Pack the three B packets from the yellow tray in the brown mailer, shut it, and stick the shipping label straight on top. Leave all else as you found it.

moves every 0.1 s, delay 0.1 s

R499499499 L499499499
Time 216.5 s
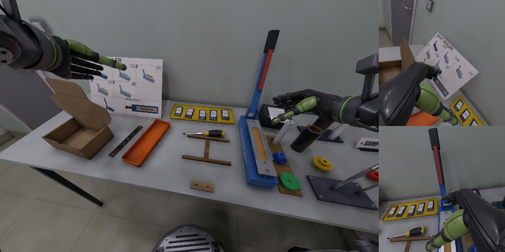C544 R571560332437568537546494589096t515488623i521606624m504606625r487607622l472604602e631578250 L447528340552552567582489445096t515512623i521394624m504394625r487393622l472396602e384544277

R499497499 L499497499
R500491500e500492500 L499491500e500492500
R500484500e500485500 L500484500e500484500
R500477500e501478500 L500477499e501479501
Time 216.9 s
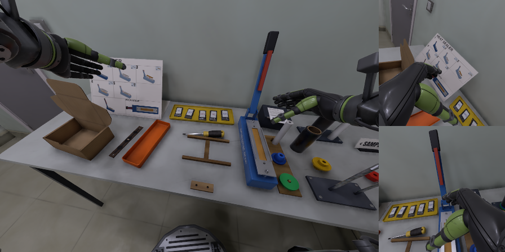C544 R571560332437568537546494589096t515488623i521606624m504606625r487607622l472604602e631578250 L447528340552552567583489445096t515512623i521394624m504394625r487393622l472396602e384544277

R499474499e502474501 L499475499e501478502
R499476499e501477501 L499476499e501479501
R499480499e500481500 L500479499e500480500
R499481499e500482500 L500481499e500481500
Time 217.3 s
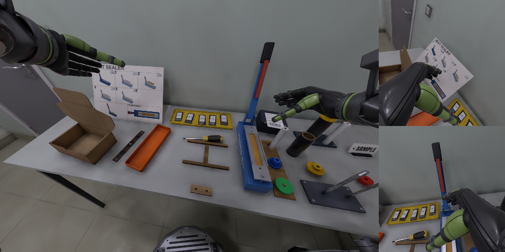C544 R571558332437568537546494589096t515488623i521606624m504606625r487607622l472604602e631576250 L447526340552552567583489445096t515512623i521394624m504394625r487393622l472396602e384543278

R500481499e500483500 L499482499e500482500
R500482499e500483500 L499482499e500483500
R499483500e499484500 L499484499e499484500
R499480499e500481500 L500481499e500481500
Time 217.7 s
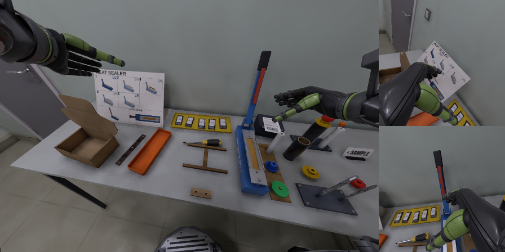C544 R571558332437568537546494589096t515488623i521606624m504606625r487607622l472604602e631577250 L447526340552552567583489445096t515512623i521394624m504394625r487393622l472396602e384544277

R499480499e500481500 L499481499e500481500
R500484499e499485499 L499484499e499483499
R499490499e497492498 L499490499e498488498
R499496499
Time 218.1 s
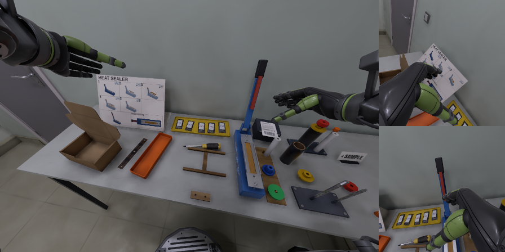C544 R571560332437568537546494589096t515488623i521606624m504606625r487607622l472604602e631578250 L447528340552552567582489445096t515512623i521394624m504394625r487393622l472396602e384544277

hold
hold
hold
hold
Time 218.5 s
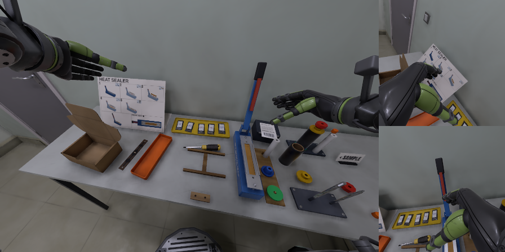C544 R571561332437568537546494589096t515488623i521606624m504606625r487607622l472604602e631579249 L447529340552552567583489445096t515512623i521394624m504394625r487393622l472396602e384545277

Lm500501500
Li498500500m500515500r500508501l500501501
Li496500500m500547485r500538496l502520507
Li495500500m501555465r502563471l505552498
Lm502541453r502553451l507562471
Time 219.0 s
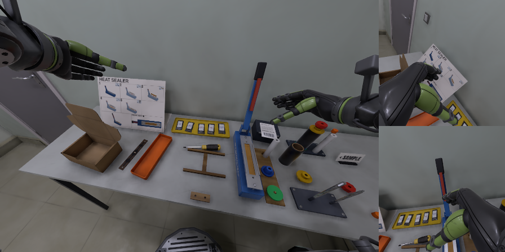C544 R571561332437568537546494589096t515488623i521606624m504606625r487607622l472604602e631578250 L447529340552552567583489445092t515512623i519395624m504415623r487408623l472401605e384545277

Li498500500m502517465r502525452l505540452
Lr501504473l502513464
Ll500500483
hold
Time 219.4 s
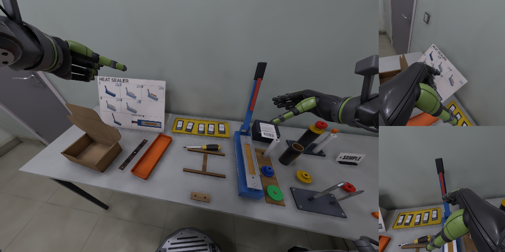C544 R571561332437568537546494589096t515488623i521606624m504606625r487607622l472604602e631578250 L447529340552552567583489445071t515512623i515395624m506457575r490460568l478462564e384545277

Rm500499500 Lm500500499r500500499l500499497
Ri498500500m500485500r500492501l500499501 Ll501499499
Ri496500500m500453485r500462496l502480507
Ri495500500m501445465r502437471l505448498
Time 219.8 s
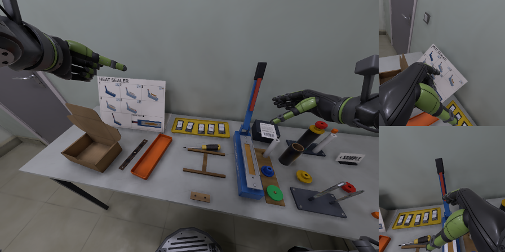C544 R571561332437568537546494589096t515488623i520606624m504596625r487601622l472603603e631578250 L447529340552552567582489445072t515512623i515394624m506457574r490460566l479461560e384545277

Rm502459453r502447450l507438471
Ri498500500m502483465r502475452l505460452
Rr501496474l502487464
Rl500500483
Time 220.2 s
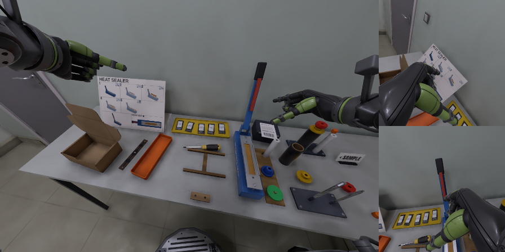C544 R571561332437568537546494589072t515488623i516605624m506544577r490540571l479538569e631578250 L447529340552552567582489445072t515512623i515394624m506457574r490460566l479461560e384545277

Rr500500498
R496497498499499503500t500511501i500489501m500500499r500500498l500501497 L497504498500501501500t500489501i500511501
R489494497498498509500 L493512497499502502500t500488501
R480490495497497518500t500514501i500486501 L487522496498504504500t500486501i500514501
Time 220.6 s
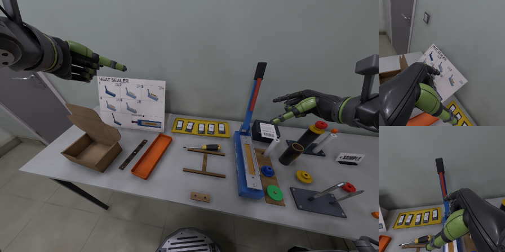C544 R570560332436567536546496589068t515490624i515602625m506543575r490540567l478538561e630578250 L447530340552553567582489444067t515510624i515398625m506457574r490460566l479461560e383545276

R470485493495495527500t500512500i500487500 L481533495497506506500t500488500i500513500
R465481491492493532500t500513500i500487500 L476540495497507507500t500487500i500513500
R465477490490493535500t500512500i500488500 L474543494497507508500t500488500i500512500
R468475489489494536500t500511500i500490500 L475543494496508508500t500489500i500510500
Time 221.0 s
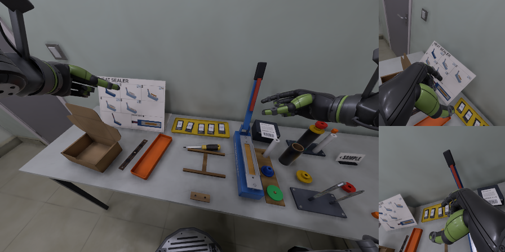C544 R556552328410537525534522591038t515510624i515582625m506543574r490540566l478539560e629582254 L438546338552561560578494437038t515490624i515418625m506457574r490460566l479461560e374554260

R473475488487493535500t500509500i500495500 L477541494496508508500t500491500i500505500
R478475489485493534500t500502500i500496500 L481533495497506506500t500498500i500504500
R482474491483493534500t500502500 L487523496498504504500t500498500
R486473492482493533500t500502500i500496500 L493513497499502503500t500498500i500504500l500500499
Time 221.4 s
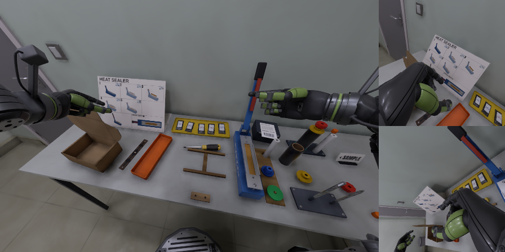C544 R544540324401490513506552585026t515518625i516574625m506543574r490540566l478539560e625588259 L429563336551569551571499430025t515482625i516426625m506457574r490460566l479461560e369556245

R490473493481493533500t501512498i501488498m500500498r500501498l501500498 L497505499t501488498i501512498m500500498r500500497l500500498
R494475494480493532500t500505499i500496499m500501500r500501500l501500500 Lt500496499i500504499m500499500r500500499l500500499
R497476496480493531500t499498500i499504500m500500501r500500501 Lt499502500i499496500m500500501r500500501
R499477498479492530500t499494501l500500501 Lt499506501l500500501
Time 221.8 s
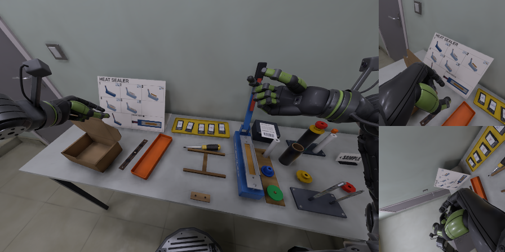C544 R540527321415448513468569565015t516525623i516567624m506544573r490541565l479539559e621593263 L428565336550570550570500429015t516475623i516433624m506456573r490460565l479461559e369556243

R501478500478492530500 Lr500500501
R504480502478492529500
R506482503477491529500
R508484505476491529500
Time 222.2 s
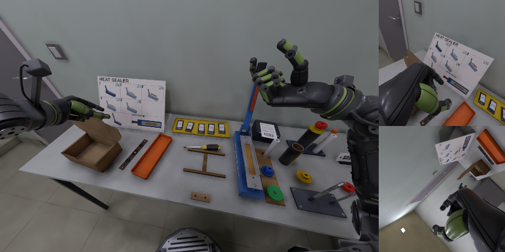C544 R542517322443422526431563536023t515520624i515573625m506543575r490540566l479539560e618596265 L428565336550570550570500429023t515480624i515427625m506457574r490460566l479461560e369556243

R509486507477491528500
R510489509477491528500
R511491511476491528500
R511494512476490527500
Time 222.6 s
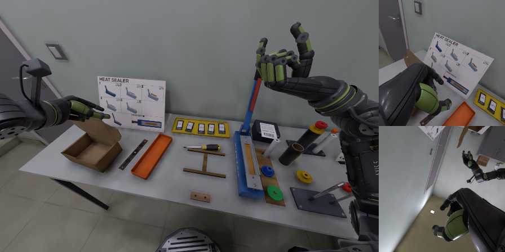C544 R547511327472418550407535507023t515520624i515573625m506543575r490540566l479539560e620593263 L428565336550570550571500429023t515480624i515427625m506457574r490460566l479461560e369556243

R511497512476490527500
R511500513475490528500
R511502514475490528500
R512504516476491528500
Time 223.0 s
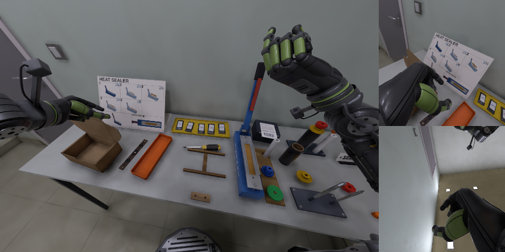C544 R553511334493435576401494486023t515520624i515573625m506543575r490540566l479539560e631575255 L428565336550570550570500429023t515480624i515427625m506457574r490460566l479461560e369556243

R512507517476492528500
R511510517476492528500e505479498
R510513516476493528500e503486500
R509516515476493528500e501493502
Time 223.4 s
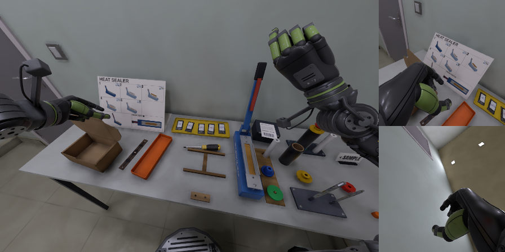C544 R558516343503467594416449484023t515520624i515573625m506543575r490540566l479539560e633566254 L428565336550570550570500429023t515480624i515427625m506457574r490460566l479461560e369556243

R508518515476493528500
R508521515476494528500
R506523513475495529500
R505525512475496529500
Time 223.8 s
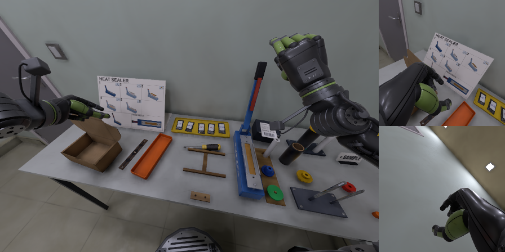C544 R560524349500499600441419499023t515520624i515573625m506543575r490540566l479539560e633565256 L428565336550570550571500429023t515480624i515427625m506457574r490460566l479461560e369556243

R504527511475497528500
R503530509475498528500
R501531506475499528500e497505506
R501533504475501528500e497505506
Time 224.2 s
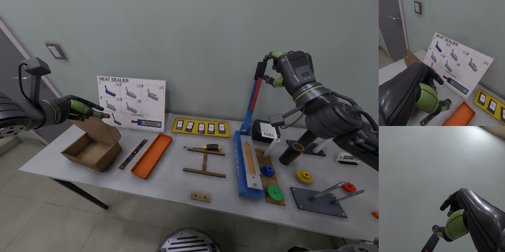C544 R561540354485538591484408536023t515520624i515573625m506543575r490540566l479539560e632568259 L428565336550570550571500429023t515480624i515427625m506457574r490460566l479461560e369556243

R500535502474503528500e496507507 Le499496500
R499536500474504527500
R499537497474505526500
R499538494473507525500
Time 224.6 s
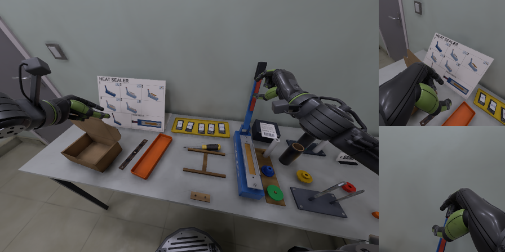C544 R560556355467561572521430568023t515520624i515573625m506543575r490540566l479539560e630572261 L428565336550570550571500429023t515480624i515427625m506457574r490460566l479461560e369555243

R498538491473509524500
R497537488473510523500
R498536486473511521500
R499530487478509516500
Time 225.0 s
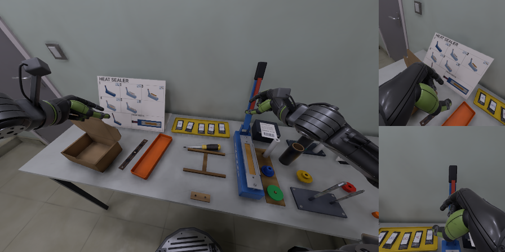C544 R559574350451571550549475584023t515520624i515573625m506543575r490540566l479539560e627578264 L428565336550570550570500429023t515480624i515427625m506457574r490460566l479461560e369555243

R499521490484506511500e498502502
R499511493491504506500
R500504497
R500500499499500500500
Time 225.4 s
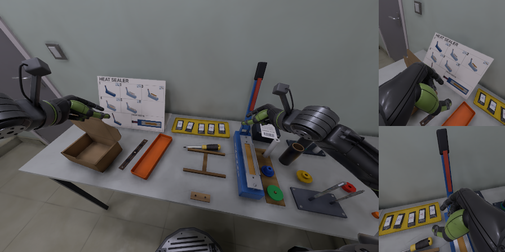C544 R558582346444573540558500582023t515520624i515573625m506543575r490540566l479539560e627579264 L428565336550570550570500429023t515480624i515427625m506457574r490460566l479461560e369555243

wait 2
R500499499
hold
R500498498 L501498498
hold
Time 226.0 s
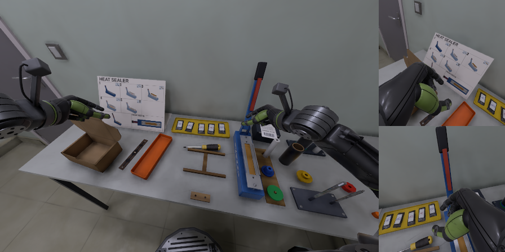C544 R558582346444573539558500582023t515520624i515573625m506543575r490540566l479539560e627579265 L428565336550570550571500429023t515480624i515427625m506457574r490460566l479461560e369555243

hold
hold
B500499496
B498498486
B496496471
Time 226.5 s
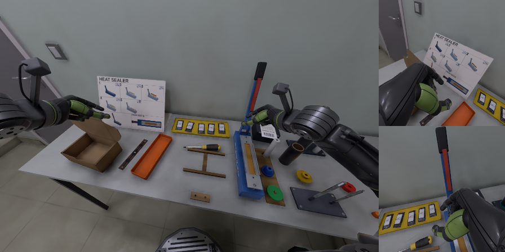C544 R558582346444573539558500582023t515520624i515573625m506543575r490540566l479539560e628579263 L428565335550570550570500429023t515480624i515427625m506457574r490460566l479461560e370555244

B494494456
B493492444
B491491435
B490490430
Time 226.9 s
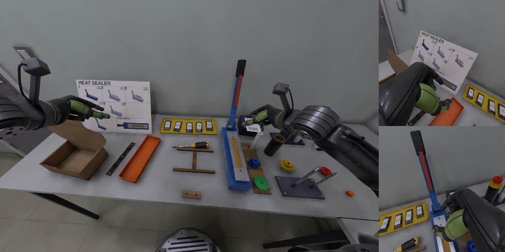C544 R558582346444573539558500582023t515520624i515573625m506543575r490540566l479539560e629579261 L428565335550570550570500429023t515480624i515427625m506457574r490460566l479461560e370555246

B490490428
B491490430
B492491437
L499499499 B493493446
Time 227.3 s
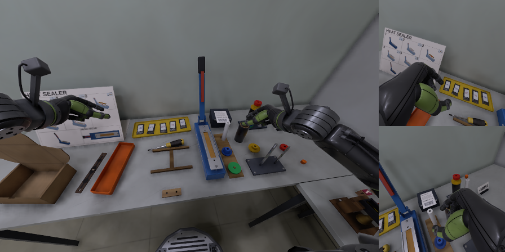C544 R558582346444573539557500582023t515520624i515573625m506543575r490540566l479539560e628579262 L428565335550570550570500429023t515480624i515427625m506457574r490460566l479461560e370555246

B494494457
B496496471
B498498487
hold
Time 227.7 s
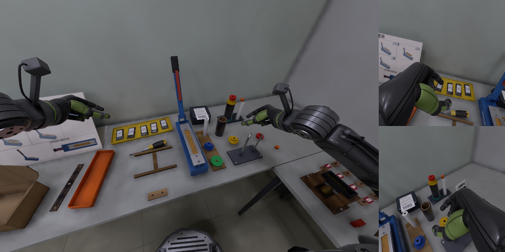C544 R558582346444573539557500582023t515520624i515573625m506543575r490540566l479539560e626579265 L428564335550571550571500429023t515480624i515427625m506457575r490460566l479461560e368555243

hold
hold
hold
hold
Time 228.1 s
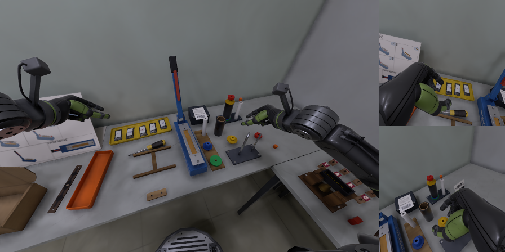C544 R558582346444573539558500582023t515520624i515573625m506543575r490540566l479539560e627579265 L428565335550570550570500429023t515480624i515427625m506457575r490460566l479461560e369555243

L499504503500497500500
L497512508499494501500
L494521515498490501500
L493527521497486501500
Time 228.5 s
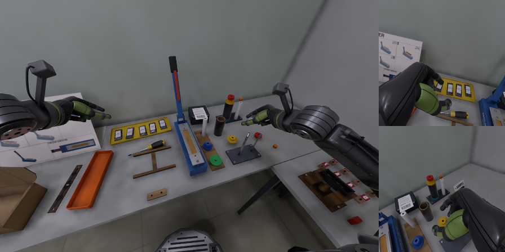C544 R558582346444573539558500582023t515520624i515573625m506543575r490540566l479539560e627579265 L427568338547571552575500433023t515480624i515427625m506457574r490460566l479461560e370558248

L492531525497484501500
L492533526497483501500
L491534526497483501500
L491534526496483502500
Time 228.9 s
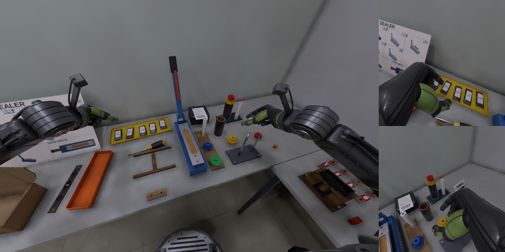C544 R558582346444573539558500582023t515520624i515573625m506543575r490540566l479539560e627579265 L422583349533574558588498453023t515480624i515427625m506457575r490460566l479461560e375565261

L491533526496483502500e519515531
L491533526497482501500e521515530
L491533526497482501500e523515529
L492534526497483502500
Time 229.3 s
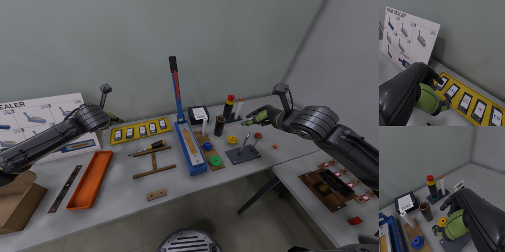C544 R558582346444573539558500582023t515520624i515573625m506543575r490540566l479539560e627579264 L417599361516578560597497477023t515480624i515427625m506457575r490460566l479461560e384572273

L491533527497483502500
L491534526497483501500
L492534526497484501500
L492535525497485501500
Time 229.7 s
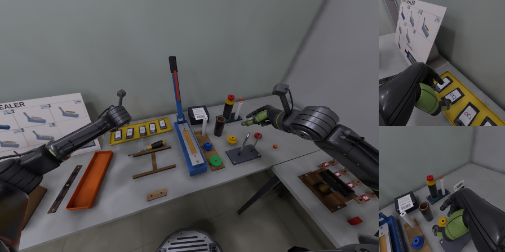C544 R558582346444573539558500582023t515520624i515573625m506543575r490540566l479539560e627579264 L413614372500582558600499502023t515480624i515427625m506457575r490460566l479461560e397579285

L494534521498486500500e533509522
L496532517499489500500e530507518
L497523512500492500500
L498516507500495500500
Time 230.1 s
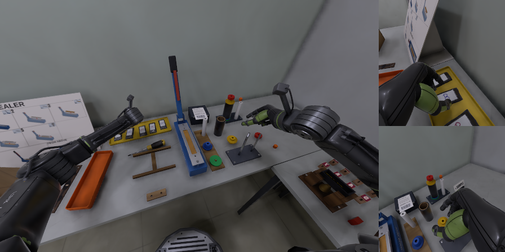C544 R558582346444573539558500582023t515520624i515573625m506543575r490540566l479539560e627578264 L410629381488584554598500521023t515480624i515427625m506457575r490460566l479461560e409583293

L498507502
L499501500
hold
hold
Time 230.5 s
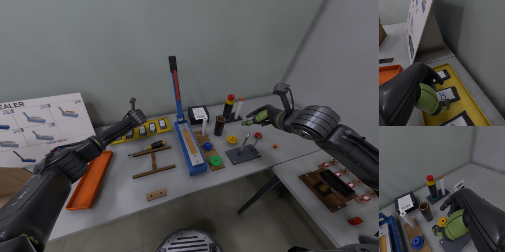C544 R558582346444573539558500582023t515520624i515573625m506543575r490540566l479539560e627578264 L410632382487584553597500524023t515480624i515427625m506457575r490460566l479461560e412583294

L499499499
L499501499
L499504498
L500505498
L500505498
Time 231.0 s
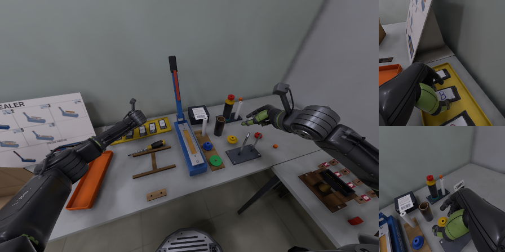C544 R558582346444573539558500582023t515520624i515573625m506543575r490540566l479539560e627578264 L410634382487584553597500524023t515480624i515427625m506457575r490460566l479461560e412584293

L499505498
L499505498
L500504499
L500504499
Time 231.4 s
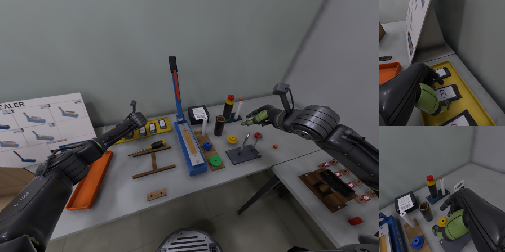C544 R558582346444573539558500582023t515520624i515573625m506543575r490540566l479539560e627578264 L409636382487584553597500524023t515480624i515427625m506457575r490460566l479461560e412585293

L499505499
L499505499
L499504499
L499504499
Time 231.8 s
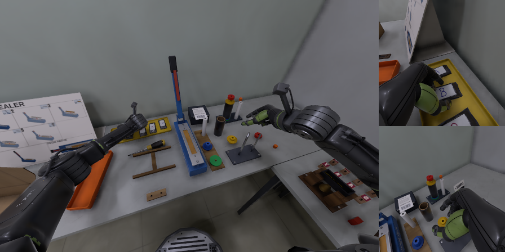C544 R558582346444573539558500582023t515520624i515573625m506543575r490540566l479539560e627578264 L409639382487584553597500524023t515480624i515427625m506457575r490460566l479461560e413586293

L499505499
L500505499
L500505499
L499499499
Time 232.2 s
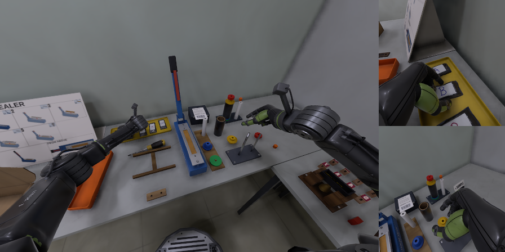C544 R558582346444573539558500582023t515520624i515573625m506543575r490540566l479539560e627578264 L409641382487583554597500524023t515480624i515426625m506457575r490460566l479461560e414587293

Li500501501
L499499499
hold
hold
Li500500499
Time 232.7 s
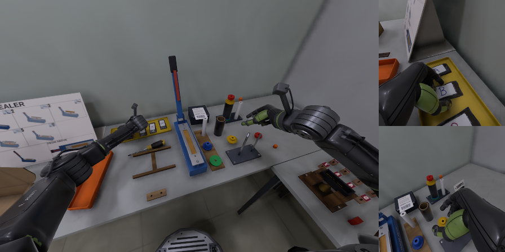C544 R558582346444573539557500582023t515520624i515573625m506543575r490540566l479539560e627578264 L409641382487584553597500524024t515480624i515427626m506457574r490460566l479461560e414587293

Lt500497500i500505499
Lt500495500i500507500
Lt500495500i500505500
Lt500495500i500506500
Lt500495500i500507500
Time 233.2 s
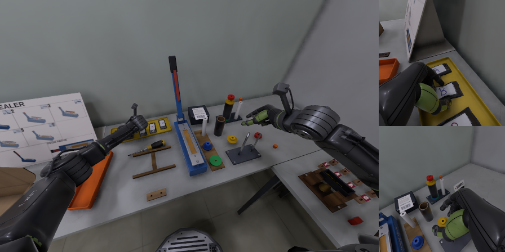C544 R558582346444573539557500582023t515520624i515573625m506543575r490540566l479539560e627578264 L409641382487584553597500524019t515477625i515431626m506457574r490460566l479461560e414587293

Lt500494500
Lt500494499i501508499
Lt500493499i501510499
Lt500493499
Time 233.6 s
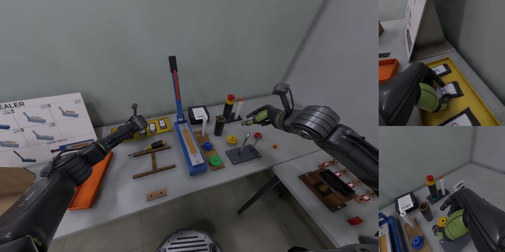C544 R558582346444573539558500582023t515520624i515573625m506543575r490540566l479539560e627578264 L409641382487584553597500524013t515474625i515434626m506457574r490460566l479461560e414587293

Li500504499
Li501508498m500500499r500500499
Lt500491498i501512497m500500497r500500497l500500498
Lt500492498i501511497l501500497
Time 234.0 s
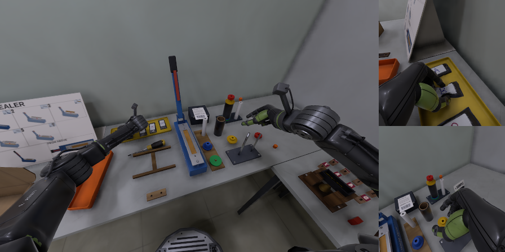C544 R558582346444573539558500582023t515520624i515573625m506543575r490540566l479539560e627578264 L409641382487584553597500524009t515472625i516439626m506457574r490460566l479461560e414587293

Lm500500497r500500497
Lt500495499i501505499m500500497r500500497l501499497
Lm500500497
Lm500500497r500499498
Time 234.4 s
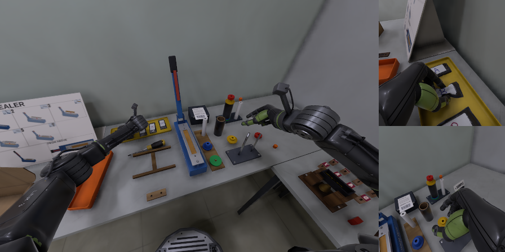C544 R558582346444573539557500582023t515520624i515573625m506543575r490540566l479539560e627578264 L409641382487584553597500524007t515471625i516441626m506456570r490460562l479460556e414587293

Lt500494499i501506498l500500499
hold
Li501507498
Lt500493498
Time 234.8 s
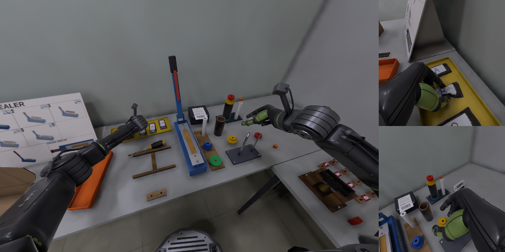C544 R558582346444573539557500582023t515520624i515573625m506543575r490540566l479539560e627578264 L409641382487584553597500524007t515471625i516442626m507456568r490459560l479460555e414587293

Lt500492498i501507498r500499499
Lt500493498
hold
hold
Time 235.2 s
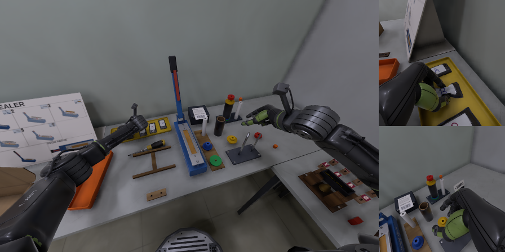C544 R558582346444573539558500582023t515520624i515573625m506543575r490540566l479539560e627578264 L409641382487584553597500524006t515471624i516442626m507456568r490458560l479460554e414587293

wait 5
L499500499
hold
hold
L499492499t500492498i501508497m500499499l500499499
L499484498t500491498i501509497m500499498r499500499
L499473495500502500500t501493499i501507498
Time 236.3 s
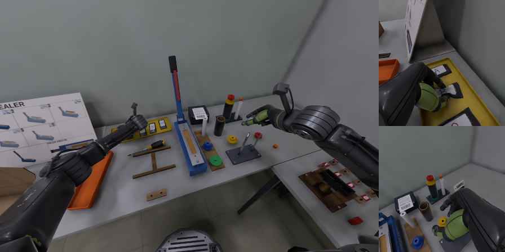C544 R558582346444573539558500582023t515520624i515573625m506543575r490540566l479539560e627578264 L409638382487584553597500524006t515470624i516443625m507456567r490458559l478459554e413586293

L500466489500505500500t501493499r500500499
L499460482501508500500i501506498
L496459475501511500500t501492498i501507498m500500501e462485480
L491467465500513500500t501491498i501508498e456485470
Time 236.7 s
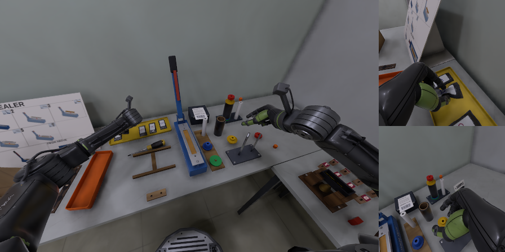C544 R558582346444573539557500582023t515520624i515573625m506543575r490540566l479539560e627578264 L409621375493583555599500513007t515471625i516443626m507455566r490458559l478459553e400581286

L486477456499515500500t501489497i501510497m500500499r500499499l500500499e454487460
L483485451499516500500t501488497i502511496m500500498r500499498e454487451
L483489450499516500500t501487497i502512496m500500497l500499498e458484447
L483490450499516500500t501486496i502513495
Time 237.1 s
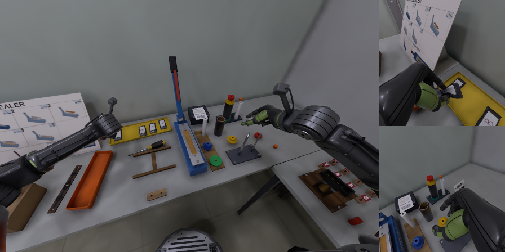C544 R558582346444573539557500582023t515520624i515573625m506543575r490540566l479539560e627578264 L404614356505583555600501490005t515469625i516444626m507455565r490458557l478459552e381575267

L483490451499516500500i502512496
L483490451499516500500r499499499
L484489451499516500500t502489497i502511496m500500499
L484489451499516500500t502488497i501512496
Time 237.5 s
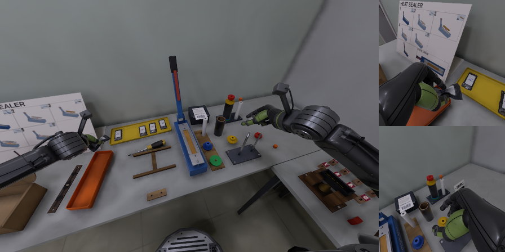C544 R558582346444573539557500582023t515520624i515573625m506543575r490540566l479539560e627579264 L397609335517584551594501466004t514468624i517443626m507455563r490457556l478458551e369562240

L484489452499516499500i501513495
L484489451499516499500t502487496
L484488452500516500500e515450435
L484488453500516500500t502488497i502511496
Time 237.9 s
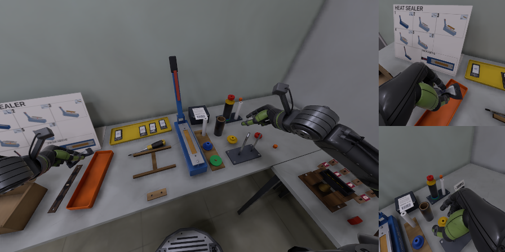C544 R558582346444573539557500582023t515520624i515573625m506543575r490540566l479539560e627579265 L391605314529585544583501444004t514469624i516444626m507455563r489457556l478458551e371541211

L483488453500516500500t502490497i502510497
L481489453500516500500t502491498i502509498
L478489455500516500500t502489498i502510497
L473489461501517501500t502488497i502513496
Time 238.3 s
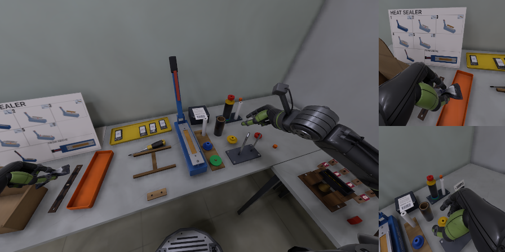C544 R558582346444573539558500582023t515520624i515573625m506543575r490540566l479539560e627579265 L383601293538586535568501426005t514469625i517443626m507455563r489457556l478458551e385517197

L468489468501518501500t501491498i500510497m500500501e522447533
L463492475500518500500t501492498i500508497r500501501l501501501
L458495480499518500500i501509497m500500502r500501502l501501502
L453497487500518500500t501491498m500500502
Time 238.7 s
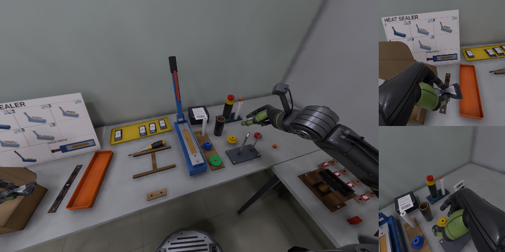C544 R558582346444573539558500582023t515520624i515573625m506543575r490540566l479539560e627579265 L367597280545586523545501411005t514469625i516443626m507455564r490458557l478459552e389502210

L451499493500517500500t501489498i501511497
L452500496500515500500t501488497i501512496
L456499498500513500500t502487496i502513495m500500499r500500499l500500499
L467499499500510501500t502485496i503515495m500500498r500499498
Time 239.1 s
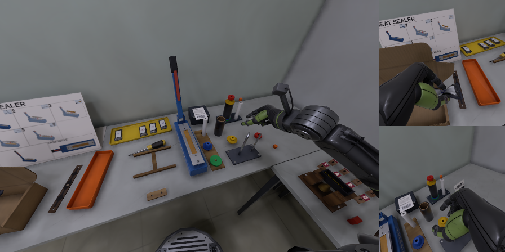C544 R558582346444573539557500582023t515520624i515573625m506543575r490540566l479539560e627579265 L347597277549586512524499403004t514469625i516444626m507455565r490458558l478459553e380513220

L479498499500507501500t502484495i503515495l500499498
L491498499t502486496i502513496
Lt502490498i501510497
L501498500t502492498i500509497m500500501r500501501l501501501
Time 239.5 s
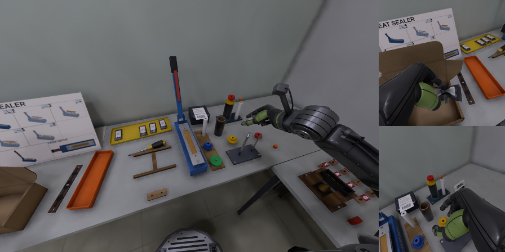C544 R558582346444573539557500582023t515520624i515573625m506543575r490540566l479539560e627579265 L342597277550586508518499402004t514468625i517444627m507455563r490457556l478458551e377518222

Lm500500502r500501502l501501502
Lt501490498m500500503
Lr500500502
Ll500500501
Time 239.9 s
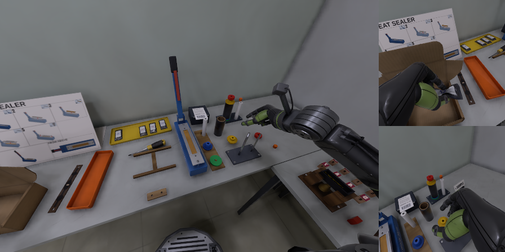C544 R558582346444573539558500582023t515520624i515573625m506543575r490540566l479539560e627579265 L341597277550586508518499402005t514469625i516444627m507455566r490458558l478459553e377518222

hold
L497501501
L491506503501501500500
L485516506501502500500
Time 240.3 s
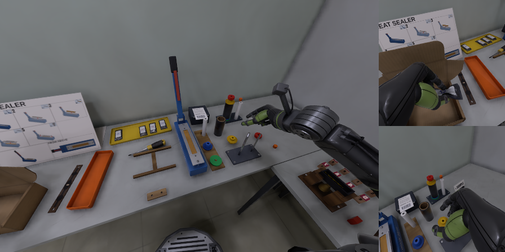C544 R558582346444573539557500582023t515520624i515573625m506543575r490540566l479539560e627579265 L339599277550586509517500402005t514469626i516444627m507455566r490458559l478459554e375520223

L480525509500502500500
L482533508
L490538506500501500500t502489497i502511497
L498539504t502488497i502512497r500500499
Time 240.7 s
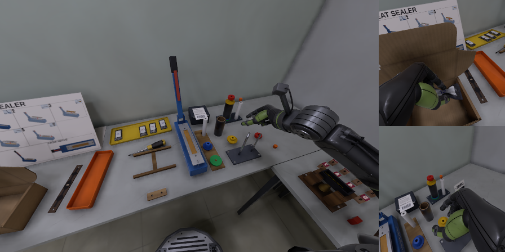C544 R558582346444573539557500582023t515520624i515573625m506543575r490540566l479539560e627579265 L333610280550586507515499401005t514469626i516444627m507455566r490458559l478459554e371533226

L502539503t502486496i502513496m500500499l501500499
L503538503t501490498i501511497
L502537503t501489497
L502532502m500501501l500500501
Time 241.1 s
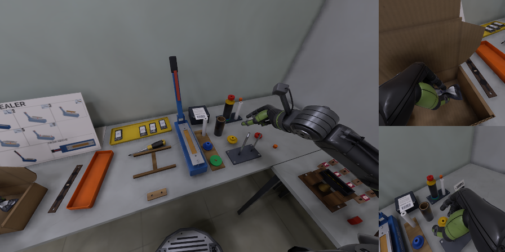C544 R558582346444573539558500582023t515520624i515573625m506543575r490540566l479539560e627579265 L333630281550586507515500401004t514469626i516444627m507455566r490458558l479459553e368553227

L502524502r500500501
L501516502i502510497
L501513501
L501508500t501491498i501508498m500500501r500501501
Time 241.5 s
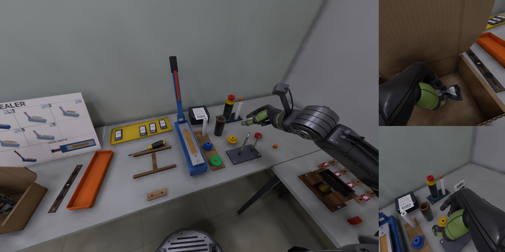C544 R558582346444573539557500582023t515520624i515573625m506543575r490540566l479539560e627579265 L333638282550586508515500401004t514469625i516444627m507456567r490458559l478459554e369561227

Lt502497499i500499499m500500504r500502503l501501502
Lt501504499i499490499m499500506r500502504l500501504
Lt500505499i499489498m499500506l500500503
Lt500505499i499491498m500500502r500500502l500500503
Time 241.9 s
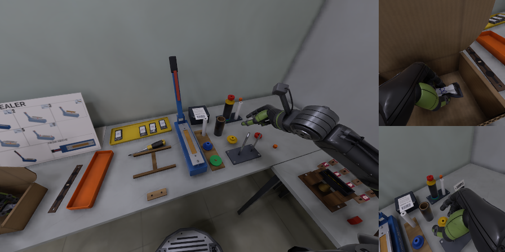C544 R558582346444573539558500582023t515520624i515573625m506543575r490540566l479539560e627579265 L333640282550586508515500401010t515471625i515436627m506457572r490460563l478460557e369564227

Lt500504499i500495498m500500502r500500502
Lt500504500i500497499r500500502
Lt499504500i500501500r500500502
Li500502501l500501501
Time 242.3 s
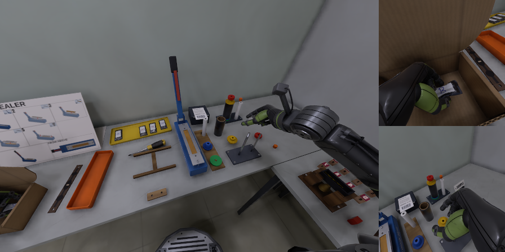C544 R558582346444573539557500582023t515520624i515573625m506543575r490540566l479539560e627579265 L333640282550586507515500401017t516475624i515430624m506457574r490460565l478460559e369564227

hold
hold
hold
Lt499501501
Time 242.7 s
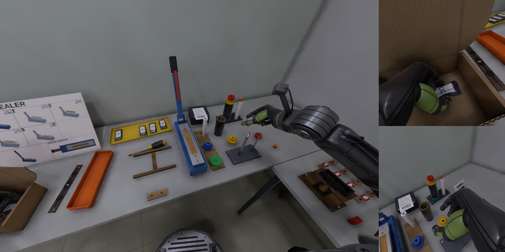C544 R558582346444573539557500582023t515520624i515573625m506543575r490540566l479539560e627579265 L333640282550586507515500401017t516476624i515431625m506457574r490460566l478461560e369564227

Lt498500501
hold
L502499500
hold
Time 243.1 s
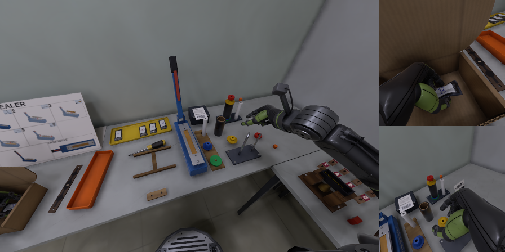C544 R558582346444573539558500582023t515520624i515573625m506543575r490540566l479539560e627579265 L333640282550586507515500401017t515476625i515431625m506457574r490460566l478461560e369564227

hold
L501498500t499502500i500499500
L501490499t499506500i500496500
L500479498
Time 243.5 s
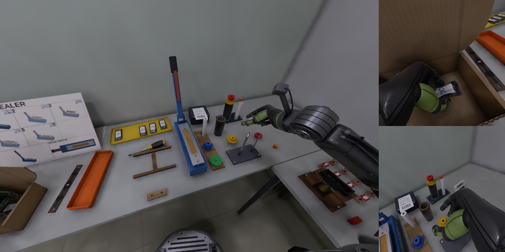C544 R558582346444573539558500582023t515520624i515573625m506543575r490540566l479539560e627579265 L333638282550586507515500401019t514478625i516430625m506457574r490460566l478461560e369562227

L499464497t501503500
L500452496t501500500
L500446496
L503445496
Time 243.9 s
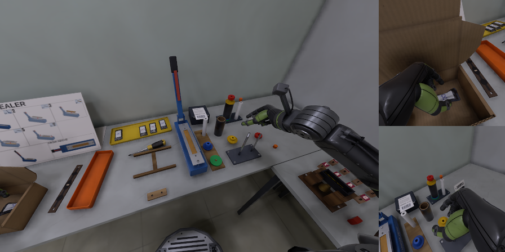C544 R558582346444573539558500582023t515520624i515573625m506543575r490540566l479539560e627579265 L333620281550586507515500401023t515480625i515427625m506456574r490460566l478461560e369543227

L516451496500498500500
L531460495500496500500
L544474494500495499500
L552487494500494499500
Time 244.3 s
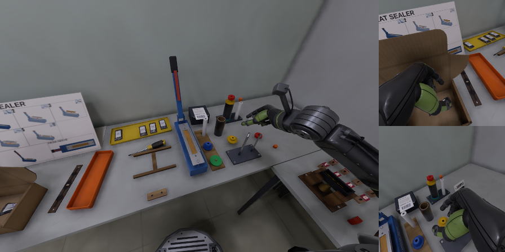C544 R558582346444573539558500582023t515520624i515573625m506543575r490540566l479539560e627579265 L344603280549586510520500402023t515480625i515427625m506456574r490460566l478461560e376519224

L556493495500494499500
L557494497499494499500
L556496503499493498500
L554497510500490498500
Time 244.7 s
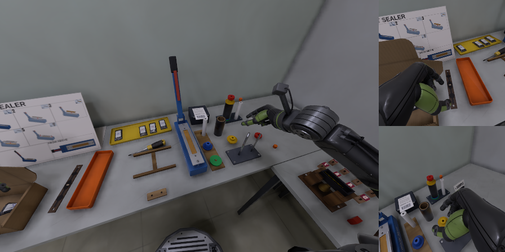C544 R558582346444573539558500582023t515520624i515573625m506543575r490540566l479539560e627579265 L367601279548586515530500405023t515480625i515427625m506456574r490460566l478461560e386505217

L551500519500488499500
L546503527500486499500
L537505533500485499500
L530507536499485499500
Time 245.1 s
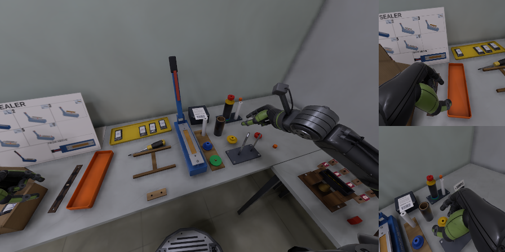C544 R558582346444573539557500582023t515520624i515573625m506543575r490540566l479539560e627579265 L385602289546586525547501412023t515480625i515427625m506456574r490460566l478461560e388504210

L526510540499485499500e468570482
L524510545500484500500e466576506
L522508549500482501500
L522508550500481501500
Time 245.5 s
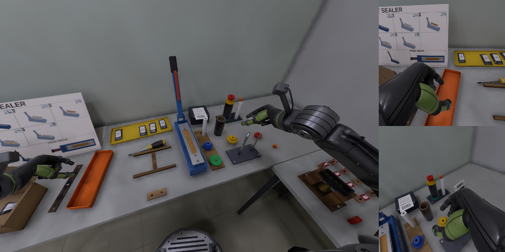C544 R558582346444573539558500582023t515520624i515573625m506543575r490540566l479539560e627579265 L397606311538585536569500428023t515480625i515427625m506456574r490460566l478461560e373537209

L522509549500482501500
L522509548500482501500
L523509547501482500500
L523509547501481500500
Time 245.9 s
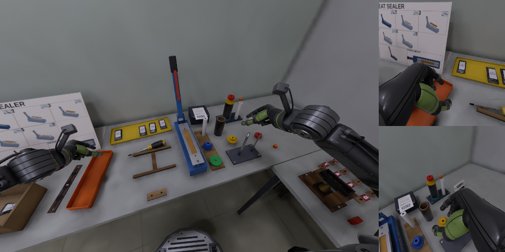C544 R558582346444573539558500582023t515520624i515573625m506543575r490540566l479539560e627579265 L406610332528584546586500449023t515480625i515427625m506456574r490460566l478461560e368560237

L523509547500481501500e523541574
L524509548500482501500
L524509548501482500500
L524509547501482500500
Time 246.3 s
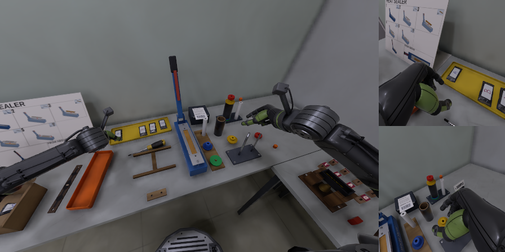C544 R558582346444573539558500582023t515520624i515573625m506543575r490540566l479539560e627579264 L415615354514584553597500475023t515480625i515427625m506456574r490460566l478461560e381576266

L525508548501482500500
L525509548501482500500e554510553
L523511547501483500500
L519515545500483500500
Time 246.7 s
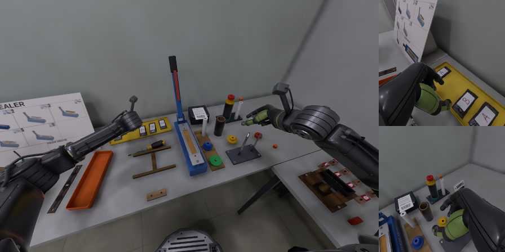C544 R558582346444573539558500582023t515520624i515573625m506543575r490540566l479539560e627579264 L424619372501583555600500498023t515480625i515427625m506456574r490460566l478461560e397581284

L513524537500484500500
L505530527500487500500
L499530516500491500500
L497524508500495499500
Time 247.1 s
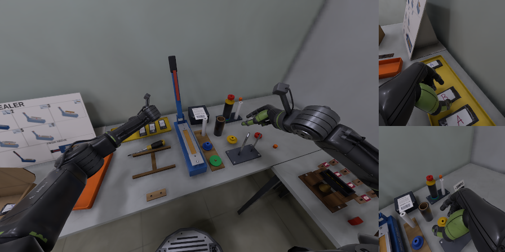C544 R558582346444573539558500582023t515520624i515573625m506543575r490540566l479539560e626578264 L427631387488584553598500521023t515480625i515427625m506456574r490460566l478461560e425584299

L496514503500498499500
L497505500
L499500499500500500500
hold
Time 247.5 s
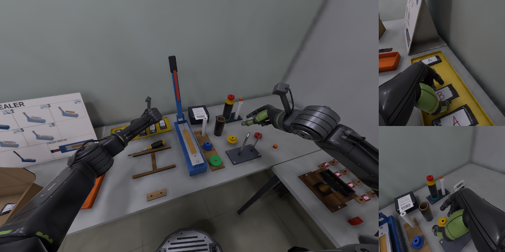C544 R558582346444573539557500582023t515520624i515573625m506543575r490540566l479539560e627578264 L427635388488584553597500523023t515480625i515427625m506456574r490460566l478461560e428584300

hold
L499500498
L499502496
L499503495
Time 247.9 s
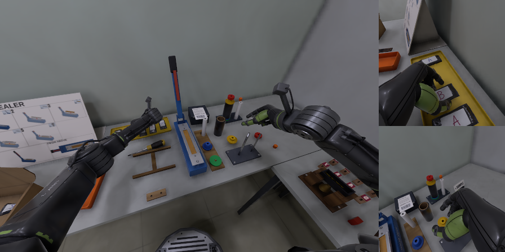C544 R558582346444573539558500582023t515520624i515573625m506543575r490540566l479539560e627578264 L427636388488584553597500523023t515480625i515427625m506456574r490460566l478461560e428585299

L499503495
L499503495
L499504496
L499505498
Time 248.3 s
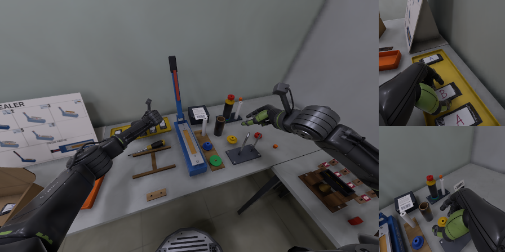C544 R558582346444573539557500582023t515520624i515573625m506543575r490540566l479539560e627578264 L427638386488584553597500523023t515480625i515427625m506456574r490460566l478461560e427586298

L499505499
L499505499
L499504499
L499504499
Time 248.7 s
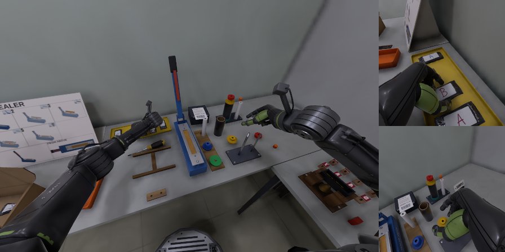C544 R558582346444573539558500582023t515520624i515573625m506543575r490540566l479539560e627578264 L427640386488584553597500523023t515480625i516427625m506456574r490460566l478461560e428587298

L499505499
L500505499i499499500
L499499499
L499499499i499500500
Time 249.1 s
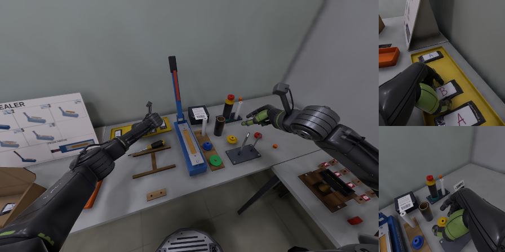C544 R558582346444573539557500582023t515520624i515573625m506543575r490540566l479539560e626579264 L427641387488584553597500523023t515480625i515426625m506456574r490460566l478461560e428588299

hold
hold
Lt500499499
hold
Lt500495500i500505500
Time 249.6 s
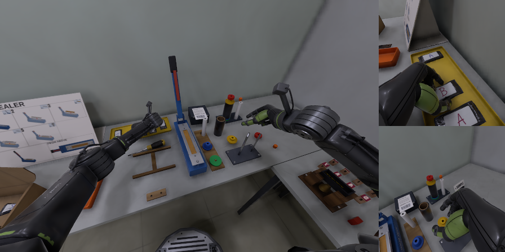C544 R558582346444573539558500582023t515520624i515573625m506543575r490540566l479539560e626578264 L427641386488584553597500523023t515480624i515427625m506456574r490460566l478461560e428587298

Lt500496500
Li500505500
Lt500496500i500506500
Li500507500
Lt500496500i500507499
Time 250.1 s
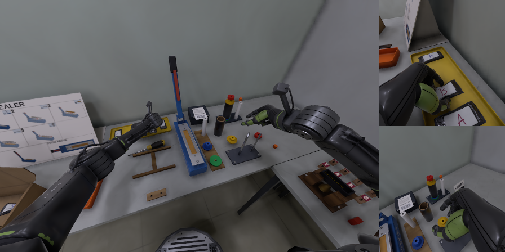C544 R558582346444573539557500582023t515520624i515573625m506543575r490540566l479539560e627578264 L427641386488584553597500523018t515476624i515429626m506457574r490460566l478461560e428587298

Lt500495500i500509499
Lt500495500
Lt500494500
L500500499t500493499i501508499
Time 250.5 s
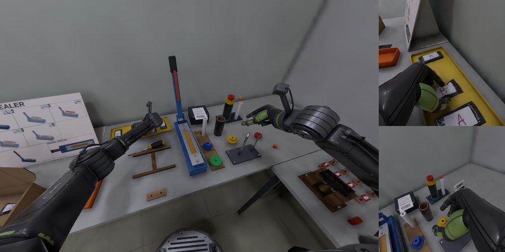C544 R558582346444573539558500582023t515520624i515573625m506543575r490540566l479539560e627578264 L427641386488584553597500523015t515475625i515433626m506457574r490460566l478461560e428587298

Lt500492499i501508499
Li501508499
Li501507498m500500499r500500499
Lt500490497i501511497m500500497r500500497l501499498
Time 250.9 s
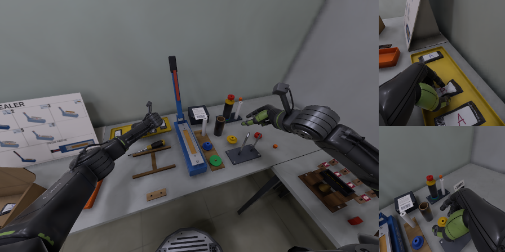C544 R558582346444573539558500582023t515520624i515573625m506543575r490540566l479539560e626578264 L427641386488584553597500523009t515471625i515438626m506457574r490460566l478461560e428587298

Lt500489497i501511497
Lm500500497r500500497l501499497
Lt500494499i501505499m500500497r500500497
Lt500495499m500500497r500500497l500500498
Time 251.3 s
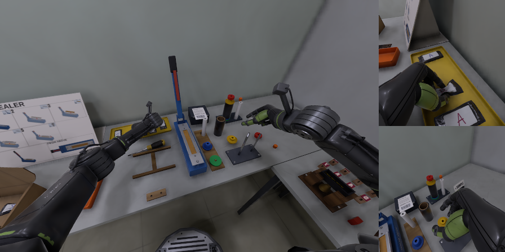C544 R558582346444573539558500582023t515520624i515573625m506543575r490540566l479539560e626578264 L427641386488584553597500523004t515468624i516441625m506456571r490460563l479460557e428587298

Li501504499m500500497r500499498l500500498
L499499499
L499494498
L499486498i500506498
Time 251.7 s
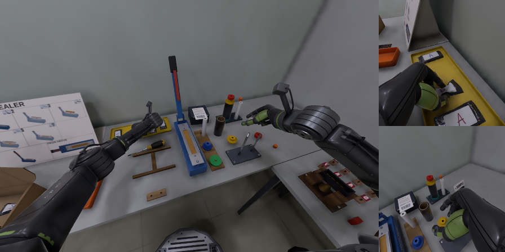C544 R558582346444573539557500582023t515520624i515573625m506543575r490540566l479539560e626578264 L427641386488584553597500523005t515468624i516440626m506456568r490459560l479460555e428587298

L500476496501502500500
L501467491501504500500
L502460485501508500500
L504455481501511500500t501493498i501506498e466489491
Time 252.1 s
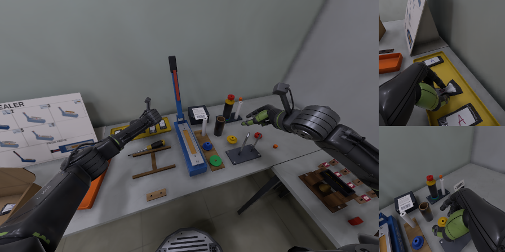C544 R558582346444573539557500582023t515520624i515573625m506543575r490540566l479539560e627578264 L428629384490584554598500519005t514469624i516441626m506456567r490459560l479460555e419585296

L505458477502514500500t501492498i501507498r500499499e464489488
L507465474502517500500i501508498m500500499l500499499e465491484
L507472473501518499500t501491498i501509498m500499498r500499498l500499498
L507476473501518499500i501509497m500500497r500499498
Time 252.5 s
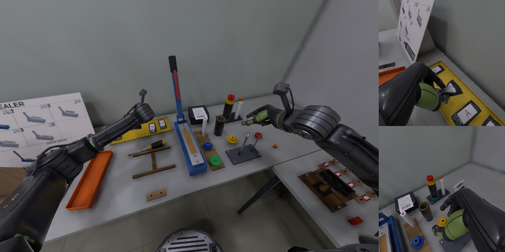C544 R558582346444573539557500582023t515520624i515573625m506543575r490540566l479539560e627578264 L431614376500582557600499500004t514468624i516441626m506456567r490459560l479460554e407582292

L507477473501519499500t502490498i502509497m500500497r499499498l500499498
L507477474501519499500i502509497m500499498r499499498
L507477474502518499500m500499498
L508477474502518498500i501509497l500500499e476488480
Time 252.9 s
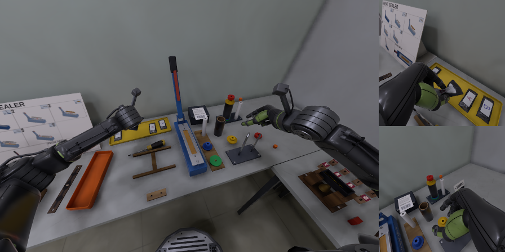C544 R558582346444573539557500582023t515520624i515573625m506543575r490540566l479539560e627578264 L435602364519581556595498470004t514467625i517442625m506455564r490457557l478458552e392578281

L508477474501518498500e476486479
L507476474501518499500
L507476474501519499500
L508477475501519499500
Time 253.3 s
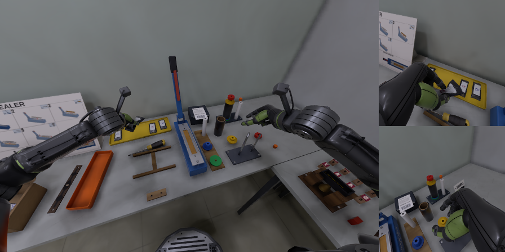C544 R558582346444573539557500582023t515520624i515573625m506543575r490540566l479539560e627578264 L440592353535579550584498445004t514467625i516443625m506455563r490457556l478458551e382573271

L508476475502518498500
L508476475502518498500
L508476474501518499500
L508476475501518499500
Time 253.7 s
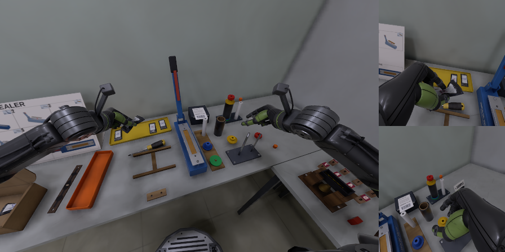C544 R558582346444573539557500582023t515520624i515573625m506543575r490540566l479539560e627579264 L444582342549577541565498424004t514467625i516443625m506455563r490457556l478458551e376567261

L508477475501519498500
L508477475501519498500
L508477476502518499500
L508478477502516499500
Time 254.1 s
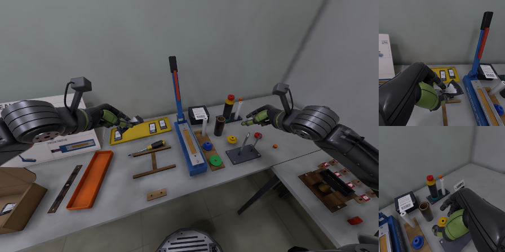C544 R558582346444573539557500582023t515520624i515573625m506543575r490540566l479539560e627579264 L448573332559576529545499411004t514467625i516443625m506455563r490457556l478458551e372562254

L507482482501513499500
L505487488500509499500
L502493493500505499500
hold
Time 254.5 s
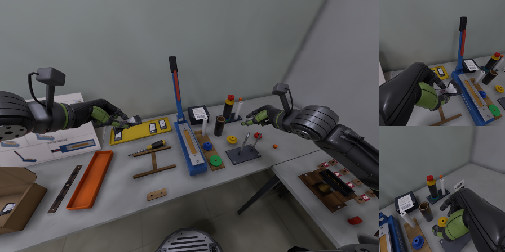C544 R558582346444573539557500582023t515520624i515573625m506543575r490540566l479539560e627579265 L451565324564575518527500404004t514467625i516443625m506455563r490457556l478458551e370559248

hold
hold
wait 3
L500500499
hold
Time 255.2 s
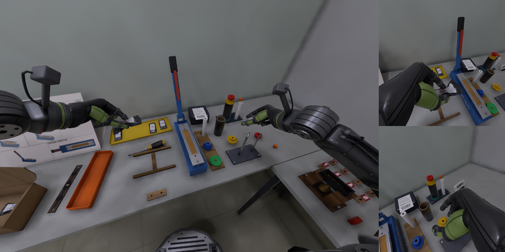C544 R558582346444573539558500582023t515520624i515573625m506543575r490540566l479539560e627579265 L451565324565574517526500403004t514467625i516443625m506455563r490457556l478458551e370559248

hold
hold
B500503503
B501511509
B501522518
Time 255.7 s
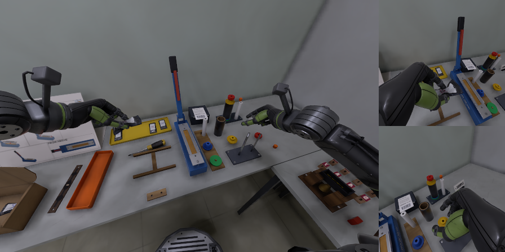C544 R558582346444573539557500582023t515520624i515573625m506543575r490540566l479539560e625579265 L451565324564574517526500403004t514467625i516443625m506455563r490457556l478458551e368559247

B501533526
B501542533
B502549539
B502555544
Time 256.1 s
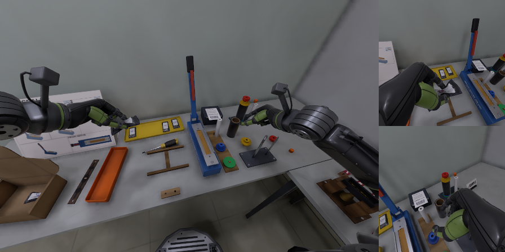C544 R557582346444573539557500582023t515520624i515573625m506543575r490540566l479539560e622579267 L450566324565574517526500403004t514467625i516443625m506455563r490457556l478458551e366559244

B501558547
B501560549
B501561550
B501559548
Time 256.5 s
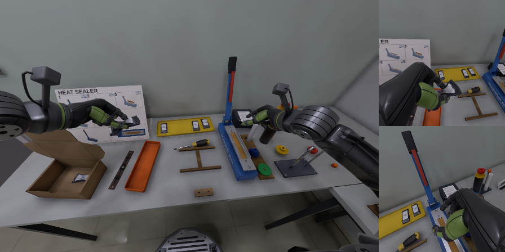C544 R558582346444573539557500582023t515520624i515573625m506543575r490540566l479539560e623578266 L451566324565574517526500403004t514467625i516443625m506455563r490457556l478458551e366559245

B501555545
B501550540
B501543535
B501535528
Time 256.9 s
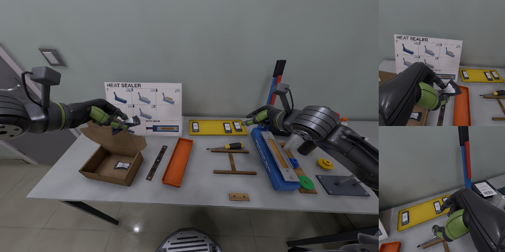C544 R558582346445573539558500582023t515520624i515573625m506543575r490540566l479539560e625578266 L451566324565574517526500403004t514467625i516443625m506455563r490457556l478458551e369559246

B501525521
B501515512
hold
hold
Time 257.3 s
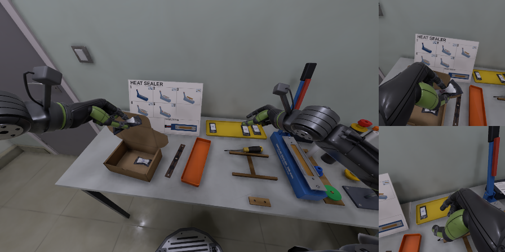C544 R559582346445573539558500582023t515520624i515573625m506543575r490540566l479539560e629578264 L452566324565574517526500403004t514467625i516443625m506455563r490457556l478458551e372559249

hold
hold
hold
hold
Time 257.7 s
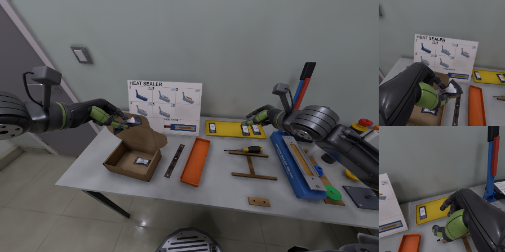C544 R558582346444573539558500582023t515520624i515573625m506543575r490540566l479539560e626579265 L451565324565574517526500403004t514467625i516443625m506455563r490457556l478458551e369559248

hold
hold
hold
R505503502500503500500 L499506501500503501500
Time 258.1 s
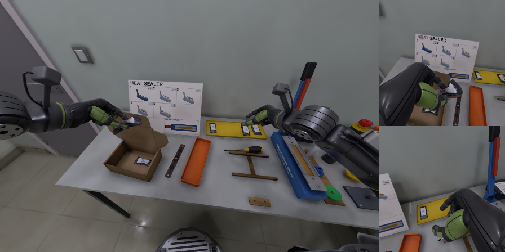C544 R558582346444573539558500582023t515520624i515573625m506543575r490540566l479539560e627579265 L451566324565574517526500403004t514467625i516443625m506455563r490457556l478458551e370559248

R509507507499507500500 L496516503500507503500
R515512512498511499500 L493528505500511504500
R520515517498514499500 L491536507500514505500
R523518519498516499500 L490541509500516506500
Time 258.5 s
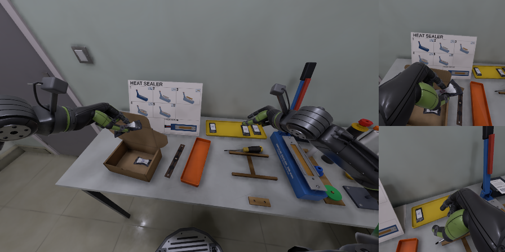C544 R563586350450575544567501574023t515520624i515573625m506543575r490540566l479539560e625582267 L449575326563577509514501401004t514467625i516443625m506455563r490457556l478458551e370561245

R525519520497518499500 L490542509501517507500
R525519520497518498500 L491543509501517507500
R525519520497518498500 L491545509501517507500
R525519520498518499500 L493546507501514506500
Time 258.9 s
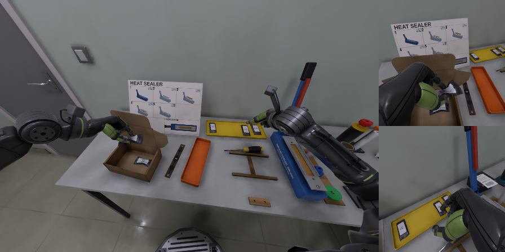C544 R572594359462577551582503557023t515520624i515573625m506543575r490540566l479539560e621586270 L445592329556583496492501400004t514467625i516443625m506455563r490457556l478458551e370565246

R524519520498518499500 L495546504501510504500
R525519520497518498500 L498545501500506503500
R525519520497518498500 L500544500
R524519521498518499500e484505518 L502543499e504512502
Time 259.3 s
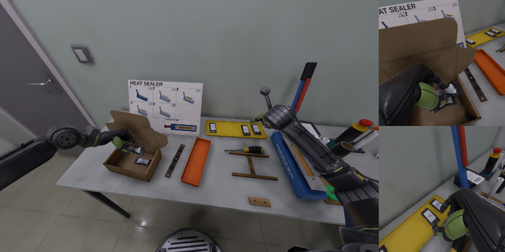C544 R584603368478580556594503533023t515520624i515573625m506543575r490540566l479539560e615591276 L442613331549586488476500403004t514467625i516443625m506455563r490457556l478458551e372572248

R524520521498518499500 L502541499501500500500e504511502
R525519521498518498500 L501532499
R525519520497518498500 L501524499
R523518519497517499500 L501518499
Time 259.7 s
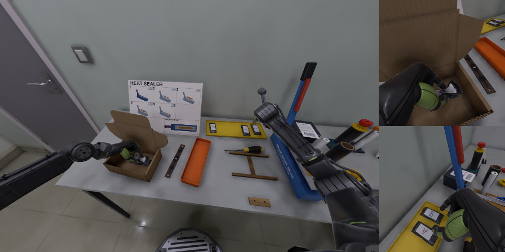C544 R596614380496583556600502504023t515520624i515573625m506543575r490540566l479539560e605593286 L443632330548587488475500403004t514467625i516443625m506455563r490457556l478458551e374578249

R521516518498516499500 L500514499
R516512514499512499500 L500507500t501494498i500504498m500500502r500501501l501501501
R510507508500507500500 Lt501502499i499496499m500501504r500501504l501503503
R505502503500503500500 Lt501506500i499490500m500503508r500501506l501502507
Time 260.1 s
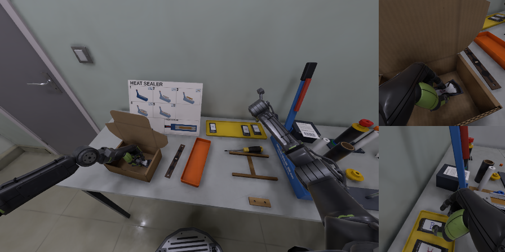C544 R605620387509585552599500484023t515520624i515573625m506543575r490540566l479539560e597593293 L443637330548587488475500403005t514468625i516441625m506455564r490458557l478459552e375580249

Lt501506500i499491500m500501508r500501505
Lt501504500i500493500r500500502
L500499499i500497500m500499503r500500502l500500502
Lt500501500i500499500m500500502r500500502
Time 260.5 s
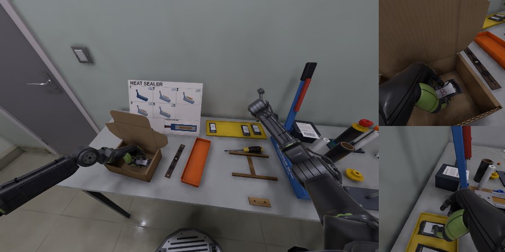C544 R605621387509585552598500482023t515520624i515573625m506543575r490540566l479539560e597592294 L443637330548587488475500403015t515475625i515432625m507457572r490459563l479461558e375580249

Lt500499500i500501500r500500502
R500502500500501500500 L500495499t500504500i500496500
R501508503500503500500 L500487499i500496500r500501501
R501515507500505500500 L499476499
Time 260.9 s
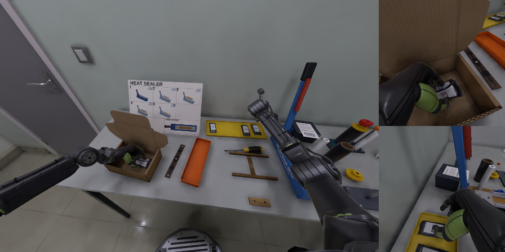C544 R605621388510585552598500482023t515520624i515573625m506543575r490540566l479539560e597593294 L443637330548587488475500403017t515476625i515430625m507457574r490459565l478461559e375579249

R501522509499506500500 L499466499r500501501
R500522509499506500500 L498458499
R500517507500505500500 L498453499
R500509503500503500500 L495452497500499500500
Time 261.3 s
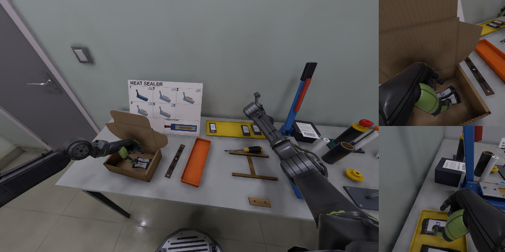C544 R606631392514586550596500473023t515520624i515573625m506543575r490540566l479539560e587592299 L442621330548587488475500403022t515479624i515427625m507457574r490460566l478461559e373573248

L489454495500497500500
L481462492499495499500
L472474489499492498500
L472485489500491498500
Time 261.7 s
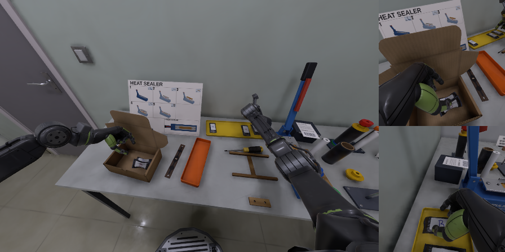C544 R606633392515586549596500471023t515520624i515573625m506543575r490540566l479539560e586592300 L436603328550586491481500402023t515479624i515427625m507457574r490460566l478461559e369564241

R500499499 L479491492500493499500
L488495495
L495498498500499500500
hold
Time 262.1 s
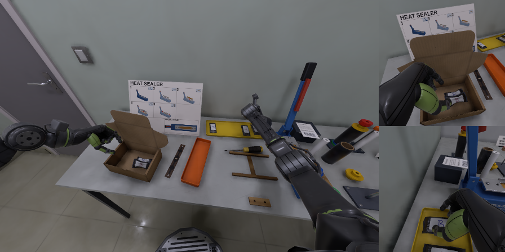C544 R606633393515586549596500471023t515520624i515573625m506543575r490540566l479539560e587592300 L428600326551586495490500401023t515479624i515427625m507457574r490460566l478461559e368559235

hold
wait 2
R501499499
L501498499
hold
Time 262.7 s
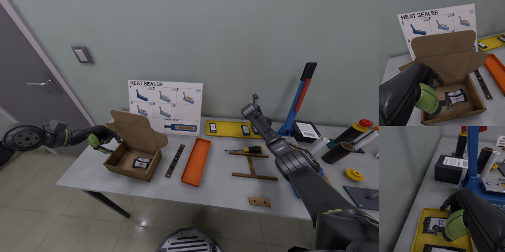C544 R606633393515586549596500471023t515520624i515573625m506543575r490540566l479539560e587592300 L427600326551586495490500401023t515479624i515427625m507457574r490460566l478461559e368559235

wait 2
R500500499
R499502498 L501499499
R499504498
R499504498500499500500
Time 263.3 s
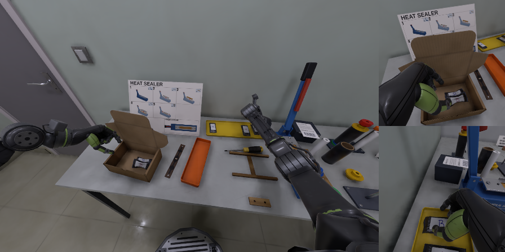C544 R605634392515586549596500471023t515520624i515573625m506543575r490540566l479539560e586593300 L428600326551586495490500401023t515479624i515427625m507457574r490460566l478461559e368559235

R498504498
R499504498
R499504498
R499504498
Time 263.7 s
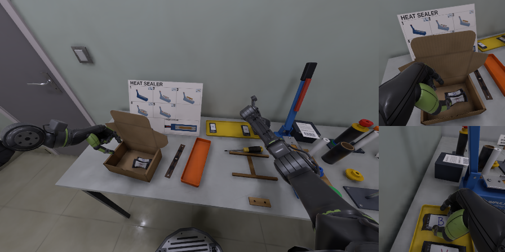C544 R605636392515586550596500472023t515520624i515573625m506543575r490540566l479539560e586594300 L428600326551586495490500401023t515479624i515427625m507457574r490460566l478461559e368559235

R499504498500499500500
R500504498
R501504499
R500504499
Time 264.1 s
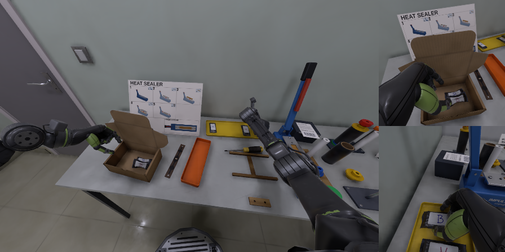C544 R604638392514586550596500473024t515520624i515573625m506543575r490540566l479539560e586595299 L428600326551586495490500401023t515479624i515427625m507457574r490460566l478461559e368559235

R500504499
R500505499
R501506499
R501499499
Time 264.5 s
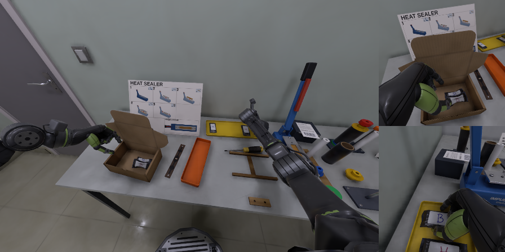C544 R604640392514585550596500473023t517521624i515573625m506543575r490540566l479539560e585595299 L428600326551586495490500401023t515479624i515427625m507457574r490460566l478461559e369559235

hold
Rt498500500
hold
hold
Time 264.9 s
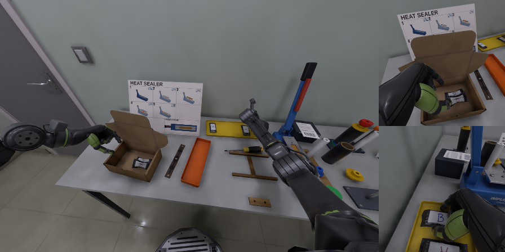C544 R604639392514586550596500473024t515520624i515574625m506543575r490540566l479539560e585595299 L428600326551586495490500401023t515479624i515427625m507457574r490460566l478461559e368559235

Rt500501500
Rt500506500i500496500
hold
Ri500496500
Rt500505500i500495500
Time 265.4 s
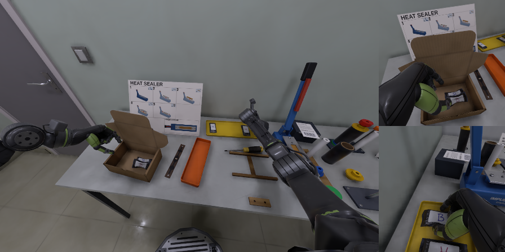C544 R604639392514586550596500473020t515523625i515572625m506543574r490540566l479539560e585595299 L428600326551586495490500401023t515479624i515427625m507457574r490460566l478461559e368559235

Rt500506500
Ri500495500
Rt500507500i500494500
Rt500507499i500493499
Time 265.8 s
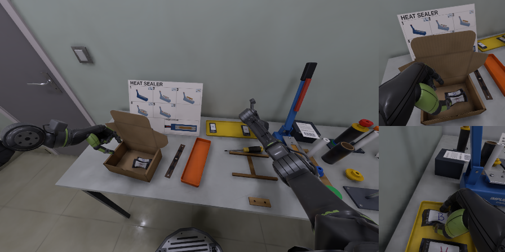C544 R604639392514586550596500473016t515526625i515570626m506543574r490540566l479539560e585595299 L428600326551586495490500401023t515479624i515427625m507457574r490460566l478461559e368559235

Rt501508499i501492499
Rt500508499i501492499
hold
Rt500502499i501493499
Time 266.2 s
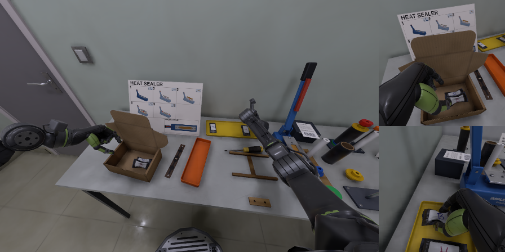C544 R604639392514586550596500473010t515530625i515566626m506543574r490540566l479539560e585595299 L428600326551586495490500401023t515479624i515427625m507457574r490460566l478461559e368559235

R500499499i501493500
Ri501493500
Ri501492499
Ri501490499
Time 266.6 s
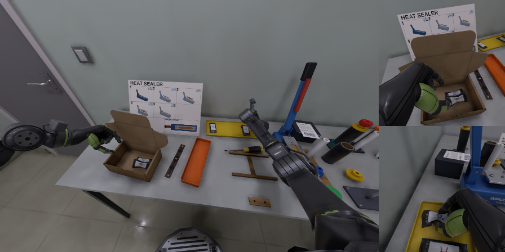C544 R604639392514586550596500473010t515528625i516562627m506543574r490540566l479539560e585595299 L428600326551586495490500401023t515479624i515427625m507457574r490460566l478461559e368559235

Ri500494498
Rt500509498i501491497m500500499r500500499l500500499
Rt501514497i502488496m500500497r500500497l501500497
hold
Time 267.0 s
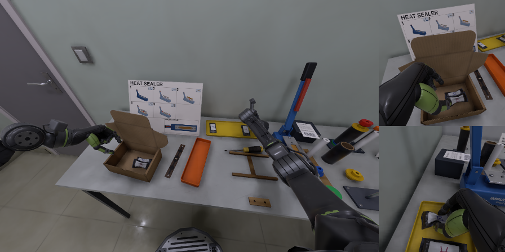C544 R604639392514586550596500473007t515528625i516557626m506543574r490540566l478539559e585595299 L428600326551586495490500401023t515479624i515427625m507457574r490460566l478461559e368559235

Rm500500497r500500497l501501497
Rm500500497r500500497l501500497
Rm500500497r500500497l500500498
Ri502490497m500500497r500500497l500500498
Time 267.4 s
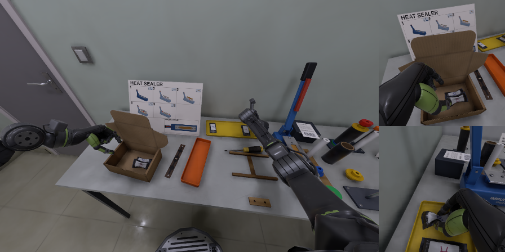C544 R604639392514586550596500473005t515530625i516556626m506544570r490540562l479540556e585595299 L428600326551586495490500401023t515479624i515427625m507457574r490460566l478461559e368559235

Rm500500497r500500497l500500498
R501497499m500500497l500501498
R501491499t501512497i501490496m500500497r500501498l500501498
R501483497500499500500m500500497r500501498
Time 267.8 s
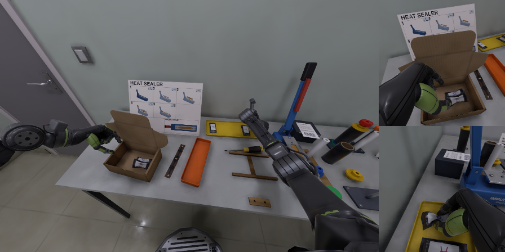C544 R604639392514586549596500473005t515530625i517556626m506544566r490540559l479540553e586595299 L428600326551586495490500401023t515479624i515427625m507457574r490460566l478461559e368559235

R500474494501497500500l500501499
R499467490501494500500m500501498r500501499l500501499
R495461485501490501500
R490461482501487501500r499501499
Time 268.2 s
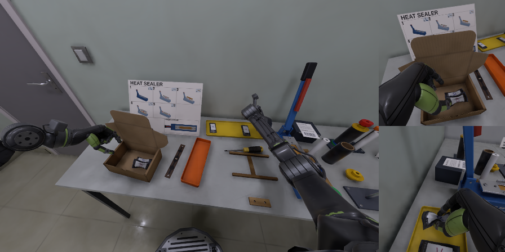C544 R603627389511585551598500479005t515531625i516555625m507544563r490541557l478541551e594595294 L428600326551586495490500401023t515479624i515427625m507457574r490460566l478461559e368559235

R484471483501484500500r499501499e524499483
R478481485501483500500r499502499e521499484
R475488485500482500500
R475490486500482501500
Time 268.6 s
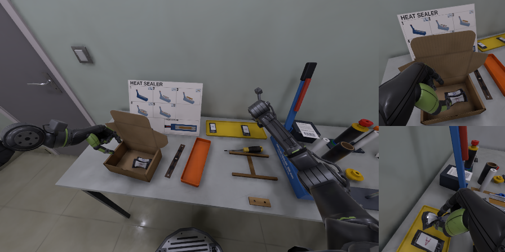C544 R597616383500584554600500499005t515531625i516555625m507545563r490542556l478542551e601594289 L428600326551586495490500401023t515479624i515427625m507457574r490460566l478461559e368559235

R475490486500482501500
R475490486500482500500
R475490486500482500500
R475490486501482501500
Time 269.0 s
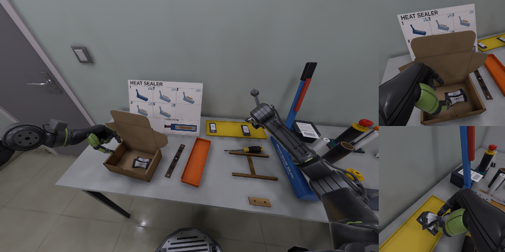C544 R585612377486584552597500526005t515531625i516555625m507545563r489543556l478542551e607595283 L428600326551586495490500401023t515479624i515427625m507457574r490460566l478461559e368559235

R475490487501482501500
R475490487500482500500e510494492
R475490486500482500500e510493493
R475490486500482501500e508494494
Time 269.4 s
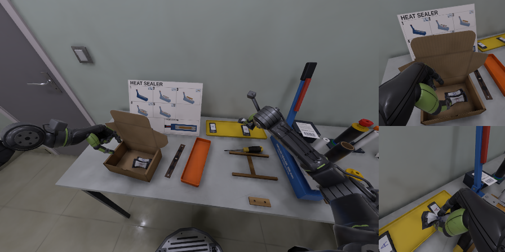C544 R572607370471584546584500554005t515531625i516555625m507545563r489543556l478542551e612593278 L428600326551586495490500401023t515479624i515427625m507457574r490460566l478461559e368559235

R475490487500482501500e507495495
R475490487500483501500
R475490486500482501500
R475490487501482501500
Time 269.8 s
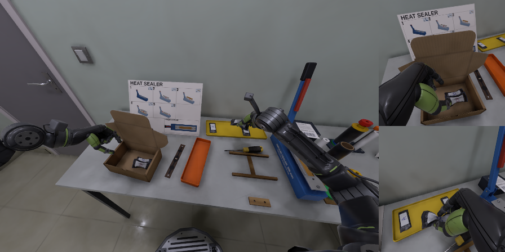C544 R562604365460584538570501572005t515531625i516555625m507545563r489543556l478542551e614591277 L428600326551586495490500401023t515479624i515427625m507457574r490460566l478461559e368559235

R474490487501482500500
R474490487500482500500
R475489487500482501500
R475489487500483501500
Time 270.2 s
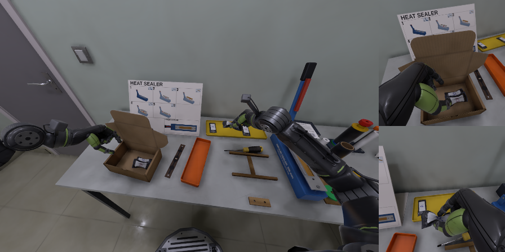C544 R550600359451583526548500588005t515531625i516555625m507545563r489543556l478542551e615590276 L428600326551586495490500401023t515479624i515427625m507457574r490460566l478461559e368559235

R476490487500484501500
R478491489500485500500
R484493492501489500500
R490496494500493501500
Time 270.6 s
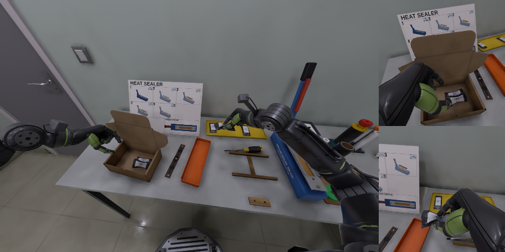C544 R539595353446583513523500597005t515531625i516555625m507545563r489543556l478542551e614589279 L428600326551586495490500401023t515479624i515427625m507457574r490460566l478461559e368559235

R496498496500496501500
hold
hold
hold
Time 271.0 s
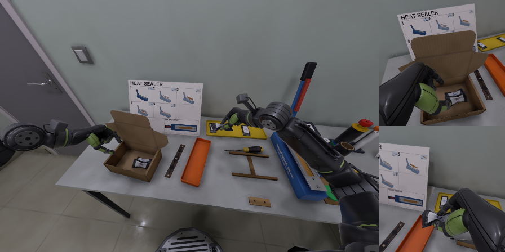C544 R537595351445583511518500598005t515531625i516555625m507545563r489543556l478542551e614589279 L428600326551586495490500401023t515479624i515427625m507457574r490460566l478461559e368559235

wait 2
B499502499
B497508497
B495516493
B492524490
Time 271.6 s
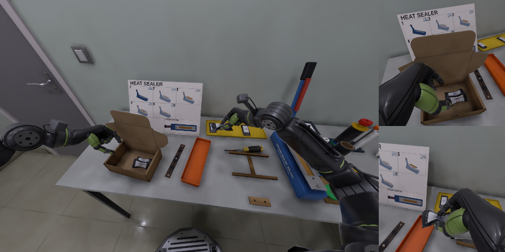C544 R536595351444582511519500598005t515531625i516555625m507545563r489543556l478542551e612589277 L427600326551586495490500401023t515479624i515427625m507457574r490460566l478461559e366559235

B489531487
B487538485
B485545482
B483550479
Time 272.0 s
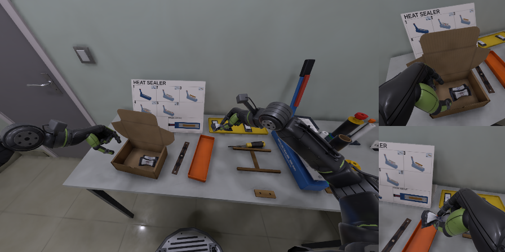C544 R536595351444582511519500598005t515531625i516555625m507545563r489543556l478542551e611589277 L427600326551586495490500401023t515479624i515427625m507457574r490460566l478461559e365559235

B482554477
B481557476
B480561475
B479563474
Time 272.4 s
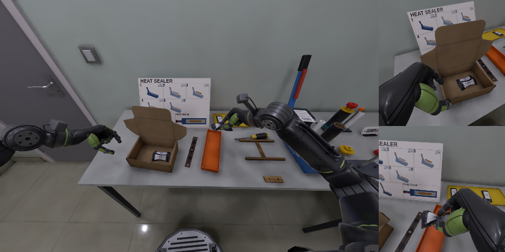C544 R537595351445582511519500598005t515531625i516555625m507545563r489543556l478542551e614589279 L427600326551586495490500401023t515479624i515427625m507457574r490460566l478461559e368559235

B479564473
B479563474
B479562474
B480560475
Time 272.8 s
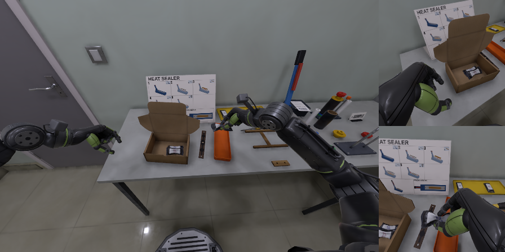C544 R537595352445583511519500598005t515531625i516555625m507545563r489543556l478542551e612589277 L428600326551586495490500401023t515479624i515427625m507457574r490460566l478461559e366559236

B481557476
B482553478
B484548480
B486542483
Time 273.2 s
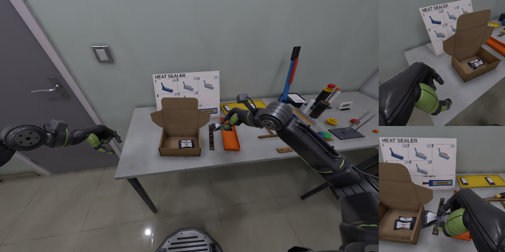C544 R537595352445583511519500598005t515531625i516555625m507545563r489543556l478542551e613589277 L428600326551586495490500401023t515479624i515427625m507457574r490460566l478461559e367559236

B488535485
B490528488
B493521491
B495514495
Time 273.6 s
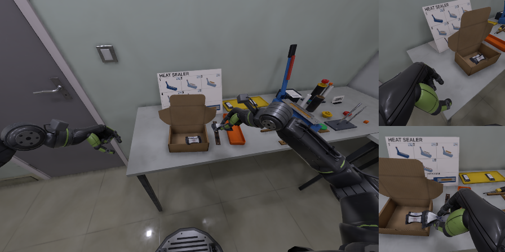C544 R537595352445583511519500598005t515531625i516555625m507545563r489543556l478542551e615589278 L428600326551586495490500401023t515479624i515427625m507457574r490460566l478461559e369560236

hold
hold
hold
hold
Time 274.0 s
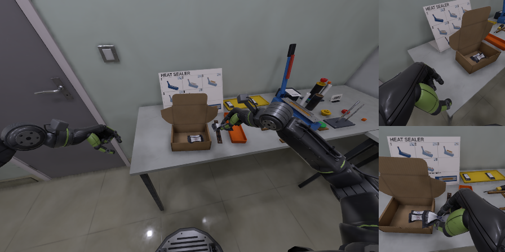C544 R537595352445583511519500598005t515531625i516555625m507545563r489543556l478542551e615589279 L428600326551586495490500401023t515479624i515427625m507457574r490460566l478461559e369560236

hold
hold
hold
hold
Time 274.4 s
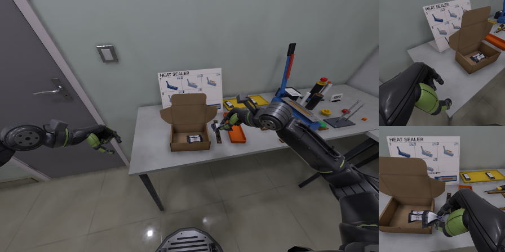C544 R537595351445583511519500598005t515531625i516555625m507545563r489543556l478542551e614589279 L428600326551586495490500401023t515479624i515427625m507457574r490460566l478461559e368559235

hold
R493501503500499500500
R483503507500497499500
R470506513500494498500
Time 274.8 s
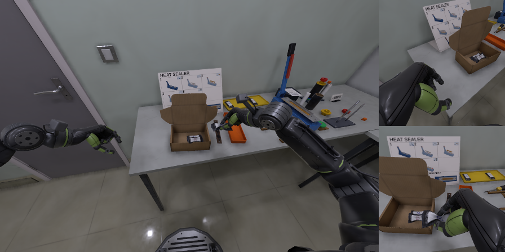C544 R534596352445583510517500598005t515531625i516555625m507545563r489543556l478542551e611590282 L427600326551586495490500401023t515479624i515427625m507457574r490460566l478461559e368559235

R461508518500493498500
R456509520500492498500
R454510520500492498500
R454510521500492498500
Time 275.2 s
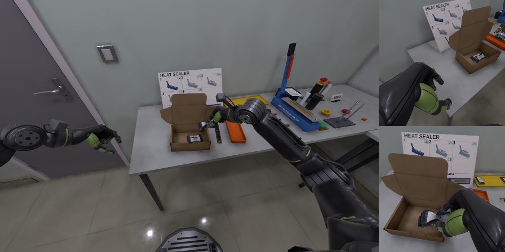C544 R517600360447585503506500600005t515531625i516555625m507545563r489543556l478542551e596594294 L428600326551586495490500401023t515479624i515427625m507457574r490460566l478461559e369559235

R455511520500492498500
R461519518500493498500
R469528514501495499500
R481536509501497499500
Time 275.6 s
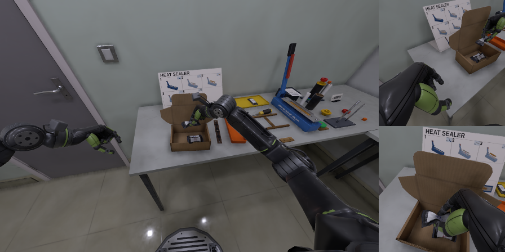C544 R499607368450587497495500600005t515531625i516555625m507545563r489543556l478542551e581595301 L428600326551586495490500401023t515479624i515427625m507457574r490460566l478461559e369559235

R492541504e493512494
R499543501
R501541501500500501500
R500533500
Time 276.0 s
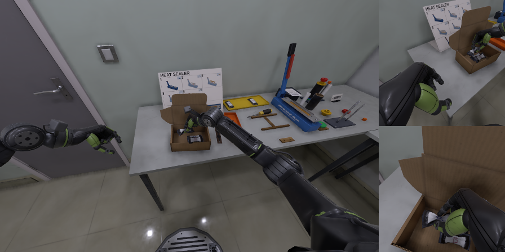C544 R494625370451587496493500600005t515531625i516555625m507545563r489543556l478542551e578601298 L428600326551586495490500401023t515479624i515427625m507457574r490460566l478461559e369559235

R500524500
R501518499
R501513499
R501507499t500508498i500496499m500500502r500499502l500500501
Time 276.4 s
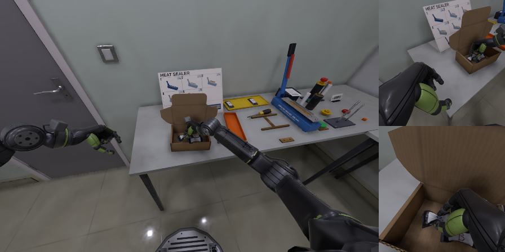C544 R494635370450587496492500600005t515531625i516555625m507545563r489543556l478542551e577604295 L428600326551586495490500401023t515479624i515427625m507457574r490460566l478461559e369559235

Rt500500499i500505500m500500504r500499504l501498505
Rt500495500i499511500m500498508r501497507
Rt500495499i500510499m500499508r500498507l501498506
Rt500496499i499508499r500499505
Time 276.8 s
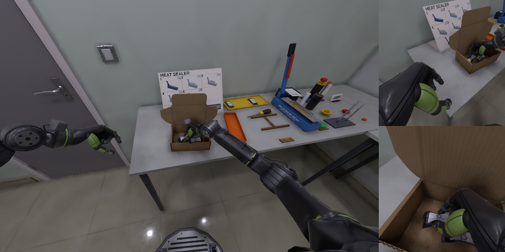C544 R494637370450587496492500600013t515527625i515565626m507543569r490540562l479540556e577604295 L428600326551586495490500401023t515479624i515427625m507457574r490460566l478461559e369559235

Rr500500502
Rt500499500i500501500m500500502r500500502l500500502
Rt500501500i500499500l500500501
Ri500498500
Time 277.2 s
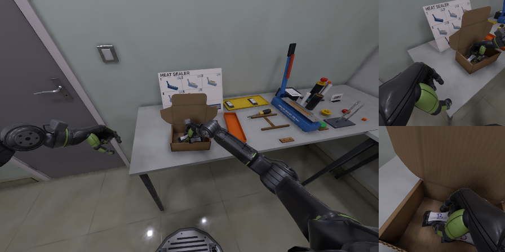C544 R494637370450587496492500600018t515524624i515570625m507543574r490540566l479539559e577604295 L428600326551586495490500401023t515479624i515427625m507457574r490460566l478461559e369559235

hold
hold
hold
Rt500504499i500495499m500500499r500500499l501500499
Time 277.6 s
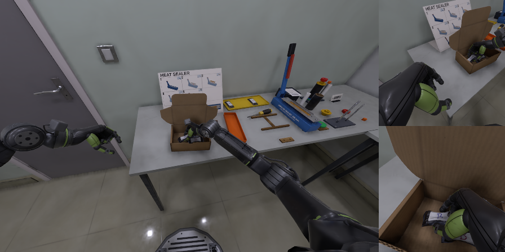C544 R494637370450587496493500600016t515525624i515569625m507543574r490540566l478539560e577604295 L428600326551586495490500401023t515479624i515427625m507457574r490460566l478461559e369559235

R502499500t500508498i501492498m500500497r500500497l501500497
hold
Rm500500497r500500497l501500497
R501498499t500504500m500500497r500500497l501501497
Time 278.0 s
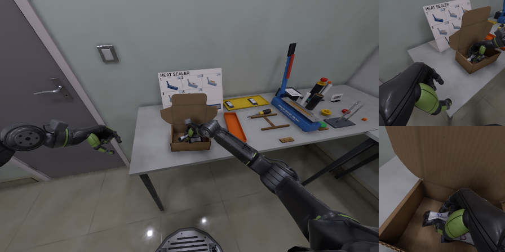C544 R494637370450587496492500600009t515530623i516564624m507543571r490540563l479539557e577604295 L428600326551586495490500401023t515479624i515427625m507457574r490460566l478461559e369559235

Rt500503500i500497500m500500497
Rt500502500r500500498l500500498
R501497499t500499500i500501500m499500500r500501500l500499500
R501494499t500492501i500508501m499500502r500500502l500500503
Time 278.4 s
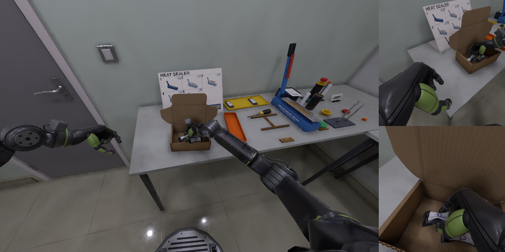C544 R494636370450587496493500600010t515529624i515564625m507543568r490540560l479539554e577604295 L428600326551586495490500401023t515479624i515427625m507457574r490460566l478461559e369559235

R501489499t500488501i500512501m500500502l500500503
R501483499t500489501i500511501m500500502r500500502l500499503
R502471498m500500505r500500502l500500502
R502459498t500497500m500500504r500500502l500500502 L502499499t500494500i500504500
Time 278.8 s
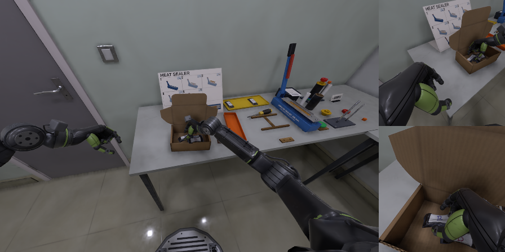C544 R494629370450587496493500600028t515517625i516577626m506543572r490540563l479539558e578602297 L428600326551586495490500401023t515479624i515427625m507457574r490460566l478461559e369559235

R503450498501500500500r500500502 L508500502
R504447497502500500500t500504500i500495500r500500502e505479514 L516502506500499500500i500504500
R507450498506501499500t500508499i500494499r500500501 L526504510500498500500i500504500
R510455499512501498500t500504500i500496500 L535506514500497500500t500495499i500505499
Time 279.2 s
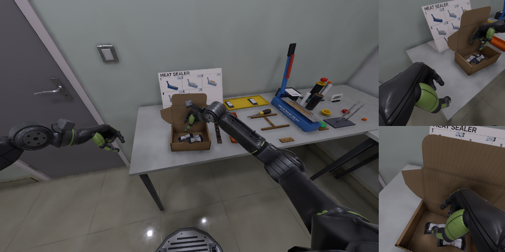C544 R496607370451587501493495600023t515520624i516573626m506543574r490540566l479539559e581594302 L434601329552585496491500400015t515474625i515431625m507457574r490460566l478461559e370563240

R512465500516501498500t500506499i500493499m500500499 L541508516500496500500t500499500i500503500
R513474501518502498500t500499500i499500500m500501500 L544508518500496501500t500493499i500506499m500500499r500500499
R513481500518502497500m500500501 L545508518500497501500t500501500i500498500m499500500r500500501
R512481500518502497500m500500501 L544508518500497500500t500502500i500499500m500500501
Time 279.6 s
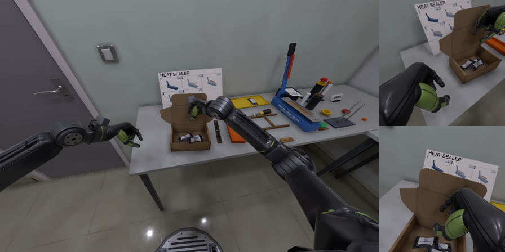C544 R501595371454585524495470595020t515523624i515571625m506544574r490540566l479539559e586593300 L452605337552585498496499400007t515469624i516436625m506457573r490460566l478461559e376575256

R512481501518502498500i500501500 L543508518501496500500r500500501
R512481501518502498500 L544509518501496500500
R512481501519501497500 L544508518501496500500
R512482501519501497500 L543508518500496500500
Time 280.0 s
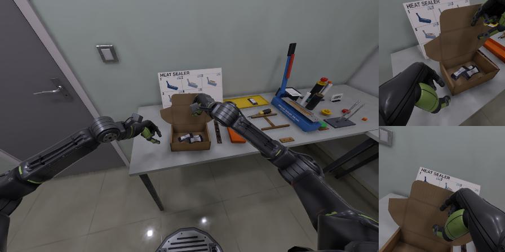C544 R506588373457578545497449586022t515522624i515572625m506543575r490540566l479539559e589595297 L469609344553585500501500400012t515472624i516434625m507457575r490460566l478461559e385582268

R512482501518502498500 L541507517500497500500e533512530
R512481501518502498500 L536506515500497500500e530509525
R511482502518502498500 L526504511e523507517
R510484501516502498500 L517503506501498500500e516505510
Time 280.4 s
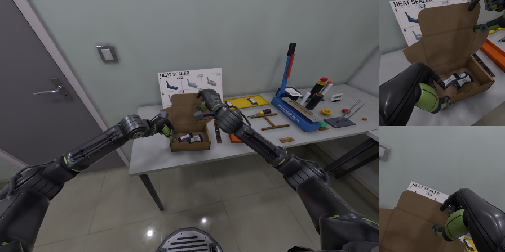C544 R511579375462562569497425566022t515522624i515572625m506543575r490540566l479539559e593598291 L486613352553585502506499400012t515472624i516434625m507457575r490460566l478461559e401589283

R507488500512501498500 L508501502
R504491500508501499500
R502496500504501500500
R500498499
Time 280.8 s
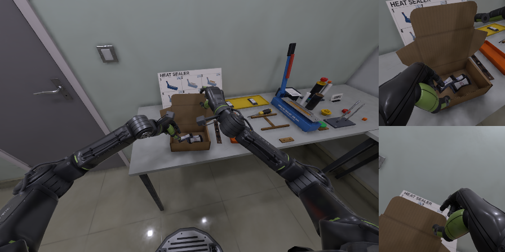C544 R514575375464553577497417556022t515522624i515572625m506543575r490540566l479539559e594601289 L488613353553585504507500400012t515472624i516434625m507457575r490460566l478461559e403589284

hold
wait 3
R499499499
L499498499
hold
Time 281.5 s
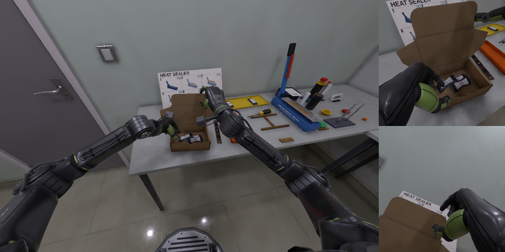C544 R514575375464553577497417556022t515522624i515572625m506543575r490540566l479539559e593601289 L488613353553585504507500400012t515472624i516434625m507457575r490460566l478461559e403589284

hold
hold
R499499503 L500508498
R498500508 L501517497
R497500511500499500500e497496507 L501523496
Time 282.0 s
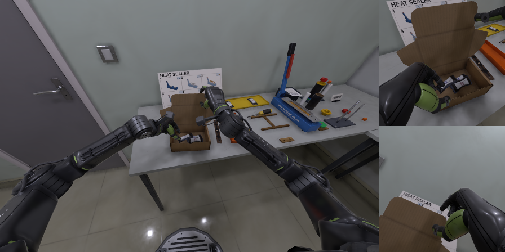C544 R513575377464553577497417556022t515522624i515572625m506543575r490540566l479539559e592601290 L488616353553585504507500400012t515472624i516434625m507457575r490460566l478461559e403591283

R496500512e497495507 L501525495500499499500
R497500512 L500522496
R497500512 L500517497500499500500t500496500i500503500
R497501512 L500510497
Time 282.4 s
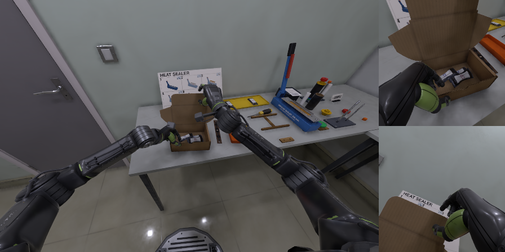C544 R512576382463553576496417556022t515522624i515572625m506543575r490540566l479539559e590599293 L488626352553585504508500400012t515472624i516434625m507457575r490460566l478461559e403596279

R497500511 Lt500496500i500503500
R497499510501499500500 Lt500497500i500503500
R498500508t500505500i500496500 Lt500497500i500503500
R499505504502500500500 Lt500497500i500503500
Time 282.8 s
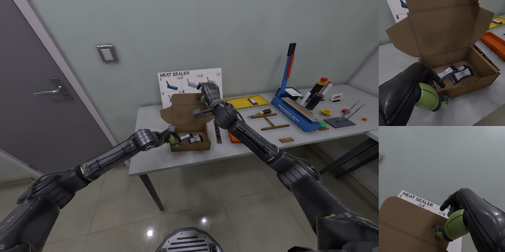C544 R510576388463553576495417555022t515522624i515572625m506543575r490540566l479539559e588599295 L488628351553585504508500400005t516467624i516438625m507457575r490460566l478461559e403596279

R500510499504500500500t500499500i500496500 Lt499497500i500504500
R500512496505500500500t500497500i500495500 Lt499497500
R500510496505500501500 Lt499496500i500504500
R500508495505500501500i500495500 Lt500496500i500504500
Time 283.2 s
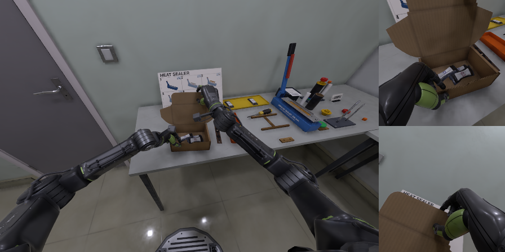C544 R510580388463549579496414551018t515522624i515567625m506543574r490540566l479539559e586604291 L488628351553585504508500400000t515464624i516442625m507457575r490460567l478461559e403596279

R500506494504500500500t500501500i500499500 Lt500496500i500504500
R500505493t500509499i501491498m500500498r500500499l500500499 L500500500t500501500i500504500
R500503492t501516497i503482495m500500497r500500497l501500497 Li500504500
R501503492500500500500t501520495i503477493m500500497 Lt501495498i501504498m500500499r500500499
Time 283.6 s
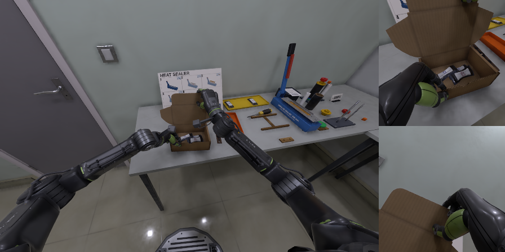C544 R510582386463545581496412547015t515525624i515568626m506544573r490540565l478539559e585608288 L488628352553585504508500400000t515463625i516446626m507457575r490460566l478461559e403596280

R501505492t501515496i503481494m500500497r500500497l501501497e504503495 Lt502486496i502510496m500500497r500500497l501500498
R500508491t500512496i502483494m500500497r500500497l501501498e503504494 Lt501484495i502511495
R500510491t500509497m500500497r500500497l500500498e502506492 Li502511495m500500497r500500497l501499497
R500512491m500500497r500500497l500500498e501507491 Li502513495m500500497r500500497
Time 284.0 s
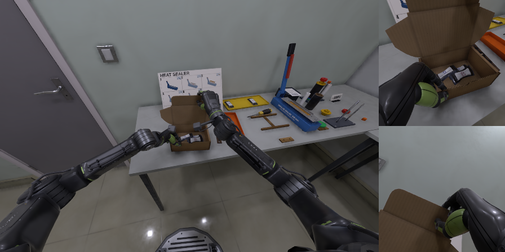C544 R511582382462544581496411546001t516535622i516560623m507544570r491540562l479540555e587608287 L488628352553585504508500400000t515461624i517448625m507457572r490460564l479461558e403596280

R501514492i502487496m500500497r500500497l500500498 Lm500500497r500500497l501500498
R501518493m500500497l500501498 Lt502486495m500500497r500500497l500500498
R501520495t500504499i502486495m500500497r499501498l500501498 Lt501487496i502512495m500500497r500500497l500500498
R500522497t501504499i503484495m500500497 Lt501493498i501507497m500500497l500500498
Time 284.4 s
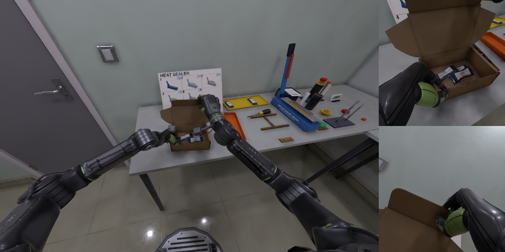C544 R511585378463543582496411545000t516542620i516558624m507544565r491540558l479540552e587612283 L488628352553585504508500400000t515460624i516447625m507457568r490460561l479460554e404596281

R500521498m500501499 Lm500500497r500499497l500499498
R501519498498500500500t500499501i501492498m500500502r500500502l500500501 Lt501492497m500500497l500499498
R500516497497500500500t499491503i499505501m500499504r500500504l500499503 Lt501490496m500499498
R500516496497500500500t499486503i498514502m500499509r500500508l501498507 Lt501488495i501509496m500499498r500499499l500499499
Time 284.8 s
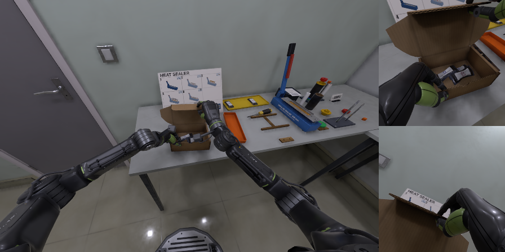C544 R511591376463545581496412547000t516538622i517555623m507544564r490540558l478541552e586615278 L488628352553585504508500400000t515461624i517448625m507456564r490459557l478459552e403596280

R500516496497500500500t499486502i498514501m500500505r500500506 Lt501491497i501506497l500499499
R501515497497500500500t500491501i499510500m500500503r500500504l500500504 Lt501490497i502508497m500499499r500499499
R501514498497500499500t500497500m500500502r500500502 Lt501492498i501506498r500499499
R501514499497500499500i500499500m500500504l500500501
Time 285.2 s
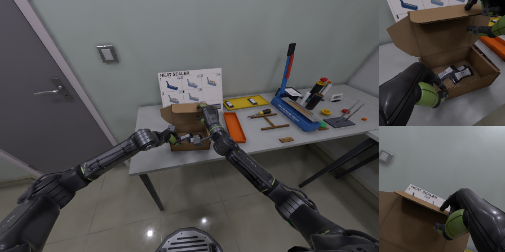C544 R511597375462547580496413550020t515524624i515575625m507544571r490540565l479539559e586617275 L488628352553585504508500400000t515461624i517447625m507455563r490458557l478458551e403596280

R501514500496500500500i500496500 Lr499498499
R501513501i500493500e502499500
R501510500497501500500i500490499e503498501 Lt500494498i501505498r500499500
R501500497497501499500i500488499e505496503 Lt500498499i500502499r500501500
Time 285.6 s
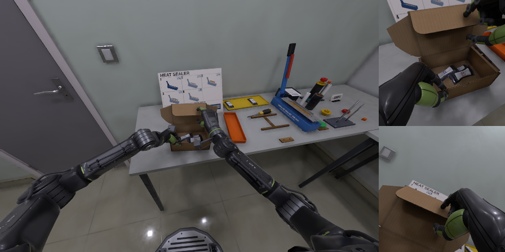C544 R511602375462550578496415552022t515524624i515577626m507544574r490540566l479539560e587617275 L488628352553585504508500400000t515461624i517447625m507455563r490457556l478458551e403596280

R501488493i501489499e508493505 Lt500501500i500499500r501501500
R502479489i501491499e511490506 Lt500503500i499497500
R504474487499500501500e514489506 Lt500505500i499495500
R509469485498500503500 Lt500513500i499487501m500502503r500501504l500502504
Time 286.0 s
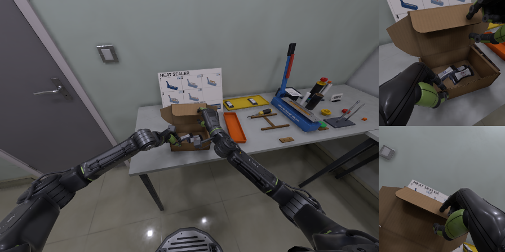C544 R512596371463552577496416554016t515524624i515566625m507544574r490540566l479539560e591613277 L488628352553585504508500400000t515464624i516445625m507455563r491458556l478458551e403596280

R515467484495500505500 L501497498i499488501m500501504l500501503
R518476490491500508500i500502500 L500490498t500507500m500501507r499502508l501502506
R519490498488501511500i500504500 L500482499m500500504l501500503
R519497502487501513500i499505501 L497475501500499499500i500499500m500502504r499500504l500500503
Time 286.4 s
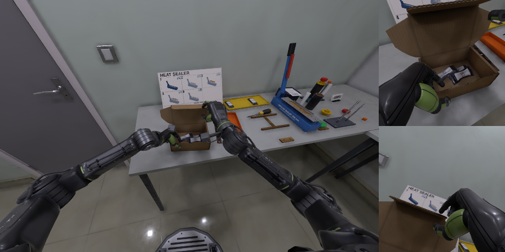C544 R518586367458556572504422563015t515524624i516565625m507544574r490540566l479539560e599607278 L488625351553585504508500400015t515475624i515433626m507456568r490460562l478460556e403595280

R519498502487501513500 L493469503501497499500m499501504r500500502l500500502
R519498501487501513500e516486499 L485466506501492497500r500500502e492486503
R519498501487501513500 L477463510502488495500
R519498502487501513500 L472462513502486493500m500499502l500500501
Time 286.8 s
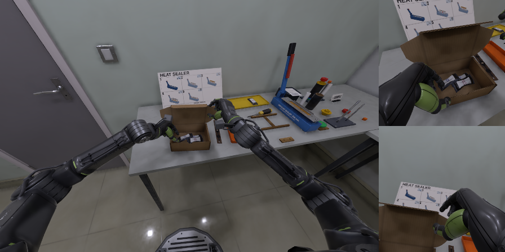C544 R526586367448560561518438577018t515524624i515569626m507544574r490540566l479539560e605602277 L484612354555583510517500401015t515475624i515432626m506458573r490460566l478460558e399590281

R518499502486501513500 L471463515502485493500
R518499504486502512500 L471465517502484494500
R517500508486503511500i500498500 L472468520502484494500t500499500l501501501
R514503515485506508500t500505499i501493498m500500499r500500499l500500499 L476477526501483495500
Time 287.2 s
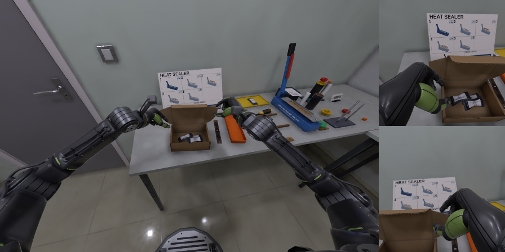C544 R534586369438561549530460587017t515524624i515569626m507544574r490540566l479539560e610597277 L471596362559577526539501408015t515475624i515432626m506457574r490460566l478460559e397586281

R510504521485509504500t500500501i500498499m499500500r500501500l501500500 L480487531500483497500
R507506525485511502500t500506499i501494499m500500499r500500499l500500499 L483495534501483499500e515495516
R506507527485511501500t501511498i501490498m500500497r500500497l500501498 L486499533501485500500
R505506526486510501500t500499500i500503501m500500501r500500501l500500501 L490501525500489501500
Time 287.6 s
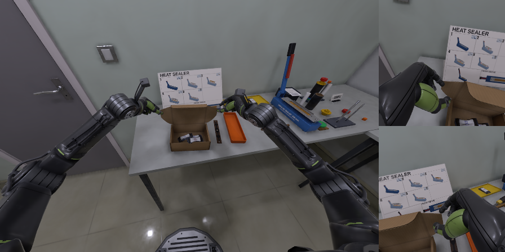C544 R538589379439567543543483589010t515528624i516563624m506544573r490540565l479539559e603595287 L462592376554574540560500420015t515474624i515432626m506457574r490460566l479461560e402584287

R504504523487510501500i499506501r500500501 L494500515500492500500
R503503516490508500500m500500502r500500502 L497499506
R502501510494505500500t500498501
R501500504
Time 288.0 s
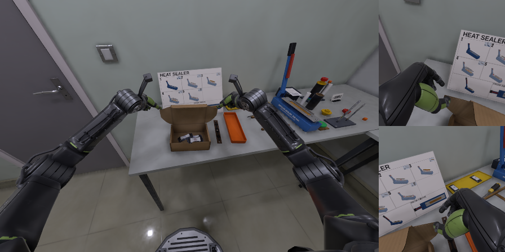C544 R540592388444574537554499584014t515526624i515567625m506544575r490540566l479539560e596592294 L460592382550574545568499426015t515474624i515432626m506457574r490460566l479461560e405584289

R500499500499501500500
L500499499
hold
R500500499
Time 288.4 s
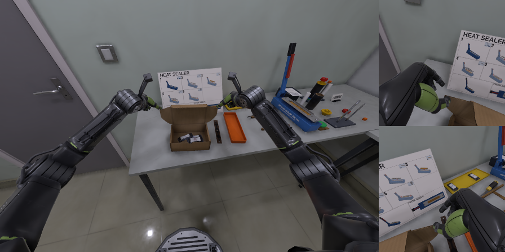C544 R540592389444574537555500583014t515527625i515567625m507544574r490540566l479539560e595592295 L460592382550574545568499426015t515474624i515432626m506457574r490460566l479461560e405584289

R497504500 L502504500
R494509500e498502500 L505509501
R491513500 L508514502
R491515501t500507499i500496500 L509516503t500495500i500506500
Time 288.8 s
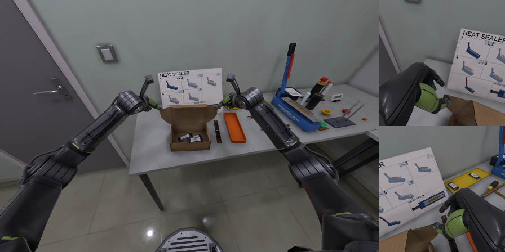C544 R538595389444574537555500583014t515527625i515567625m507544574r490540566l479539560e595593295 L461595383550574545567500426015t515474624i515432626m506457574r490460566l479461560e407586289

R491514500 L507515503
R493510500500502500500t500506500 L506511501t500495500i500506500
R496505497500506500500t500499500i500496500 L503505498501496500500t500496500i500507500
R498501495501510500500 L502501496501491500500t500496500i501506500
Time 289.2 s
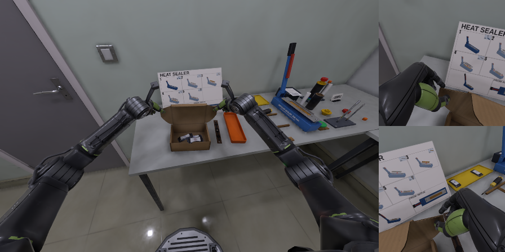C544 R535601389445574538557501582006t515533624i515563625m507544574r490540566l479539560e592596294 L464601384549574545568500427006t515469624i516438626m506457574r490460566l479461560e409588289

R497499495501512500500i500496500 L502498496500487500500t500496500i501507500
R497498497500513499500i500496500 L503498497500486500500t500496500i501507500
R498499498500512499500i500496500 L502499498500488500500t500495500i500505500e513498508
R498499499500510500500i500496500 L502500498500490500500t501495498i501508497r500500499l500500499
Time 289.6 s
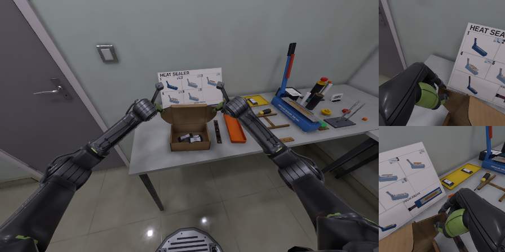C544 R534601388452574546569500572006t515530624i516559625m507544574r490540566l479539560e588597295 L465601384541574553579500438001t515466625i516443627m506457574r490460566l479461560e414590291

R498499499500507500500i500495500 L502499498500493501500t503486495i503516493m500500497r500500497l500500498
R499499499500505500500t501505499i501495498l500500499 L502500499500495501500t504477490i504523489l501500497
Rt501514496i502487494m500500497r500500497l500500498 L501499500500497500500t504475490m500500497r500500497
R499499498500501500500t503522493i504481491l501500497 Lm500500497r500500497l501499497
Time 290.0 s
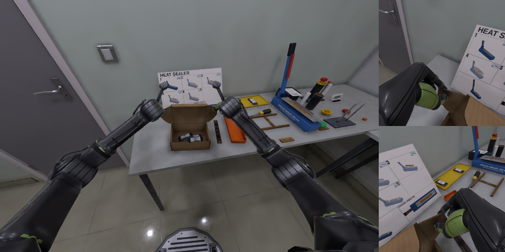C544 R534601389457574552577500563004t515531624i516555625m507544574r490540566l479539560e584598297 L465602383535574557586500448000t514463624i518450625m506457572r490460564l479461557e418589293

Rt503522492i503483492m500500497r500500497 Lm500500497r500500497
Rm500500497r500500497l501501497 Lm500500497r500500497l500500498
Rt503516494i498485493m500500497r500500497 Lt505479491m500500497r500500497l500500498
Ri495485493m500500497r500500497l501500498
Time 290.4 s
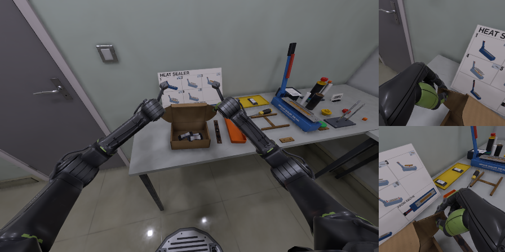C544 R534601388458574552578500563000t515539622i525550623m507544571r490540562l479539557e584598297 L465601383535574557586500448000t514462623i518449625m506457568r490460561l479460555e418589293

R500498500t504515494i497484492m500500497r500500497l500500498 Lm500500497r500499497l500499498
R501498500t508516494i501484492m500500497l500500498
Rm500500497r500501497l500500498
L499499498t506479491m500499498r500499499l500499499
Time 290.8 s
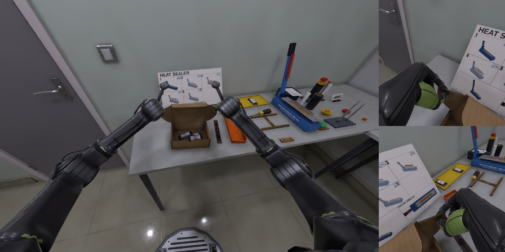C544 R534601389457574552577500563000t512538622i520550624m507544566r490540559l479540553e584598297 L465601383535574557586500448000t514462623i518449625m506457565r490459557l479460552e418589293

Rt508516494m500501498l500501499
hold
R501498498t509517493i500484492m500501498r499501499l500501499 Lt506478491m500499499r500499499l500499499
R500498495 L500499495
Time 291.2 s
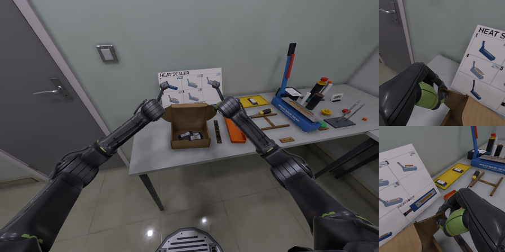C544 R534601388457574552577500563000t513538622i520550624m507545563r490541557l479541552e584598297 L465601383535574557586500448000t514462623i518449625m506455563r490459556l478458551e417589293

R500499491 L501499491
R499499488t511517493i502485493r500502499l500501499 L502499488
R497499486 L504499487
R495499485501500500500 L506500486501500500500t507479491r499499500
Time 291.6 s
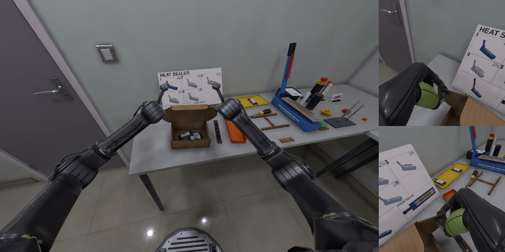C544 R534601384458574552578500563000t512538622i517550624m507545563r490543556l478542551e585600295 L466601379534574558586500449000t514461623i518449625m506455562r490458556l478458551e417591292

R492499486502500500500i503486493 L509500486
R490500487502500500500e500503497 L511500488502501500500
R488501488502499500500 L513501489503501500500
R488501488502499500500 L513501490t506482493i502520491
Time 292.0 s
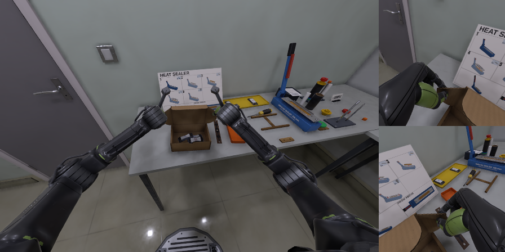C544 R532601380458573554578498562000t514539622i517551624m507545563r490543556l478542551e586601294 L468602375534573559586502449000t516460623i518448625m506455562r490457556l478458551e417592291

R487501488503499501500 L513501490502501500500
R488500490504499501500 L513501491503500500500
R488501491504499501500 L513502491504500500500
R488502491504499500500 L513503491505501500500t502480491
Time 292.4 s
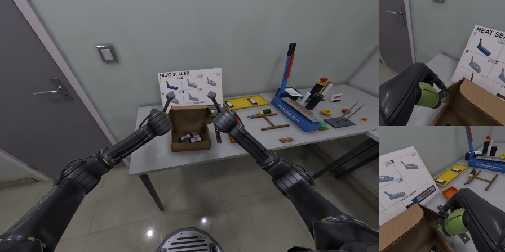C544 R528602375458570558578496563000t518538623i517551624m507545563r490543556l478542551e585604291 L473603371533570563586505450000t519462624i518449625m506455562r490457556l478458551e419595290

R488503491504499500500 L512504492505501500500
R488504491505500501500 L512504493505501500500
R488505491506500501500 L512505493506501500500e503505498
R488506491507499500500t503517493 L512507492506501500500
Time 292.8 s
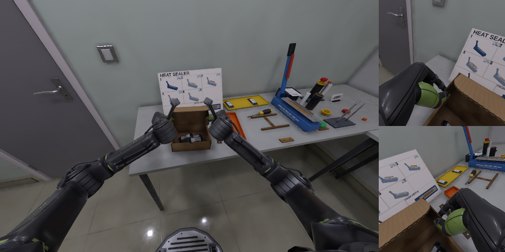C544 R525604372458565563578491561000t520537623i517551623m507545563r490543556l478542551e584607289 L477604369532565569586509450000t521462624i518449625m506455562r490457556l478458551e420598289

R489507491507498500500 L512508492506501500500t498479491
R490508492506498501500t500517493 L512508493506502500500
R490509492506498501500 L512509494506502500500
R489510493506498501500t498516494i503484493e501506492 L512510494506503500500
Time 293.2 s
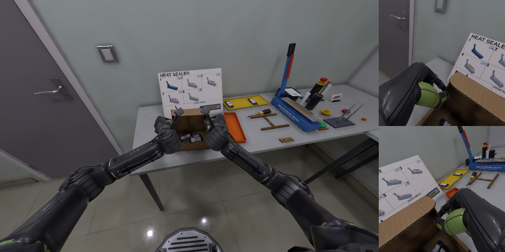C544 R523605370458559569579485560000t522538623i517552624m507545563r490543556l478542551e584610286 L479606367531559574587515452000t522462624i517448625m506455562r490457556l478458551e421600288

R489509494504498501500t498511496i502488495 L511510496505503499500t496486495i502515494
R490508496502497501500t499503499i501496499 L510509497503503499500t499496498i501505498
R492506498t500498500i500500499 Lt500501500i501500500
R496502500498497501500t499497500i500501499 L504502501498504499500t500502500i501498500
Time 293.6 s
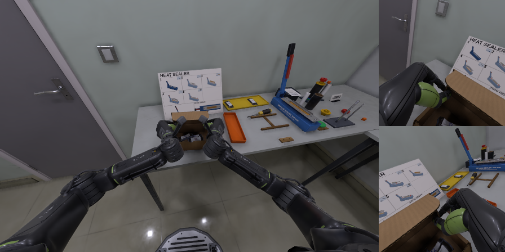C544 R521608368458554573579482559000t524536623i516555625m507545563r490543556l478542551e585612283 L481608365531554578587518453000t524464624i517445626m506455562r490457556l478458551e421603286

R500498502495497500500t498495500i499504499m500500501 L499498503495504500500t498504500i500495500m500500501
R504494505492497499500t495480501i499520501m500500502r500499502l500499501 L495495504491503500500t494518500i499480499m500500502r500502503l500501501
R508492506489497499500t494471501i499534500m500499507r500498506l501498505 L491492505489503500500t491534499i498467498m500502507r500502507l500501504
R512490508487497499500t494479501i500533498m500499504r500498504l500499504 L488490506487504500500t494523500i499467496m500502508r500501505l501502504e490484508
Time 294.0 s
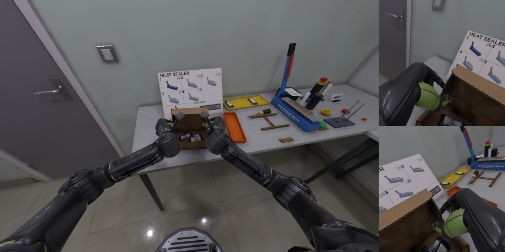C544 R523607370456562565577488563027t519518624i515576625m507545565r490542558l478540552e586609285 L479607366534562570585512448026t519482625i516425626m506455565r490459559l478459552e419600286

R514489510486496499500i501520498m500499508r500498506l501499506 L485490508486504499500t497510499m500501508r500500502l501502506e489482509
R515489512485496499500i500500501r500499505 L483489511485504499500t499500500i500499500m500500505r500500502
R514490513485495499500i500492502r500499505l501499504 L484490511485505499500i499507502l501501504
R512490512486494501500m500500502r500500502 L486490510487506497500i499508502r500500502
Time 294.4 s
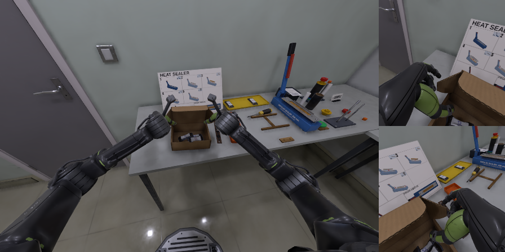C544 R529603374454575547572501569043t515508624i515589625m507543573r490540565l479539558e588602292 L473604370539575553581498442044t515492624i515410624m506457573r490459563l479461558e415593290

R510491509488493504500r500500501e505483511 L489491508489507495500i500504501m500500501r500500502
R507491505490492507500e507487506 L492491504491508493500r500500502
R505491502492492509500e507491502 L494491501493509491500
R504492501493491509500 L495492500495509490500
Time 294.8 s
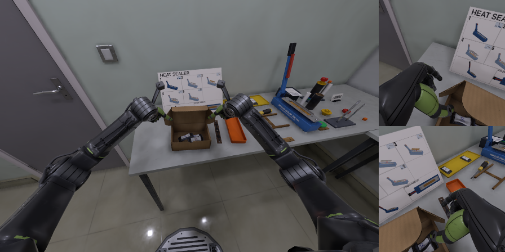C544 R532600377443577528563519576042t515508624i515586625m507543574r490540566l479539559e590596295 L469601372553577536573481434042t515492624i515414625m506457574r490459565l479461559e411589290

R504491502494491509500 L495492501495509490500
R503491502493492510500 L495492502494508489500
R503492501492494512500 L496491502493506488500
R502493501490497513500 L498492501491503486500
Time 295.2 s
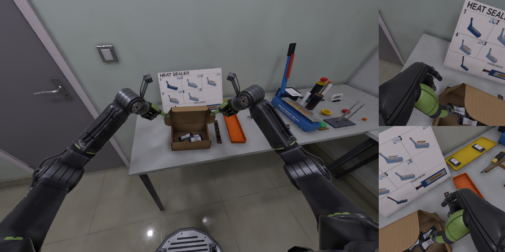C544 R533597377429569513549536579042t515508624i515586625m507543574r490540566l479539559e592594296 L468598373568569523560464429041t515492624i515414625m506457574r490459565l479461559e409588289

R501493501488500513500 L499493500490501485500
R500493500488501514500 L499493500489500485500
R500493500488501514500 L499493500489499485500
R500493500488502513500 L499493500490498486500
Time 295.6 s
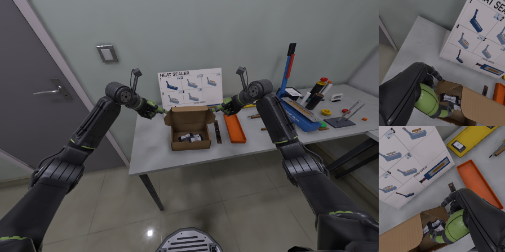C544 R533594378416555502540559570042t515508624i515586625m507543574r490540566l479539559e589593298 L468594373583555513549441436041t515492624i515414625m506457574r490459565l479461559e410588290

R500493500488503512500 L500494500490496487500
R498494501490508509500 L502494501491492490500
R495494501491512505500 L504493501492489493500
R494493501492513503500 L504493501492487495500
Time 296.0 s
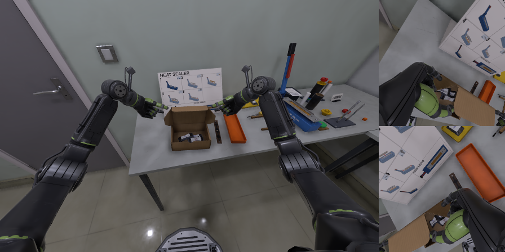C544 R532592378410543502536573557042t515508624i515586625m507543574r490540566l479539559e587592299 L469592374589544515544427449041t515492624i515414625m506457574r490459565l479461559e412588291

R495494501492512502500 L504494501492488497500e505494506
R495496500493508498500 L504497501493492502500
R496499499495504493500 L504499501495496506500
R496500499496503492500 L504500500495497508500
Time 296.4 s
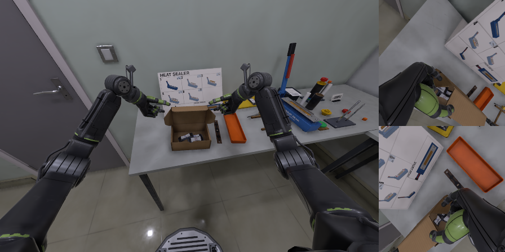C544 R530590379411544510544579543042t515508624i515586625m507543574r490540566l479539559e584590302 L471591375587545523550421464041t515492624i515414625m506457574r490459565l479461559e414586293

R496501500496503492500 L503500500495497508500
R496500499495503491500 L503500500495497508500
R497500499496502492500 L503500499495498507500
R498499499498501495500 L502499499497499504500
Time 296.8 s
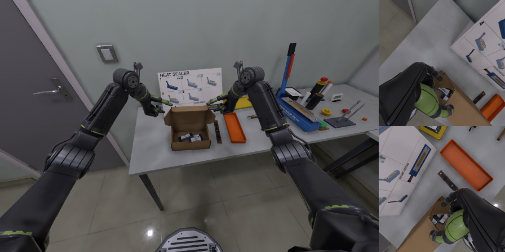C544 R528591380419557511557574535042t515508624i515586625m507543574r490540566l479539559e581585306 L472592375579557522561425473041t515492624i515414625m506457574r490459565l479461559e419580298

hold
hold
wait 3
R499500499
hold
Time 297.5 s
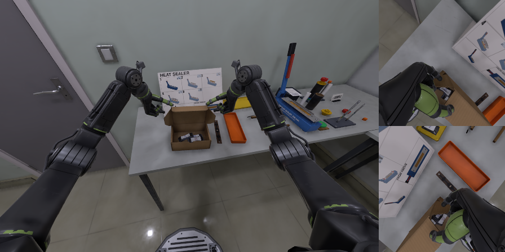C544 R528591380420558510558574535042t515508624i515586625m507543574r490540566l479539559e580585306 L473592376579558522562426474041t515492624i515414625m506457574r490459565l479461559e419579298

hold
Ri500499500 L500500498500500501500i500502500
R498502500501497499500t500502500i500496500 L504502497501500502500t500498500i500505500
R496505501502495498500t500509500i500490500m500500498r500500498l500501498 L509503496503500503500t500491500i500511500m500500497r500500498l500499498
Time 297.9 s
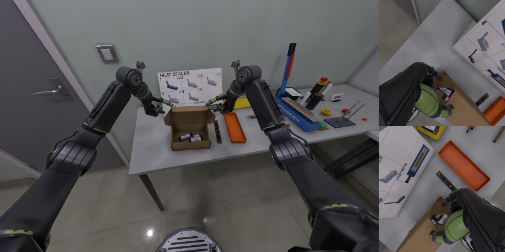C544 R528592380420559509558573536041t515509624i515585625m507543574r490540566l479539559e580585306 L473592375578559522563427474040t515492624i515417625m506457574r490459565l479461559e419580298

R494505500t500504500i500496500m499500500r500500501l500501500 L510505497t500496500i500503500m500499500r500500501l500499500
R494505498501499500500t500502500i500497500r500500501l500500501 L508505497500500500500t500497500i500504500m500500501r500500501
R495504497499500502500t500509499i500490499m500500499r500500499l500500499 L505503497499499498500t500491499i501509499m500500499r500500499l500500499
R497502496498501503500t501512499i501488499m500500497r500500497l500500497 L503502496499498497500t500494500i500508500m500500497r500500497l500500497
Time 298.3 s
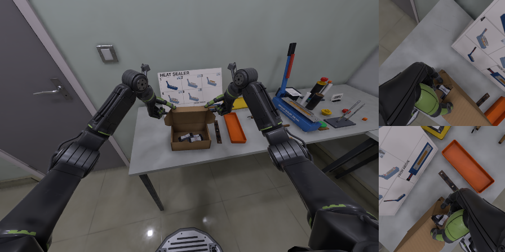C544 R525595380419559507557573538031t515514624i515576625m506543573r490540566l479539559e579586306 L476595374577559523564428473030t515485624i515424625m506456574r490459565l479460559e421581298

R498502494498501504500t500506499i500495499 L503502495498499496500t500494500i500507500m500500497
R498503493498501504500t500507499i500495499m500500497r500500497l501500498 L502502494498500495500t500502500i500498500m500500502r500500502l500501502
R499503494498499505500i500495499r500501498 L503502493499501494500t500501500i500497500m500500502r500500502l500500502
R498503493499497506500t501506500m500500498r500501498l500501499 L503503493500502494500m500500502r500500502
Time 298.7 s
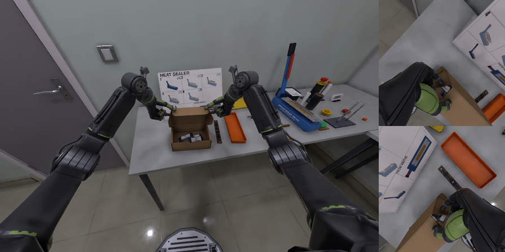C544 R525596378416554506552578536022t514520624i516570624m506543569r490540562l479540556e580589305 L478595373581554523559423475025t515481624i515426625m506456573r490460565l478461559e420584297

R498504493500495506500r500501498l500501499 L503504493501505494500i500498501m500500501r500500501l501500501
R498504492501493505500t502506500i500496500m500501498l500501498 L503504493501507494500t500499500
R497505491501490504500i500495500m500501498r500501498 L503505492502510495500t500493499i500505499m500500499l501500500
R497506491502488503500t501506499m500501498 L504506491503512497500t500491499i500508499m500500497r500500498l500500498
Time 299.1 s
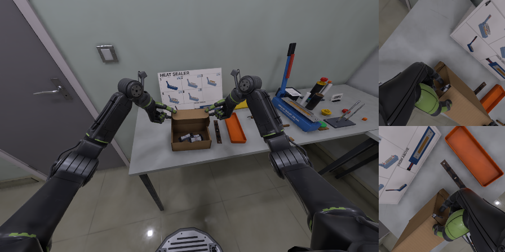C544 R524597374412547497542581541019t515523624i516568625m506544567r490541560l479541554e581592302 L479597370587547515550419469024t515480624i515424625m506457574r490460566l479461559e418588294

R497508489504486501500r500501498l500500499 L504508489505514500500t501492499i501509499r500500497
R497509487506485498500t500503500i500498500r499500500 L504507488506516503500t500493499i501510499m500500497r500500497l500500497
R497509487508485495500t500501500i500499500m500499501l500499501 L504508487506516506500t500493499i501510498m500500497r500500497
R497509487508486492500i500501500m500499502r500499502 L504508487507514508500t499507501i499498500m500500502r500500502l500500502
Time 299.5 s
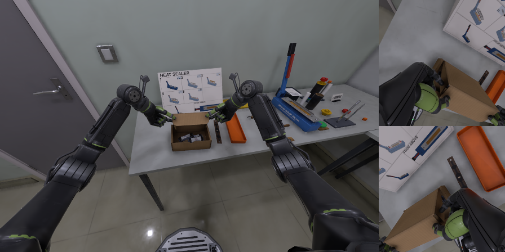C544 R524600370414549485535577553017t516524624i516566625m506544566r490542559l478541553e583593301 L480601365587549502545423455012t516471623i515431625m506457570r490460563l479461557e416590292

R498511486509488491500t499500500m500499503r500499503l501499502 L503509487508512510500m500500505r500500502l500500502
R498511486510490490500i500501500r500500502 L503510488508510512500i500494501r500499503
R499511488510493489500t499500500i500501500m500500502r500500502l501500502e509503494 L502510489508506512500i500496501r500500502l500500502
R499510490509495490500t500499500i500503500m500500502r500500502l500500503e508502495 L501509491507503511500
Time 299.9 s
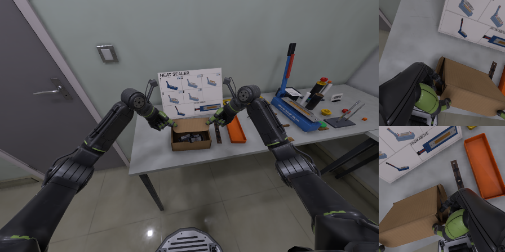C544 R524605365425562480534564569018t516523624i515569625m506543569r490541562l479540555e586595298 L481606360578563494547436440021t515478624i515427625m506457574r490459565l478461558e415591291

R499506494505498494500t500498500i500504500m500499504r500499503 L500506494504502507500
R499502498502499498500i500503501r500499503
R499500499t499499500i500502501m500500502r500500502l500500502 Li501501500l501500500
Rm500501501 Li501502500
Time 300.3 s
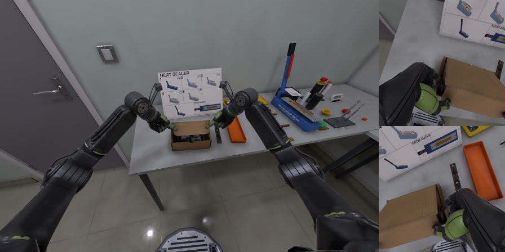C544 R525608363430569482536557574022t516520624i515573626m506542573r490540565l478540559e589596296 L481608358572569496551443435023t515479624i515425626m506457574r490460566l478461560e414591290

R499499499500501499500t499498500i500502500m500501501r500500501 L500498499501500501500t500507500i501495500
R500499499502503496500i500502500 L499497498505497505500t500515500i501485500
R501499498505505494500t499497500i500504500m500501501 L498496498508494509500i501483499
R502499497506505493500 L497496497509493511500i501487499e499493503
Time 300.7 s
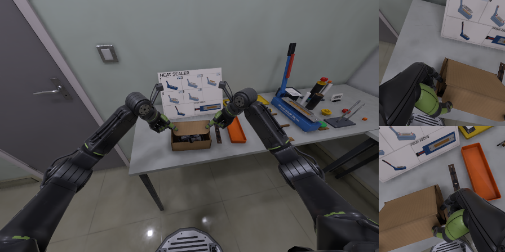C544 R525608363432572485541554574026t515518624i515575626m506543574r490540566l478540560e589596296 L480608358568573501556449435037t514488624i515416626m506457574r490460566l479461560e413591290

R503499497505505492500i500501500 L497495497509494512500i500499500
R502499498504504494500 L498495499512499509500i499504500
R500500498503502497500i500499500 L500497501514506506500
R500500498502500498500 L500498502515509505500
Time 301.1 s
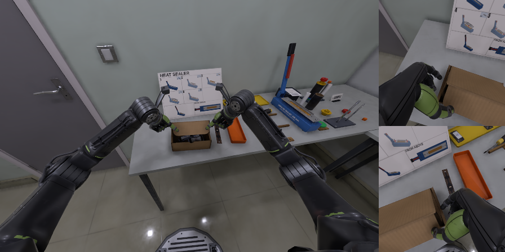C544 R526608363438578495550544575030t515515624i515577626m506544574r490540566l478540560e589596296 L479606359556581518564471428044t515494624i515412625m506457574r490460566l479461560e411589290

R500501498501499498500 L500498502515510505500
R500501498502500498500t500502500 L500498502515510504500
R500501498502500498500 L501497502514511504500
R499501498502500498500t499503500 L502498501511512502500
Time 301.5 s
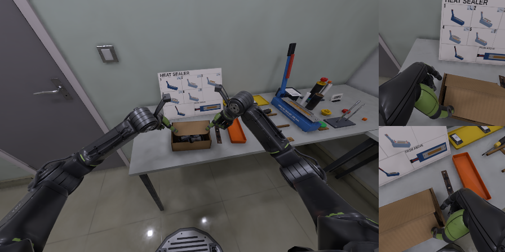C544 R526609362440580497551541576030t516516624i515576626m506544574r490540566l478540560e590596295 L479606360554580527553493415044t515494624i515413625m506457574r490460566l479461560e407591286

R499501498502500498500 L503500501507513500500
R500501498502500498500 L504502501503515498500
L505503501501516498500t500499500i500502500e490494496
R500500499502500498500 L504502500499513498500t500494500i500507500m500500499r500500499l500500499
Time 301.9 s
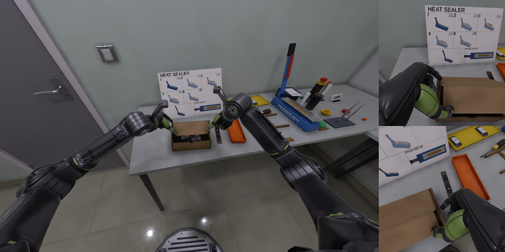C544 R526609362442582499552538577029t515517624i515576626m506544574r490540566l478540560e590596295 L482607361560578519533499406044t515494624i515413625m506457574r490460566l479461560e403590283

R500501498502500498500 L503502499498509498500t500496500i500503500m499500500r500500501l500500499
R500501498502500498500 L503503498498506498500t501493500i501508500m500500499r500500499
R500500498t499502500 L503503498498505498500t501495500m500500497r500500498l500500498
R500500499501500499500 L502504498500503499500t501494500i501509500r500500497l500500497
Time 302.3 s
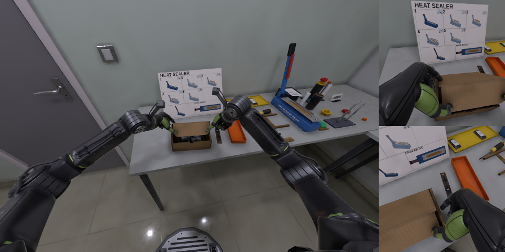C544 R526610362444583501553534578028t514517624i515576626m506544574r490540566l478540560e591597295 L483608361563577511522495403034t515487624i516418625m506456573r490460565l479461559e401589283

R501499499 L502504498503502501500t500502500i500501500m500500501r500500501l500500501
R505494497t502501500 L502505497507501502500t499501500i499500500m500500503l500500502
R510488495 L502506497510500501500t499502500
R514484494501500500500 L501507498512499501500
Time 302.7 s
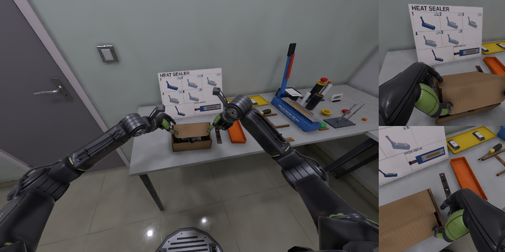C544 R528608361445583501553534578027t514518624i515576626m506544574r490540566l478540560e592596294 L483610360562576517521505402034t515487624i515419625m506457574r490460566l478461559e401592280

R516482494502499500500t501506500i500493500 L500507498513498501500t500496500i500504500
R516481493504499500500t500502500i500497500 L500507498514498501500t500492500i501508500m500500498r500500498l501500499
R516481493506499500500t501510498i501490498m500500498r500500499l501500499 L500507499514498501500m500500497l501500498
R516482492508498500500t500504500i500494500m500499500r500501500l501500500 L500507499514499501500t499492500i500507500m500500497r500500497
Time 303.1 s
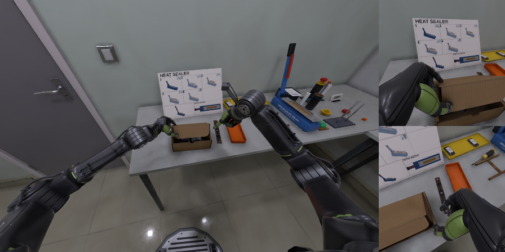C544 R535601359445583506552529580020t515523624i515571625m506544574r490540566l478539560e598594292 L483612361560573533522524406028t516483624i516424625m506456573r490460565l479461558e401599275

R516482492509497500500t500503500m500500501r500500501 L500507498513499500500t499493499i500506499m500500498r500499498l500500498
R516482492510497500500t499501501i499498501r500500501 L500507497512499500500t499493499i500506499m500500498r500499498
R516482493510498500500t500503500i500497500 L500508498512499499500t499494499i500507499e505517484
R515483493510498501500t500501500 L500507498511499499500
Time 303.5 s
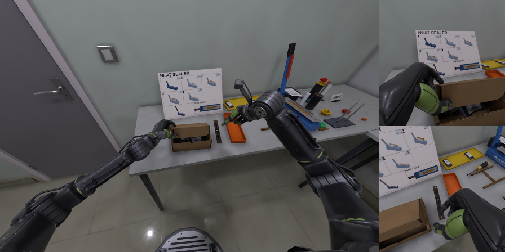C544 R542593356444582516549517585013t515527624i515566626m506544574r490540567l479539560e606592286 L483615360560566546522541412023t516479624i515427625m506456570r490459562l479461556e402606268

R515482492510498501500t500509498i501489497m500500498r500500498l500500499 L500508497509500499500t499494499i501507499
R515482492509498500500t500502500i500499500m500500499r500500499l500499500 L500508497507500499500t500492499i501508499m500500499r500500499l500499499
R515483493509498500500t500505499i500495499r500500499l500500499 L499507497505500500500t500494499i501506499
R513486494508498500500t500498501i499505501m500500501r500500501l500500501 L500507497504500500500t500499500i500502500l501500500
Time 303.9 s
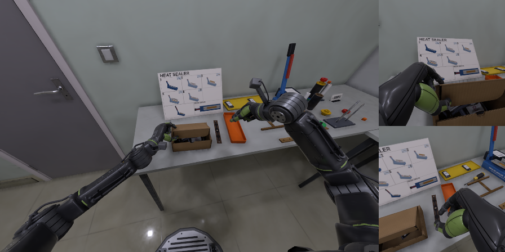C544 R549586354443578526547505588006t515531624i516561625m506544573r490540565l479539559e614591278 L483617359561560552522550416020t516478624i516428625m506456569r490459561l479460556e404611263

R509489495506498500500t500498501e513494487 L500506497t500502500i499499500m500500501r500500501l500501501
R504494497503499500500 L500506496499500500500t500503500i499498500
L500505496495500500500t500501500i499500500
L500504497489500501500t500501500i500499500
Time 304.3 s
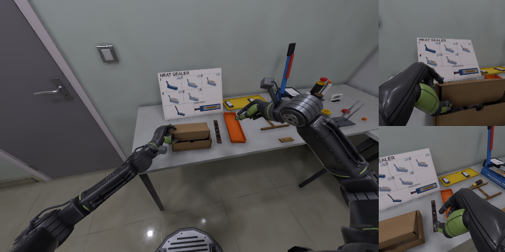C544 R552583353443577529545500589010t515529625i515564625m506544574r490540566l479539560e617589275 L483619358561560551521550416027t515482624i515424625m506456570r490459562l478461557e404612262

L500503497483499501500t500502500i500498500
L500503496481499502500
R500499499 L500503495481499503500t501500500i499499500e493477522
L500503496482500503500
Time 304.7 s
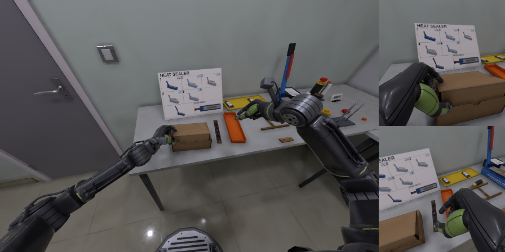C544 R552583353443577529545500589010t515529625i515564625m506544574r490540566l479539560e617589275 L483620356560571538522531407030t515484624i515421625m506456570r490459562l478461557e401606267

L500502497483500502500t500501500i499500500m500500501
L499503497484500501500t500501500i499500500m500500502r500500502l501500502
L499502497485500501500t500502500m500500503
L499501498488500501500i500501500m500500503r500500502
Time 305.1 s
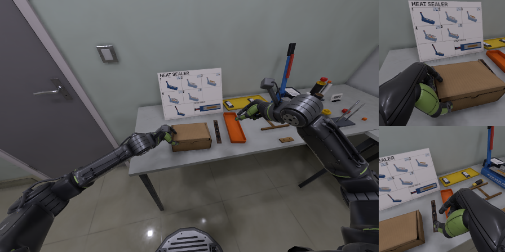C544 R552583353443577529545500589010t515529625i515564625m506544574r490540566l479539560e617589274 L483622355558579520522508403033t516485624i515418625m506456571r490459564l479461558e400598275

L500502499490500501500r500500502l500500501
L500502499491500500500l500500501
L500501500491500500500r500501501
L500502499492500500500i499503500
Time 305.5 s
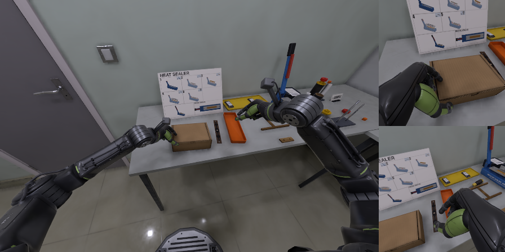C544 R552583353443577529545500589010t515529625i515564625m506544574r490540566l479539560e617589274 L483623354557582506522492403035t516487624i516418625m506456574r490459566l479461559e402594280

L500501499494500499500
Lt499500500i499503500
L500501499
Li499504500
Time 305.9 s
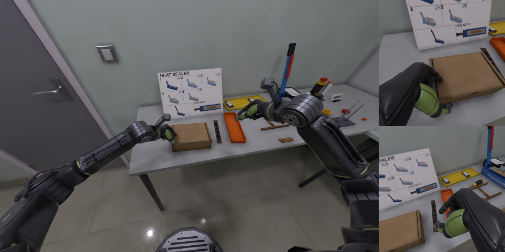C544 R552583353443577529545500589010t515529625i515564625m506544574r490540566l479539560e617589274 L484623354558581502522487403034t515487624i515419625m506456574r490460566l479461559e402594281

hold
L500500499t500496500i499506500
L499493499499500500500t500494500i500506500e498494503
L498484499t501486499i501513499m500500497r500500498l500500498
L497474501502500500500t502478496i503520496r500500497l501500497
L496470501503500502500t500498500i500503500m500500501r500500501l500500501
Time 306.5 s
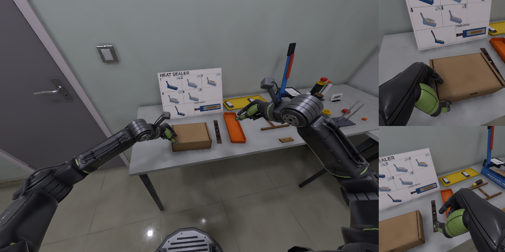C544 R552583353443577529545500589010t515529625i515564625m506544574r490540566l479539560e617589274 L483620354558582502522487403023t515480624i515426625m506456573r490460566l479461559e402592282

L494472501507498505500t499503501i499499501r500500502l500500502
L493477501511497507500t499508502i498492502
L493482502513497508500
L493483502514496509500
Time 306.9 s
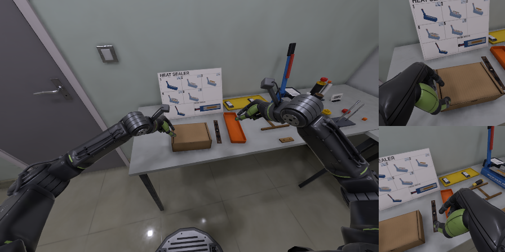C544 R552583353443577529545500589010t515529625i515564625m506544574r490540566l479539560e617589274 L480608356551585514525500403017t515476624i515431625m506457574r490460566l479461559e401587284

L492484502514496510500
L493484502514496510500
L493484501514496509500
L493484501514496509500e499496502
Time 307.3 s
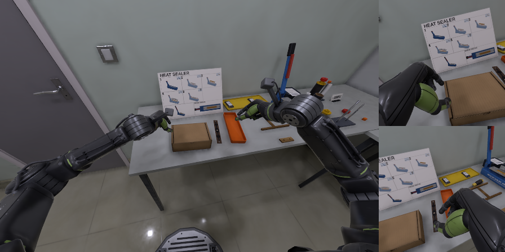C544 R552583353443577529545500589010t515529625i515564625m506544574r490540566l479539560e617589274 L477602358538587532529521407019t515477624i515429625m506456574r490460566l479461559e401587284

L492484502514496509500
L492484502514497509500
L493486501513497509500
L494487501512497508500
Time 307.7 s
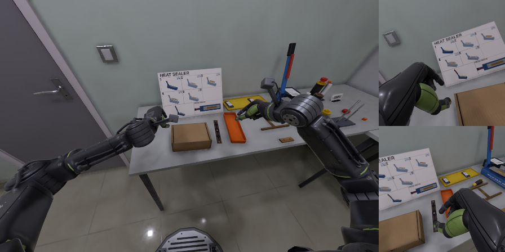C544 R552583353443577529545500589010t515529625i515564625m506544574r490540566l479539560e617589274 L473594360522582553528547416019t515477624i515429625m506456574r490460566l479461559e401585285

L495490501509497506500
L497493500506498504500
hold
L499499499
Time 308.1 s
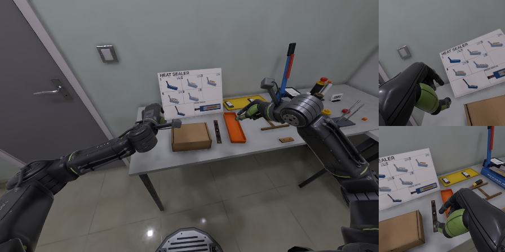C544 R552583353443577529545500589010t515529625i515564625m506544574r490540566l479539560e617589274 L472591361514577563527558423019t515477624i515429625m506456574r490460566l479461559e401586285

hold
hold
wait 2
B502497499
B505492497
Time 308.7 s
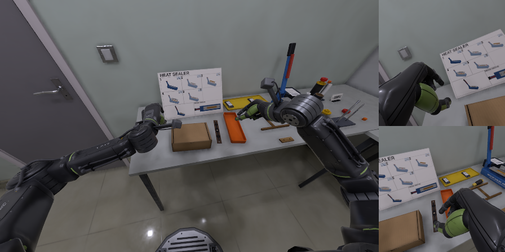C544 R552583353443577529545500589010t515529625i515564625m506544574r490540566l479539560e617589274 L472591361514576563527558423019t515477624i515429625m506456574r490460566l479461559e401586285

B509487494
B513482491
B517476489
B520470487
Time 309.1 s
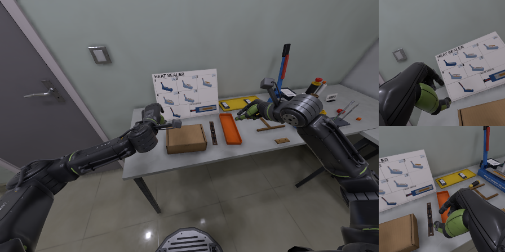C544 R552583353443577529545500589010t515529625i515564625m506544574r490540566l479539560e618589275 L472591361514576563527558423019t515477624i515429625m506456574r490460566l479461559e402586286

B523466485
B525462482
B528457480
B531453479
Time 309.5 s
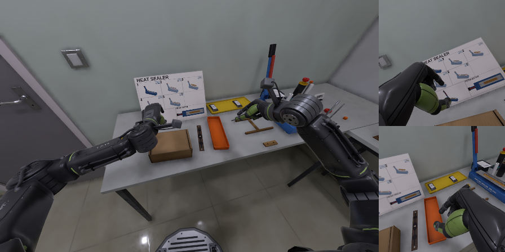C544 R552583353443577529545500589010t515529625i515564625m506544574r490540566l479539560e618589275 L472591361514576563527558423019t515477624i515429625m506456574r490460566l479461559e402586286

B533451478
B535448476
B536445475
B538442474
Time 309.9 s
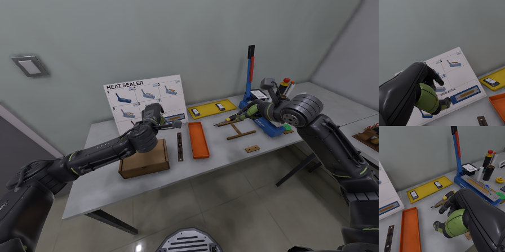C544 R552583353443577529545500589010t515529625i515564625m506544574r490540566l479539560e618589274 L472591361514576563527558423019t515477624i515429625m506456574r490460566l479461559e402586285

B539440473
B540439472
B540439472
B540439473
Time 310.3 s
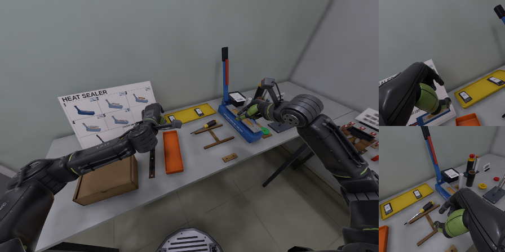C544 R552583353443577529545500589010t515529625i515564625m506544574r490540566l479539560e614589273 L472591361514576563527558423019t515477624i515429625m506456574r490460566l479461559e397586282

B539439473
B539440473
B538442473
B537444475
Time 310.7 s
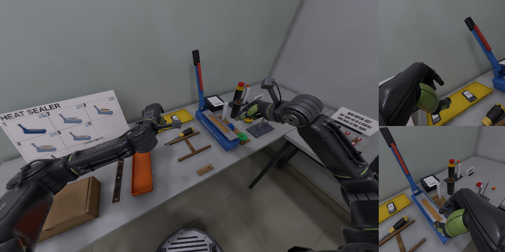C544 R552583353443577529545500589010t515529625i515564625m506544574r490540566l479539560e617589274 L472591361514576563527558423019t515477624i515429625m506456574r490460566l479461559e401586285

B535447476
B534449477
B532452478
B529456480
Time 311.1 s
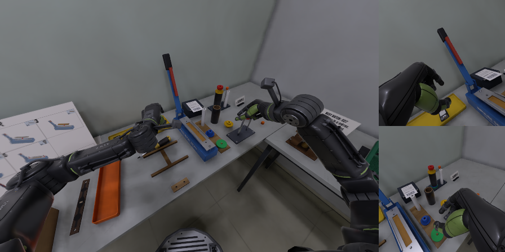C544 R552583353443577529545500589010t515529625i515564625m506544574r490540566l479539560e617589274 L471591360514576563527558423019t515477624i515429625m506456574r490460566l479461559e401586285

B526460482
B524465484
B521469486
B517474488
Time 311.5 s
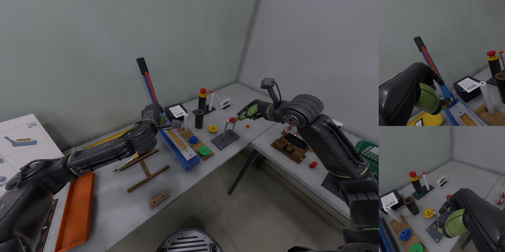C544 R552583352443577529545500589010t515529625i515564625m506544574r490540566l479539560e616589274 L471591360514576563527558423019t515477624i515429625m506456574r490460566l479461559e400586285

B514480491
B510485493
B507490495
hold
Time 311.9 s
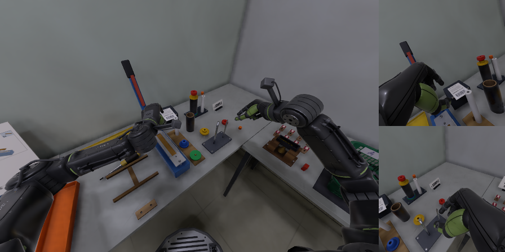C544 R552583352443577529545500589010t515529625i515564625m506544574r490540566l479539560e616588274 L471591360514576563527558423019t515477624i515429625m506456574r490460566l479461559e400586284

hold
hold
hold
hold
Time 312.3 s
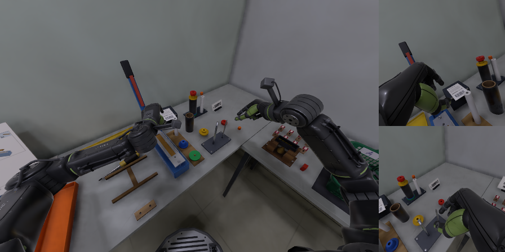C544 R552583353443577529545500589010t515529625i515564625m506544574r490540566l479539560e617589275 L471591361514576563527558423019t515477624i515429625m506456574r490460566l479461559e401586285

hold
hold
hold
hold
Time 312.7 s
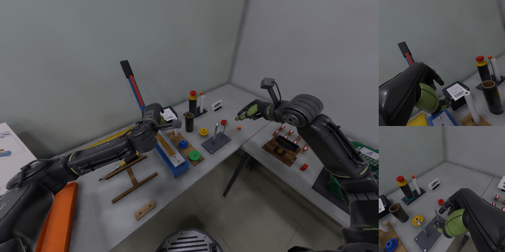C544 R552583353443577529545500589010t515529625i515564625m506544574r490540566l479539560e617589274 L471591361514576563527558423019t515477624i515429625m506456574r490460566l479461559e401586285

L498502506
L496505515
L495509525
L493511534
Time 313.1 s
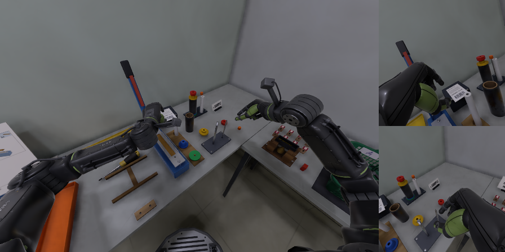C544 R552583353443577529545500589010t515529625i515564625m506544574r490540566l479539560e617589274 L470594367514577563527558423019t515477624i515429625m506456574r490460566l479461559e402586286

L492513540501500499500e508500506
L491515541e510498508
L493516536e511500508
L494516529e512503507
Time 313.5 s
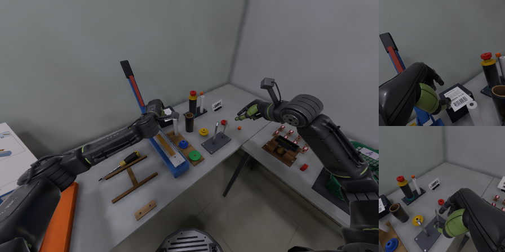C544 R552583353443577529545500589010t515529625i515564625m506544574r490540566l479539560e617589274 L467600382514576563527558423019t515477624i515429625m506456574r490460566l479461559e405586288

L496517521e511505505
L498518514e509506502
L500520509501499500500e510508501
L500521506
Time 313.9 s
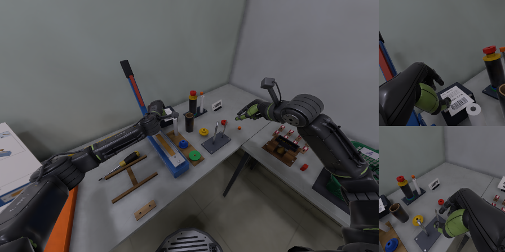C544 R552583353443577529545500589010t515529625i515564625m506544574r490540566l479539560e617589274 L466609392514576563527559424019t515477624i515429625m506456574r490460566l479461559e410589290

L500518503
L500514502
L500507501
hold
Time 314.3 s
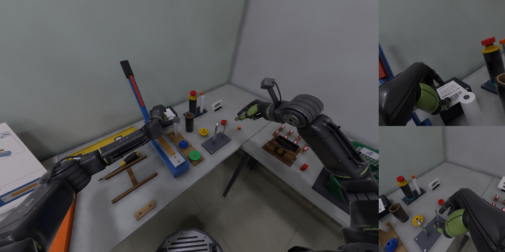C544 R552583353443577529545500589010t515529625i515564625m506544574r490540566l479539560e617589274 L467616393513576563527559424019t515477624i515429625m506456574r490460566l479461559e412592289

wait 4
L498498499
hold
hold
hold
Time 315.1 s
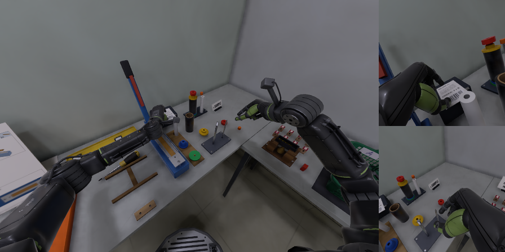C544 R552583353443577529545500589010t515529625i515564625m506544574r490540566l479539560e617589274 L466616393513576564527559424019t515477624i515429625m506456574r490460566l479461559e412592289

L500505498
L501511498
L502514499
L502513499
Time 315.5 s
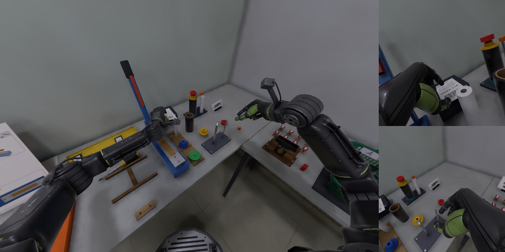C544 R552583353443577529545500589010t515529625i515564625m506544574r490540566l479539560e617589274 L467619393513576564527559424019t515477624i515429625m506456574r490460566l479461559e413593289

L501512499
L501511499
L500506499
hold
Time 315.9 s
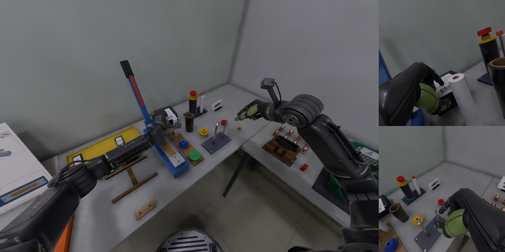C544 R552583353443577529545500589010t515529625i515564625m506544574r490540566l479539560e617589274 L468625393513576563527559424019t515477624i515429625m506456574r490460566l479461559e415596288

hold
L498501503
L497503507
L497502509e505496505
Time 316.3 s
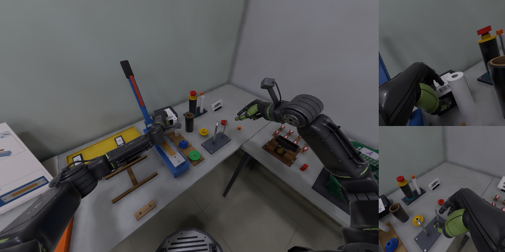C544 R552583353443577529545500589010t515529625i515564625m506544574r490540566l479539560e617589274 L467626395513576563527559424019t515477624i515429625m506456574r490460566l479461560e416596289

L496500510e505495506
L497499509e505496505
L498499507t500495500i500505500
L498497504
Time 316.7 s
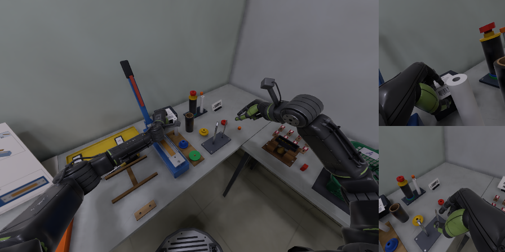C544 R552583353443577529545500589010t515529625i515564625m506544574r490540566l479539560e617589274 L467626398513576563527559424018t515476624i515430625m506456574r490460566l479461559e418595290

L499496500t500495500i500505500
L500495497t500496500i500505500
L500495496t500497500i500505500
L499495497t500497500i501505500
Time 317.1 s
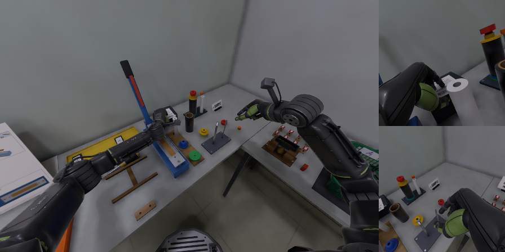C544 R552583353443577529545500589010t515529625i515564625m506544574r490540566l479539560e617589274 L467625399513576563527559424008t515470624i515437626m506457574r490460566l479461559e418594291

L500495497t500497500i501505500
L501495497t500496500i501505500
L501495496t500496500i500505500
L500495497t500496500i500505500
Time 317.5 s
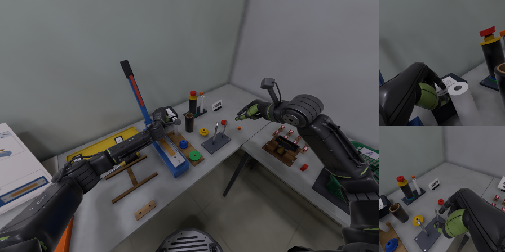C544 R552583353443577529545500589010t515529625i515564625m506544574r490540566l479539560e617589274 L467623398513576563527559424002t515466624i516442626m506457574r490460566l479461559e417594291

L500495497t499496500i500505500
L500496497t500496500i501505499
L500497498t500496500i501504499
Lt500496500i500502500
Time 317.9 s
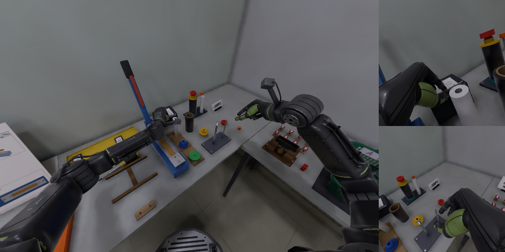C544 R552583353443577529545500589010t515529625i515564625m506544574r490540566l479539560e617589274 L467622397513576563527559424000t515462625i517448625m506457574r490460566l479461559e417593291

Lt501493498i501507498r500500499l500500499
Lt502486494i503516493m500500497r500500497l500500497
Lt502480491i504522489l501500497
Li503521490m500500497r500500497
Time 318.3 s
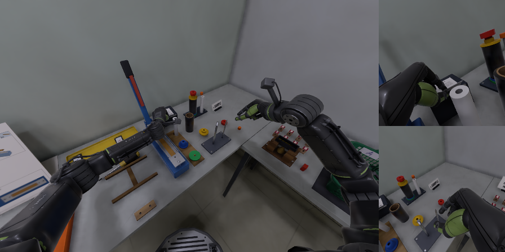C544 R552583353443577529545500589010t515529625i515564625m506544574r490540566l479539560e617589274 L467622397513576563527559424000t516460624i519449625m506456572r490460564l479461557e417593290

Lm500500497r500500497l501499498
L500495498t502480492m500500497l501499498
L500489497m500500497r500500497l500500498
L500484496m500500497r500500497l500500498
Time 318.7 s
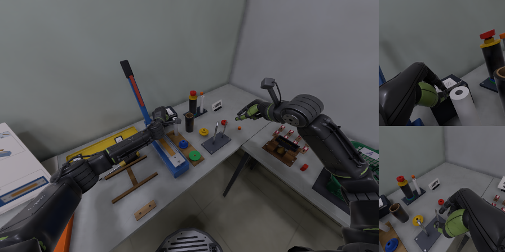C544 R552583353443577529545500589010t515529625i515564625m506544574r490540566l479539560e617589274 L468620397513576564527559424000t515459624i517450625m506456568r491460561l479460555e416593290

L499482496
L498476496t503483492i504521490m500500497r499499498l500499498e493488504
L499469496e491483505
L500461493
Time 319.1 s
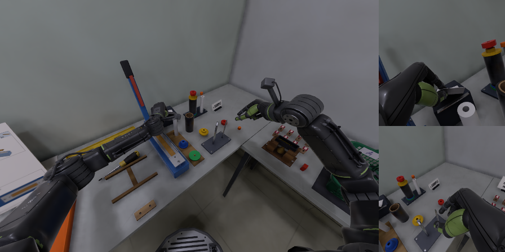C544 R552583353443577529545500589010t515529625i515564625m506544574r490540566l479539560e617589274 L468610396514576564527559424000t514459623i517450625m506456565r490460558l479459552e413588292

L500454490m500499498r500499499l500499499
L501453482500499500500
L504458471500498500500e491486501
L506469461500496500500r500499499e493491500
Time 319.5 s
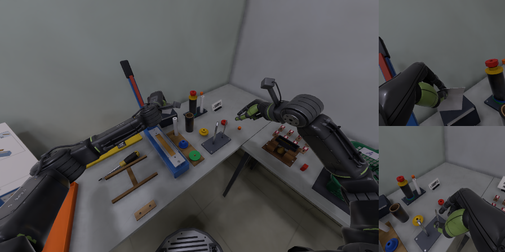C544 R552583353443577529545500589010t515529625i515564625m506544574r490540566l479539560e617589274 L469593390513576564528559424000t514459623i517450625m506455563r490459557l478459552e410583293

L508479454500495500500e496498499
L508487452499494500500e500503499
L507489453499494500500e503503500
L506492461500495500500e505503501
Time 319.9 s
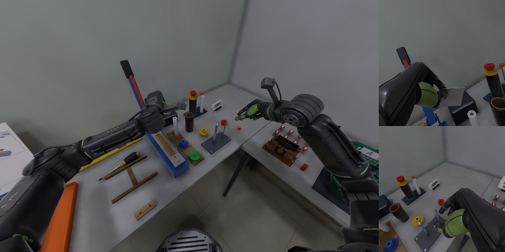C544 R552583353443577529545500589010t515529625i515564625m506544574r490540566l479539560e617589274 L472583369508576565535559427000t514459623i517450625m506455563r490458556l478458551e408581293

L504495472500496500500
L502497484
hold
L500499498
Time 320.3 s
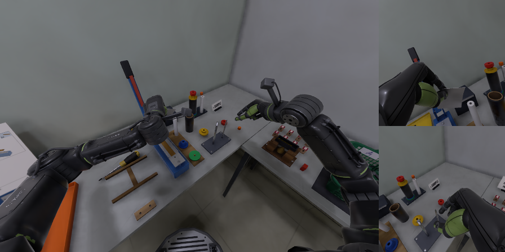C544 R552583353443577529545500589010t515529625i515564625m506544574r490540566l479539560e617589274 L474582361505576565538559428000t514459623i517450625m506455563r490458556l478459551e409582293

hold
hold
B499502501
B497506504
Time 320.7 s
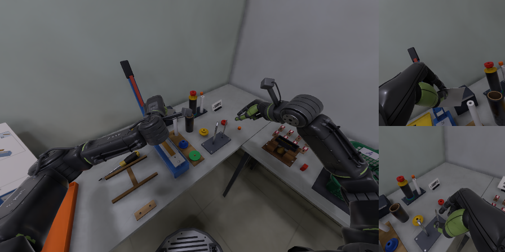C544 R552583353443577529545500589010t515529625i515564625m506544574r490540566l479539560e617589274 L474582361505576565538559428000t514459623i517450625m506455563r490458556l478459551e410582293

B493512508
B489518513
L496499497 B485525517
Lt505482493r500499499 B482531521
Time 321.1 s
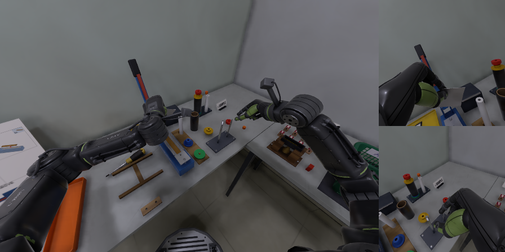C544 R551583352443577529545500589010t515529625i515564625m506544574r490540566l479539560e616589274 L473582361505576565538559428000t514459623i517450625m506455563r490458556l478459551e408582292

B479536525
B476541528
B473545531
B470549534
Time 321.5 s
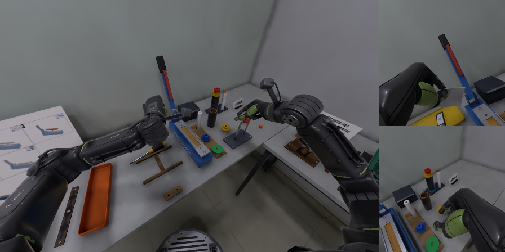C544 R552583352443577529545500589010t515529625i515564625m506544574r490540566l479539560e616589274 L473582361505576565538559428000t515459623i517450625m506455563r490457556l478458551e409582292

B468552537
B466556539
B464558541
B463559542
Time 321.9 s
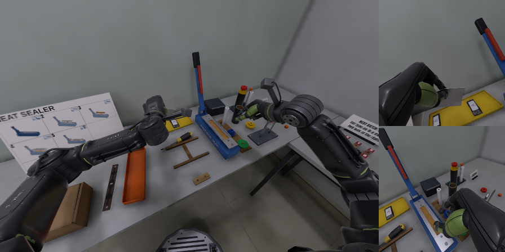C544 R552583352443577529545500589010t515529625i515564625m506544574r490540566l479539560e617589274 L474582361505576565538559428000t515459623i517450625m506455563r490457556l478458551e409582292

B463561543
B462562543
B463561543
B463561543
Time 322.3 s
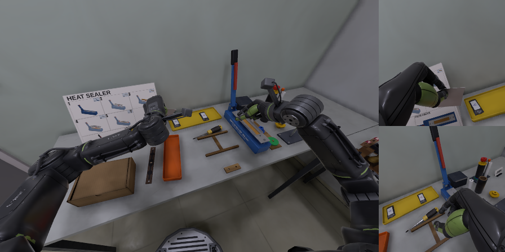C544 R552583353443577529545500589010t515529625i515564625m506544574r490540566l479539560e617589274 L474582361505576565538559428000t515459623i517450625m506455563r490457556l478458551e410582293

B464559541
B465556539
R501499499 B467554538
B469551536
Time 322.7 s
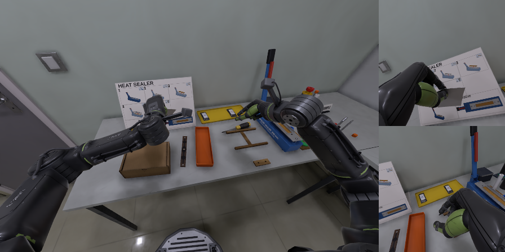C544 R552583353443577529545500589010t515529625i515564625m506544574r490540566l479539560e621589274 L474582361506576565538559428000t515459623i517450625m506455563r490457556l478458551e414582296

B471547533
B474542530
B478538527
B481533523
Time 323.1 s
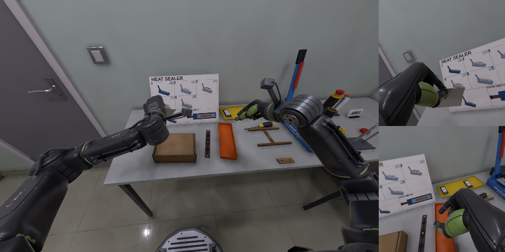C544 R552583353443577529545500589010t515529625i515564625m506544574r490540566l479539560e618589275 L474582362506576565538559428000t515459623i517450625m506455563r490457556l478458551e410583293

B484528518
B487522514
B491515511
B495508507
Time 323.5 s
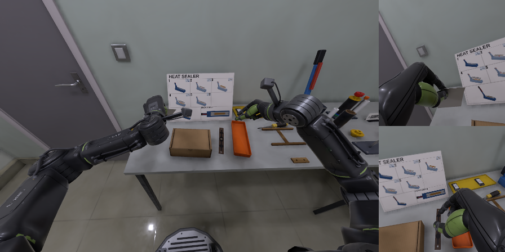C544 R552583353443577529545500589010t515529625i515564625m506544574r490540566l479539560e618589275 L474582362506576565538559428000t515459623i517450625m506455563r490457556l478458551e411583293

hold
hold
hold
hold
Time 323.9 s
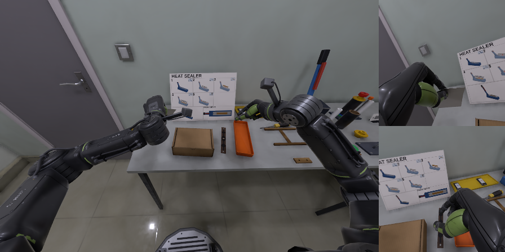C544 R552583353443577529545500589010t515529625i515564625m506544574r490540566l479539560e617589274 L474582362505576565538559428000t515459623i517450625m506455563r490457556l478458551e409583293

hold
hold
hold
hold
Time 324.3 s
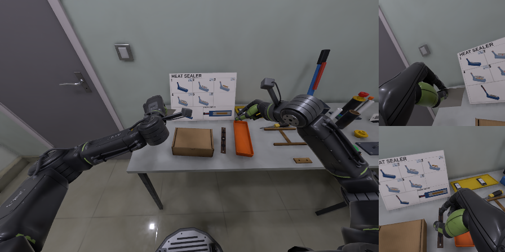C544 R552583353443577529545500589010t515529625i515564625m506544574r490540566l479539560e617589274 L474582361505576565538559428000t515459623i517450625m506455563r490457556l478458551e410583293

hold
hold
Rt501500500i500502500
Rt520509499i500512501m500498508r500500502
Rt542527489i500545496m498515537r499501520l501497507
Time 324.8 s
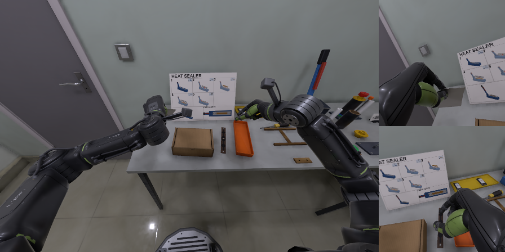C544 R552583353443577529545500589010t520531625i515567626m506543576r490540567l479539560e617589274 L474582361505576565538559428000t515459623i517450625m506455563r490457556l478458551e410583293

Rt548545473i506562484m495563550r495532550l495512534
Rt529555459i509558475m495605519r492585541l485550542
Rt497552459i509535477m500587493r493601506l479577520
Rt489531474i507515487l483566494 Lt504483492i504519490
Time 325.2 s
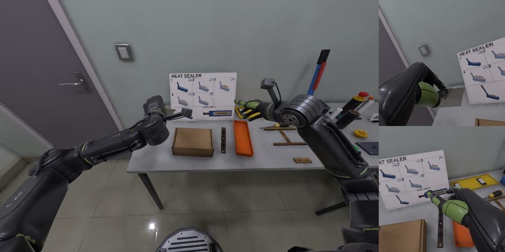C544 R552583353443577529545500589032t569590584i523636604m502638616r482617617l464585605e617589274 L474582361505576565538559428000t515459623i517450625m506455563r490457556l478458551e410583293

Rt494509492i503502499m503511491r501519489l494532486 Lt506483492i504518491
Rt500496504i497487512m501493505r501498502l501511491 Lt506484492
Rt497482512i491455526m499450518r502468517l503492505 Li504517492
Rt485470513i492426524m500408497r504422506l509453513 Lt505485493
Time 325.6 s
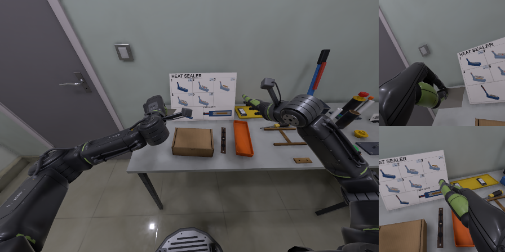C544 R552583353443577529545500589017t559595582i521623615m504631619r483630610l460616591e617589274 L474582361505576565538559428000t515459623i517450625m506455563r490457556l478458551e410583293

Rt473459505i496426510m502414463r506412471l516425490 Lt505485493i504516492
Rt469460496i499455500m504451450r506439448l514438465 Li504515492
Rt477472493i500483497m502486468l514472461 Lt505486493
Rt488486494i500496499r501497483l505495480 Li504514493
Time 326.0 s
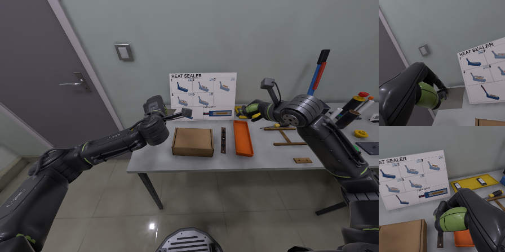C544 R552583353443577529545500589000t527549585i516553626m506544577r490540571l477540569e617589274 L474582361505576565538559428000t516459622i517450624m506455563r490457556l478458551e410583293

Rt494496497i501496499r500500495 Lt504487493
R498500500t499499498i501496499m500500499l500500495 L500500499
R494504503500499499500t499499499i500497499 L504503498502502498500t505485494i504515493
R490510506499497498500 L510507497503505496500
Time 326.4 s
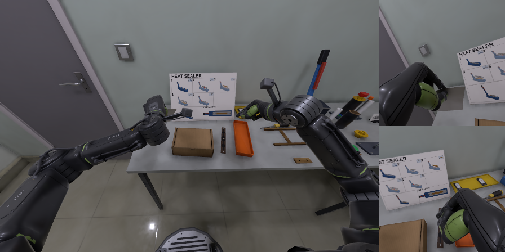C544 R551584354443577529545500589000t522544581i517548625m506543574r490540567l477539560e616589275 L475583361507575566537559429000t516460621i517451624m506455563r490457556l478458551e410583293

R485516510499495497500t499500499 L516513497504508495500t505484495i504516493
R482521513499494497500 L521517497506510494500i504517493
R479525515499494497500 L524520497507511492500t505483494
R478526516499493496500 L526520497508512491500i504518491e499517489
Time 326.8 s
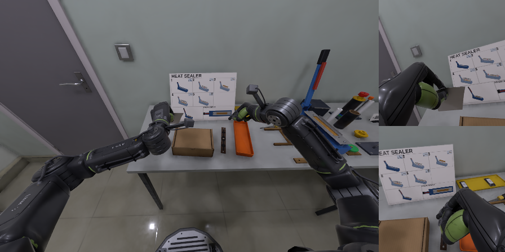C544 R544593359444580522537500593000t521544580i517548624m506544574r490540567l477539559e611593279 L485590361523568569533562428000t516460622i517450625m506455563r490457556l478458551e410590289

R477526517499493496500 L527520497508512491500e501516490
R478525516499493496500 L526521497508512492500i504519491e503516490
R480523514499494497500 L525519497507511492500t505482494e505516491
R483519512499495497500 L521515498506510493500
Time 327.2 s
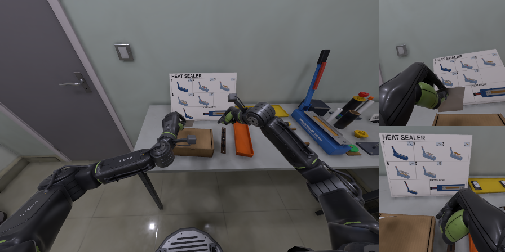C544 R535605366447583515527500596000t521544580i517548624m506544574r490540567l477539559e603597284 L497599360542557571528566430000t516460623i517450625m506455563r490457556l478458551e411597285

R487515509500497498500 L515511498504507495500
R492509505500498499500 L508507498503504497500
R496503501 L504502498
L501500499500501499500
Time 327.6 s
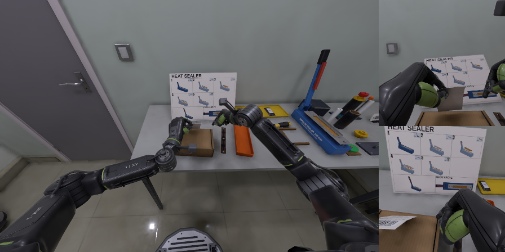C544 R531610369448585512523500597000t521544580i517548624m506544574r490540567l477539559e600598286 L502603359550551570526568431000t516459623i517450625m506455563r490457556l478458551e413601283

R500499499
hold
hold
R493500500501498498500 L498501499503501501500
R486501501503496497500 L498504498506503502500
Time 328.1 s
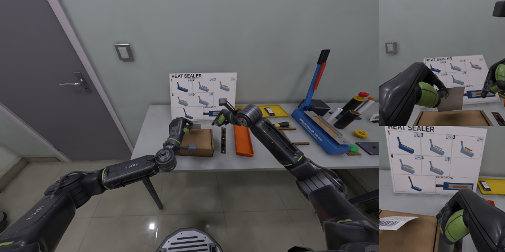C544 R531610369448585512523500597000t521544580i517548624m506544574r490540567l477539559e599599287 L502602359551551569526568431000t516459623i517450625m506455563r490457556l478458551e413601282

R479501502504495497500 L498510498507504503500
R475502502504494496500 L498513497507504503500
R471504502504493495500 L498516493505503502500e497506493
R471505503505493495500 L499517490e498506493
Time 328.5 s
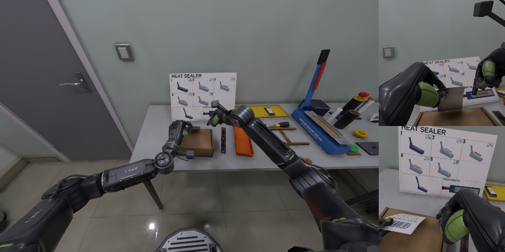C544 R522611370452587513515493599000t521544580i517548624m506544574r490540567l477539559e593600290 L502607359552547571519575437000t516459623i517450625m506455563r490457556l478458551e411603279

R474506502505494496500 L499517488
R478507501504495497500 L499517487
R483509500502497498500 L499517488
R488510500501498499500 L499515491i504521490
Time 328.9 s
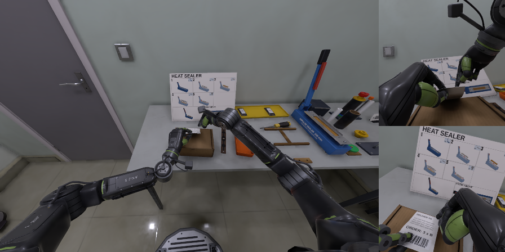C544 R511615371456589514506487599000t521544580i517548624m506544574r490540567l477539559e587601293 L502615354553546571518576437000t516459623i517450625m506455563r490457556l478458551e411607275

R490511500501499499500 L500514493
R492511500 L500511494
R493510499 L500506496
R495509499
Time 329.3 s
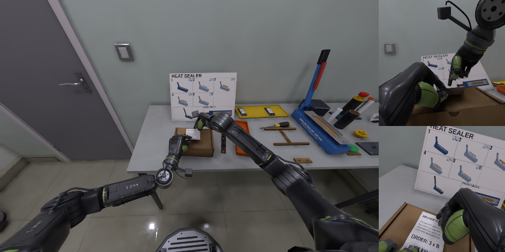C544 R507620371457589515504486599000t521544580i517548624m506544574r490540567l477539559e584604292 L502621351553546571518576437000t516459624i517450625m506455563r490457556l478458551e411609272

R497505499
L500499499
hold
hold
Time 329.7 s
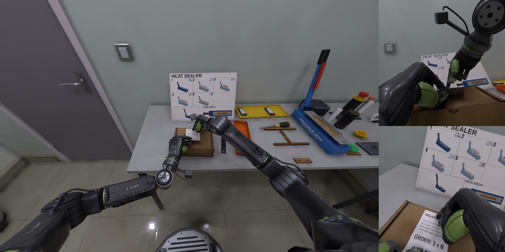C544 R506622371457589515504486599000t521544580i517548624m506544574r490540567l477539559e583604292 L502621351553546571518576437000t516459624i517450625m506455563r490457556l478458551e411609272

R500499499
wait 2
L501499499
hold
L500499499
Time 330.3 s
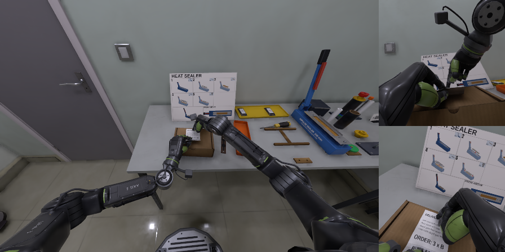C544 R506622372457589515504486599000t521544580i517548624m506544574r490540567l477539559e583604292 L502621351553546571518576437000t516459624i517450625m506455563r490457556l478458551e411609272

Le500498503
hold
hold
R500499499
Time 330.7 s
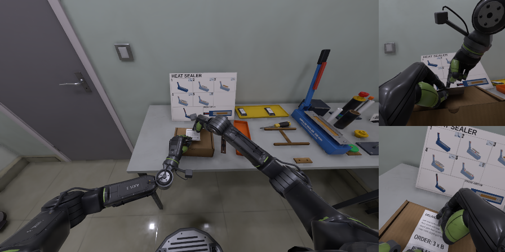C544 R506622371457589515504486599000t521544580i517548624m506544574r490540567l477539559e583604292 L502621351553546571518576437000t516459624i517450625m506455563r490457556l478458551e411609273

R500504499
R500509499
R500511498
R500512498
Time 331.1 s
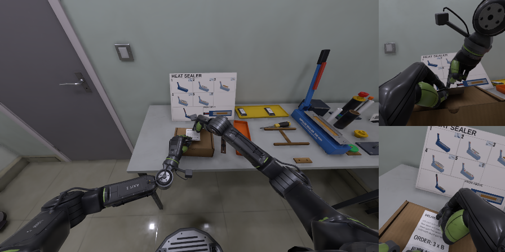C544 R506622372456588516505484599000t521544580i517546624m506544574r490540567l477539559e583605292 L502621351553546571518576438000t516459624i517450625m506455563r490457556l478458551e411609273

R500513498i500502501
R500514498
Ri499504501
hold
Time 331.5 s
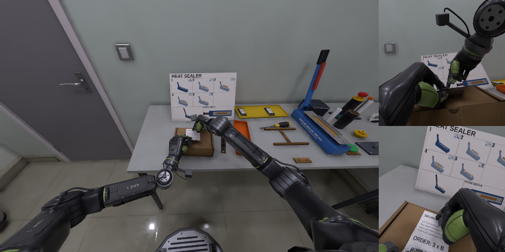C544 R506622373456588517505484599000t521544580i518545624m506544574r490540567l477539559e583605292 L502621352553546571518576438000t516459624i517450625m506455563r490457556l478458551e411609274

R499515496i499505502
Ri499505502
hold
hold
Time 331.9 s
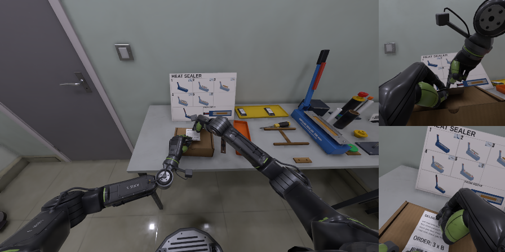C544 R506622373456588517505484599000t521544580i518546624m506544574r490540567l477539559e583605292 L502621352553546571518576438000t516459624i517450625m506455563r490457556l478458551e411609274

Ri499506502 L500499501t504487495i503516493
L500498501t501495499i501506498
L499497502t500501500i500499500
Ri498507502 L499497503t500503500i500497500
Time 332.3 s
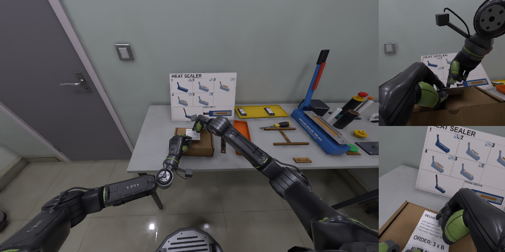C544 R506622373456588517505484599000t521544580i518546624m506544574r490540567l477539559e583605292 L502621352553546571518576438000t515460624i517449625m506455563r490457556l478458551e411608274

L499497503t501505500i500495500
Ri498507502 Lt500511500i499487500m500499503r500500503l500501502
L499498496t500512500i499489500m500501504r500501504l500502505
Ri498508502 L499499490t500511500i499493500m500501508r500502507l500501504
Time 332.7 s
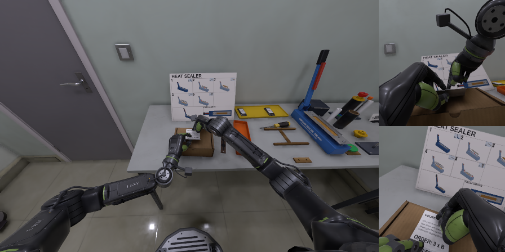C544 R506622373456588517505484599000t521544580i517546624m506544574r490540567l477539559e583605292 L501620352553546571518576438008t514470624i516439625m506455565r490458558l478460553e411608274

L499499486t501506500i499498500m500501504r500501504
L497499485t500498500m500500502r499499503l500500502
L492498482t500495500m500500502r500500502e490499491
Ri498509503 L486496479t500504500i500491500r500500502e483496488
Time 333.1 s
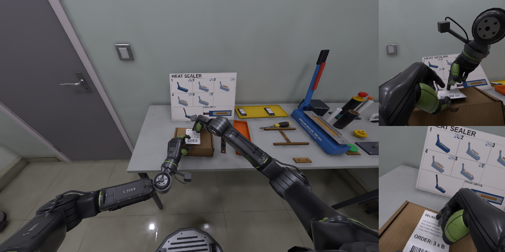C544 R506622373456588517505484599000t521544580i517546624m506544574r490540567l477539559e583605292 L501619346553546571518576438012t515474624i515437625m506456570r490458563l478460557e409609272

L472491487t500508500i500489500m500500502l501500502e473488487
Ri498510503 L460486497m500500502r500500502e466480486
Ri498508502 L454483504m500500502r500501501e463474485
Ri498507502 L454484506500500499500m500500502r500501501l500501501e465473484
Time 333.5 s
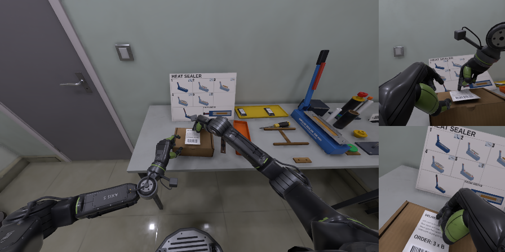C544 R506622373456588517505484599000t521544580i517547624m506544574r490540567l477539559e583605292 L485614342553546571518576438024t515480624i515426625m506456573r490459565l479460559e394601265

Ri498509502 L457485506e470473484
R500515499 L462486505e475476484
Ri498510503 L471489504e482481488
L482494503
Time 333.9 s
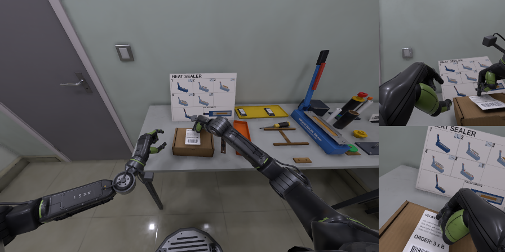C544 R506622373456588517505484599000t521544580i517546624m506544574r490540567l477539559e583605292 L468608344553546571518576438024t515480624i515426625m506456574r490460566l478461559e383591258

Ri498511503 L492497502
hold
hold
Ri498511503
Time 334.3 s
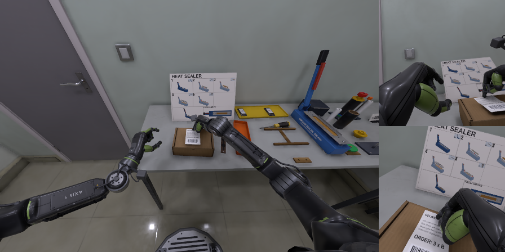C544 R506622373456588517505484599000t521544580i517547624m506544574r490540567l477539559e583605292 L466607344553546571518576438024t515480624i515426625m506456574r490460566l478461559e382589257

hold
hold
L500501502
L501502503
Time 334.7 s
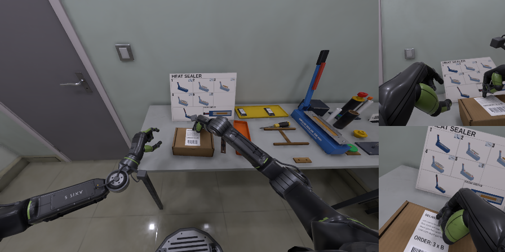C544 R506622373456588517505484599000t521544580i517547624m506544574r490540567l477539559e583605293 L466607344553546571518576438024t515480624i515426625m506456574r490460566l478461559e382589257

L501501503
hold
hold
R500501500
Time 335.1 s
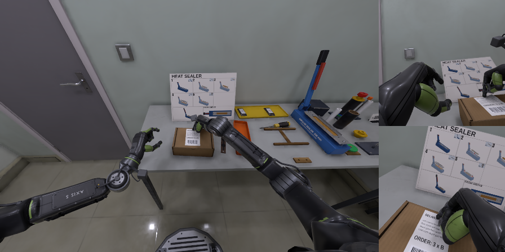C544 R506622373456588517505484599000t521544580i517547624m506544574r490540567l477539559e583605292 L466608344553546571518576438024t515480624i515426625m506456574r490460566l478461559e382590257

R500501499
R499497496i498509502
R499493489i500501500
R499492480i500497499
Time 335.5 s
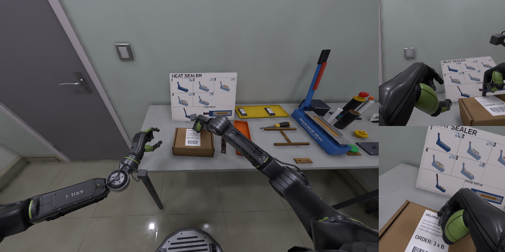C544 R506621370457589515505486599000t521544580i516556627m506544574r490540567l477539559e584605291 L466608344553546571518576437024t515480624i515426625m506456574r490460566l478461559e382589256

R500496473i501494498
R500504476i501496499
R500509485
R501512493
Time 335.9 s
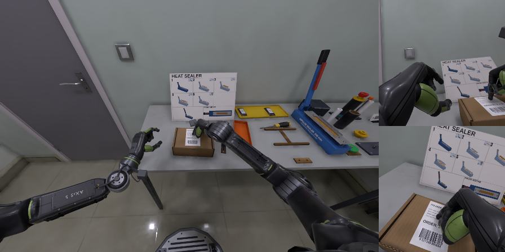C544 R506621362457589515505486599000t521544580i517547624m506544574r490540567l477539559e586607288 L466608344553546571518576438024t515480624i515426625m506456574r490460566l478461559e382589256

R501512498
R501512499
R501513498i499501500
hold
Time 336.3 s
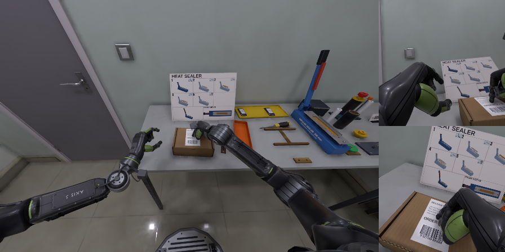C544 R506623362456588517505484599000t521544580i518547624m506544574r490540567l477539559e586609287 L466608344553546571518576438024t515480624i515426625m506456574r490460566l478461559e382590257

R500512498
R501507498i499502501
R501501497
R500495495
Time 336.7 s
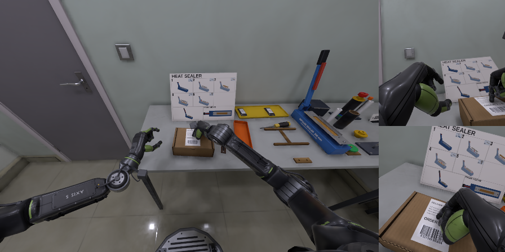C544 R506622361456589515505485599000t521544580i517549625m506544574r490540567l477539559e586608287 L466608344553546571518576437024t515480624i515426625m506456574r490460566l478461559e382590257

R500490491i500499500
R500490483e506498499
R500495477
R500504480
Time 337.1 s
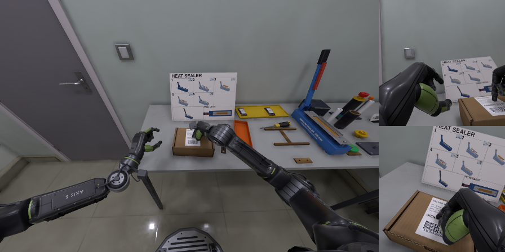C544 R506619354457589515505486599000t521544580i517547624m506544574r490540567l477539559e588608286 L466608344553546571518576437024t515480624i515426625m506456574r490460566l478461559e382589256

R500510487
R501513494
R501512498
R501510499
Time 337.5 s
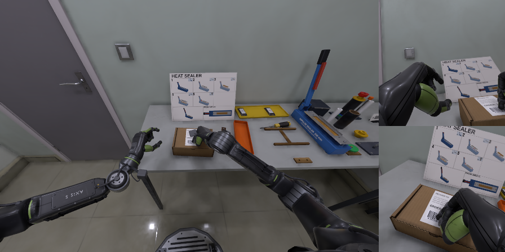C544 R505623352456588516505485599000t521544580i518546624m506544574r490540567l477539559e589610283 L466608344553546571518576438024t515480624i515426625m506456574r490460566l478461559e382589257

R501511498
Ri500503501
R500509499
R500502499i499503501
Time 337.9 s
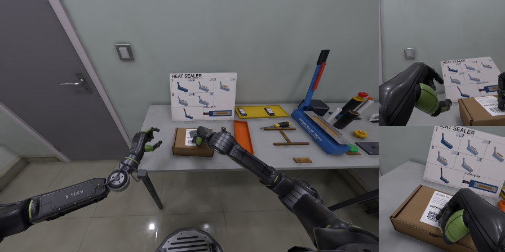C544 R506623352456588516505484599000t521544580i518546624m506544574r490540567l477539559e589610283 L466608344553546571518576438024t515480624i515426625m506456574r490460566l478461559e382590257

R500492499
R503479500i499504501
R508468500499502501500i500501500
R524470499498506503500
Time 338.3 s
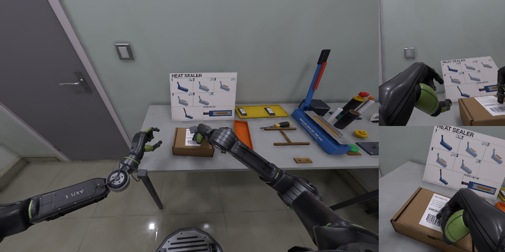C544 R507615351456589515506487599000t521544580i517547624m506544574r490540567l477539559e589608285 L466608344553546571518576437024t515480624i515426625m506456574r490460566l478461559e382589256

R539473500496510506500e523488495
R547476501495512507500i500502501e528487491
R548476501496512508500i500502501e527487489
R546478501496512507500
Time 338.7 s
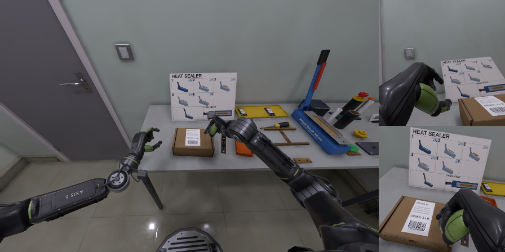C544 R523606352451586516521493598000t521544580i518547624m506544574r490540567l477539559e597604283 L466608344553546571518576438024t515480624i515426625m506456574r490460566l478461559e382589256

R543478501496511506500
R532484500496509505500
R521489500498506503500
R510494500
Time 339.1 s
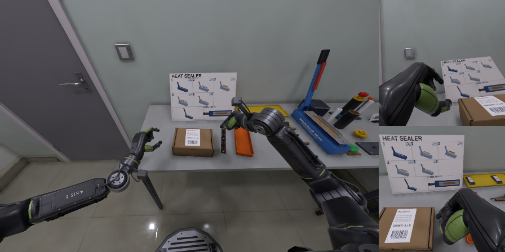C544 R539598353446582520536501593000t521544580i518548625m506544574r490540567l477539559e607599278 L466608344553546571518576437024t515480624i515426625m506456574r490460566l478461559e382589256

hold
R500499499500500500500
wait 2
Rt500500508i499508502
Rt498491529i497527504
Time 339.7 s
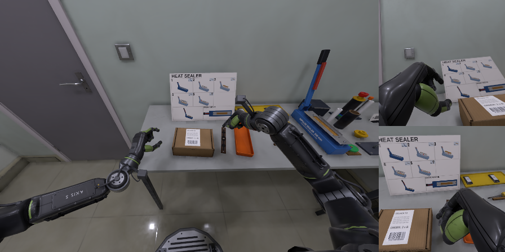C544 R540598353446582520537502593000t521544582i517549625m506544574r490540567l477539559e608599278 L466608344553546571518576438024t515480624i515426625m506456574r490460566l478461559e382589256

Rt495467542i497543502l501500500
Rt495449533i499544499
Rt497456515i500535495
Rt499475501l501500500
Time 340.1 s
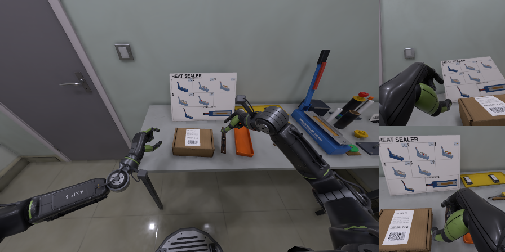C544 R540598353446582520537502593048t516505625i515592627m506544574r490540567l478539560e608599278 L466608344553546571518576437024t515480624i515426625m506456574r490460566l478461559e382589256

Rt499489498
hold
hold
hold
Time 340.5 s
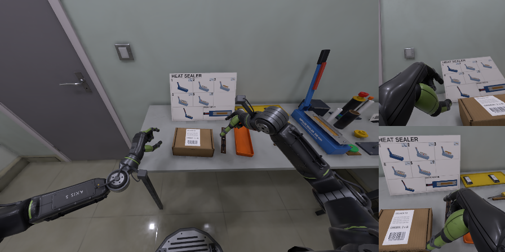C544 R540598353446582520537502593071t515488623i515604624m506544574r490540567l479539560e607599278 L466608344553546571518576437024t515480624i515426625m506456574r490460566l478461559e382589256

hold
hold
hold
hold
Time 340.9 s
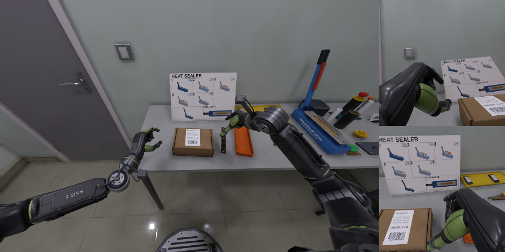C544 R540598354446582520537502593072t515488623i515605624m506544574r490540567l479539560e607599278 L466608344553546571518576437024t515480624i515426625m506456574r490460566l478461559e382589256

hold
hold
hold
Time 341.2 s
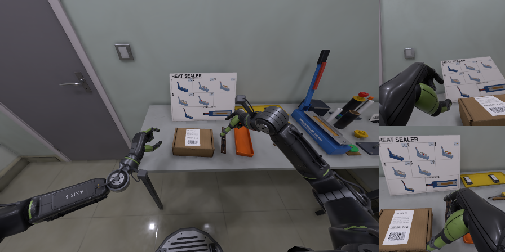C544 R540598354446582520537502593072t515488623i515605624m506544574r490540567l479539560e607599278 L466608344553546571518576437024t515480624i515426625m506456574r490460566l478461559e382589256

hold
hold
hold
hold
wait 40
done
